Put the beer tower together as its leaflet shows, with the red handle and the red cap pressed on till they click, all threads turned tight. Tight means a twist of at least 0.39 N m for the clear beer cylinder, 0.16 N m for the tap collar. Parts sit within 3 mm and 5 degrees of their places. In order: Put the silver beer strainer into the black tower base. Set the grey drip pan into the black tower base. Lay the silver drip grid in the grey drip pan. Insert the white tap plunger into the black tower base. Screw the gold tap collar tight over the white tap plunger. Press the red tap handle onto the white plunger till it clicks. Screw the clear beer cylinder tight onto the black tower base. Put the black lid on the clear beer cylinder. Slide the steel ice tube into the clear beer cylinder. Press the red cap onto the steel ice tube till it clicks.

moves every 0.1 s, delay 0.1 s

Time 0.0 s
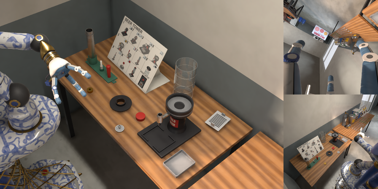C546 R440730481564535432573500568142t500418647i571541647m429541647e320702512

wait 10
R500497500
R500490500e500491500
R500482500e500482500
R500477500e500478500
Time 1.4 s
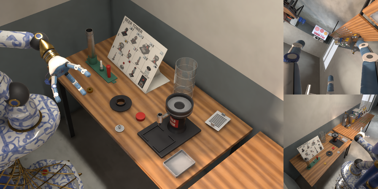C546 R440727481564535432573500568142t500418647i571541647m429541647e319701512

R500475500e500479500
R500476500e500479500
R500479500e500479500
R500484500e501479500
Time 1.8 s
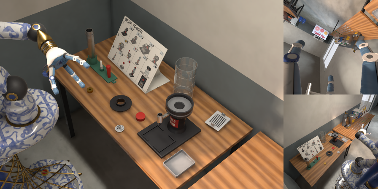C546 R440717481564536432573500568142t500418647i571541647m429541647e319692512

R501492500e501485501
hold
R500500500
hold
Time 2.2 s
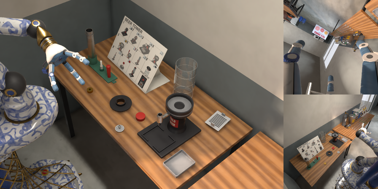C546 R440714481564535432573500568142t500418647i571541647m429541647e320686512

hold
R502504501502500501500
R504510503504499502500t500503500i498499500m502499500
R509518506508498503500t500508500i493496500m507496500
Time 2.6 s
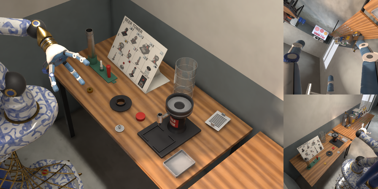C546 R440715481563537432573499568142t500418647i571541647m429541647e320685512

R513526509512497504500t500512500i490494500m510494500
R517534511515496505500t500511500i491495500m509495500
R520540513516496506500t500508500i491495500m509495500
R521544515517496507500t500506500i491495500m509495500
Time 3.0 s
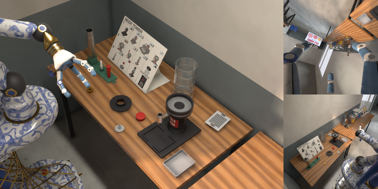C546 R446728486563553444570491571122t500431647i560535647m440535647e326682511

R521545517517496507500t500505500i491495500m509495500
R519545519516496507500t500505500i491495500m509495500
R518546521516496507500t500506500i491495500m509495500
R517547523514497506500t500507500i491494500m509494500
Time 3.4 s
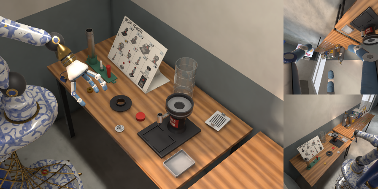C546 R455749494559571461568482571101t500438647i549529647m451529647e340677510

R516546524513497506500t500508500i491494500m509494500
R514546526512497506500t500508500i490494500m510494500
R513546526510498505500t500508500i490494500m510494500
R511547527509498505500t500508500i489494500m511494500
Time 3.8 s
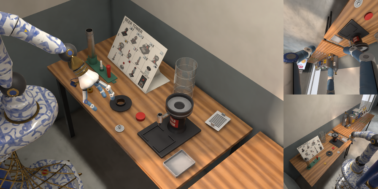C546 R461770505552582477568476569078t500448647i538522647m462522647e358674513

R509547529509498506500t500510500i489494500m511494500
R508546529508499507500t500512499i489494499m511494499
R507547529508499508500t500512499i489494499m511494499
R506547529507499509500t500513500i495497500m505497500
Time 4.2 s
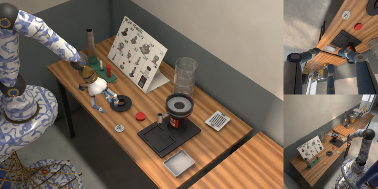C546 R465790518544589488570475567050t500460647i526515647m474515647e378675519

R505547528506499510500t500512500i496498500m504498500
R504548528505499511500t500511500i496498500m504498500
R504549527505500512500t500502499i495497498m505497498
R503550526504500514500t500510496i483490493m517490493
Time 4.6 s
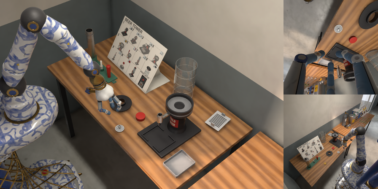C546 R466811530529596495573481565032t500475646i520512647m480512647e399683525

R503549524504500515500t500504500i499499500m501499500
R503545521503500514500t500506499i494497498m506497498
R502538517503500513500t500513495i486492492m514492492
R501527511502500509500t500498501i504502502m496502502
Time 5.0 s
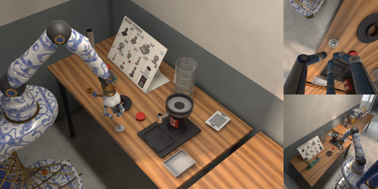C546 R467832540508600499576495564016t500481645i512507644m488507644e420698526

R501517506501500506500t500496503i509505504m491505504
R501508504
hold
hold
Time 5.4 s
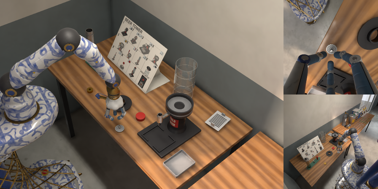C546 R467838543500600500577500564024t500479647i517510646m483510646e428706525

R499499499
hold
hold
hold
R502504500
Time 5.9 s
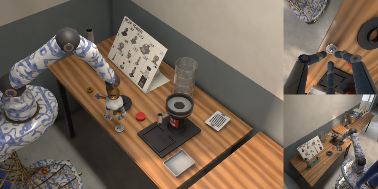C546 R467838543500600500577500564026t500479647i518510646m482510646e428706525

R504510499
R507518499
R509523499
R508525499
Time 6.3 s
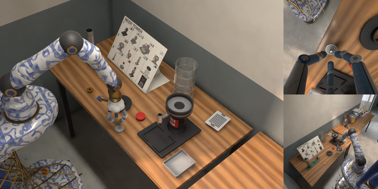C546 R469844543500600500577500564026t500479647i518510646m482510646e431710526

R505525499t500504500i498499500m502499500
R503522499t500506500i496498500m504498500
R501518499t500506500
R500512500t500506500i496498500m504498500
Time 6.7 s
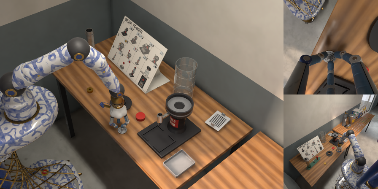C546 R471854542500600500577500564018t500483647i516509646m485508645e436719527

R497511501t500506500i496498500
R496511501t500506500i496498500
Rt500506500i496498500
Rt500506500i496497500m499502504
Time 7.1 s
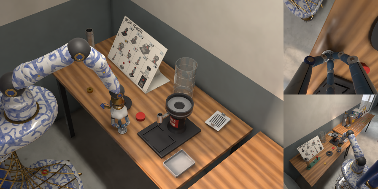C546 R472854542502600500577499564008t500490647i512507647m488506643e437720528

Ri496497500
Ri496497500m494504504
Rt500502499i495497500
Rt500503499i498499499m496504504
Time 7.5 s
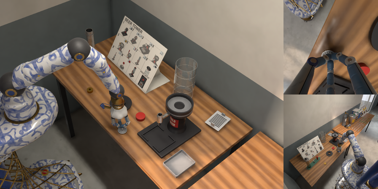C546 R472854542502600500577499564004t500494647i508505647m487506642e437720528

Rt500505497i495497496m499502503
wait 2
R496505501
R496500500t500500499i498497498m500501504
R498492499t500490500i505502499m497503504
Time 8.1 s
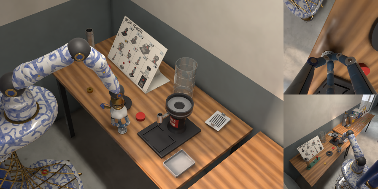C546 R472855542501600500577499564002t500496646i507506646m487506642e437720528

R501485498t500484500i511505500m495503503
R505481496t500485501m496503502
R507483494
R507488494t500497500
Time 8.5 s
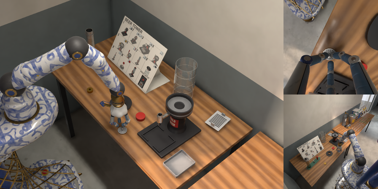C546 R472849541500600500577500564020t500482646i515509646m483510646e435716525

R505493496
hold
R501499499
hold
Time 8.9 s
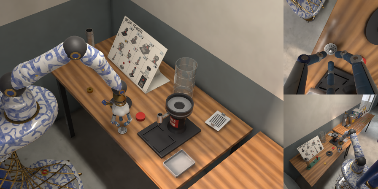C546 R474846539500600500577500564026t500479646i518511646m482511647e434714523

hold
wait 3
R500504500
R500508500
R501514500
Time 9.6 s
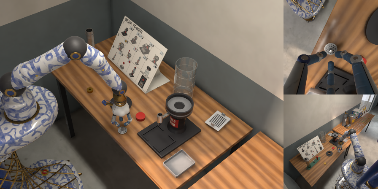C546 R475847539500600500577500564026t500479646i518511646m482511647e435716523

R501518500t500502500i498499500m502498500
R501518500t500505500i496498500m504497500
R500517500m504497500
R500512500t500504500i496498500m505497500
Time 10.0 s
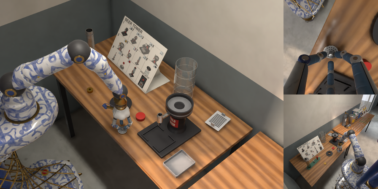C546 R475854539500600500577500564020t500482646i516510647m485509647e438722524

R500507500t500504500i496497500m505497500
Rt500504500i496497500m505497500
Rt500504500i496497500m505497500
Rt500502499i497498498m504498498
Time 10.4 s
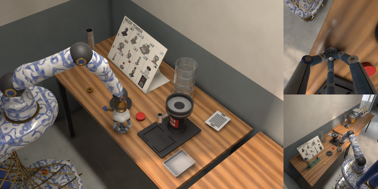C546 R475857539500600500577500564012t500486647i513507647m489506647e439723525

Rt500507496i490494494m511494493
Rt500513493i483491489m517490488
Rt500515492i481490488m519489487
R500500500m518490488
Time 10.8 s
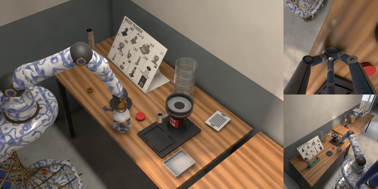C546 R475857539500600500577500564008t500488646i512506646m490505646e439723525

Rt500513493
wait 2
R500496500
R501491500500501500500
R504482500500504499500
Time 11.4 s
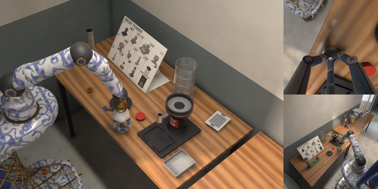C546 R475856539500600500577500564008t500488646i511506646m490505646e438723525

R508474500500508499500
R514465501501512499500
R519459501501515498500
R523456501501517498500
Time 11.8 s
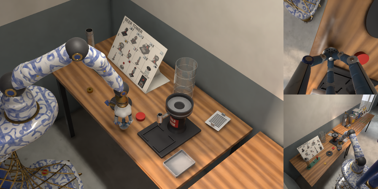C546 R480843540502600501585498553008t500488646i511506646m490505646e433713524

R524455501501518498500
R525456501501519498500
R525456501501519498500
R525456501502518498500
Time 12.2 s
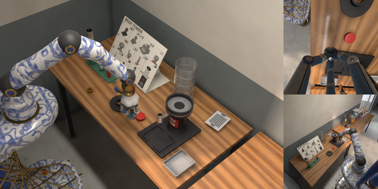C546 R489826540505600501595495531008t500488646i511506646m490505646e429707524

R525456501502518498500
R524455500502518498500
R524456501502518498500
R522461501502516498500
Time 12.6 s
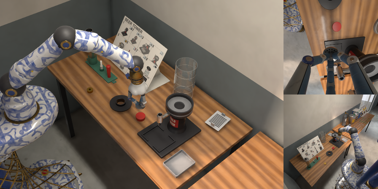C546 R500807541508600502600492503008t500488646i511506646m490505646e426703526

R518468501501513498500
R513477501501510498500
R508486500501506499500
R504494500
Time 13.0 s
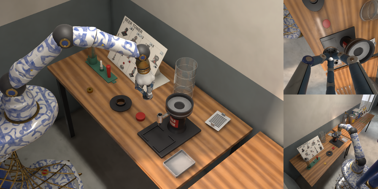C546 R508793541511599502598490482008t500488646i511506646m490505646e425703527

hold
hold
hold
B502499500
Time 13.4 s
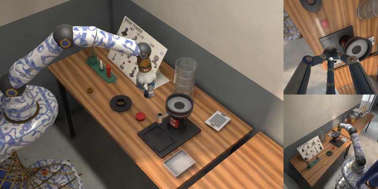C546 R509791541511599502597489480008t500488646i511506646m490505646e426703527

B507497500
B515494500
R501500500 B523490500
B529487500
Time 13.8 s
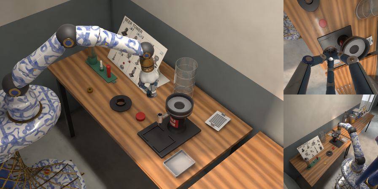C546 R513791542511599502597489480008t500488646i511506646m490505646e429703527

B534485500
B537484500
B539484500
B538484500
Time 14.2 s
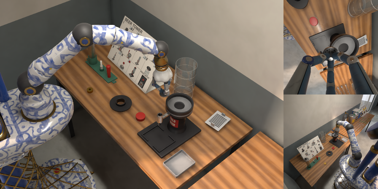C546 R530791544511599502598489481008t500488646i511506646m490505646e444703529

B536485500
B532486500
B526489500
B518492500
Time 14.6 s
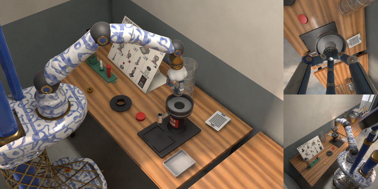C546 R546791546511599502598490481008t500488646i511506646m490505646e461703532

B510496500
hold
hold
hold
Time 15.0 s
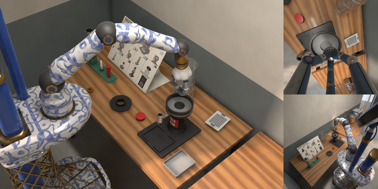C546 R549791547511599502598489481008t500488646i511506646m490505646e466703533

hold
hold
R498504498500500502500
R497509496499501504500
R497514495499501505500
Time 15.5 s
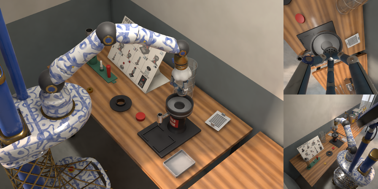C546 R549793546509600502598491480008t500488646i511506646m490505646e467704532

R497516494499501506500
R497515494499501505500
R497512496499500504500i483489489
R498506498
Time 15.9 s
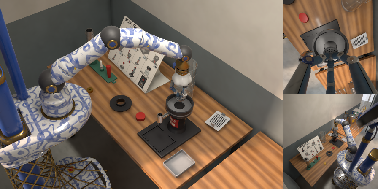C546 R547799544502600500598498479008t500488646i511506646m490505646e470708532

R499502499500500501500
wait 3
R500499500
hold
hold
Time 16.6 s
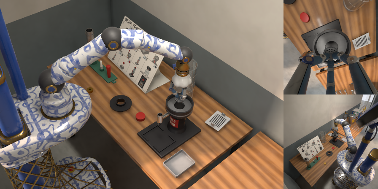C546 R547800544500600500598500479008t500488646i511506646m491505646e471709532

R500504500
R501509500
R502516501500500501500
R502521501
R502522501
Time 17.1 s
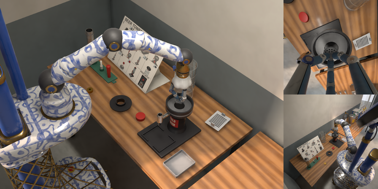C546 R547804544500600500598500479008t500488646i511506646m491505646e473712532

R501519501
R500514501
R500510500
R500506500
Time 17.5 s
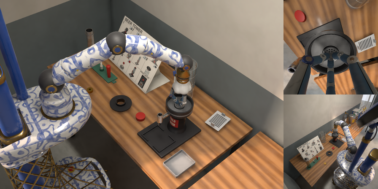C546 R548812544499600500598501479008t500488646i511506646m491505646e475716533

R500503500
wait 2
Rt500507497i491495495m509495495
Rt500500501i499500500m501500500
Rt500499500i501500500m499500500
Rt500498500i501501500m499501500
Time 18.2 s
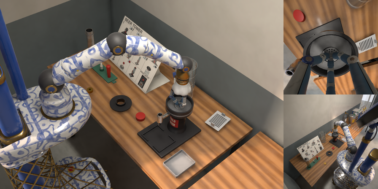C546 R548814544499600500598501479011t500487647i513507647m489506647e476716533

Rt500498499i502501499m498501499
Rt500498499
Ri502501500
Rt500499500i501500500m498501500
Ri500500501m497502501
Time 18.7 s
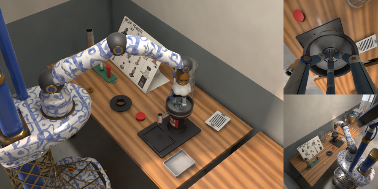C546 R548814544499600500598501479015t500484646i515508646m487507646e476717533

Rt500499501i500500501
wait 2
Rt500499500i500501500
R500498500
R500494500
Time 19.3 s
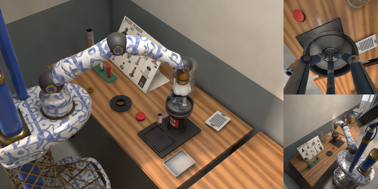C546 R548814544499600500598501479018t500483646i515508647m485509647e476717533

R499489500
R498483500499501499500
R496477500499504498500i501500500
R492473501498506495500
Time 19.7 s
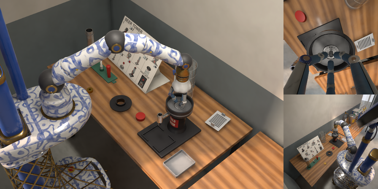C546 R548808544501600499598499478019t500482646i515509647m485509647e474714533

R488473501497509493500
R484473502497512490500
R482473502498514489500
R480473502498515488500
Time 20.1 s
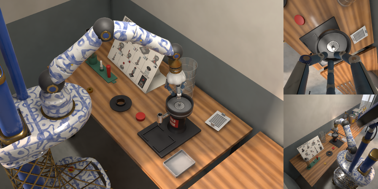C546 R542797545513599495592486464019t500482646i516509647m485509647e464701536

R480473502498515488500
R480473502499514489500
R481472500501515489500
R483472497501515489500
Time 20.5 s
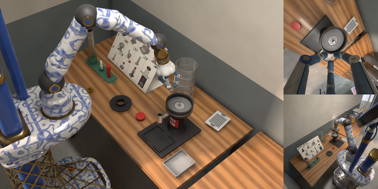C546 R534785545529595489578470445019t500482646i516509647m485509647e447689540

R486474492501515489500
R492477487501515489500
R499484481501515489500
R507493476501516489500
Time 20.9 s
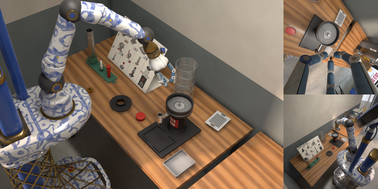C546 R530774540542589484557460428019t500482646i516509647m485509647e433681539

R514503474502516490500
R519511473502516491500
R522517474503516491500
R524522475505517492500
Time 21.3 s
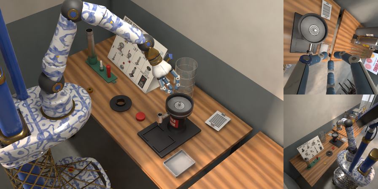C546 R538778528550583475529457415019t500482646i516509647m485509647e437684543

R525525475506517494500
R524527476507517494500
R523528478507517494500
R522530479507516495500
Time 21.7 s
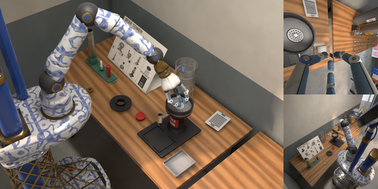C546 R547787519550582471505464407019t500482646i516509647m485509647e447690546

R521532480508516496500
R520532481509516497500
R518533482509517498500
R516534483509517499500e529528488
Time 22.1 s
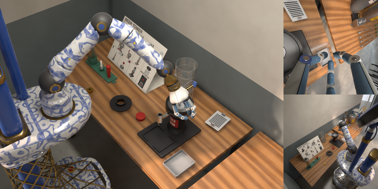C546 R556801510546583468480475405019t500482646i516509647m485509647e461701546

R514536484509516500500
R511536485508516500500
R507538488508517500500
R503539491507517499500
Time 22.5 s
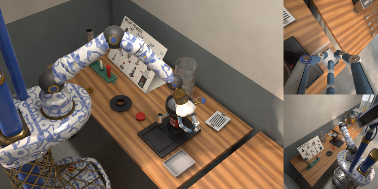C546 R561816504537587468456486411019t500482646i516509647m485509647e472714541

R497539493507518499500
R491537496506518498500
R487534499505516497500
R485529501504514497500
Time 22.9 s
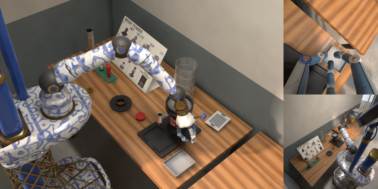C546 R559833501529590468433495426019t500482646i516509647m485509647e479727541

R485522502503512498500
R489513502502508499500
R493507502501504500500
hold
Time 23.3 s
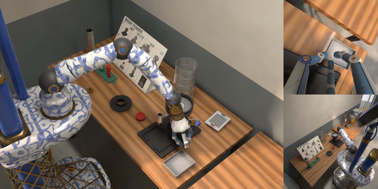C546 R554841502527591467422500437019t500482646i516509647m485509647e480731544

hold
R500500500500500500500
hold
hold
R500499500
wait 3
R501504499
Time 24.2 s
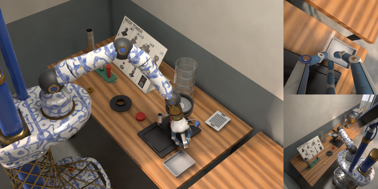C546 R553842502526591467422500437019t500482646i516509647m485509647e480732545

R503509498
R505516497
R506520496
R507521495
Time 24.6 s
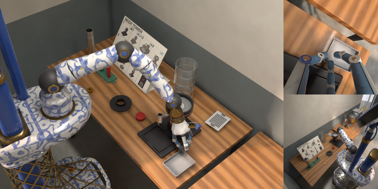C546 R555848501526591467422499438019t500482646i516509647m485509647e482738544

R507521494
R505518494
R504515494500499499500t500502500i497498500m503498500
R503511496t500505500i495497500m505497500
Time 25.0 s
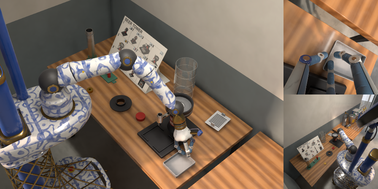C546 R558856498526591467422500437019t500483646i515509647m485509647e485746541

R502507497
Rt500505500i495497500m505497500
Rt500505500i495497500m505497500
R500500500t500505500i495497500m505497500
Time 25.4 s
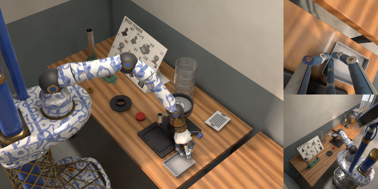C546 R558858497527590467422500437008t500488647i510506647m490506647e485747540

Rt500499500i494497499m501499499
Rt500506497i492495495m508495495
Rt500517490i480488485m520487485
Rt500527482i472483473m530482473
Rt500527481i471482472m531482471
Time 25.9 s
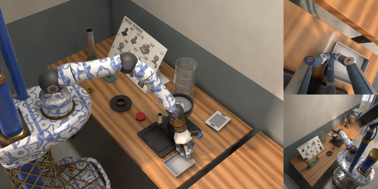C546 R558858498527590467422500437000t500490646i505504646m494504646e485747540

R500499500i470482471m531482471
hold
hold
hold
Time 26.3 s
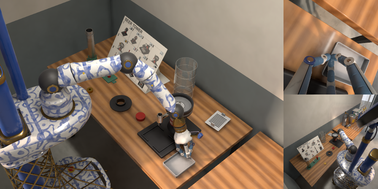C546 R558858498527590467422500437000t500491645i505504645m495504645e485747540

R500496500
R500492499
R497485497500498501500
R494479494500495501500t500525483
R489473487500491501500
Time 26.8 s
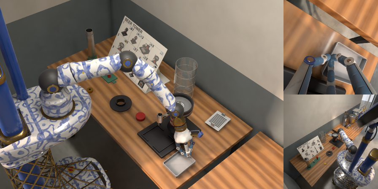C546 R558855497527591467423500436000t500491645i505504645m495504645e485744540

R483471482500488501500
R476472477500485501500
R471474475500482501500
R466477477500481501500
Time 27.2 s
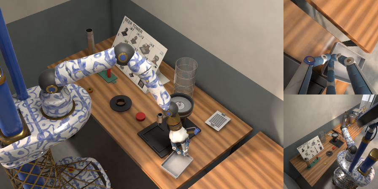C546 R551843490532591473436500423000t500491645i505504645m495504645e481726530

R462481482499482501500
R459485489499481501500
R457489496500481501500
R457494505500481501500
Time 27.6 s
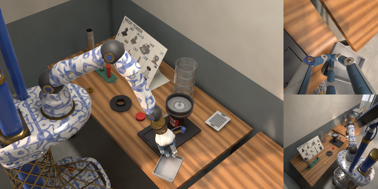C546 R536834483539590481460498408000t500491645i505504645m495504645e471709511

R458499513500481502500
R461504521500481502500e484489484
R464507527500481501500e491494492
R470510533500482501500e498498497
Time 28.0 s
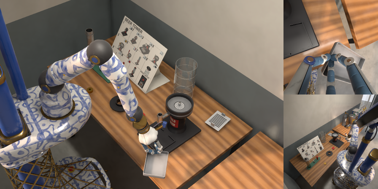C546 R518833488542590492488497401000t500491645i505504645m495504645e461701500

R475512536500481501500e503503502
R480514538500481501500e508506507
R485515541500481500500e512509511
R492515542500481500500e515511514
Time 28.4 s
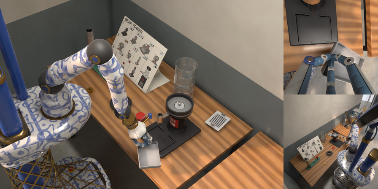C546 R506838503542591503516496401000t500491645i505504645m495504645e463702501

R498515542500481500500
R507514541500481500500
R512513540500482500500
R516510535500484500500
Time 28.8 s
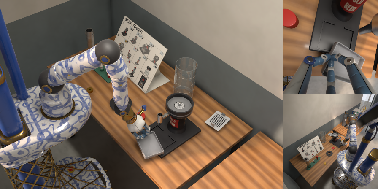C546 R505845521540590515543496410000t500491645i505504645m495504645e469707508

R517508528500486500500
R514505519500490499500
R509503510500494499500
R505500505500497500500
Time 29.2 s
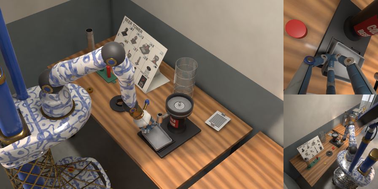C546 R512848534536590522560495420000t500491645i505504645m495504645e473712511

R501500501500499500500
hold
hold
hold
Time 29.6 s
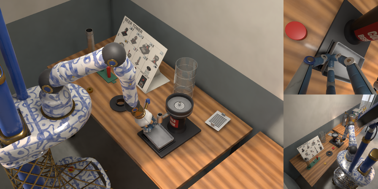C546 R513849535536590523563495422000t500491645i505504645m495504645e474713511

hold
hold
R500499500
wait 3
R500501500498500501500
R500502501496499501500
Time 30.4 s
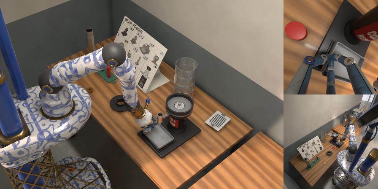C546 R513849535535591522563495422000t500491645i505504645m495504645e474713512

R500503502496499501500
R501504501
R502503500
R503501500499500500500
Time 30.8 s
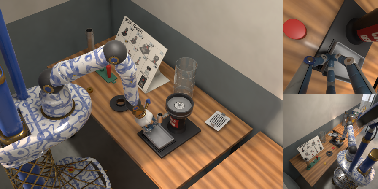C546 R513850536534592520563493423000t500491645i505504645m495504645e475713516

R502501500499500499500
R501502500499500498500
R500503499500500497500
R500503499500500496500
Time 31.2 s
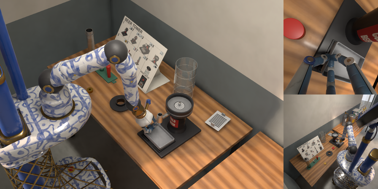C546 R513851536536591519563491423000t500491645i504504645m495504645e475714517

R500504499500500496500
R500504500500500497500
R500503500500500497500
R500502500
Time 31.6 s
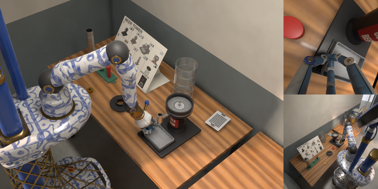C546 R513853536540590519563488423000t500491645i504504645m495504645e476716519

hold
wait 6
Rt500514493i483490488m517490488
Rt500501500i499500500m501500500
Rt500499500i501500500m499500500
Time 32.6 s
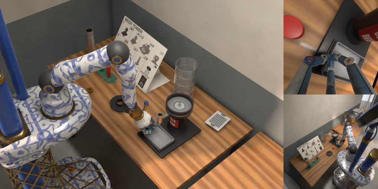C546 R513853536541589519563488423000t500491646i505504646m494504646e477717520

Rt500499499i501500499m499500499
Rt500499499i502500499m499500499
Rt500498499i502501499m499501499
Rt500494500i507503500m494503500
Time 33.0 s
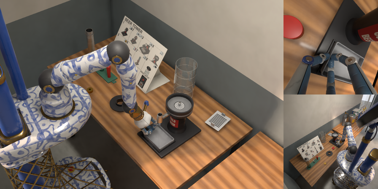C546 R513853536541589519563488423004t500488646i507506646m492505646e477717520

Rt500493501i507503501m494503501
Rt500496501m494503501
Rt500500501
Rt500501500i502501500
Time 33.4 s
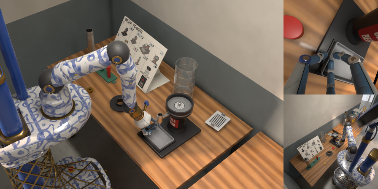C546 R513853536541589519563488423017t500482646i513508646m486508646e477717520

hold
Ri501500500
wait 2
R499497499
R497493499
R494488498
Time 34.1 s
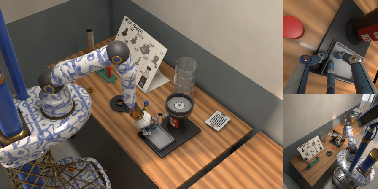C546 R513853535541589519563488423019t500483646i515509646m485509647e477717520

R493482498501501500500t500499500i501500500
R493475502502503500500
R495470509503505500500
R498466518504507501500
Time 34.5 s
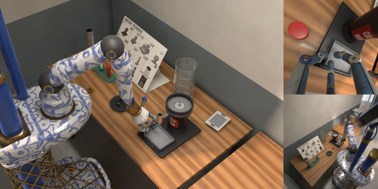C546 R510843536542589520560489421019t500482646i516509646m485509647e472709518

R502463525506509502500
R506462529507511502500
R509461532508512502500
R512460532508512501500
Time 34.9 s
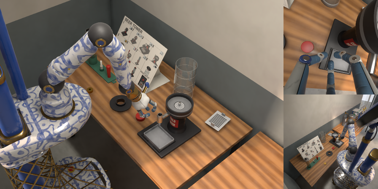C546 R511827547543588521548497412020t500482646i516509646m485509647e461697521

R514460529508512501500
R519460522507512501500
R524460515506512501500
R530463505505513500500
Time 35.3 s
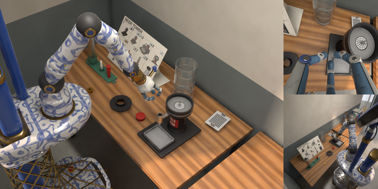C546 R519808558545586522529509405020t500482646i516509646m485509647e448687526

R534467496504514499500
R538474486503514498500
R540480480502513498500
R543486479502513498500
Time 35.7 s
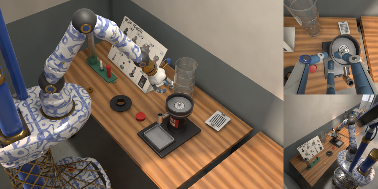C546 R533797555550585517511513402020t500482646i516509646m485509647e446686528

R544490482502513497500
R540493490503512497500e517513506
R533495496503510498500
R524497500502507498500
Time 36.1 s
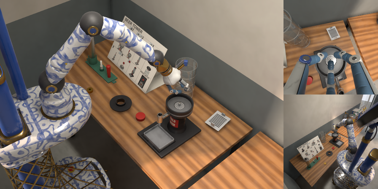C546 R551793549554583511493517402020t500482646i516509646m485509647e453691530

R515498503501504499500
hold
R501500500
R500500500
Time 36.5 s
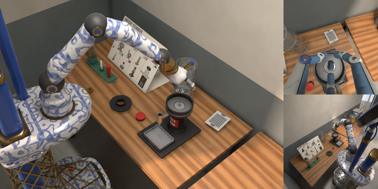C546 R557792550555583509488519403020t500482646i516509646m485509647e457694533

hold
hold
B504498500
B511496500
B518493500
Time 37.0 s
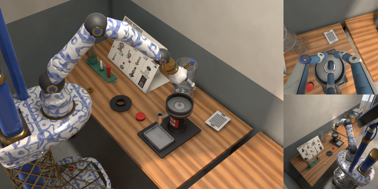C546 R558792550556582509488519403020t500482646i516509646m485509647e457694533

B524491500
B529489500
B534486500
B538485500
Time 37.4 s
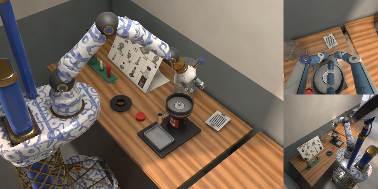C546 R570792552556583509488519403020t500482646i516509646m485509647e468694535

B541484500
B542484500
B541484500
B539485500
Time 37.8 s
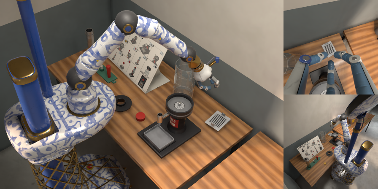C546 R589792555555583509488519403020t500482646i516509646m485509647e486694538

B535486500
B531488500
B526490500
B519493500
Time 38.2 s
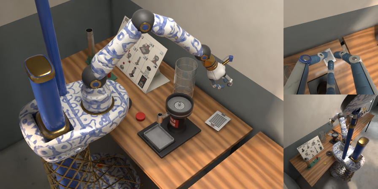C546 R604792558555583509488519403020t500482646i516509646m485509647e502694540

B511495500
hold
hold
hold
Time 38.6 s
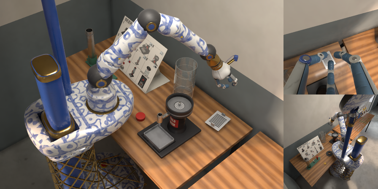C546 R609792558555583509488519403020t500482646i516509646m485509647e508694541

hold
hold
hold
R500500500
R503504500500502501500
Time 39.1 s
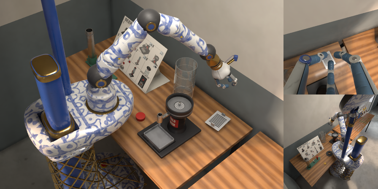C546 R608792558556583509488519403020t500482646i516509646m485509647e508694541

R506509500499504502500
R509517501499507504500
R511526501499510505500
R509535503498513506500
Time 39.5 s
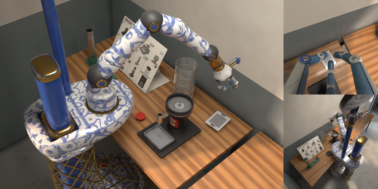C546 R611798558552585504480517404020t500482646i516509646m485509647e511697545

R505542505497516506500
R498545509497517506500
R493545512497517505500
R491544515496517504500
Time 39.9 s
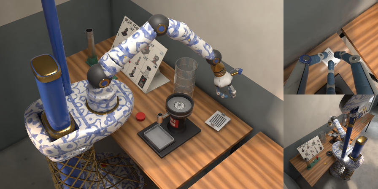C546 R612817560542590490456511411020t500482646i516509646m485509647e519711560

R491543518496517504500
R492539518496515503500
R494532515496513502500e502538522
R496522511497509501500
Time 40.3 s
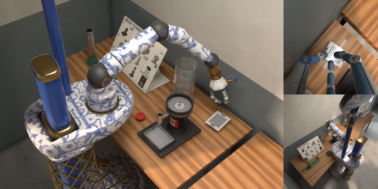C546 R608836568532591474434502425020t500482646i516509646m485509647e521733577

R498514506498505500500
R499507503499502500500
hold
hold
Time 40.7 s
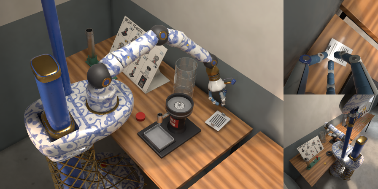C546 R607840569530591471430500428020t500482646i516509646m485509647e521738579

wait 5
R501504499
R502509497
R504515495
R505520493
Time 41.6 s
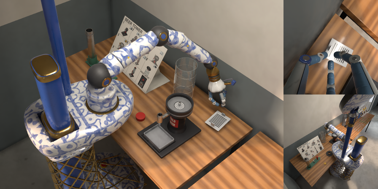C546 R608842569530591471430500428020t500482646i516509646m485509647e521740579

R506522492
R506521493500500500500
R506518494
R505515495t500502500i498499500m502499500
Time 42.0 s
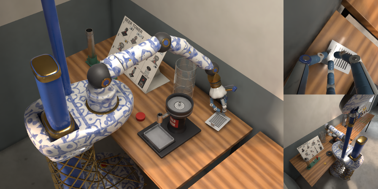C546 R610850566530591470430500428020t500482646i516509646m485509647e525748577

R503511497t500505500i496498500m504497500
R502507498
Rt500505500i496498500m504497500
Rt500505500i496498500m504498500
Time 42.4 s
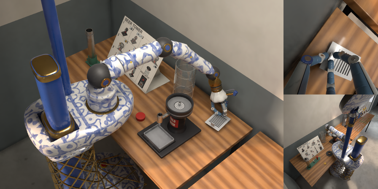C546 R612856564530591470430500428013t500486646i513507646m488507646e526753575

Rt500505500i496498500m504498500
Rt500499500i496498500m500499500
Ri496497500m499500500
Ri495497499
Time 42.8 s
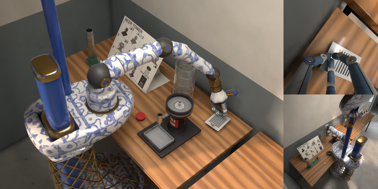C546 R612856564530591471430500428006t500488647i510506647m491506647e526753575

Ri495497500
Rt500507497i493495495m508495496
Rt500518491i482488486m521488486
Rt500527483i472483473m530482474
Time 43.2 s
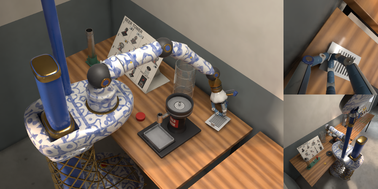C546 R612856564530591471430500428004t500487647i505504647m491505646e526753575

Rt500527482i471482471m530482472
R500497500m530482472
R500492500i471482472
R499484499500498500500
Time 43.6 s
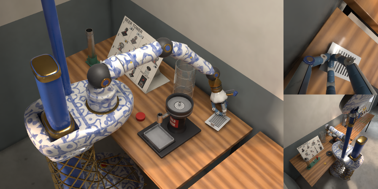C546 R612855564530591471430500428000t500490646i504504645m494504645e526753575

R497475499500495501500
R494465499499492501500
R491458498499489501500
R486453497499486501500
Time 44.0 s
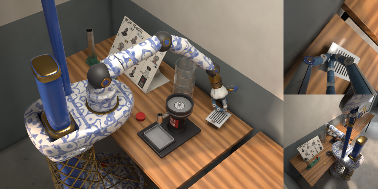C546 R611845564532591473436500423000t500490645i504504645m494504645e524742575

R482452497499484501500
R479453496499484501500
R476454494499484501500
R474455493499484501500e475449476
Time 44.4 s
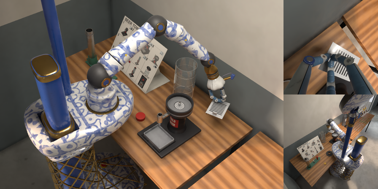C546 R602823563538591481458499409000t500490645i504504645m494504645e513712570

R473456493499484501500e474452472
R473457493499484501500
R473458493499484501500
R476462493499486501500
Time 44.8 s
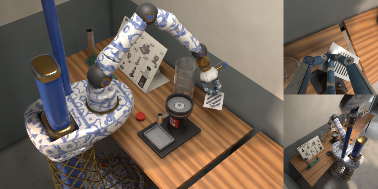C546 R592806560542590489479498402000t500490645i504504645m494504645e504697561

R480469494499489502500
R487478496499492502500
R492486497499495501500
R496493499
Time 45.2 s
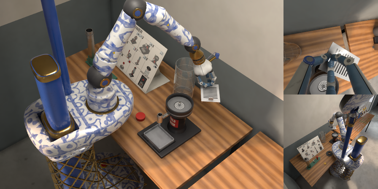C546 R583792558542590496496497400000t500490645i504504645m494504645e494686551

R499497500500499500500
hold
hold
hold
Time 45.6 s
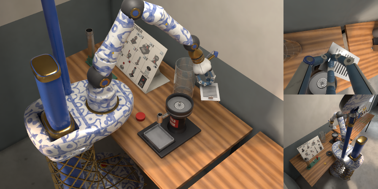C546 R582791558542590496499497400000t500490645i504504645m494504645e492685549

B493502500
B481506500
B468509500
B459512500
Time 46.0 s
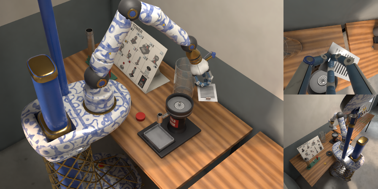C546 R577791556542591496499497400000t500490645i504504645m494504645e488685548

B452514500
R500500500 B449515500
B450515500
B455513500
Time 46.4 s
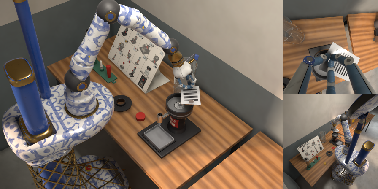C546 R556791551542590496499497400000t500490645i504504645m494504645e468685543

B464511500
B476507500
B489503500
hold
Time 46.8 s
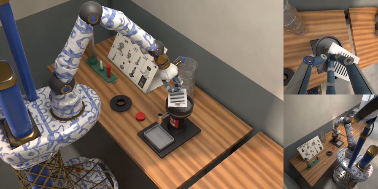C546 R542791547543590496499497400000t500490645i504504645m494504645e453685539

hold
hold
hold
hold
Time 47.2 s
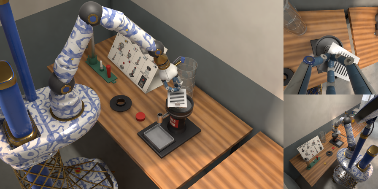C546 R542791547542590496499497400000t500490645i504504645m494504645e452685539

R499500500500498500500
R498500501500495500500
R497500502500491500500
R496500503500488500500
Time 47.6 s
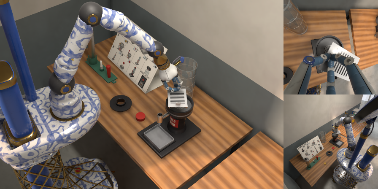C546 R542791548543590499504497400000t500490645i504504645m494504645e452685538

R494500503500484500500
R494500504500482501500
R494499505500481501500
R494499505500481500500
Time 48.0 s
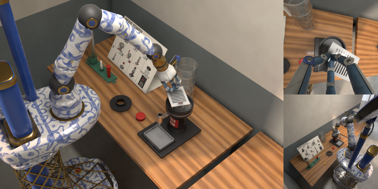C546 R539791550541591510532497405000t500490645i504504645m494504645e452683529

R494500505500481500500
R494500505500481500500
R494500505500480501500
R494500504500480501500
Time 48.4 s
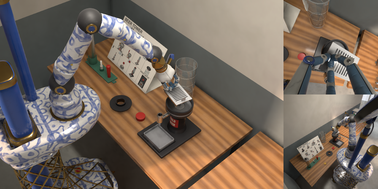C546 R536791553536591521558496418000t500490645i504504645m494504645e453683521

R495500504500481500500
R495500505500481500500
R494500505500481500500
R494500505500481500500
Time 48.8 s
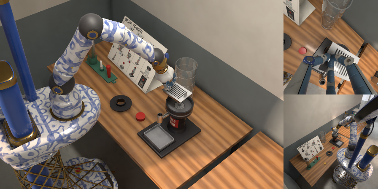C546 R534791555529591531578496438000t500490645i504504645m494504645e455684515

R494500505500481500500
R494501505500481500500
R494501505500481501500
R494501505500480501500
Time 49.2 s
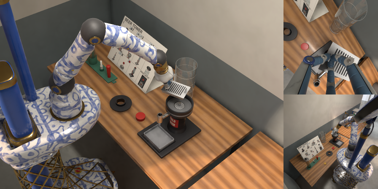C546 R531791557520591537591496460000t500490645i504504645m494504645e457686511

R494501504500480500500
R495501504501481500500
R494502505501481500500
R494502505500481500500
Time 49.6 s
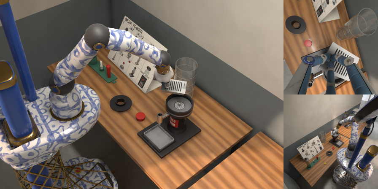C546 R528792559508591541599496488000t500490645i504504645m494504645e461689507

R494502505500481500500
R494503504500481500500
R494503504500481500500e511510493
R493503504500481500500
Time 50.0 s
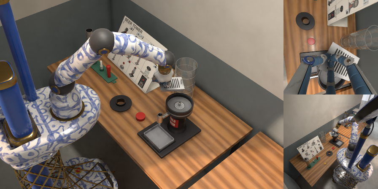C546 R525793561496591542598496517000t500490645i504504645m494504645e465692504

R494503504500481500500
R494503504500481500500
R494504504500481500500
R494504503500481500500
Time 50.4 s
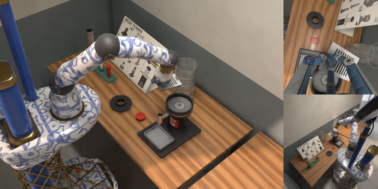C546 R522794562485591539589496544000t500490645i504504645m494504645e470696503

R493504503500481500500
R494504502500481500500
R494505502500481500500
R494505502500481500500
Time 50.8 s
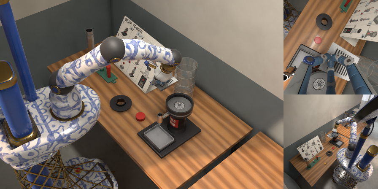C546 R519796563474591533573496568000t500490645i504504645m494504645e474701503

R494505502500481500500
R494506501500481500500
R495506501500481500500
R495506501500481500500
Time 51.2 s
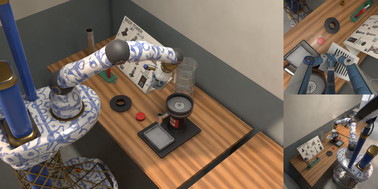C546 R516799563465591524547495588000t500490645i504504645m494504645e479706506

R495506501499481500500
R495506500500481500500e508510504
R495506500500481500500e508510503
R495507499500481500500
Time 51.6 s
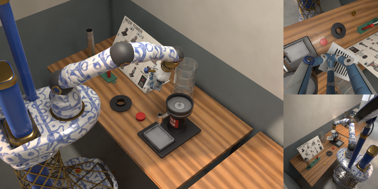C546 R514802563459591513520496598000t500490645i504504645m494504645e483710508

R495507500500481500500
R495507499500481500500
R496506498500481500500
R496506498500480500500
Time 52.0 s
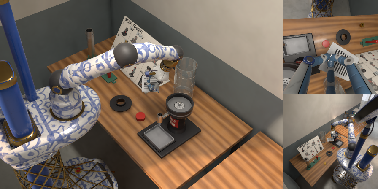C546 R512805562458591502495495600000t500490645i504504645m494504645e485712510

R496507498500481499500
R496507498500481499500
R496507498500481500500
R497507498500481500500
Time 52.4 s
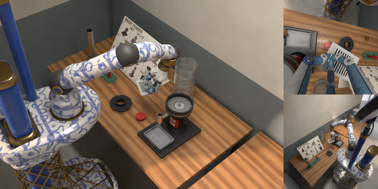C546 R510808561460591489463495593000t500490645i504504645m494504645e487715514

R497507497500481500500
R497506497500482500500
R498503499500489500500
R499500500500496500500
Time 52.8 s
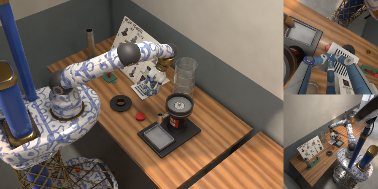C546 R510811560463591480443495582000t500490645i504504645m494504645e488716516

hold
hold
R499503499500492500500
R498506497500484500500
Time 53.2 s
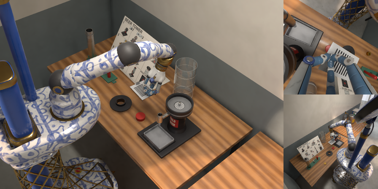C546 R510811559464591479440495580000t500490645i504504645m494504645e488716516

R497507497500481500500e502504501
R497506497500481500500
R497506496500481500500
R497506496500481500500
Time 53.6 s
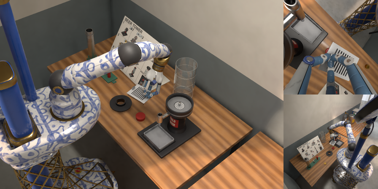C546 R509814558471591469420495560000t500490645i504504645m494504645e488717517

R497507496500481500500
R497507496500481500500
R498506496500481500500
R498506496500481500500
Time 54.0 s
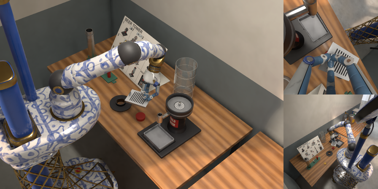C546 R508817556481591462406495535000t500490645i504504645m494504645e488716518

R498506496500481500500
R498506496501481500500
R498506495500480500500e499499496
R498506495500480500500
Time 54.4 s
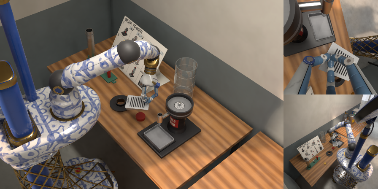C546 R508821553495591458400495502000t500490645i504504645m494504645e487715518

R498506495500481501500
R498506494500482501500
R498507494500481500500
R498506495500481500500
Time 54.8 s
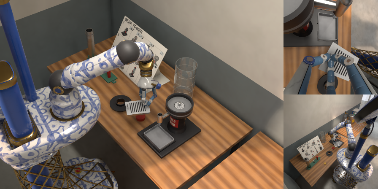C546 R507823551505591458403494478000t500490645i504504645m494504645e487715517

R499506495500481500500
R499506495500481500500e499498493
R499506494501481500500
R499506494501481500500
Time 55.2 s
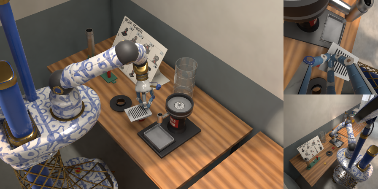C546 R507826549517591461413495450000t500490645i504504645m494504645e486713516

R499506494500481500500
R499506494500481500500
R499506494500481500500
R499506494500481500500e498499490
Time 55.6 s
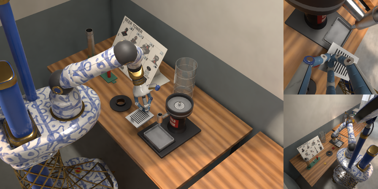C546 R507829547527591468431495428000t500490645i504504645m494504645e485712513

R500505494500481500500e498500489
R500505493500481501500
R500506493500481501500
R500506494500481500500
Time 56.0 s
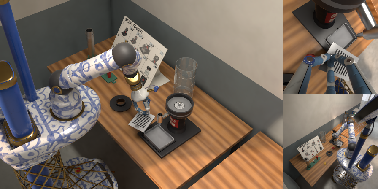C546 R508832544535591477455494411000t500490645i504504645m494504645e484711509

R500506494500481500500
R500506493500481500500e498501485
R500506493500481500500
R501506493501481500500
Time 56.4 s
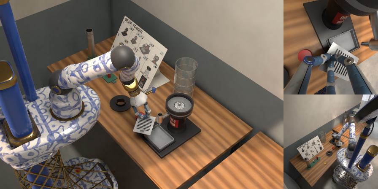C546 R508835542540591487482494402000t500490645i504504645m494504645e483711504

R501505493501481500500
R501505493500481500500
R501506493500481500500e495502483
R502506493500481500500e495503481
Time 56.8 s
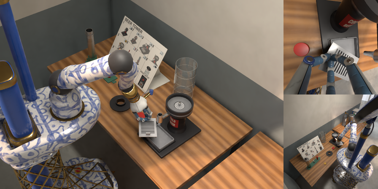C546 R509837540542591499511494401000t500490645i504504645m494504645e481711498

R502505492500481500500
R502504493500481500500
R503505493501481500500
R503505494501481500500
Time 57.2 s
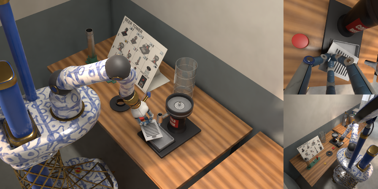C546 R510840537541591511539494408000t500490645i504504645m494504645e479712491

R502504494500483500500
R503503495500486500500
R502502496500490500500
R501501497500493500500
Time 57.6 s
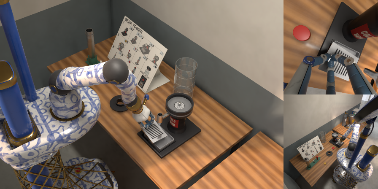C546 R511842535537591521560494420000t500490645i504504645m494504645e477712486

hold
hold
R500500500
hold
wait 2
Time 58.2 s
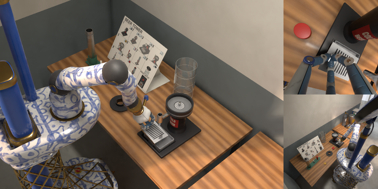C546 R511842534536591522563494422000t500490645i504504645m494504645e477713485

hold
R502500499500499498500
R505501498500498496500
R508502497500498495500
R510503496499497494500
R508506497499498494500e502515487
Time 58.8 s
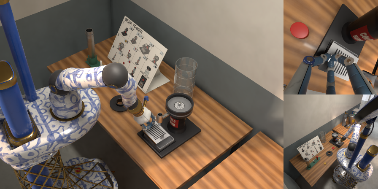C546 R513843534539589523564491424000t500490645i504504645m494504645e477715482

R505508498500499496500e502517486
R503508499500499498500e502514490
R501507499e502511494
R500506500e502509496
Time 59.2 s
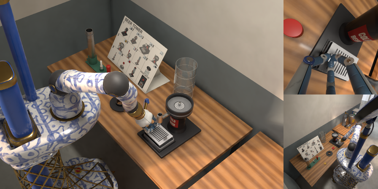C546 R516846533544587524565487426000t500490645i504504645m494504645e478721478

R499505500
R498504500
R498502500500500501500
R500502500500500504500
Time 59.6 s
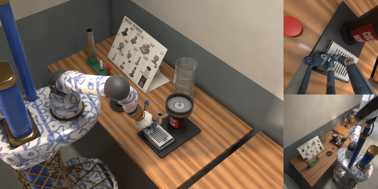C546 R516848533544587524565487426000t500490645i504504645m494504645e478724476

R501502500500500505500
R502501500500500504500
hold
R500499500
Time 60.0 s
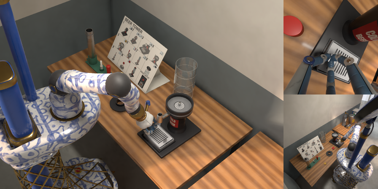C546 R516849533539589524566491426000t500490645i504504645m494504645e479722479

hold
hold
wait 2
Rt500514493i484489488m517490489
Rt500499500i499500500m501500500
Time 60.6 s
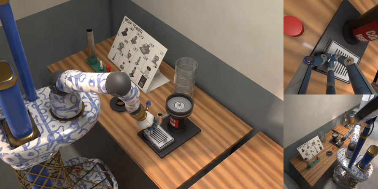C546 R516849533539589524566491426000t500490645i504504645m494504645e479722480

Ri501500500m499500500
Rt500499499i501500499m499500499
Rt500499499i501500499m499500499
Rt500498499i502501499m499501499
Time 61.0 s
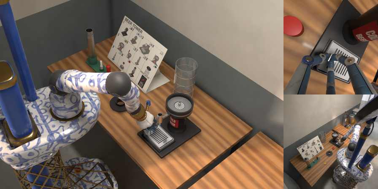C546 R516849533539589524566491426004t500487646i506506646m492505646e479722480

Rt500495500i508503500m495503500
Rt500494501i510504501m495503501
Rt500497501i508503501m495503501
Rt500500501i504501501
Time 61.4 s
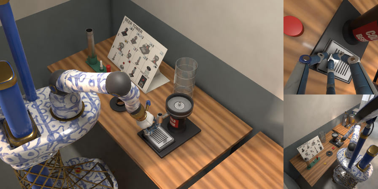C546 R516849533539589524566491426016t500482646i513509646m487508646e479722480

hold
hold
hold
R498497500
R496493499
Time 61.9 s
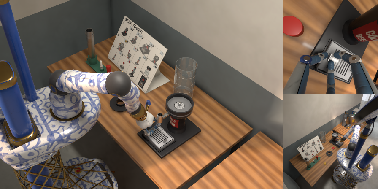C546 R516849533539589524566491426019t500483647i515509647m485509646e479722480

R493487500
R491482502501501500500t500497500i502501500m497501500
R491478508502503502500
R492477516503505504500
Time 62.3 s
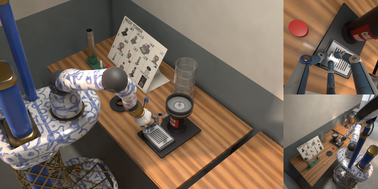C546 R513843533539589524565492425021t500482647i516510647m484509646e476717480

R496478527504508505500
R500480536505510506500
R503483541505511507500
R503485544506512507500e503482547
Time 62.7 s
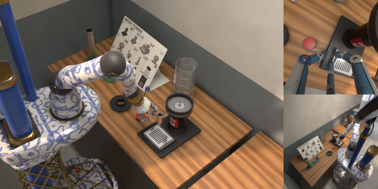C546 R511834546534591525555502417024t500480647i517510647m483510646e475707491

R501486544506513507500e500484547
R498488544505512507500e497486547
R496488545505512507500e494487547
R493489545505513506500e492489544
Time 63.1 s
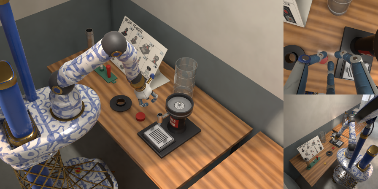C546 R510828565529592526538514409024t500480647i517510647m483510646e475700511

R489490545505513506500e490491541
R486490546505513506500e488493540
R484490547505514507500e488495535
R481492547505514507500e492499528
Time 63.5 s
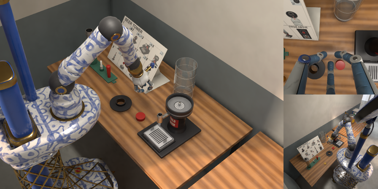C546 R504824585525593527517524404024t500480647i517510647m483510646e470696530

R478493547505514508500
R476494547504514509500
R473495546504515509500
R470496546503515509500
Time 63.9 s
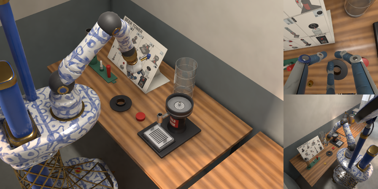C546 R494821605520594528493530405024t500480647i517510647m483510646e469697540

R469497545502515509500
R468498544501515510500
R466500543500515510500
R465501542498516509500
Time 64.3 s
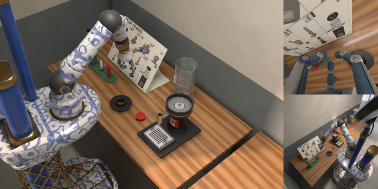C546 R480820624512596526467529410024t500480647i517510647m483510646e469701550

R463503541497516509500e491515536
R462505540496516508500
R462507538495516507500
R461510537494516506500
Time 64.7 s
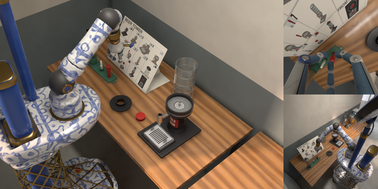C546 R463822642505598518443518420024t500480647i517510647m483510646e465708565

R461513535493516505500
R461515532493516504500
R465516527493514503500
R470516522494512501500
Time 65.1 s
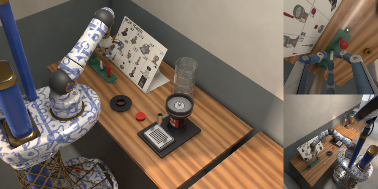C546 R446828655501600506424505435024t500480647i517510647m483510646e457720582

R479512515496509500500
R487508508498505500500
R495504503499502500500
hold
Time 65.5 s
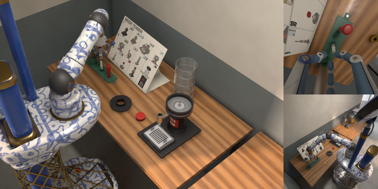C546 R437833661501600499417500444024t500480647i517510647m483510646e449729592

hold
hold
hold
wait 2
R499503498
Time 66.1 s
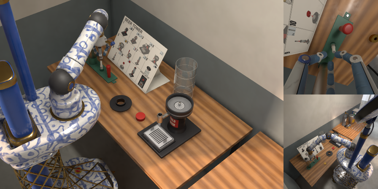C546 R437833661501600499417500444024t500480647i517510647m483510646e449729592

R498508495
R498514494500500501500
R499518494t500503500i498499500m502499500
R499520496t500505500i496497500m504498500
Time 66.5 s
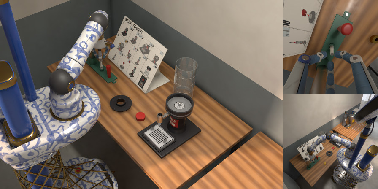C546 R437839659500600499417500444023t500480647i517510647m483510646e450731592

R499519498t500505500
R500514500501500500500t500505500i496497500m504498500
R501509500t500505500i495498500m504498500
R500504500t500505500i495498500m504498500
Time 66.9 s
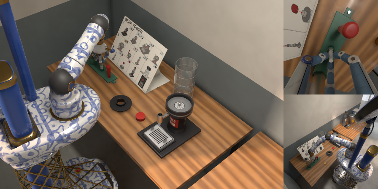C546 R437845658500600500417500444013t500486647i513507647m487508646e450734593

Rt500505500i495498500m504498500
Rt500503498i496497497m504498498
Rt500510494i487492491m513493492
Rt500516489i479488484m521488485
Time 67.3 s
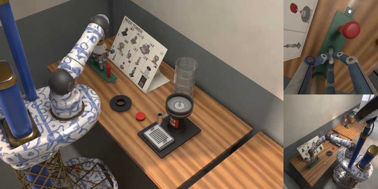C546 R437845658500600500417500444008t500489647i511506647m489507647e450735593

Rt500518489i477487483m523487483
Rm522487484
hold
hold
R500496499
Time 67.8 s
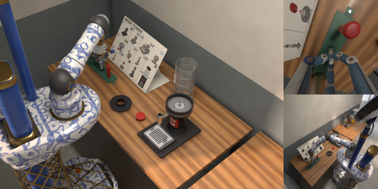C546 R437845658500600500417500444006t500491645i510505646m490506646e450735593

R500492499
R501485499500501500500
R502478498501502500500
R505469496503504499500
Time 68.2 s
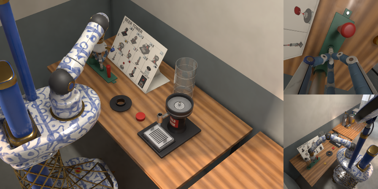C546 R437841658500600500417500445006t500491645i510505646m490506646e450732592

R508462494505507499500
R514458490507511499500
R520457487509514499500
R526459483510515499500
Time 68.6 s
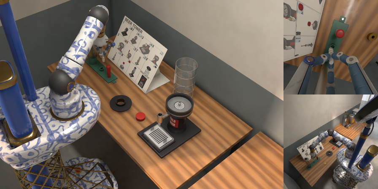C546 R442824655502599510410506456006t500491645i510505646m490506646e451718585

R530462479510515499500
R534466475510516499500
R536470472510516498500
R536475469509515498500
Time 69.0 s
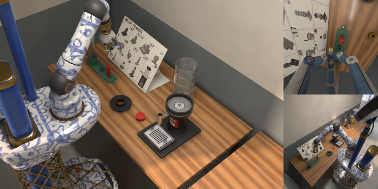C546 R457807644510596526402514483006t500491645i510505646m490506646e451696564

R537479467509515498500
R538482465509516497500
R537484463508516497500
R536485461506516498500i477488485
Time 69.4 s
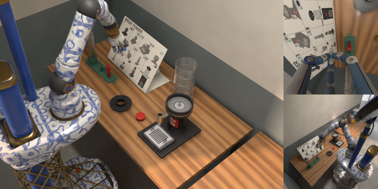C546 R472800632519592535402518505006t500491645i510505646m490506646e447688553

R535487460504515499500
R535489459502515500500
R534491459501516501500
R533492457501516501500
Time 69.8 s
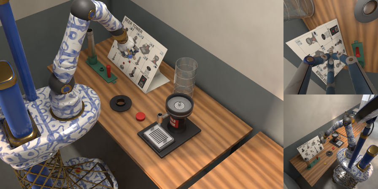C546 R488794615528589535406518529005t500491645i509505646m490506646e444682542

R531492456500516501500
R530493455499516502500
R529494454498515503500
R528495453498515505500
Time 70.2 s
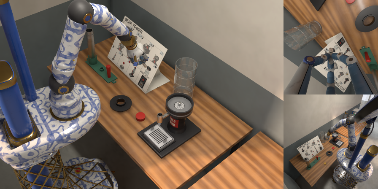C546 R502791595533590528415515551005t500491645i509505646m489506646e443679533

R526496453497516506500
R524496452496516507500
R522497451495516509500
R521498450496516509500
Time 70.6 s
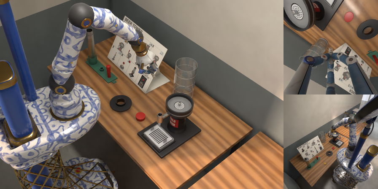C546 R513790575529594517428510569005t500491645i509505646m489506646e444679526

R519499449496516509500
R516499447496516510500
R513499447497516510500
R511500446498516510500
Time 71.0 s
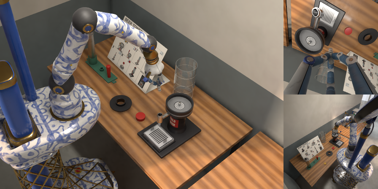C546 R520789552517598506445505584005t500491645i509506646m489506646e448681521

R508500447498515510500
R505501453498513509500
R503501460498512508500
R501501471498509505500
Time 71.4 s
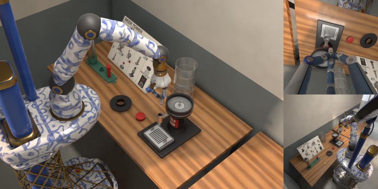C546 R523790530504600502464500593005t500491645i509506646m489506646e453683515

R500501482499505503500t500516491i477488484m523488484
R500500492
hold
hold
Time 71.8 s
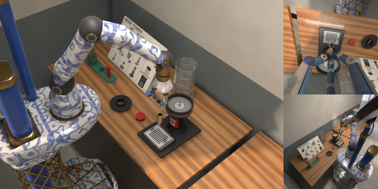C546 R524790524500600500470500595006t500490646i509506646m490506646e455684512

hold
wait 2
R500499500500501500500
hold
R500500500
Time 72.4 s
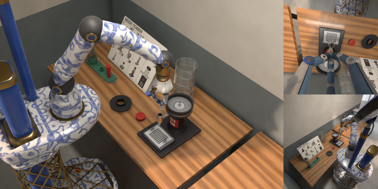C546 R524790524500600500471500596006t500490646i509506646m490506646e455684513

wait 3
R500504500
R499508500
R498513499501500501500
R498516499
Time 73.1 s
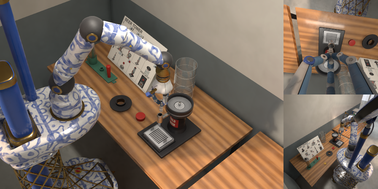C546 R524791524500600500471500596006t500490646i509506646m490506646e456685512

R499518499
R500517500501500500500
R500518500
R500518500
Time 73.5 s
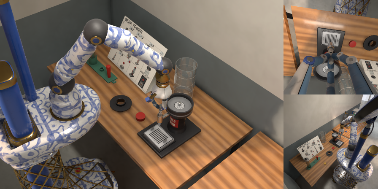C546 R523799523499600502471498596006t500490646i509506646m490506646e460687511

R500516500
R499513500
R500509500
R500504500
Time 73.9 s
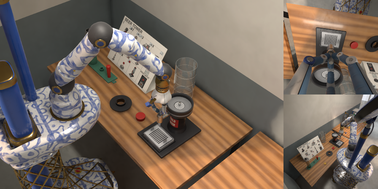C546 R523807523499600502471498596006t500490646i509506646m490506646e464690511

R500501500
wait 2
Rt500508496i488494493m512493493
Rt500499500i499500500m501500500
Ri501500500m499500500
Rt500499500i501501500m499501500
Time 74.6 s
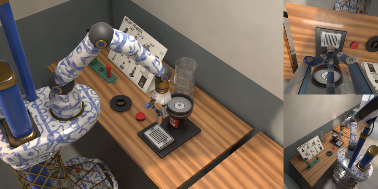C546 R523807524499600502471498596008t500489646i510506646m489506646e464690511

Rt500498500i501501500m499501500
Ri502501500m498501500
Rt500498499
Rt500499500
Rt500498500i501501500m501500500
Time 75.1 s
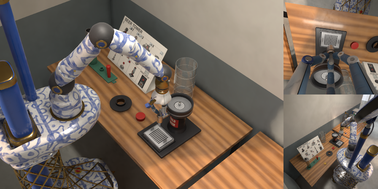C546 R523807523499600502471498596013t500487646i512507647m486508646e464690511

Rt500498501i501501500m500500501
Rt500498501
Rm499500500
Rt500499500
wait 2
R500497500
R500492500
R500486500
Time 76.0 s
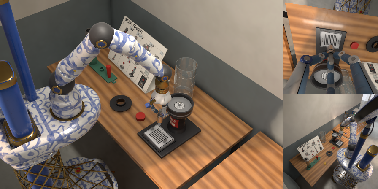C546 R523806523499600502471498596016t500484646i514508647m486508646e463690511

R499481501500499500500t500497500i503502500m498502500
R498477504500498498500t500491500i508504500m493505500
R497476509500496496500t500486500i512507500m488507500
R493480516500494494500t500488500i511506500m489506500
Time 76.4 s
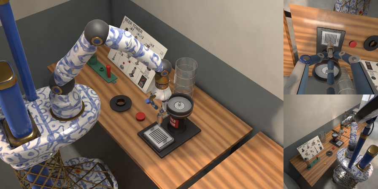C546 R523799524501600502470498595022t500480646i516510646m484510646e459687512

R489486523500492491500
R486494530501489489500
R484500533501488488500
R485503530501490489500
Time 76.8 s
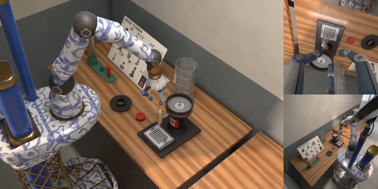C546 R519793534513599503458503591046t500469646i527515647m473515646e448681516

R487503526501491490500
R492503519501493493500
R495502512501496496500
R498501506
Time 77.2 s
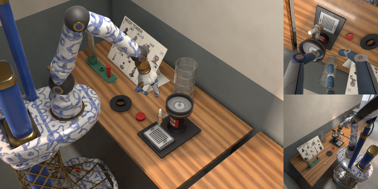C546 R513794545527596507447509584047t500469646i527516647m473516646e442678519

hold
hold
hold
B502498500
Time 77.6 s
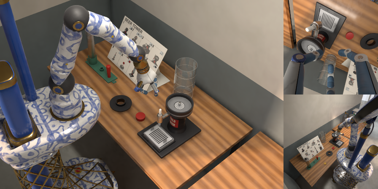C546 R513795546528596508446509584047t500469646i527516647m473516646e441678520

B510491500
B521482500
B529475500
B532472500
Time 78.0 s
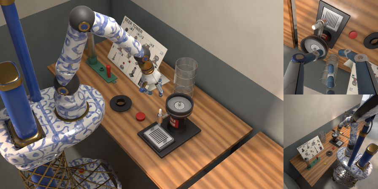C546 R523795544528596508446509584047t500469646i527516647m473516646e451678518

B529475500
B522481500
B512489500
hold
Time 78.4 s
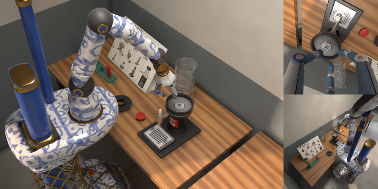C546 R536795542528596508446509584047t500469646i527516647m473516646e463678516

R498499500
hold
hold
hold
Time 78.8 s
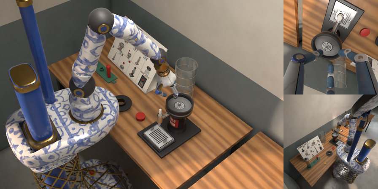C546 R536795542528596508446509584047t500469646i527516647m473516646e464678516

hold
hold
R498501506501499500500
R496502513501498500500
R494503524502496499500
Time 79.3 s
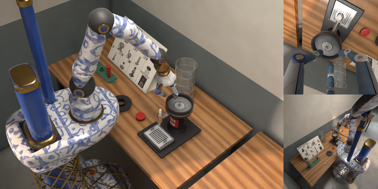C546 R535795543528596509446508584047t500469646i527516647m473516646e464678516

R491504535504494499500
R489506545505493499500
R489507552506492499500
R488508554506492498500
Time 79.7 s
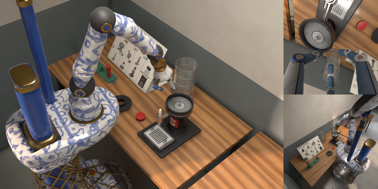C546 R532797557528595515440505580047t500469646i527516647m473516646e466679519

R486508553507492498500
R484509552508491498500
R482511551508491498500
R479513550508491499500
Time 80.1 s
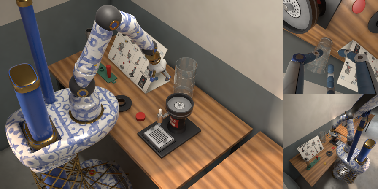C546 R525800581528592528430500572047t500469646i527516647m473516646e470681526

R476514549508491499500
R473516545507492499500
R469517542505492500500
R466519538504491501500
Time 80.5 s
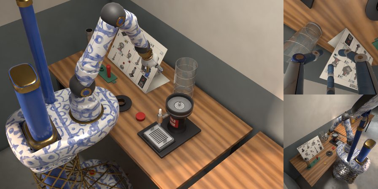C546 R515806602525588540422493562047t500469646i527516647m473516646e473685537

R462520533503491502500
R458521528501492502500
R455522523500492502500
R453522517498492503500
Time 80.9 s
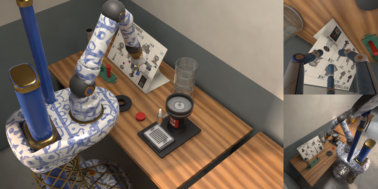C546 R498815616517587546415489551047t500469646i527516647m473516646e472689551

R452522512496491503500
R450522507494491504500
R449522504491492504500
R449520501489492503500
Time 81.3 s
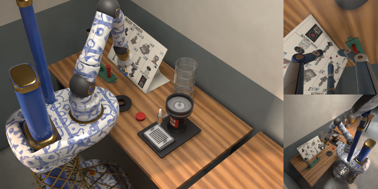C546 R476825622507590543409488540047t500469646i527516647m473516646e465694563

R448520499488492502500
R448519496488492502500
R448518494488492502500
R448517492487492500500
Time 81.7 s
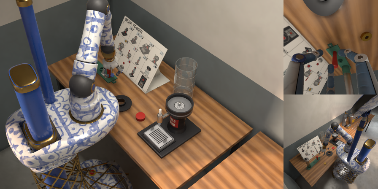C546 R454834620500596527405491531047t500469646i527516647m473516646e453698573

R448517492487493499500
R453515492488494499500
R461512492489494499500
R472508495493495499500e477509506
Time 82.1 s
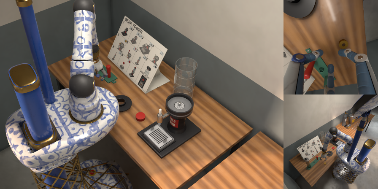C546 R432841616499600508403497522047t500469646i527516647m473516646e436704580

R482505497496497500500e484506504
R491502498498499500500e493503502
R498501499499500500500e499501501
Re501501500
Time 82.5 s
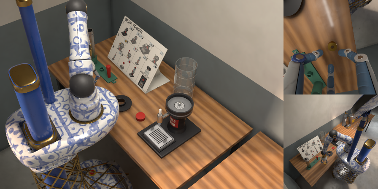C546 R423844614500600500402500518047t500469646i527516647m473516646e429706582

hold
R500499500
hold
hold
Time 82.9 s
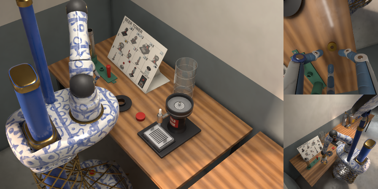C546 R423844614500600500402500518047t500469646i527516647m473516646e429706582

R500505498
R499512496
R499519495
R499524495
R499524496
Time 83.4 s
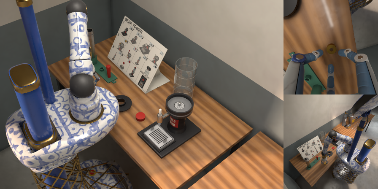C546 R423849612500600500402500518047t500469646i527516647m473516646e428710585

R500521498t500502500i498499500m502499500
R500515500t500505500i496498500m504498500
R500510500
Rt500505500i496498500m504498500
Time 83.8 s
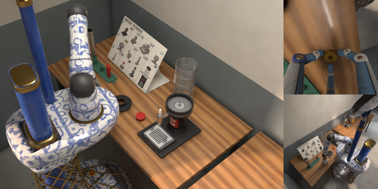C546 R423858611500600500402500518043t500471646i526515647m474515646e427717589

Rt500504500i496497500m504498500
Rt500504500i496497500m504498500
Rt500505500i496497500m504498500
Rt500499500i495498500m499500500
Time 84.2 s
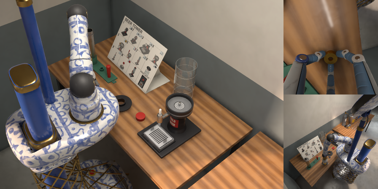C546 R423859611500600500402500518033t500476647i521512647m478513647e427718590

Rt500505498i493496497m507495497
Rt500512495i485492493m515491493
Ri487492493m516491493
Rm515492493
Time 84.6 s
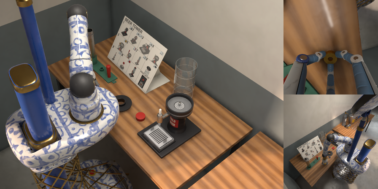C546 R423859611500600500402500518030t500477646i519511647m479512646e427718590

Rt500511495
hold
R501496499i487493493
R503491499
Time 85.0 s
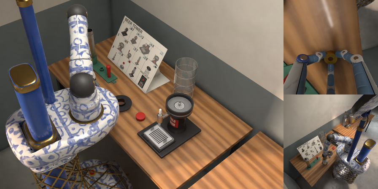C546 R423859611500600500402500518029t500477646i519511647m480512646e427718590

R509484498
R517477496
R527471495
R535467494t500512495i485491492m516490492
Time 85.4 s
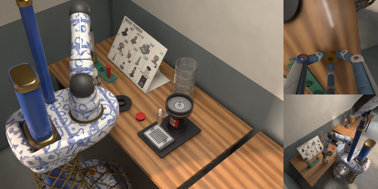C546 R428851610500600500402500518029t500477646i519511646m480512646e431712587

R540466492t500514494i483490491m518489491
R543467491499501500500t500515493i481489489m519488489
R544468490i481489490
R544468489e525477472
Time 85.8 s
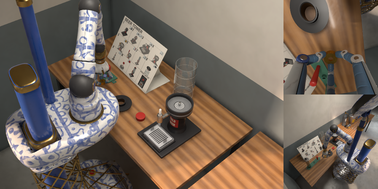C546 R446836607500600500402500518029t500477646i519511646m480512646e445700577

R543468486
R542469484
R542470481499501500500
R541470479
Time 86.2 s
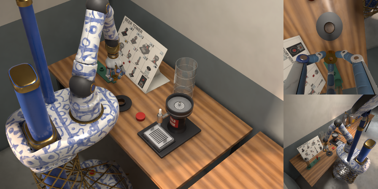C546 R465823601500600500402500518029t500477646i519511646m480512646e455690563

R540470475
R538471473
R537472470
R535473468500501500500
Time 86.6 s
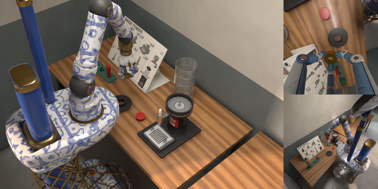C546 R482810591500600500402500519029t500477646i519511646m480512646e460683548

R534474464
R532476462
R530478459
R528481457
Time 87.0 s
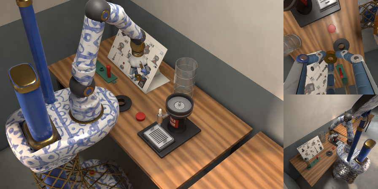C546 R498798573499600501402499520029t500477646i519511646m480512646e458677532

R526483454
R525486453499501499500
R524489451
R523492450
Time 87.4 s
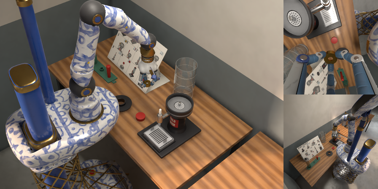C546 R509792552500600501402500521029t500477646i519511646m480512646e455676524

R523495450
R522498450
R519501454
R517503461
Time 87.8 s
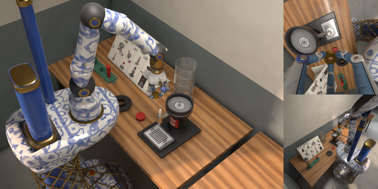C546 R518790534500600501402499521029t500477646i519511646m480512646e456676521

R512503473498501500500
R508502484
R504501492
hold
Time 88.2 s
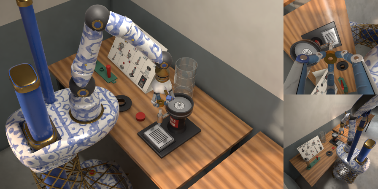C546 R523791524499600500402499521029t500477646i519511646m480512646e461677519

hold
R500500501
hold
hold
hold
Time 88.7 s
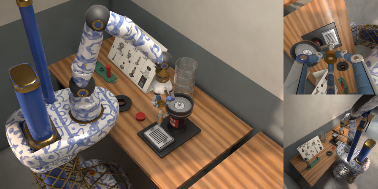C546 R523792523500600500402500521029t500477646i519511646m480512646e461677519

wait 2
R500504500
R499509500
R499516500e510504506
R499521500
R500521500
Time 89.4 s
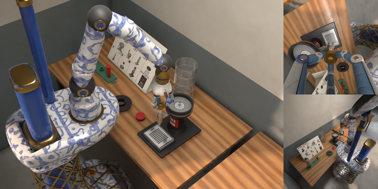C546 R523796523499600500402500521029t500477646i519511646m480512646e464678520

R500520499
R499518499
R499516500
R500513500e511505498
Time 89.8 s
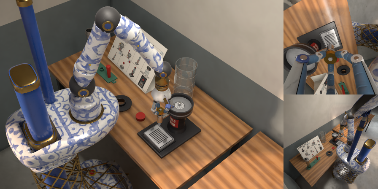C546 R522805523499600500402499521029t500477646i519511646m480512646e470680522

R500511500e509504496
R500508500e507503496
R500504500e504502497
Rt500516493m518488490e502502498
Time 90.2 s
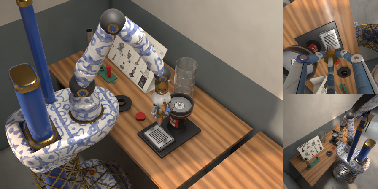C546 R523809523500600500402500521029t500477646i519511646m480511646e474682520

hold
hold
hold
R500502500499511501500
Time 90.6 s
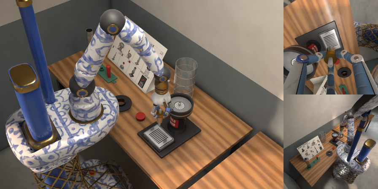C546 R523809523500600500402500521029t500478646i519511646m480511646e474682520

R500502500499524501500
R500502500500537500500
R500502500500547499500
R500502500500553499500
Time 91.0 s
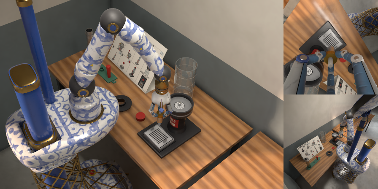C546 R523809523499600500419500559029t500478646i519510646m480512646e474682522

R500502500500554500500
R500502500500553500500
R500502500500553500500
R500502500500554500500
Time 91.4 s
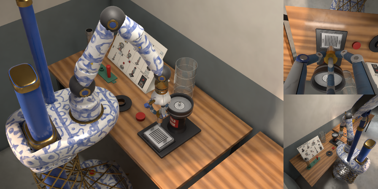C546 R523810524500600499485500599029t500478646i519510646m481512646e474682526

R501502500500554500500e501503516
R501501500500553499500
R501501500500553499500i481490490m517486491
R501501499500554500500
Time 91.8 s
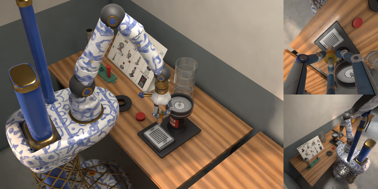C546 R523810524500600499568501573029t500478646i520510646m481512646e473684533

R501501499500554500500
R501501499500554499500
R501501499500553499500e500506520
R501501499500553499500
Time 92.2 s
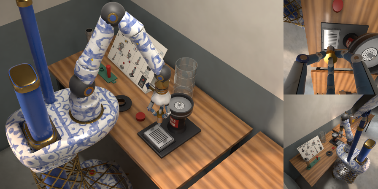C546 R523810524499600500599501512029t500477646i520510646m481511646e473685538

R501501499499554499500
R501500499500554499500
R501500499500554499500
R501501498500554499500
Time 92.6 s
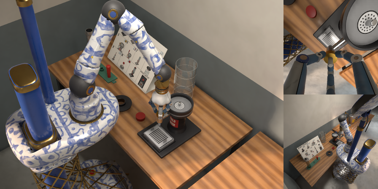C546 R523810524499600499578501438029t500477646i520510646m480511646e473688546

R501500499500553499500
R501500499500553499500e500513524
R500500499500554499500
R500500499499554499500
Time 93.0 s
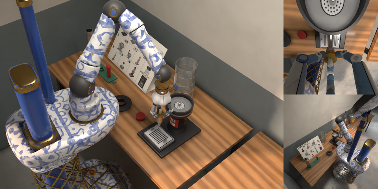C546 R523810523498600500510500401029t500477646i519510646m480510646e473692555

R500500499500554499500
R500500499500553499500
R500500499500553499500e500519523
R500499500499553499500
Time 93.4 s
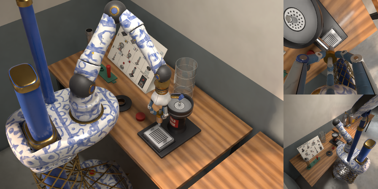C546 R523810523499600500436499423029t500477646i519510646m479510646e473698564

R500499500499553499500i482491491m519489490
R501500500500553499500
R501499500500553499500
R500499500500552499500
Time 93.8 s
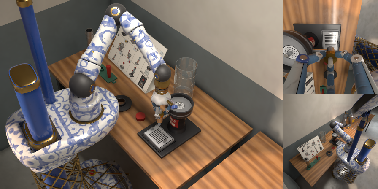C546 R522810523499600500400499493029t500478646i519511646m480511646e473707572

R500499500500551499500i482489490e501519516
R500499500500542499500
R501500500500530499500t500512495i486492493m514490493
R501499500500517500500t500504499i495497498m505496498
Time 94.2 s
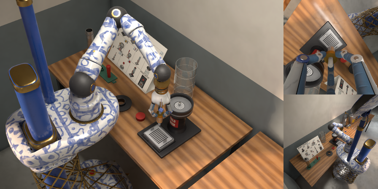C546 R522810523499600499418500557029t500478646i519511646m480512646e474714578

R500499500500507500500t500499500i500501500m499500500
Rt500499500i500501500
Rt500498500i501501500m498500500
Rt500498500i501501500m498500500
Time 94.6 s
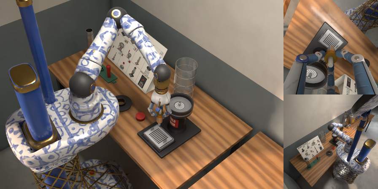C546 R522810523499600500425500566033t500475647i521512647m479513647e474715579

Rt500494500i505504500m495502500
hold
Rm496502500
hold
R500500500500494500500
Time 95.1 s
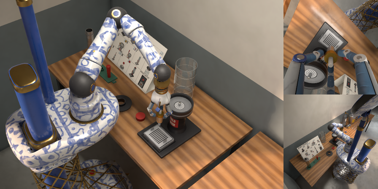C546 R522810523499600499425500566044t500470647i526515647m474515647e474715579

R500500500500483500500
R500500499500470501500
R500500499500457501500e500488490
R500500499500449501500
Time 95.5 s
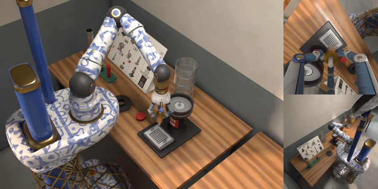C546 R522810523499600500411499545045t500470647i526516647m473515647e474712577

R500499500500447501500
R501499500500446500500
R501500500500446500500e499483484
R500500499499446501500
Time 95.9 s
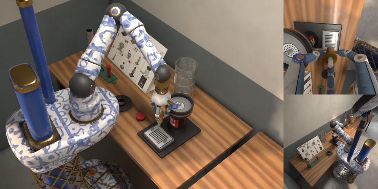C546 R523810523499600500405499468045t500470647i526516647m473515647e473705571

R500500499499446501500
R500500500500446501500
R500500500500447501500
R500499500500447501500e500486480
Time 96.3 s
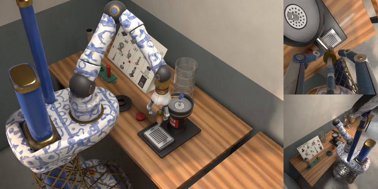C546 R523810523499600499458499409045t500470647i526516647m473515647e473697562

R500499500500447501500
R500500500500446501500
R500500500500446501500
R500500501500447501500
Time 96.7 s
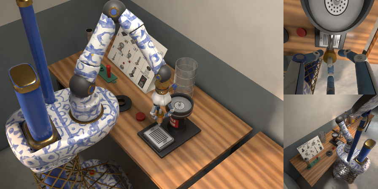C546 R523810523499600499537499407045t500470647i526516647m473515647e473691553

R500500501500447501500e500492482
R500500500500446501500
R500500500500446501500
R500500500500446501500
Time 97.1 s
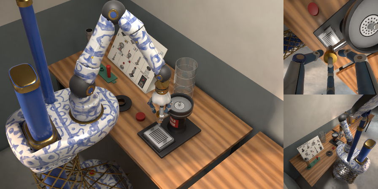C546 R523810523499600499593500463045t500470647i526516647m473515647e473687545

R500500500500447501500
R500500500500447501500e501496486
R499500500501447501500
R499500501500446501500
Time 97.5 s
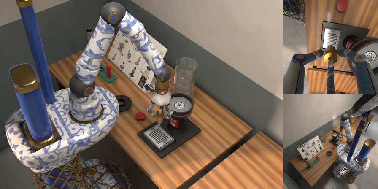C546 R523810524499600499586501551045t500470647i526516647m473515647e474684535

R500499500500446501500
R500499500500446501500
R499500500500446501500
R499500500500446501500e501499490
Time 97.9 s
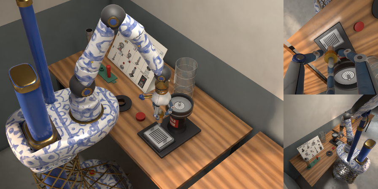C546 R523810524499600499532501595045t500470647i526516647m473515647e474683530

R500500500500447501500
R500500500500447500500
R500500499501446500500
R499500500501446501500
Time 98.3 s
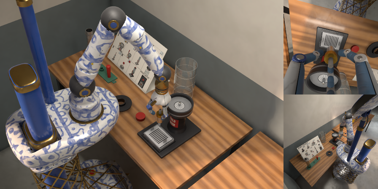C546 R523810523500600499444500583045t500470647i526516647m473515647e474682524

R500500500500446501500
R500500500500453500500t500505500i495497500m505498500
R500500500500463500500
R500500500500477500500t500505500i495497500m505497500e501500490
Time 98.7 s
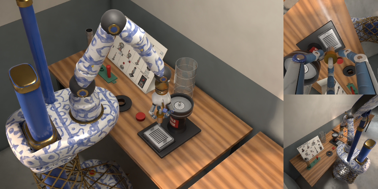C546 R523810523499600499403499523041t500472647i524515647m475515647e475682519

R500500500500490500500t500505500i495497500m505497500
Rt500505500i495497500m505497500
Rt500501500i495497500m501500500
Rt500504498i495496497m505497497
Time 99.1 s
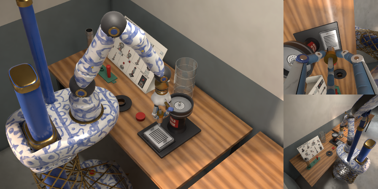C546 R523810523499600499400499508032t500476647i520512647m479512647e475682517

R499500500500507500500t500510495i487492493m513492493
R500500500500517500500t500513495i485491492m516491492e500500498
R500500500500530500500
R500499500500543500500i485493493m514491494
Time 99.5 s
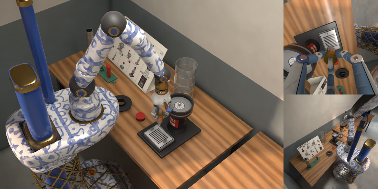C546 R523810523499600499402499520030t500477646i519510647m480512646e475682517

R500499500500551500500t500512495i484492492m515490493
R500500500500553499500t500514494i482491491m516489492
R500500500500554499500t500515493i480490489m519488490
R500499500500554499500t500516493i479489489m519487489
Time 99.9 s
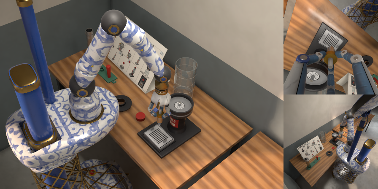C546 R523810523499600499447500585029t500477646i519511647m480512646e475682522

R500499500500553500500
R501499500500553500500
R501499500500554500500
R501499500500553499500
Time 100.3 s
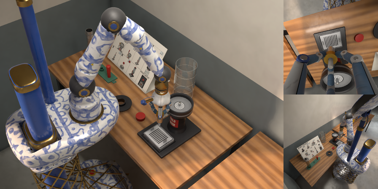C546 R523810524499600500515501599029t500478646i519511647m480512646e474683525

R501499500499553499500
R501499499499553499500e499502516
R501499499500553499500
R501499499500554499500
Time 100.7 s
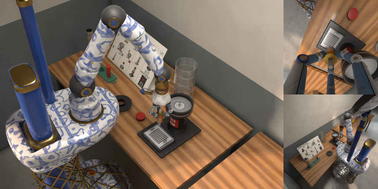C546 R523811524499600499587501549029t500477646i519511647m481512646e474684532

R501499499500553499500
R501499499500553499500
R501499499500554499500
R501499499500554499500
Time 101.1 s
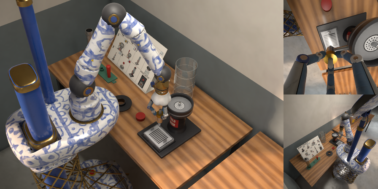C546 R523811524499600499598501481029t500477646i519510647m481512646e474685536

R500499499500553499500e498506520
R500499498500553499500i479491489
R500498499499553499500
R500498499499553499500
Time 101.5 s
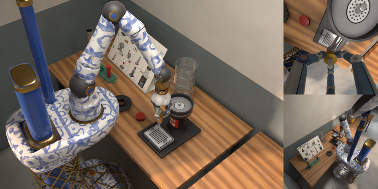C546 R523811524499600500554500416029t500477646i519511647m480511646e474687544

R500499498500553499500
R500498498500553499500
R500498499500554499500
R500498499500554499500
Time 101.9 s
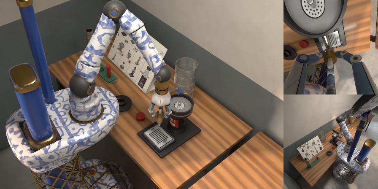C546 R523811523499600500468499405029t500477646i518511646m479511646e473692555

R500498499500553499500
R500498499500553500500e500517525
R500498500500553500500
R500498500500553499500i481489489
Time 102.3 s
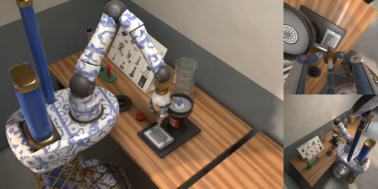C546 R523811523499600500409499458029t500477646i518512646m479511646e474699565

R500498500500553499500e499521523
R500498500500553499500
R500498500500548499500e500521520
R500498500500537500500
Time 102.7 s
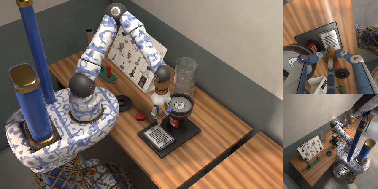C546 R522811523500600500406500535029t500478646i519512647m480512646e474708574

R500498500500524500500t500508497i489494495m510493496
R500498500500511500500t500501500i499500500m500500501
R500498500500504500500t500499500i500501500m499500500
Rt500498500i501501500m499500500
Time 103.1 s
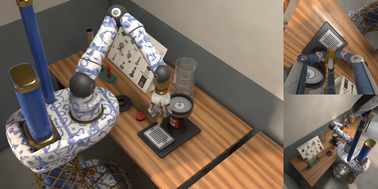C546 R522811523499600499421500561031t500477647i520512647m479513647e474711576

Rt500498499i501501499m498500499
Rt500497499i501501499m498501499
Rt500494500i506503499m494503499
Rm496502500
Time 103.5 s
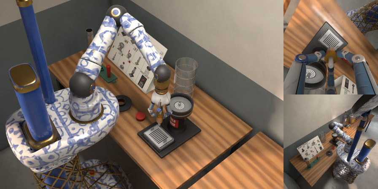C546 R523811523499600499422500562038t500473646i523514647m476514646e474711576

Ri504501500
R500500500500494500500t500498500
R500500500500483500500
R500500499500470501500
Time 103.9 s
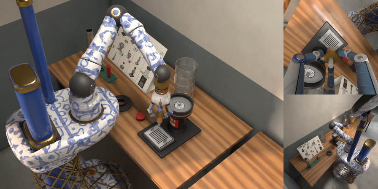C546 R523811524500600500415500552045t500469646i527515647m474515647e473709575

R500500499500457501500
R500499500500450501500
R500499499500448501500e499484484
R500500499500447501500
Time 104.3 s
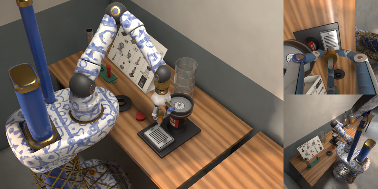C546 R523811523499600500400499495045t500469646i527515647m474515647e474704570

R500500500500447500500
R500499500500447500500
R500499500499447501500
R501500500499448501500
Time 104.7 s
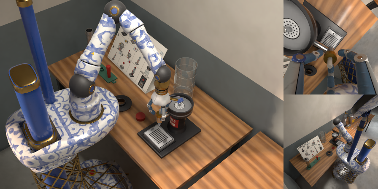C546 R523811523499600500435499424045t500469646i527515647m474515647e473697561

R501500500500448501500e501488481
R500500500500447501500
R500500500500447501500
R500500500501447501500
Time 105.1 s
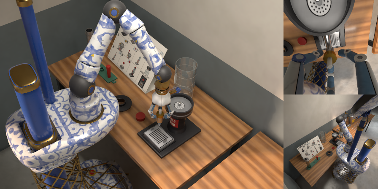C546 R523811523499600499509499400045t500469646i527515647m474515647e474691553

R500499500501447501500
R500499500500448501500
R500500500500448501500e500495486
R500500501500447501500
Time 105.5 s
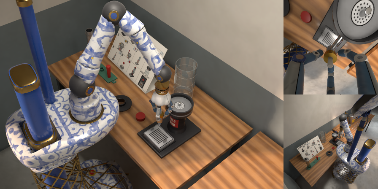C546 R523811523499600499577500436045t500469646i527515647m474515647e474687543

R500500501500447501500
R500500500500448500500
R500500500500448501500
R500500500500447501500
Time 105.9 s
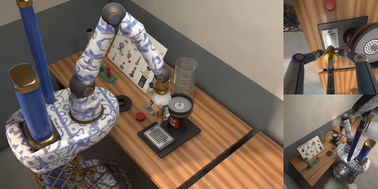C546 R523811524500600499599501511045t500469646i527515647m474515647e474685537

R499500500500447501500
R499500500500448501500
R499500500500448501500
R500500500500447501500
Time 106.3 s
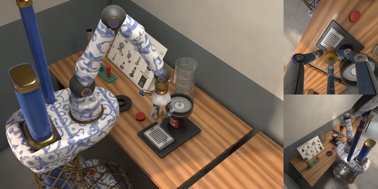C546 R523811524499600499554501584045t500469646i527515647m474515647e474683529

R500500500500447501500e501498490
R500500500501447501500
R499500500501447501500
R499499499500447500500
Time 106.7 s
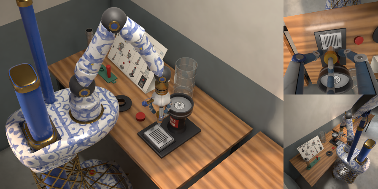C546 R523811524499600500486500599045t500469646i527515647m474515647e475683525

R499500500500447500500
R500500500500454501500t500504500i496497500m504497500
R501500500500464501500
R500500500500477500500t500504500i495498500m504497500
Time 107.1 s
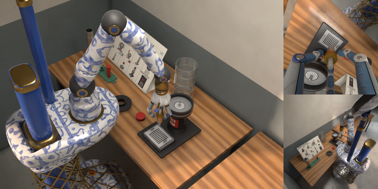C546 R523811523499600499424500565042t500471646i525514647m475514647e475683520

R499500500500490500500t500504500i495498500m505498500
Rt500504500i495498500m505498500
Rt500504500i496497500m501500500
Rt500499500i499499499m502499499
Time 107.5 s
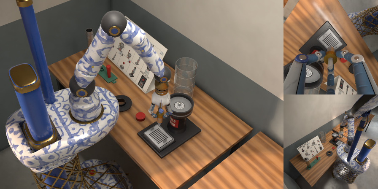C546 R523811523499600499415500553033t500475647i520512647m478512647e475683518

R500500500500506500500t500506498i492495496m510495496
R500500500500517500500t500511495i486492492m516491492e499500507
R500500500500531499500t500512495i485492493
R500499500500544499500m515490493
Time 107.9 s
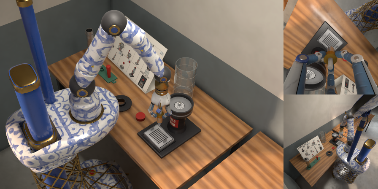C546 R522811523499600499426500567030t500477646i519510646m480512646e475683520

R500499500500551499500i484493493
R501499500500553500500t500512495i482492492m517488492
R501499500500554500500t500514494i480491490m519487490
R501499500500554499500t500515494i479490489m519487489
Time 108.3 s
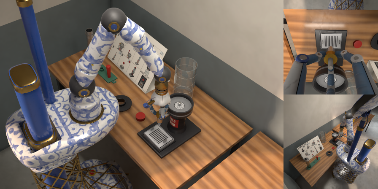C546 R523811524499600500503501600029t500477646i519511646m481512647e475683525

R500499499500554499500
R500499499500554500500m519487489
R501499499500554500500e500502517
R501499499500554499500
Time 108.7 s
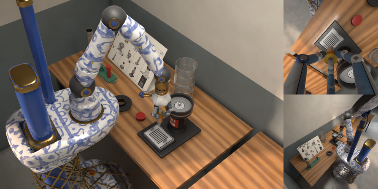C546 R523811524499600500567501574029t500477646i519511646m481512646e474683529

R501499499499554499500
R501499499499554499500
R501499499500553499500
R501499499500553499500
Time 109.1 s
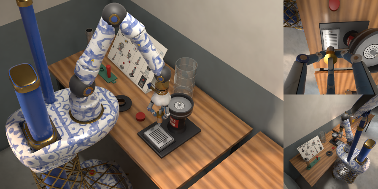C546 R523811524499600499600501502029t500477646i519510646m481512646e474685536

R501498499500554499500t500515493i478492489m518486489
R500498499500554499500
R500499499500554499500
R500499498500554499500e499509522
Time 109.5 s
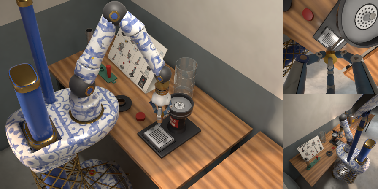C546 R523811524499600500570500429029t500476646i519511646m480511646e474687543

R500498499500554499500
R500498499499553499500i480491490m519488489
R500498499499554499500
R500498499500554499500
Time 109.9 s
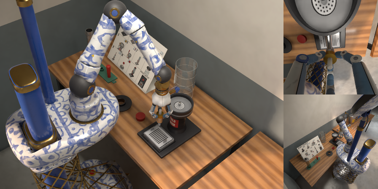C546 R523811523499600499487499401029t500476646i518511646m479510647e474692554

R500498499500554499500
R500498500500553499500
R500498500500553499500
R500498500500553499500e499518523
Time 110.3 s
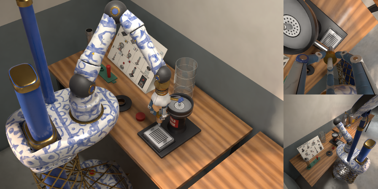C546 R523811523499600500425499434029t500477646i518511646m479511647e474696561

R500498500500548499500
R500498500500538499500m519483488
R500498500500531500500i478495489m517481489
R500498501500528500500i478498489m515478488
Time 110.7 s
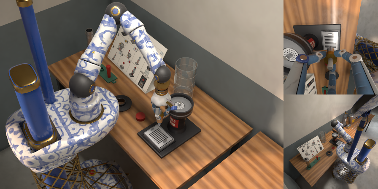C546 R523811523500600500400499493028t500478646i520506646m483517647e474703569

R500499501500528500500i477500489m513475488
R500499501500528500500t500513494i476502489m512473488
R500498501500528500500
R500498502501528499500i476505490m511470488
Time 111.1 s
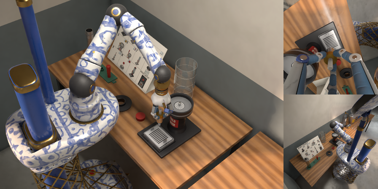C546 R522811523499600499408499538028t500477646i518507646m484519646e474708573

R502499502501522499500
R503499502500511500500t500515493i482500492
hold
R502500500500501500500i485490492
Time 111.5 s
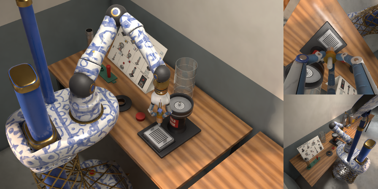C546 R522811523499600499417500556029t500477646i514516645m481514647e473709575

hold
Rt500508497i492495497m509489495
Rt500501500i499501500m501500500
Rt500499500i500501500m499500500
Rt500498500i500501499m498500500
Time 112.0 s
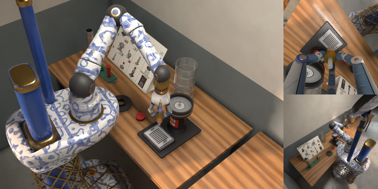C546 R522811523499600500417500556032t500476646i516516646m481516647e474710575

R501500500t500497500i500501499m497499500
Rt500497500i501501499m497500500
Ri501501499m496500499
Rm498501500
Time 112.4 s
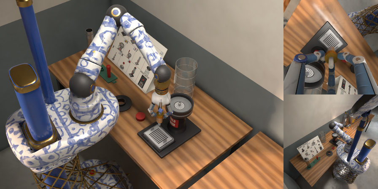C546 R523811523499600499417500556038t500473646i518518646m477516647e474710575

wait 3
Ri503499501m499500500
Rt500499500i505498501m499499499
Ri506497501
Rm499499500
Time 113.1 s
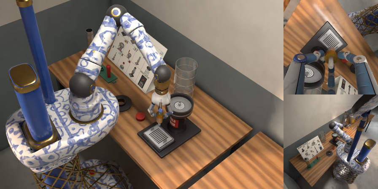C546 R523811523499600499417500556040t500472646i522517646m476516647e474710575

R500498500t500499500m499499500
R500495500e498501502
R500490500i501499500
R499484500
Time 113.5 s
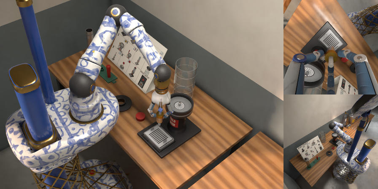C546 R523810523499600499417500556042t500471646i524515646m475515646e473710575

R500478502500499500500
R500475507500498500500
R501476515500495500500
R501482525500491500500
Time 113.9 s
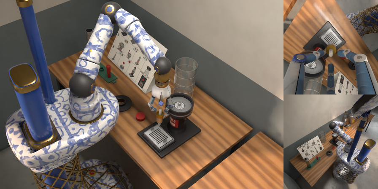C546 R523800525500600499416500554042t500471646i525514646m475515646e468706575

R499490536500487501500
R496498545500484501500
R492505549501483500500i499500500m501499500
R487510549501482500500t500505499i493496498m508495498
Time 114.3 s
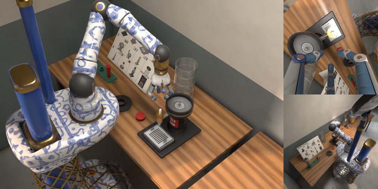C546 R521797542499600499407500536042t500471646i525514646m475515646e457705578

R482512547501481500500t500501500i499499500m502499500
R478514546501482500500t500506498i493495497m508496497e468503508
R474515545501482500500t500499501i503502501m497502501
R472515543500482500500
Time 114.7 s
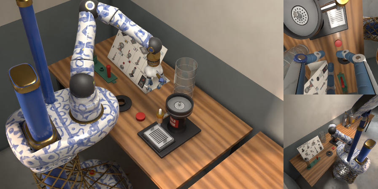C546 R513802562500600499400500509031t500475645i520511645m480512645e444706582

R470515542500482500500i504503502
R469516541501481500500
R469515540501482501500
R469515540501482501500e474506500
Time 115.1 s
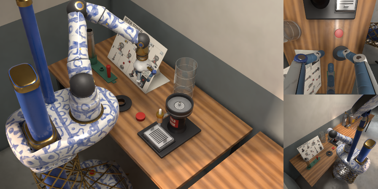C546 R499809580500600499402500481039t500473647i524514646m476514646e430707583

R468515540501482500500
R467515540501482500500
R467514540501482500500
R467514540501482501500
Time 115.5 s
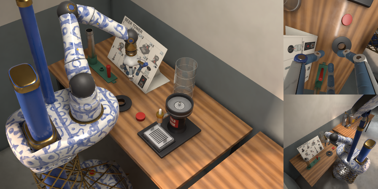C546 R485816597500600499411500455039t500473647i524514646m476514646e419710583

R467513540500481501500e482511502
R467513540500481500500e482513502
R467513540501482500500e485513502
R468512541501482501500e488513503
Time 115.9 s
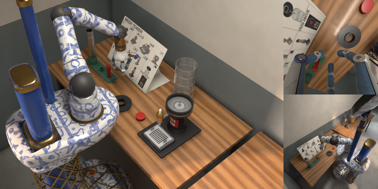C546 R470822614500600499427499432039t500473647i524514646m476514646e410715583

R469512542501482501500e490515505
R471511543501482500500
R473509541501483500500
R477508536501485500500
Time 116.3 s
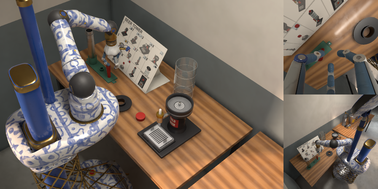C546 R456827632500600499448499415039t500473647i524514646m476514646e405722585

R483506528501489500500
R489503518501493501500
R495501510501496501500
hold
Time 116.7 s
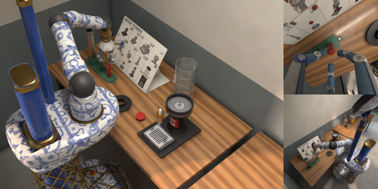C546 R449829643500600499461499408039t500473647i524514646m476514646e405727588

hold
hold
hold
R500500500
hold
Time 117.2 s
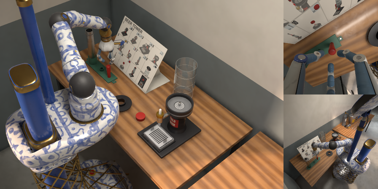C546 R449829643500600500461500408039t500473647i524514646m476514646e405727588

hold
R500504499
R500510498
R499517497
R499521496t500503500i498499500m502499500e497513504
R500522497t500505500i496498500m504497500
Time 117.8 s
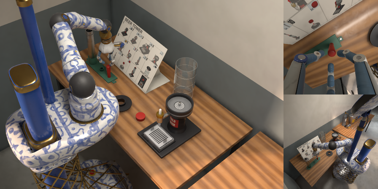C546 R449834642499600500462500408039t500473647i524514646m476514646e406729589

R500520499t500505500
R500514500t500505500i496497500m504497500
R500508500t500505500i496497500m504498500
R500503500t500505500i496497500m504498500
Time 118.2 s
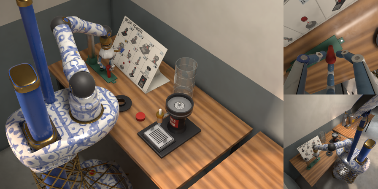C546 R449842642500600500461499408028t500479647i520512646m481511647e406735591

Rt500505500i496498500m504498500
Rt500505498i494497497m506496497
Rt500515492i481489489m519489489
Rt500524485i470482478m530482478
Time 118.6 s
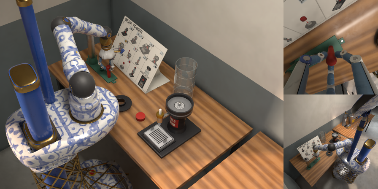C546 R449843642500600500461500408024t500482647i518511647m482510647e406735591

Rt500527483i468481475m533481474
hold
Rt500525485
Rt500524485
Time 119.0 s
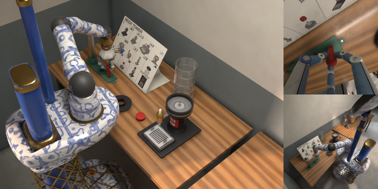C546 R449843642500600500461500408020t500484645i516510645m483509646e406735591

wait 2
R500496500
R500492499
R501485499
R502478497500499500500
R507473491500497500500
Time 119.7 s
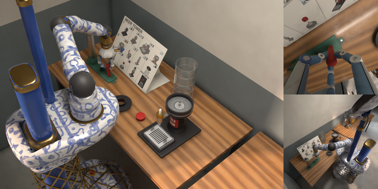C546 R449840642500600500461500408020t500484645i516510645m483509646e405733590

R512470484500496500500
R520470475499494499500e503474489
R526472468499491499500e507473488
R530475462499490500500e512472488
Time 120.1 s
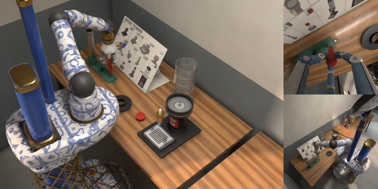C546 R454827635500600501467500406020t500484645i516510645m483509646e406722586

R532476460499490500500e515472488
R533477459499490500500e517472488
R533477459499490500500
R533477458499490500500
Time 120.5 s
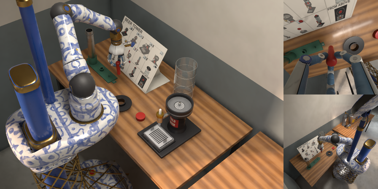C546 R469815617500600501484501401020t500484645i516510645m483510646e415706579

R531476457498490499500
R531476457498490499500
R531477457499490500500
R530477457499490500500e519481482
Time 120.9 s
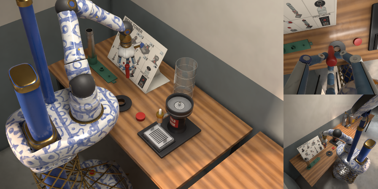C546 R481806601500600501497501400020t500484645i516510645m483510646e421697572

R530477457498490500500
R529477457498490499500
R529478455499490499500i468482476m533482475
R528478454499489500500
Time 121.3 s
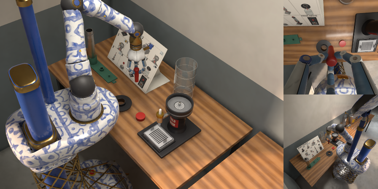C546 R494797583500600500512501401020t500484645i516510645m483510646e430689563

R528478454499489500500
R527479454499490500500
R526480453498490500500
R525481451498490499500
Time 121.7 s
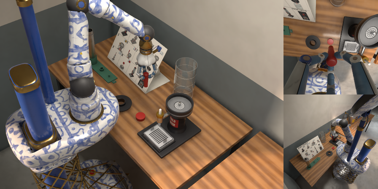C546 R506788564499600501528501404020t500484645i516510645m484510646e439681552

R524482450499490499500
R522484449499490500500e515495481
R520487449498490500500e515497485
R516491453498491500500e514498487
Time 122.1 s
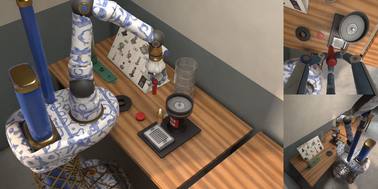C546 R517779540499600501544501410020t500484645i516510645m484510646e447678540

R513494459499492500500e512499489
R509496470499494499500e509500494
R505498481499497499500e505500497
R502499491499499500500e503500499
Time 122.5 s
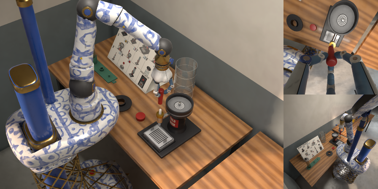C546 R522777526500600501552501415020t500484645i516510645m484510646e451677536

Re501500500
hold
hold
hold
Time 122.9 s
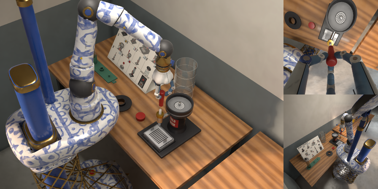C546 R523777523500600500553500415020t500484645i516510645m484510646e452677536

hold
Rt500523486i467483475m533482474
hold
hold
R500504500
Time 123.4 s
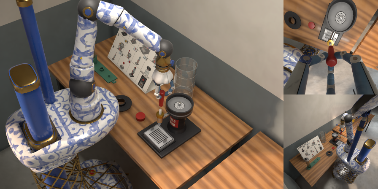C546 R523777523500600500553500415020t500484645i516510645m484510646e452677536

R500508501499500500500
R499513501
R499515502
R499515501499500500500
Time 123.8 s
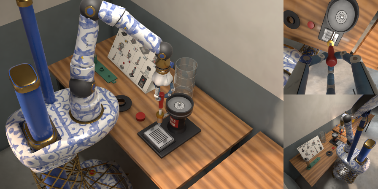C546 R522781524500600499553499415020t500484645i516510645m484510646e453678538

R500514501
R500512500
R500510500
R500507500
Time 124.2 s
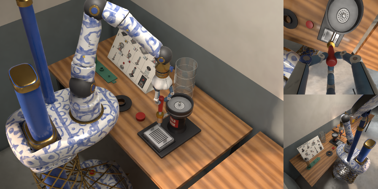C546 R522788524499600498553499415020t500484645i516510645m484510646e457680542

R500504500
R500502500
hold
hold
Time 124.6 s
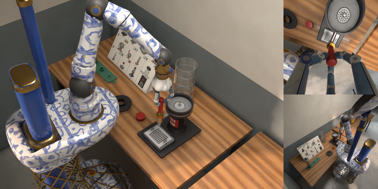C546 R522789524499600498553499415020t500484645i516510645m484510646e458681542

hold
R500501499
R500504499
R500507500
R500508500
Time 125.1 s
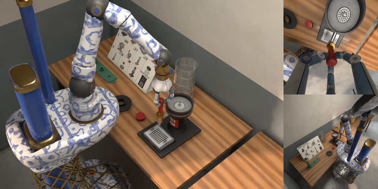C546 R522790524500600498553499415020t500484645i516510645m484510646e459681543

R500510500
R500510500500500500500t500524485i469481476m532481476
R499510501
hold
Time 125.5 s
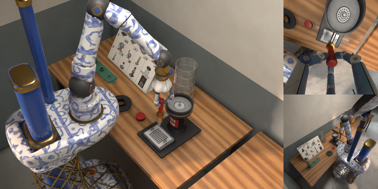C546 R523791524500600498553498415020t500485644i516510645m483510645e459681543

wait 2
R500507500
R500505500
R499500501
R499496501
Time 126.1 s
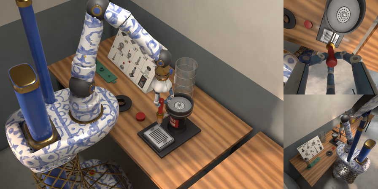C546 R523791524500600498553498415020t500484644i516510645m483509645e459681543

R499494500
R500494500
R500496500
hold
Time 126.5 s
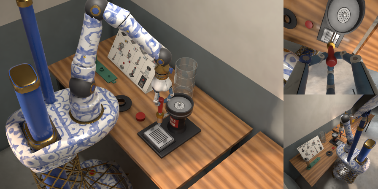C546 R522789524500600498553498415020t500484645i516510645m483509645e458680542

hold
R500499500
R500501500
R500502500
R500504500
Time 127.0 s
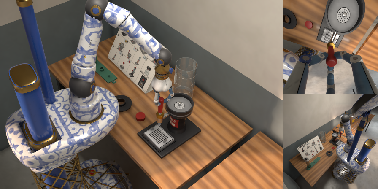C546 R522789524500600498553498415020t500484645i516510645m483509645e458680542

hold
hold
hold
Rt500513493i483490490m518490490
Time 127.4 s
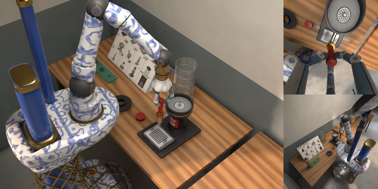C546 R522790524500600498553498415022t500483645i517510645m483510646e458681543

Rt500501500i499500500m501500500
Rt500499500i501500500m499500500
Rt500499500i501501500m499501500
Rt500498500i501500500m499500500
Ri501501500m499501500
Rt500498499
Rt500499499
Rt500498500
Rt500497501i501500500m499501500
Rt500497502i502500501
Rt500497502i502501501
Rt500498501m499501501
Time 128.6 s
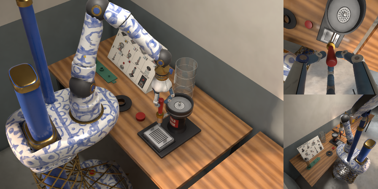C546 R522790524500600498553498415032t500476647i521512646m479512646e458681542

hold
Rm499500500
R500498500
R500495500
R500490500
R500484500
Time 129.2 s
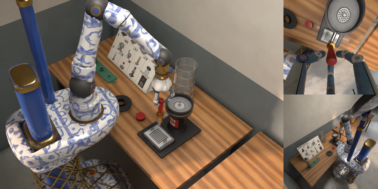C546 R522788524500600498553498415033t500475647i521513647m478512646e457680541

R502478502500499500500e489495494
R505475505500497500500e491496495
R511477511500494500500t500494500i505503500m495503500e497499500
R518482518500490501500t500489500i510505500m490506500
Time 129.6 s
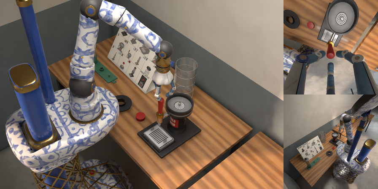C546 R524779526500600498556498417033t500475647i521513647m478512646e453678539

R525489526500486501500t500484500i514508500m486508500
R530496532500483500500t500483500i516509500m485509500
R530501536501482500500t500482500i517509500m484509500
R528504539501482500500t500482500i517509500m484510500
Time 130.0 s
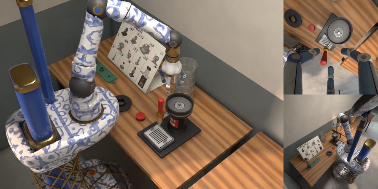C546 R536775540500600498575499434074t500454647i539522647m461522647e461683547

R527505542501481500500t500482500i517510500m483510500
R525506543501481499500t500482500i516510500m483510500
R522506544501481499500t500484500i516510500m484509500e516518519
R520507545501482499500t500488500i512507500m487507500
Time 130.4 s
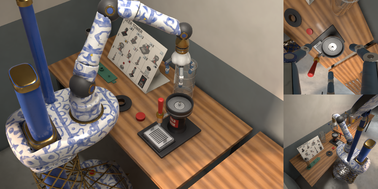C546 R546777556500600498589500454115t500434647i557533647m443533647e468689553

R518508546501482500500t500490499i508504499
R517508546501481500500
R516509547501481499500t500498500
R514511547501482499500
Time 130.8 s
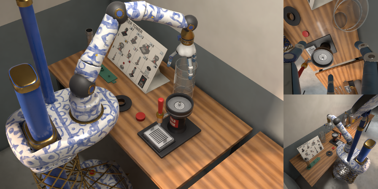C546 R553781576499600499598501480139t500422646i567538647m433538647e475698561

R512513547501481499500
R511514545501481500500
R510514543501483500500
R508514537501485499500
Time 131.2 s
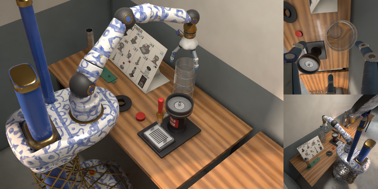C546 R558786595499600499600501508139t500423647i567538646m433538647e483708567

R506512529501488499500
R504509519501492499500
R502506510501496500500
hold
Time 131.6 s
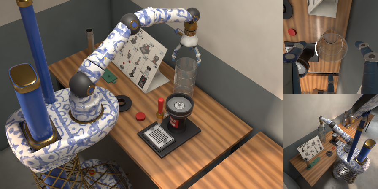C546 R560791606500600499597500523138t500423647i567538646m433538647e488718570

hold
hold
hold
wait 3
R500505500
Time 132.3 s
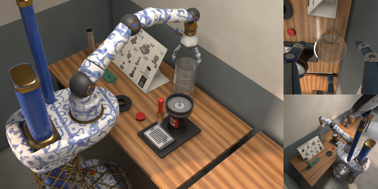C546 R560791607500600500597500523138t500423647i567538646m433538647e488719570

R500512499
R500521499
R500526499
R500527499e499510507
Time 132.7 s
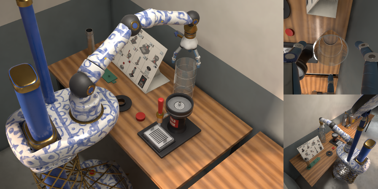C546 R560796606500600500597500523138t500423647i567538646m433538647e489720571

R500523500t500503500i497499500m502499500
R500516500t500506500i495498500m504498500
R500510499i495498500
Ri496497500m503498500
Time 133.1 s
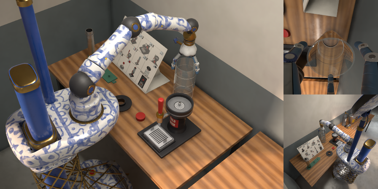C546 R560806606499600500597501523133t500426647i564537647m435537647e489724573

R500501500t500501500i496497500m503498500
Rt500501500i496497500m503498500
Rt500502500i495498500m503498500
Rt500503499i495498500m503498499
Rt500503499i499500500m503498499
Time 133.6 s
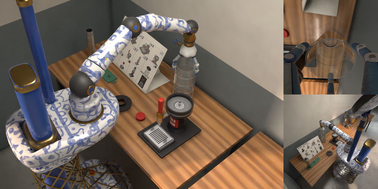C546 R560808606500600500597500523121t500430647i558533646m440534647e489724574

Rt500503500m504498500
Rt500504500m500501500
Rt500504500
Rt500504500
R500498500t500507501i488493501m512493501
R500495500500499500500t500516501i476485500m525486500
R500491499t500524500i466480498m534480498
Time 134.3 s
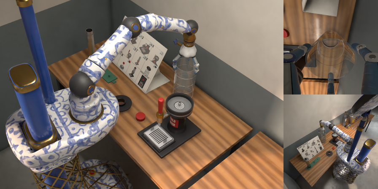C546 R560807606500600500597500523116t500435646i557534646m442534646e489724573

R499482497500497499500m532482498
R497473494500494500500t500525500
R495463491500489500500
R494457488500485500500i468482498
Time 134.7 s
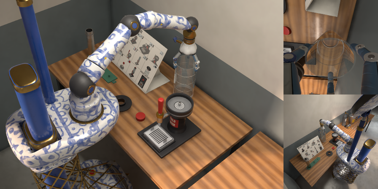C546 R560801605500600500596500528113t500435647i556532647m444532647e488720572

R492454485499483500500
R491453483499482500500
R490454483499482501500
R490454482499482501500
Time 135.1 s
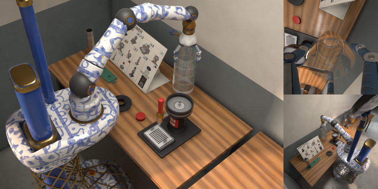C546 R557782599501600500586499551113t500436647i556532647m444532647e483708566

R490455481500481501500
R490455479500481500500
R489458475499482500500
R489462472499482501500e487482483
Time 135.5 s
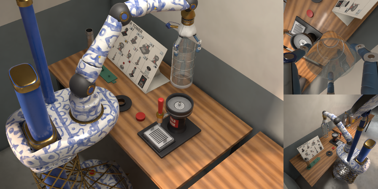C546 R553763591501600501568499573113t500436647i556532647m444532647e478697558

R490468467499481501500
R491475462499481501500
R493484457499481500500
R495492453499481500500
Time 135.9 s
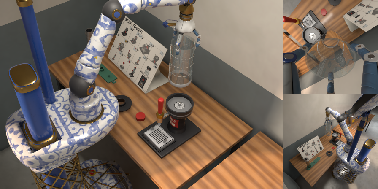C546 R548749574500600500542500591113t500436647i556532647m444532647e471687546

R497500452499482501500
R499504453499482501500i468481497m531482498
R499506458499484500500
R499506464499487500500
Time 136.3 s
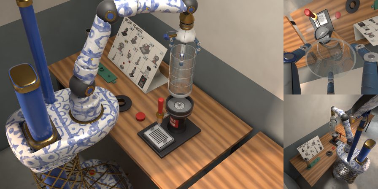C546 R548749557500600500518500598113t500436647i556532647m444532647e468683539

R500504474500490500500
R501502484500494500500
R500500493
hold
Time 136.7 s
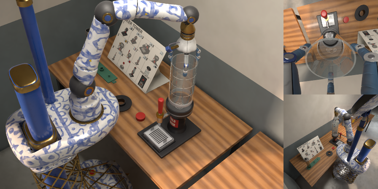C546 R548752545500600500502500600113t500436647i556532647m444532647e468681534

R500499500499500500500
R500499500
hold
hold
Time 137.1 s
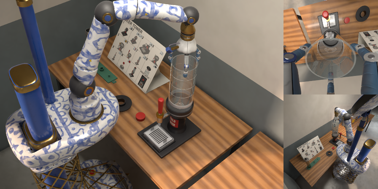C546 R548752544500600499502501600113t500436647i556532647m444532647e468681534

hold
R500500500
R500501499
R500504499
R499506499501500500500i469480497m531481498
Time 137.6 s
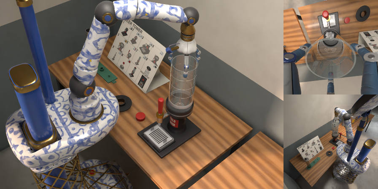C546 R548753544500600499502501600113t500436647i556532647m444532647e468681534

R499508499
R500508499
R500508500
R500508500
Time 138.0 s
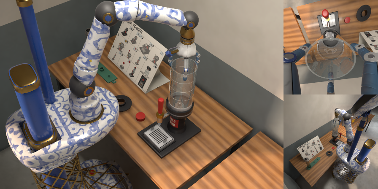C546 R548757544500600500502500600113t500435647i556531647m444532647e468681534

R499507500500500501500
R500506500
R500504500
R500502499
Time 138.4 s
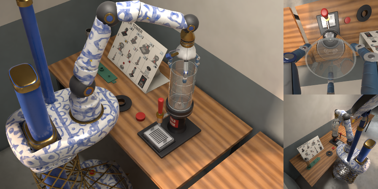C546 R548760544499600500502500600113t500436647i556531647m445532647e469682534

R500503499
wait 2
R500502499500511500500
R500502499500524500500
R500502499500538500500e500502509
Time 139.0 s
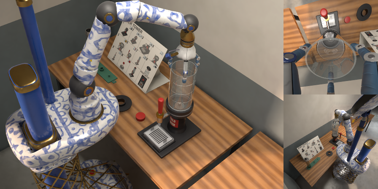C546 R548760544499600500508500600113t500436647i556531647m445532647e469682535

R500502499500549500500
R500502499500554500500
R500502499500555500500
R500502499500555500500t501524499m529480498
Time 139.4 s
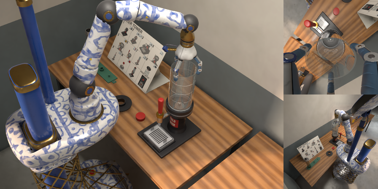C546 R548760544499600500568500574113t500436647i557531647m445533647e469683538

R500501499500555500500
R500501499500555500500e499505513
R499501499500554500500
R499501499500554500500
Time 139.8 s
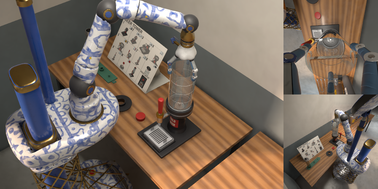C546 R548761544499600500600501500113t500435647i557531647m445532647e468684542

R500500499500555500500
R500500499500555500500e501507516
R499500500500554500500t501524500i467482498m529480498
R499500500500553500500
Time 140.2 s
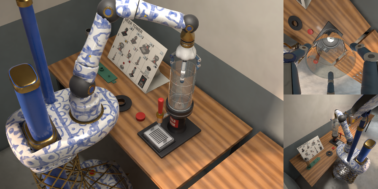C546 R548761544499600500568501427113t500435647i557531647m445532647e468687548

R499500500500553500500t501525500
R500499500500554500500e501510519
R499499500500554499500
R499499500500553499500t501525499i469482497
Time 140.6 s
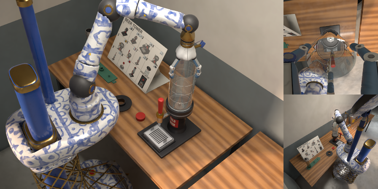C546 R548761544499600500484500401113t500435647i556531647m444531647e469692558

R499499500501554500500
R500499500501554500500t501525499e504516518
R500498500500554499500
R500498500500554499500
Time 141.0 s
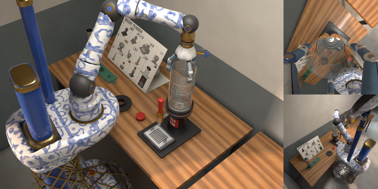C546 R548761544498600500417499444113t500435647i556531647m444532647e471698565

R500498500500552499500
R500498500500542499500t501524500i469481497
R499499500500530499500t501519500i476485499m523485499
R500499500500517499500t500506501i492495501m508495501
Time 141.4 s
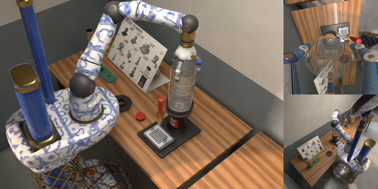C546 R548761544498600500400498505113t500435647i556531647m444532647e472702569

R500499500500507499500t500499500i500501500m499500500
Rt500499500i501501500m499500500
Rt500499500i501501500m498500500
Rt500498500i501501500m498501500
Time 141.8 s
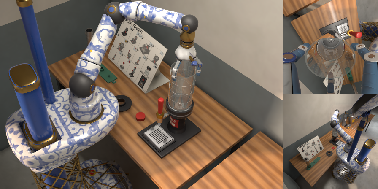C546 R548761544499600501402499520117t500433647i558533647m442533647e472704570

Rt500494500i504503500m495503500
Rt500494500i506504500m494504500
Ri504503500m496502500
Rt500499500m499501500
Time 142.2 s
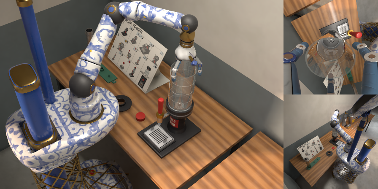C546 R548761544499600501402499520130t500427647i563536647m437536647e472703570

R500500500500493500500e501501500
R500500500500482501500
R500500500500468501500
R500499499500457500500
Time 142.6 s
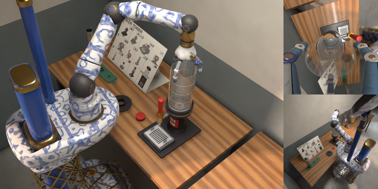C546 R548761544498600500400498502130t500427647i563536647m437536647e472703570

R500499499500451499500
R500500500500449500500
R500500500500449500500e496487487
R500499499500449500500
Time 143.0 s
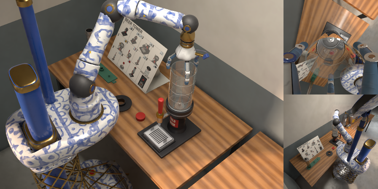C546 R548761544498600501425499434130t500427647i563536647m437536647e470696563

R500500499500450500500
R500500500500449500500
R500500500500449500500
R500499500500449500500
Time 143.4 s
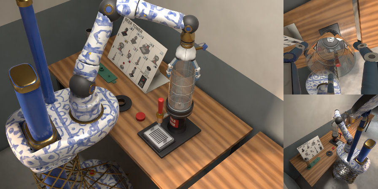C546 R548761544498600500502500400130t500427647i563536647m437536647e469690555

R500499500500450500500e498492486
R500500500500449500500
R500500500500449500500
R500500500500449500500
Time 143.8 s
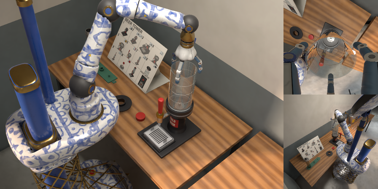C546 R548761544499600500564501423130t500427647i563536647m437536647e469687550

R500500500500450500500
R500500500501449500500e500496490
R500499500501449500500
R500500500500449500500
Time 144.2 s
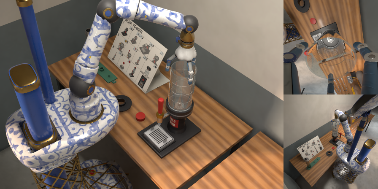C546 R548761544499600500599501490130t500427647i563536647m437536647e468685544

R500500500500449500500
R500500500500450500500
R500499500500450500500
R500500500500449500500
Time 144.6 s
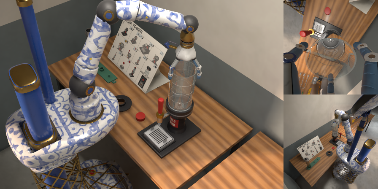C546 R548761544499600500579500562130t500427647i563536647m437536647e469683539

R500500500500449500500
R500500499500450500500t500502500
R500499499500457500500t500506500i496498500m504498500e500500497
R500500500500467500500
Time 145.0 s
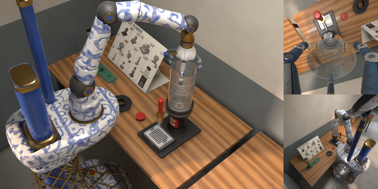C546 R548761544499600500515500599129t500428647i563536647m437536647e469682535

R500500501500481500500i496498500m504498500
R500500500500493500500i496498500m504498500
Rt500501500i496498500m504498500
R500500500t500502500i496498500m504498500
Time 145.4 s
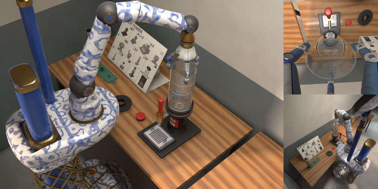C546 R548761544499600500491499600118t500433647i558534647m442534647e469682535

Rt500503500i501500500m499500500
Rt500503500
R500500500500508500500t500501501i496497501m505497501
R500500500500519500500t500504501i490494501m511494501
R500500500500532500500t500508501i485492501m515491501
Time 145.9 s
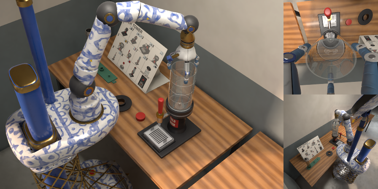C546 R548761544499600500496499600117t500434647i558533647m442534647e469682535

R500500500500544500500t500509501i486494501m513492501
R500500500500550500500m512492501
R500499499500552500500
R500499499500552500500
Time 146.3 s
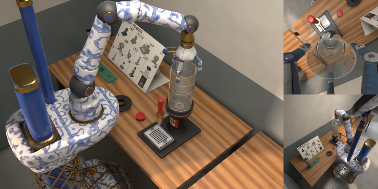C546 R548761544499600500561500579114t500435647i557532647m443533647e469683538

R500500500500552500500e499503512
R500500499500552500500
R500499500500551500500
R500499499500551500500
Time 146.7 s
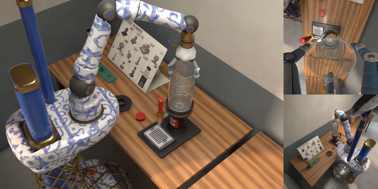C546 R548761544499600500597501522114t500435647i557532647m444533647e469684541

R500499499500552500500
R500499499500552500500e499505515
R500499499500552500500
R500499500500552500500
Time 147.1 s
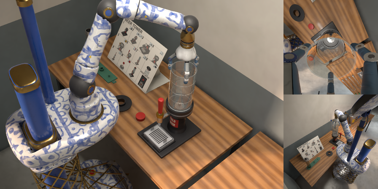C546 R548762544499600501579501439114t500435647i557531647m444532647e469686548

R500499499500551500500
R500499499500551500500t500509500m511492501
R499499500500552500500e500510518
R499499500500552500500
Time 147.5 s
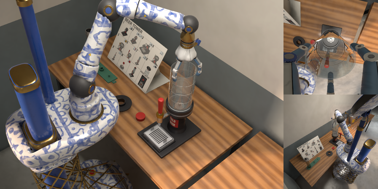C546 R548762544499600501524501403114t500434647i557531647m443532647e469688552

R500499500500552500500
R500498499500551500500
R499498499500551500500
R499498500500544500500
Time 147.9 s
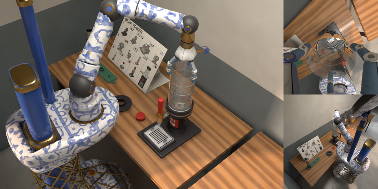C546 R548762544499600500448500415114t500434647i556532647m443532647e469694560

R499498500500535500500e502511513
R500498500500529499500i489494501
R499498500500528499500
R499498499500528500500
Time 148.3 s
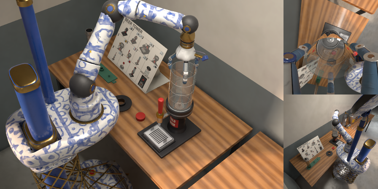C546 R548762544499600500410499456114t500435647i557531647m444533647e470698566

R500498499500528500500t500508501i486496501m509490501
R500498499500529499500
R500498499500529499500t500509501i484498501m508488501
R500499500501521500500i485501501m508486501
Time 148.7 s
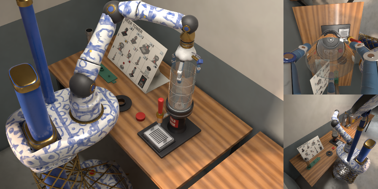C546 R548762544499600500400499500114t500434647i558527647m445535647e471702569

hold
R500500500500505500500i484503501m506483501
hold
R500500500500503500500
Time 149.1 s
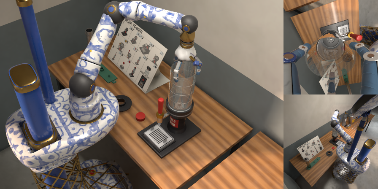C546 R548762544499600500401499511114t500434647i558529647m446536647e472703570

Rt500508501i488497501m508489501
Rt500504501i494500501m503494501
Rt500499500i501500500m500501500
Rm499501500
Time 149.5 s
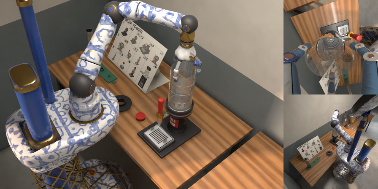C546 R548762544499600500401499511115t500433647i558530647m446536647e472703570

Rt500498500i501501500m498500500
Rt500498500i502501500m498500500
Rt500496500i503502500m496501500
Rt500495500i504504500m493501500
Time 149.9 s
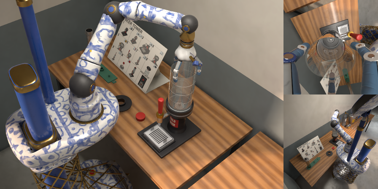C546 R548762544499600500401499513120t500431647i560531647m444537647e472703570

Ri503505500m494500500
hold
Rm498499500
hold
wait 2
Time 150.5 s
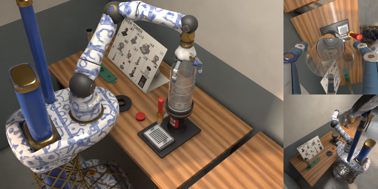C546 R548762544499600500401499514130t500426647i563536647m437537647e472703570

R500496500
R500491500
R499485499e500499498
R499480500
R496476502500497500500
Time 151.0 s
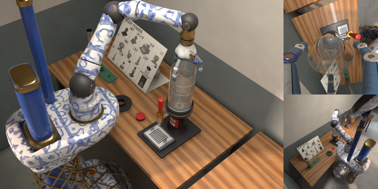C546 R547758544499600500401499514131t500426647i563536647m437537647e472702569

R492475504500494500500
R487479507500489500500
R482484510500485501500t500504500i499500500m501499500
R478488513500483501500t500509500i494497500m506496500
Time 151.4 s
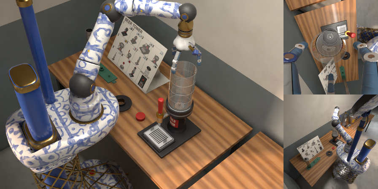C546 R544748546500600500400500505131t500426647i563536647m437537647e468698567

R476492514500482500500t500512500i491495500m509494500
R476496516500481500500i491495499m509495499
R476500516500481501500t500506499i491495499m509495499
R477504517500481501500t500504500i491495500m510495500
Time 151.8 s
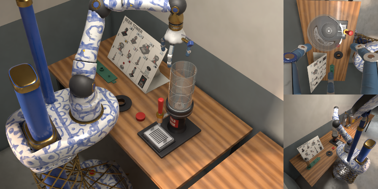C546 R534745552500600500403500478111t500438647i555532647m445532647e456693567

R478508517500481500500t500504500i489494500m511494500
R479512517500481500500t500506500i489494500m511494500
R481515516500481501500t500508500i490494500m509494500
R483518515500481501500t500508500i496498500m504497500
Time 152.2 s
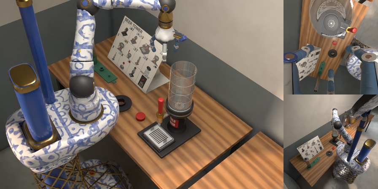C546 R524748559500600500413500450089t500443647i544525647m457525646e444691566

R484520514500481500500t500508500i496498500m503498500
R485521514500481500500t500504500i498499500m502499500
R487522513500481500500t500505500
R488524512500481500500t500501500i499499500
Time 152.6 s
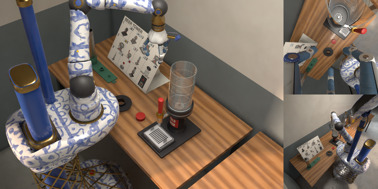C546 R517757565499600500431500428074t500452647i538522647m462522646e437689565

R488524512500481500500t500505499i494496499m506497499
R489524512500481500500t500502500i499500500m501500500
R490525511500481500500t500503500i497498500m503498500
R490526510500481500500t500501500i503502500m498501500
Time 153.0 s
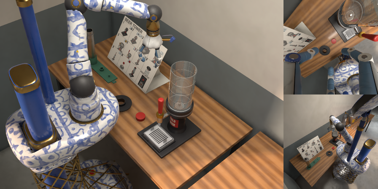C546 R512767570499600500455499411066t500456646i535520646m465520646e433689564

R490526509500481500500m498501500
R490526509500481499500
R491526509500481499500
R491527509500481500500
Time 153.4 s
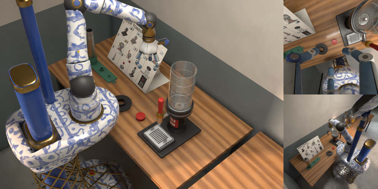C546 R507779574499600500482499402069t500457646i537521646m463521646e433688563

R491527508500481500500e503502503
R491527507501481500500e503502504
R491526507501481500500e504502504
R491526507500481499500e505502504
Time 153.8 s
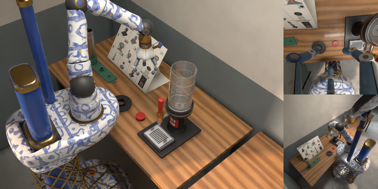C546 R503792578499600500515500401070t500457646i537522646m463521646e435689565

R490527507500482499500
R490527507500481500500
R490527506500481500500
R490527506501481500500
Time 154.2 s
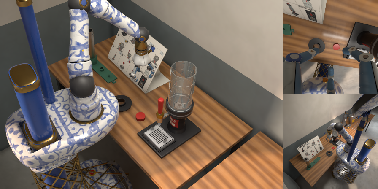C546 R499803581499600499540499408070t500457646i538522646m463521646e437691567

R489526506501481500500
R488526505500481500500
R488526505500481500500
R487526505500481500500
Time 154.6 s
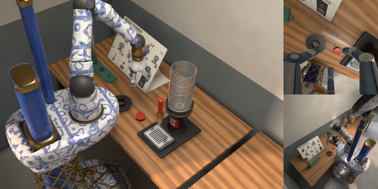C546 R494815583499600499564500423070t500457646i538522646m463521646e441693570

R486525504500481500500
R485525504501481500500e506508508
R484524504501481500500e507508507
R482523503500481500500e508506505
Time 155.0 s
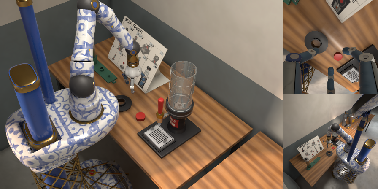C546 R488826585500600500584500445070t500457646i538522646m463521646e444697574

R480521503500481500500
R479519502500482500500
R478518501500482500500
R478515501500483500500
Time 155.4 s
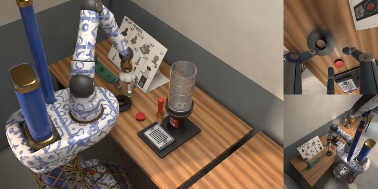C546 R479836587500600499596500471070t500457646i538522646m463521646e447700576

R481511501500486500500
R486507500500490501500
R491504500501493501500
R496501500
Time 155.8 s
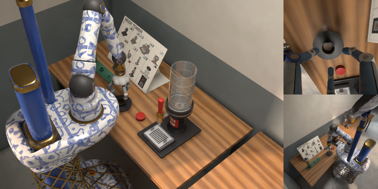C546 R471841587500600499600500493070t500457646i538522646m463521646e450701577

hold
hold
hold
hold
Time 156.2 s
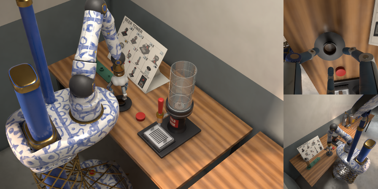C546 R470841587500600500600500495070t500457646i538522646m463521646e451701576

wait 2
R500505499
R499512499
R499519498499500500500
R498524497
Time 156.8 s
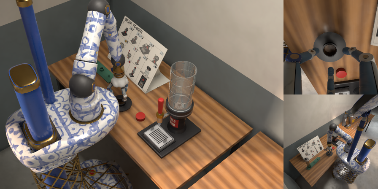C546 R470845587500600500600500495070t500457646i538522646m463521646e454702577

R498524498
R500520499t500502500i498499500m502499500
R500514500t500505500i496498500m504498500e533513494
R500508500e523509494
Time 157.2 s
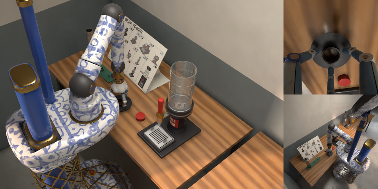C546 R469855586500600499600500495066t500459646i536521646m464521646e471712578

R500503500t500504500i496498500m504498500e511504497
Rt500504500i496498500m504498500e504501499
Rt500504500i496498500m504498500
Rt500504500i496497500m504498500
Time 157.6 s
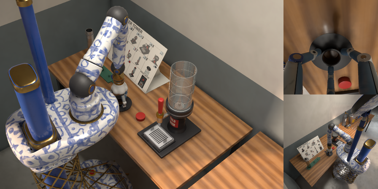C546 R469856586500600500600500495057t500464646i532519646m468519646e474713577

Rt500501500i501500500m504498500
Rt500503499i496497499m504497499
Rt500512497i485491495m514491495
Rt500520493i474485489m523486489
Rt500522492i472484488m526485488
Rm526485488
R500499500i474485488
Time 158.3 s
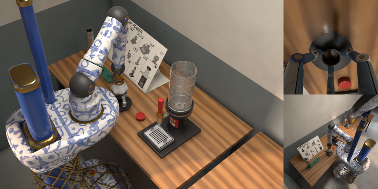C546 R469856586500600500600500495051t500467646i530517646m471517646e474713577

R500496500
R502492500501499500500
R507484501502497500500
R513476502504495500500
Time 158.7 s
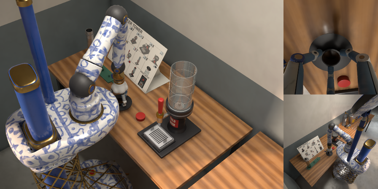C546 R470854586500600501600500496051t500467646i529517646m471517646e473711576

R520468505506493499500
R527463506508491498500
R530461507509489497500
R533461507509488496500
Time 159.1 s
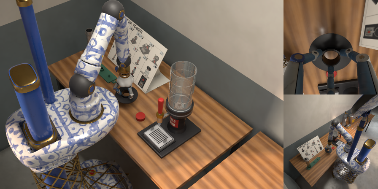C546 R480839589501599511600498508051t500467646i529517646m471517646e470700567

R534460507509489495500
R534459506510489494500
R533459504509489494500
R532459503508489493500
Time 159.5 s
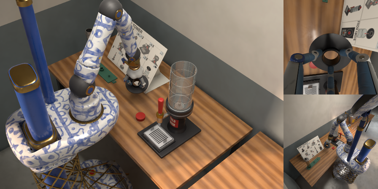C546 R494822592506596526596488524051t500467646i529517646m471517646e470689552

R530458503506489493500
R529457501505489493500
R528456500502489493500i475484488
R527456499500490493500
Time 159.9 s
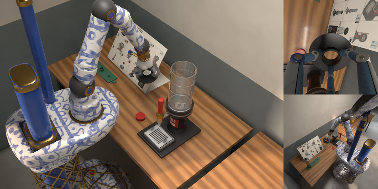C546 R508803593510593536589475538051t500467646i529517646m471517646e464681540

R526455498499490493500
R525454495498490494500
R524455493496490495500
R523455492494490496500
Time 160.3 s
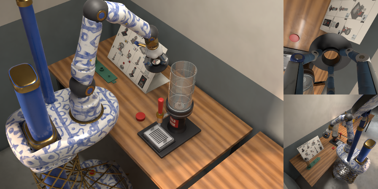C546 R519783592514592536579468552051t500467646i530517646m472517646e457678533

R521456491492490497500
R519458490490490498500
R517460489490491500500
R517461487490491501500
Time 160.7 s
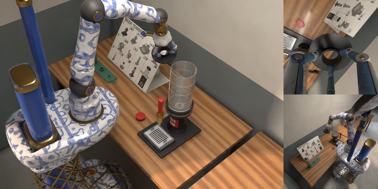C546 R528765587513596526569473567051t500467646i530517646m472517646e455677531

R517462485490490502500
R517464483490490502500
R519468480490490503500
R521475477490490504500
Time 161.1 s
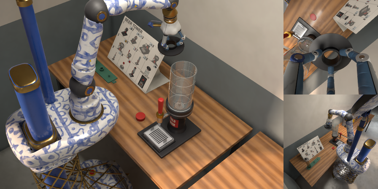C546 R535748580508599513558485580051t500467646i530517646m472517646e459678532

R522485478491490504500
R521494481493491504500
R516500486495494503500
R511504492497496502500
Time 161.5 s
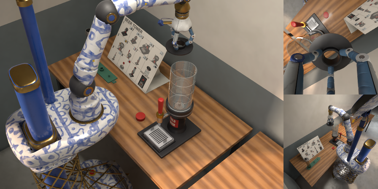C546 R544742570501600502547498588051t500467646i530517646m472517646e468682536

R505504497
hold
Ri474486488m524484488
hold
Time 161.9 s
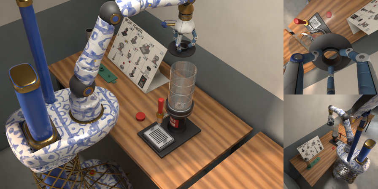C546 R546744569500600500545500589051t500467646i530517646m472517646e472684537

hold
hold
hold
R500499495
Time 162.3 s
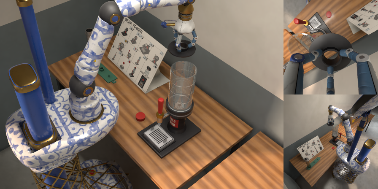C546 R546744569500600500545500589051t500467646i529518646m471516646e472684537

R500500488t500522492i475484489m526486489
R501501478
R501502469
R501502463
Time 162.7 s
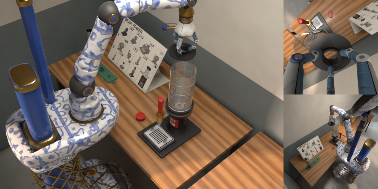C546 R547744562500600500545500589051t500467646i529517646m471517646e471683535

R502503462
R502506466499500500500
R501510473
R500512484
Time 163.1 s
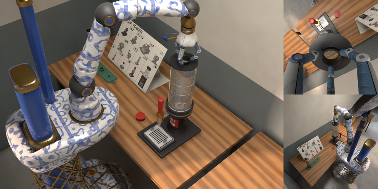C546 R548747547500600500545500589051t500467646i530517646m471517646e469681530

R500513492
R500512497
R500509499
R500506500
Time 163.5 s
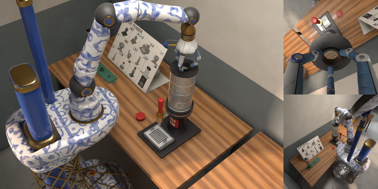C546 R548752543500600500545500589051t500467646i530517646m471517646e469680529

R500504500
Rm525484488
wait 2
R500501500t500511497i487492496m513491496
Rt500501500i499500500m501500500
Rt500499500i501500500m499500500
R500501500t500499500i501501500m499501500
Rt500498500i501501500m499501500
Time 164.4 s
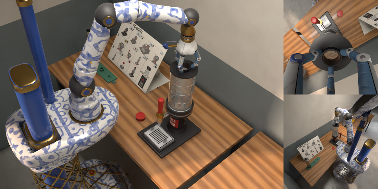C546 R548753543500600500545500589055t500465646i532519646m470518646e469681529

Rt500498500i502501500m498501500
Rt500493500i505503500m494503500
Rt500494500i506503500
Ri507504500
Ri506503501
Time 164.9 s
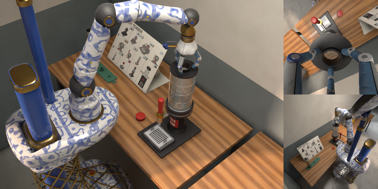C546 R548753543500600500545500589067t500458646i536521646m464521646e469681529

R500497500
R500493500
R499486501i499499500
R497480503501500499500i497498500
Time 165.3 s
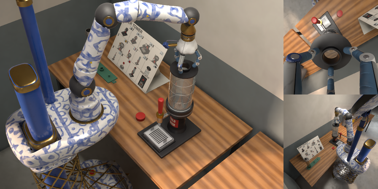C546 R548751543500600500545500589071t500458646i540523647m464521646e469680529

R491478510502499497500
R483479517503498495500
R475485526504497492500
R468493534505496490500t500502500i498499500m501499500
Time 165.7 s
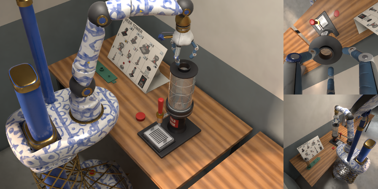C546 R543742549506600503543494590069t500458646i537521647m464521646e462678527

R465500539507495490500t500505500i495498499m504497500
R464505542509495491500
R464509542510495492500t500504500i496497500m504498500
R465511542510494492500t500503500i497498500m503498500
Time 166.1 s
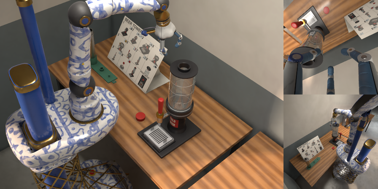C546 R528743566520597515535479591060t500462646i533520646m467519646e446674520

R466512542511494494500t500509498i489493497m511494497
R466514542512494495500t500501500i498499500m502499500
R467516542512494496500i501501501m499501501
R467516542511494498500t500496501
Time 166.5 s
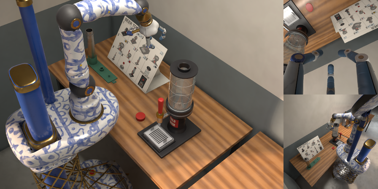C546 R511750587528590534523459589050t500466646i528516646m472517646e435674513

R467516542510494500500
R467517541508494501500
R468518541506494502500
R468518542505493503500
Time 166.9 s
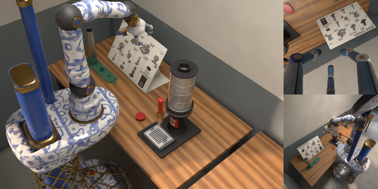C546 R498756603524586545516450585055t500465646i530518647m469518647e435673514

R468518542504493504500
R467519541503494504500
R466519542502494504500
R466519542501493504500
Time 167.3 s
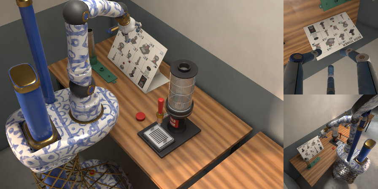C546 R483764620516585551511447584055t500465646i531518647m469518647e441674522

R466518541499493504500
R465518541497494504500
R465519541496495503500e506512541
R464519541494495503500e501514543
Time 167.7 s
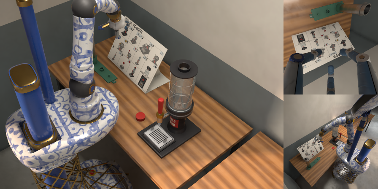C546 R467772638507587549506451587055t500465646i531518647m469518647e446676536

R463518540493494503500
R463517539494494502500
R461517537494495501500
R459516536494495500500
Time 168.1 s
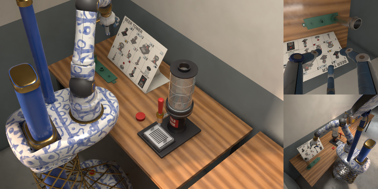C546 R451780654500592540500460592055t500465646i531518647m469518647e446684555

R457514535494495500500
R456512532494495500500
R458510527495495500500
R463507522496496499500
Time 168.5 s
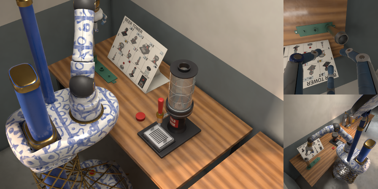C546 R432786668498595530494470595055t500465646i531518647m469518647e440695572

R473504514497497500500
R482502508498498500500
R491501504
hold
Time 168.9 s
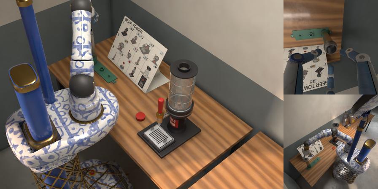C546 R421788673498597525490475596055t500465646i531518647m469518647e435703580

hold
R501499499
hold
hold
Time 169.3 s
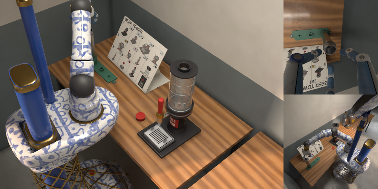C546 R421788673498597526490474596055t500465646i531518647m469518647e435703580

hold
R500504501
R499509501
R499516502
R499520503
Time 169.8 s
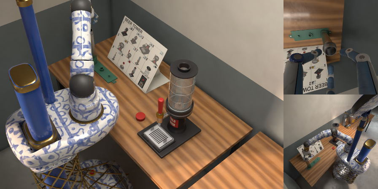C546 R421790674497597526490474596055t500465646i531518647m469518647e434704581

R499520504
R499518504t500502500i497498500m503498500
R500512503t500505500i495497500m505497500
R500507502
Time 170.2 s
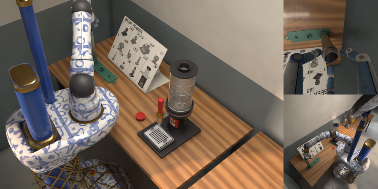C546 R420799675498597525490475596052t500466646i529517647m471517647e434708584

R500503501t500505500i495497500m505497500
Rt500505500i495497500m505497500
Ri499499500m501499500
Rt500505500
Rt500505500i500500499
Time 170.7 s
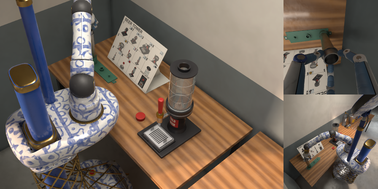C546 R420800676497597526490474596043t500472647i526515647m474515647e434709585

Rt500505500
Rt500506500
Rt500506500
Rt500506500
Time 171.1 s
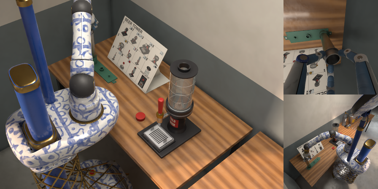C546 R420800676498597525490474596041t500477647i527516647m473516648e434710585

Rt500506500i499499500
Rt500507497i490494497m511493496
R500498501t500516491i476486489m525485488
R500493501t500525484i465480478m536479477
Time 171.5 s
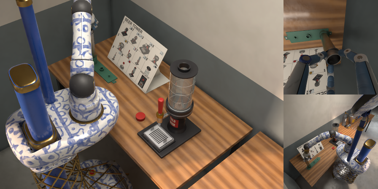C546 R420800676498597525490475596038t500480647i526515647m473516647e434709585

R500485500t500528483i464480477m537479476
R500478500i464482477
R501473499t500527484
R502469498501501500500
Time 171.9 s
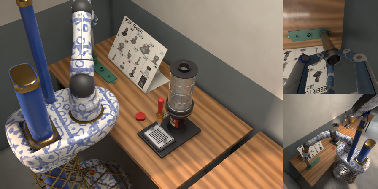C546 R420793676498597525490475596036t500480646i526513646m475515647e434708584

R507467493501503500500
R514467487501505500500
R521468479500507500500
R527468473500509500500
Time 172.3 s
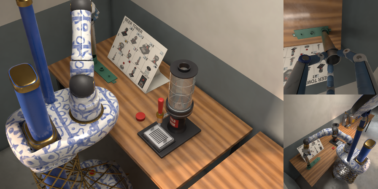C546 R425779672499597526495474596034t500482645i525513646m474514647e435701578

R531470469500510500500
R533471467499511500500i465484478m537481476
R533471466499511500500
R533471466499511500500
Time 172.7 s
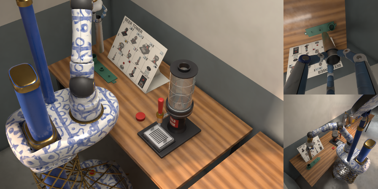C546 R438767659503596526510474596034t500482645i525513646m474514647e439689565

R533471466499511500500
R534471465499511500500
R532472465499511500500
R532472465499511500500
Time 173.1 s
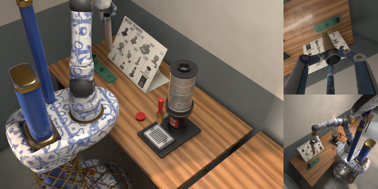C546 R453754644507596526525474593034t500482645i525513646m474514647e441681550

R532471466499511500500t500524486i464485478
R532471466499511500500
R532471465499511500500
R532471464499511500500m538482476
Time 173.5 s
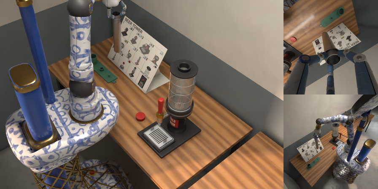C546 R466742630510597524540474588034t500482645i525514646m474514647e442676537

R531471464499511500500
R531471465499511500500
R531470465500511500500
R531470464500511499500
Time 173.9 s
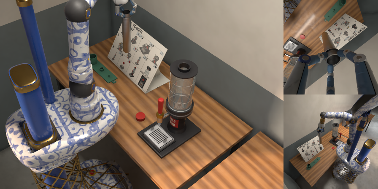C546 R480730615514597522553474581034t500482645i525514646m474514647e441674527

R531471464499511499500
R531471464499511500500
R530471464499511500500
R530471463499512500500
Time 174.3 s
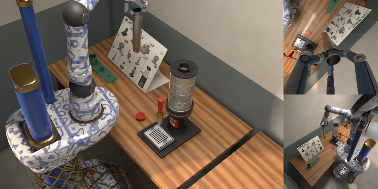C546 R493718599517597520566474571034t500482645i525514646m474514647e441674520

R530471463499512500500
R531472463499511499500
R531472463499511499500t500523487i463485478m539483476
R530473462499511500500
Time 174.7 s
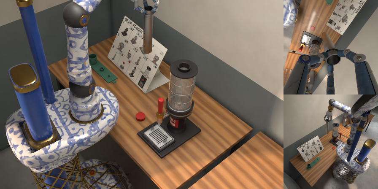C546 R508704581521597516578474557034t500482645i525514646m474514647e442674519

R530474462499511500500
R531475462499511499500
R531477461499511499500
R531479460499511499500
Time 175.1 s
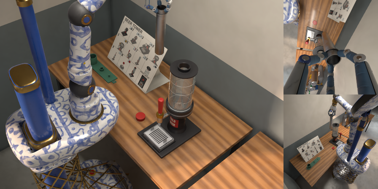C546 R520694567522597512585475546034t500482645i525514646m474515647e445674521

R532483461500511499500
R533488461500511499500
R531493465499510500500e528509513
R526497470499508500500t500522488m539483475
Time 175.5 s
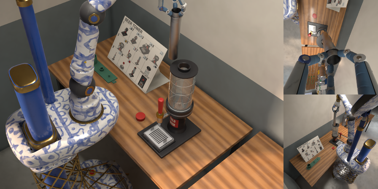C546 R534688550524597509591474531034t500483645i525514646m474515647e455676526

R518499480499505499500
R511500487499504499500
R505500494
R502500499
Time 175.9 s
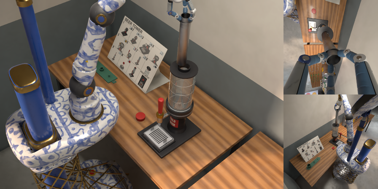C546 R541688542525597506594475525034t500482645i525514646m474515647e464679529

hold
hold
hold
hold
Rt500521489i463486478
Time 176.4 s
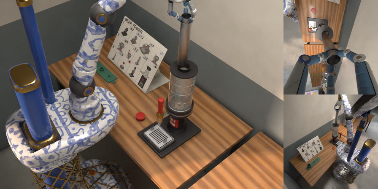C546 R542688542525597506593474525035t500482645i525514646m474515647e464679529

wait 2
R499500499500500498500
R498502499501500497500
R497504499501500496500
R498507499500500496500
R500510500
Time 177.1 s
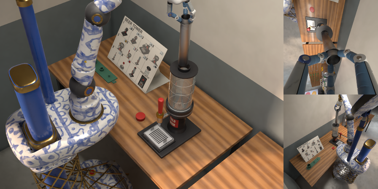C546 R541689542528596507592471524035t500482645i525514646m474515647e458677527

R502512500500500501500
R505514500500500502500
R506518501499500502500t499520490m540484475
R506522501499500503500
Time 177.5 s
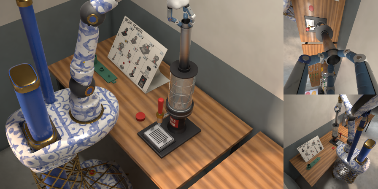C546 R542695542528596506592471525035t500482645i525514646m474515647e455676525

R506526501500500503500
R506532501500500502500
R504537500500500501500
R502541500
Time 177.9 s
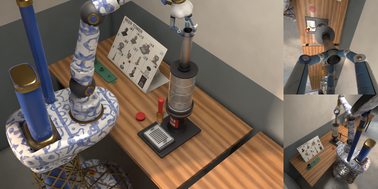C546 R545707543524597505594475525035t500483645i525514646m474515647e455676525

R500544500500500500500
R499546500
R499545500
R500543499
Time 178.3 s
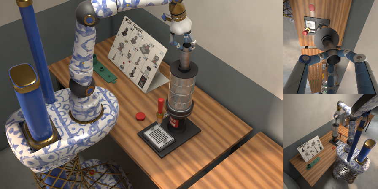C546 R545727543524597505594476525035t500483646i525514646m474515647e452675523

R500540499
R500533500t499519490i462487478m540484474
R499523500
R499513499
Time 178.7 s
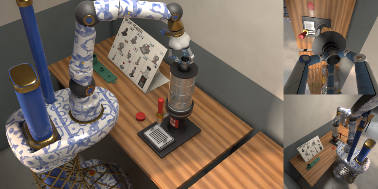C546 R545744543524597505594476525035t500482646i525514646m474515647e452675523

R500505499
hold
R500500500
hold
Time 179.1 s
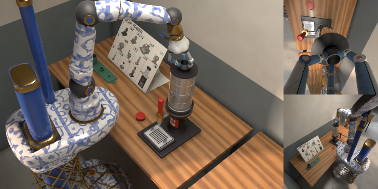C546 R545748543524597505594476525035t500483645i525515646m474516647e452675523

hold
Rt500509496i479492491m522490490
Rt500499500i499500500m501500500
Ri501500500m499500500
Rt500498500i501501500m499501500
Rt500498500i501501500m499501500
Rt500498500i501501500m499501500
Rt500488501i506504500m495503500
Rt500488501
Ri503502500m498501499
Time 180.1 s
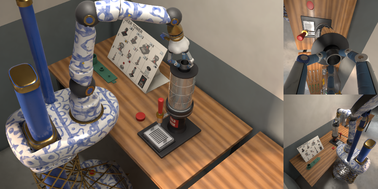C546 R545748543524597505594475525045t500477646i529517647m471518647e452675523

Rt500496500i499500500m501499499
Ri497498500m503498500
Rt500499500i497498500
hold
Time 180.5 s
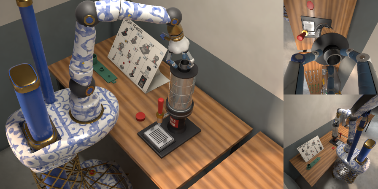C546 R545748543524597505594475525053t500467647i531518647m470518647e452675523

Rm501499500
hold
R500498500
R500495500
R499490500
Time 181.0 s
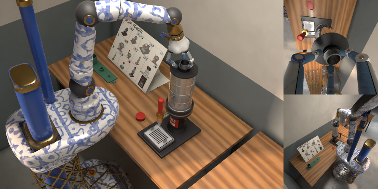C546 R545747543524597505594475525051t500467647i529517647m471517647e452675523

R498484500
R493480504500499500500t500494500i504502500m496502500
R485479509500498499500t500493500i505503500m495503500
R477483516501496499500
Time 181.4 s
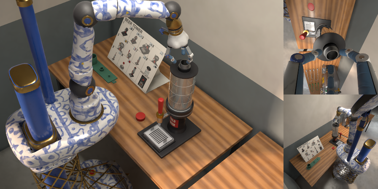C546 R543740544524597506593475526056t500464647i531518647m469518647e450675521

R470491523501494498500
R467502530501493497500
R469513534502493497500
R474523535503493497500
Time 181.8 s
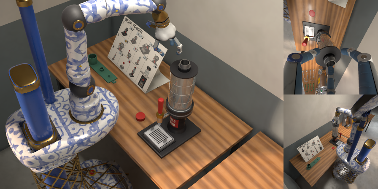C546 R530738555528596509589470533063t500460647i534520647m466520647e441674514

R479531534503493497500
R484537531502492496500
R488542528502492496500
R491545524502493496500
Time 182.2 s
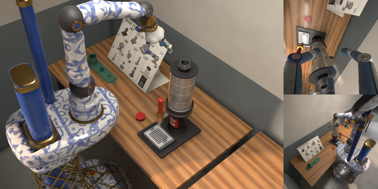C546 R522753569532593515583464542064t500460647i534520647m466520647e438674512

R493547520502493497500
R494550517501493498500
R494552513499493499500
R494552509498493500500
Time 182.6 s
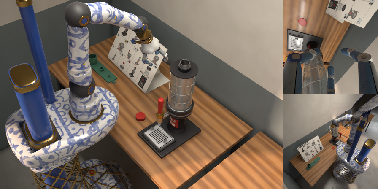C546 R518774577534592520577461550064t500460647i534520647m466520647e443674519

R494552506498493500500
R494553502497493501500
R493553498496493503500e526512534
R491553494495493505500
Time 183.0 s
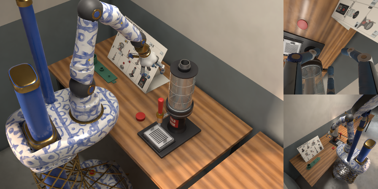C546 R515797580530593519572464560064t500460647i534520647m466520647e452677533

R489551491494493506500
R487550487493493508500
R486548484493493508500
R484546482493493509500
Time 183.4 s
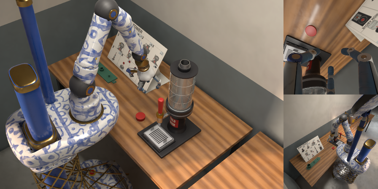C546 R510819575519597512568478570064t500460647i534520647m466520647e466684545

R482545479493492509500
R482541478493493509500
R483534480494494508500
R487525484496496506500
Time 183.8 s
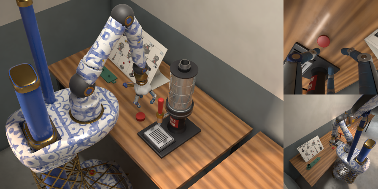C546 R502838566505600503562494578064t500460647i534520647m466520647e481695551

R491516488497497504500
R495509493
hold
R500500500500500501500
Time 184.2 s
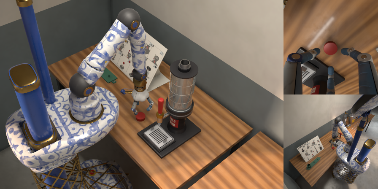C546 R498844562501600500559500581064t500460647i534520647m466520647e487701553

hold
hold
hold
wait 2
R499505499
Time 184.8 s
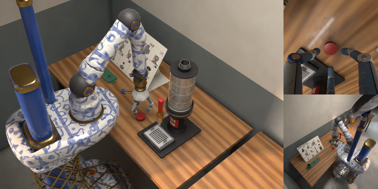C546 R498844562500600500559500581064t500460647i534520647m466520647e488701553

R499512499
R500520500
R500525500
R500524500
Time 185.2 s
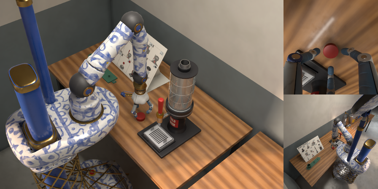C546 R498850562500600500559500581064t500460647i534520647m466520647e491706555

R500521499t500503500i498499500m503498500
R500515499t500505500i496497500m505497500
R500509500t500505500
Rt500505500i496497500m505497500
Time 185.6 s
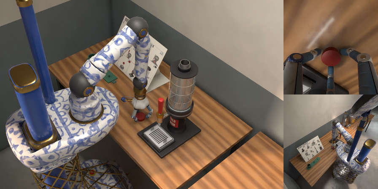C546 R498859562500600500559500581056t500464647i532518647m470518647e496715559

R500501500t500505500i495498500m505497500
Rt500505500i495498500m505497500
Rt500505498i494497498m507496497
Rt500516494i480489491m521488490
Rt500526488i468482482m532481481
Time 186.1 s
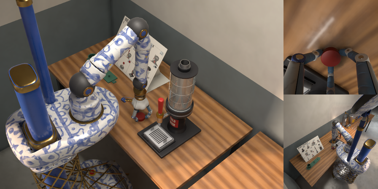C546 R498859562500600500559500581050t500467647i529517647m472516647e496715559

Rt500529487i465480479m535480478
hold
Rt500527488
hold
R500499500
R500496500
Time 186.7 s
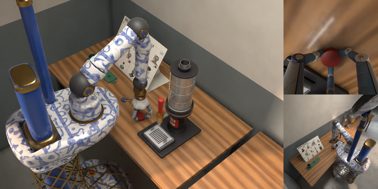C546 R498859562500600500559500581046t500469646i528516646m473516646e496715559

R501491500
R503481501
R507470503
R510460506
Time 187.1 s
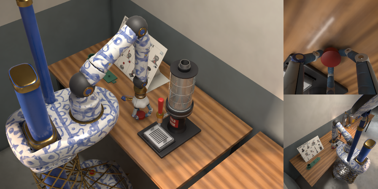C546 R499855562500600500559500581046t500469646i528515646m474516646e494711557

R513454508
R516450510
R517448510
R516448510
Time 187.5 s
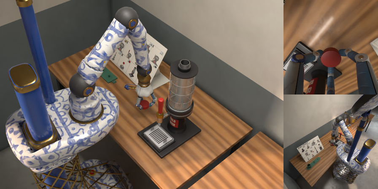C546 R504836565500600500559500581046t500469646i528515646m474516646e484696549

R515448511
R514448510
R514447509500501500500
R514446507
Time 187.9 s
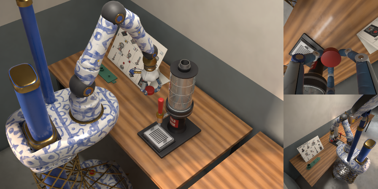C546 R511813569500600500559500581046t500469646i528515646m474516646e472685541

R513446506
R512446504500500501500
R512446502i465482480
R512446500
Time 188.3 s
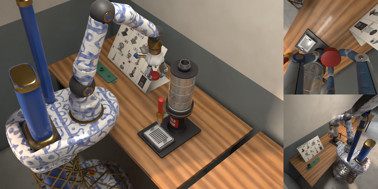C546 R517787572501600500560499580046t500469646i528515646m474516646e461678532

R511446497
R512447493
R513448489
R514450484
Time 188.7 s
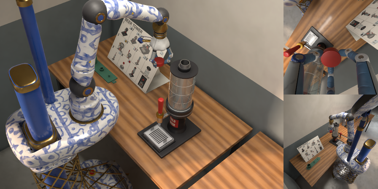C546 R521766570501600500560499580046t500469646i528516646m473515646e457677528

R516452480
R520456475
R524461472
R529467468499501500500
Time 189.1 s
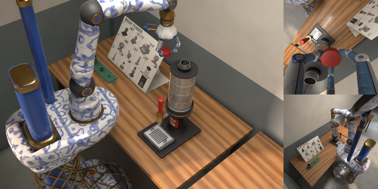C546 R528745562500600501560499580046t500469646i528516646m473515646e456676525

R532473467
R532479469
R529485474
R521491481m535481480
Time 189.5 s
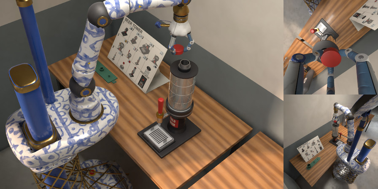C546 R542732547500600500560500580046t500469646i528516646m473515646e466679526

R514495488
R507498494
hold
R500500500
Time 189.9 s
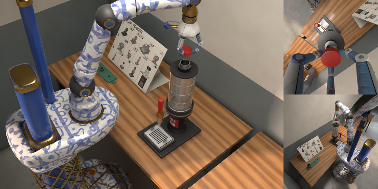C546 R548730543500600500560500580046t500470646i528516646m474516646e469680526

hold
hold
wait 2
R500504500
R501510500
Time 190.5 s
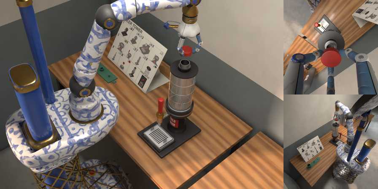C546 R548730543500600500560500580046t500470646i528516646m474516646e469680526

R501517500500500501500
R501523500
R501525500500500501500
R501522500
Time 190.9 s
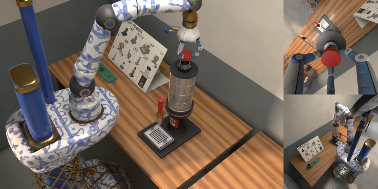C546 R548737543499600500560500580046t500470646i528516646m474516646e469680526

R500517499
R500512499
R500507500
R500504500
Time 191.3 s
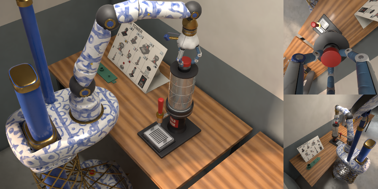C546 R548745543499600500560501580046t500470646i528516646m474516646e470681526

R500502500
hold
hold
R500502500
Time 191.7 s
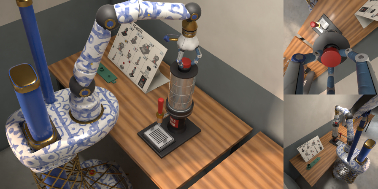C546 R548746543499600500560501580046t500470646i528516646m474516646e470681526

R500504500
R500506500
R500509500
R500511500
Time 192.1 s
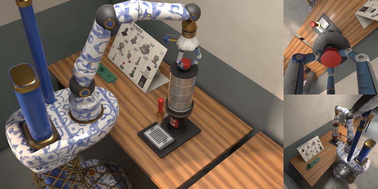C546 R548748543499600500560500580046t500470645i528516645m474516646e470680526

R501511500i466480480m534480479
R501511500
hold
R501509500
R501505500
R501500500
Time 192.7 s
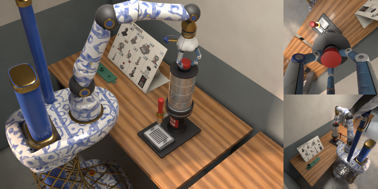C546 R548748543499600500560500580046t500470645i528516645m474516645e470681526

R501496500
R500493500
R500492500
hold
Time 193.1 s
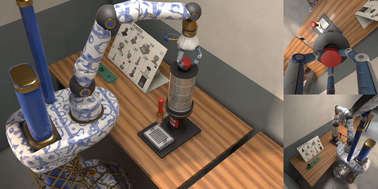C546 R548746543499600500560501580046t500470646i528515645m474515645e470681526

R500498500
hold
hold
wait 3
R500502500
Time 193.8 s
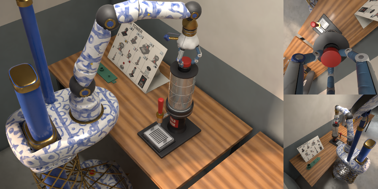C546 R548745543499600500560501580046t500470646i528515645m474515645e470681526

R500504500
R500505500
R500504501
R500502501
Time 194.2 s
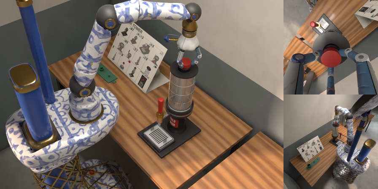C546 R548747543499600500560501580046t500469646i528515645m474515645e470681526

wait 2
Rt500514495i481490493m519489492
Rt500499500i499500500m501500500
Ri501500500m499500500
Rt500499500i501500500m499501500
Rt500499500i501501500m499501500
Rt500498500i502501500m499501500
Rt500497500i503502500m498501500
Ri502501500
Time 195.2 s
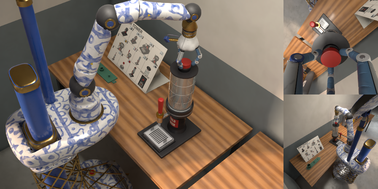C546 R548747543499600500560501580053t500466646i531517646m471517646e470681526

Rm498501500
Rt500498500i500501500m498501500
Rm498501500
hold
Rt500499501
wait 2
R500496500
R500491499m499500501
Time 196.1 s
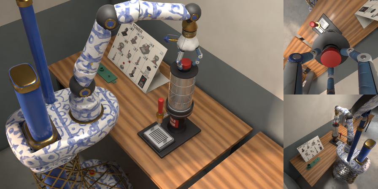C546 R548747543499600500560501580060t500462647i533519646m468519646e470681526

R498485499
R495479499501500499500t500497500i503502501m497501501
R488476498501500495500t500492500i508505501m493504500
R479476495502500492500t500487500i512507501m489507500
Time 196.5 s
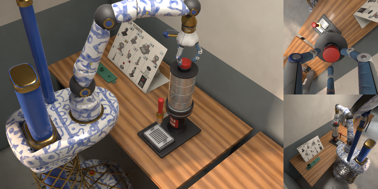C546 R547740543500600501560499580063t500460647i534519647m466519647e468680525

R467479492503500488500t500488500i511506500m490506500
R460483491504500486500
R460486491504500486500
R466489492503500487500
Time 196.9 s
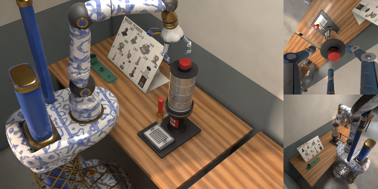C546 R533732540520598506559484579088t500447647i545526647m455526647e446674518

R477492495502500491500
R485495496501500495500
R494498498e491502492
hold
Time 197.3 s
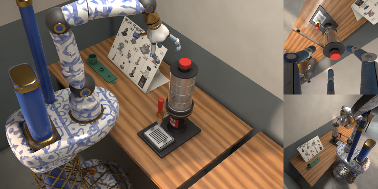C546 R524729537532594508556474579089t500447647i546526647m455526647e427674510

hold
R500500500
hold
hold
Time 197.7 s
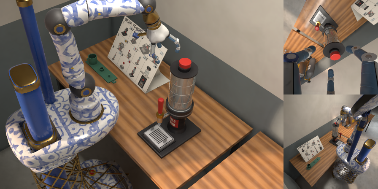C546 R524729537532595508556474579089t500447647i546526647m455526647e426675509

hold
hold
hold
hold
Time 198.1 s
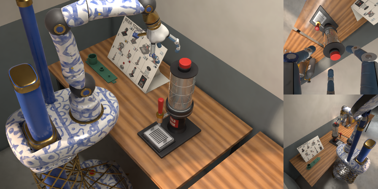C546 R524729537531595508556474579089t500447647i546526647m455526647e427675509

hold
hold
hold
hold
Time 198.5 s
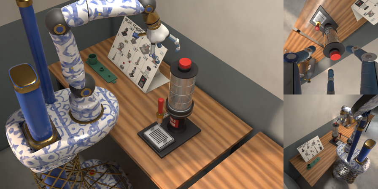C546 R524729537531595508556474579089t500447647i546526647m455526647e427675509

done
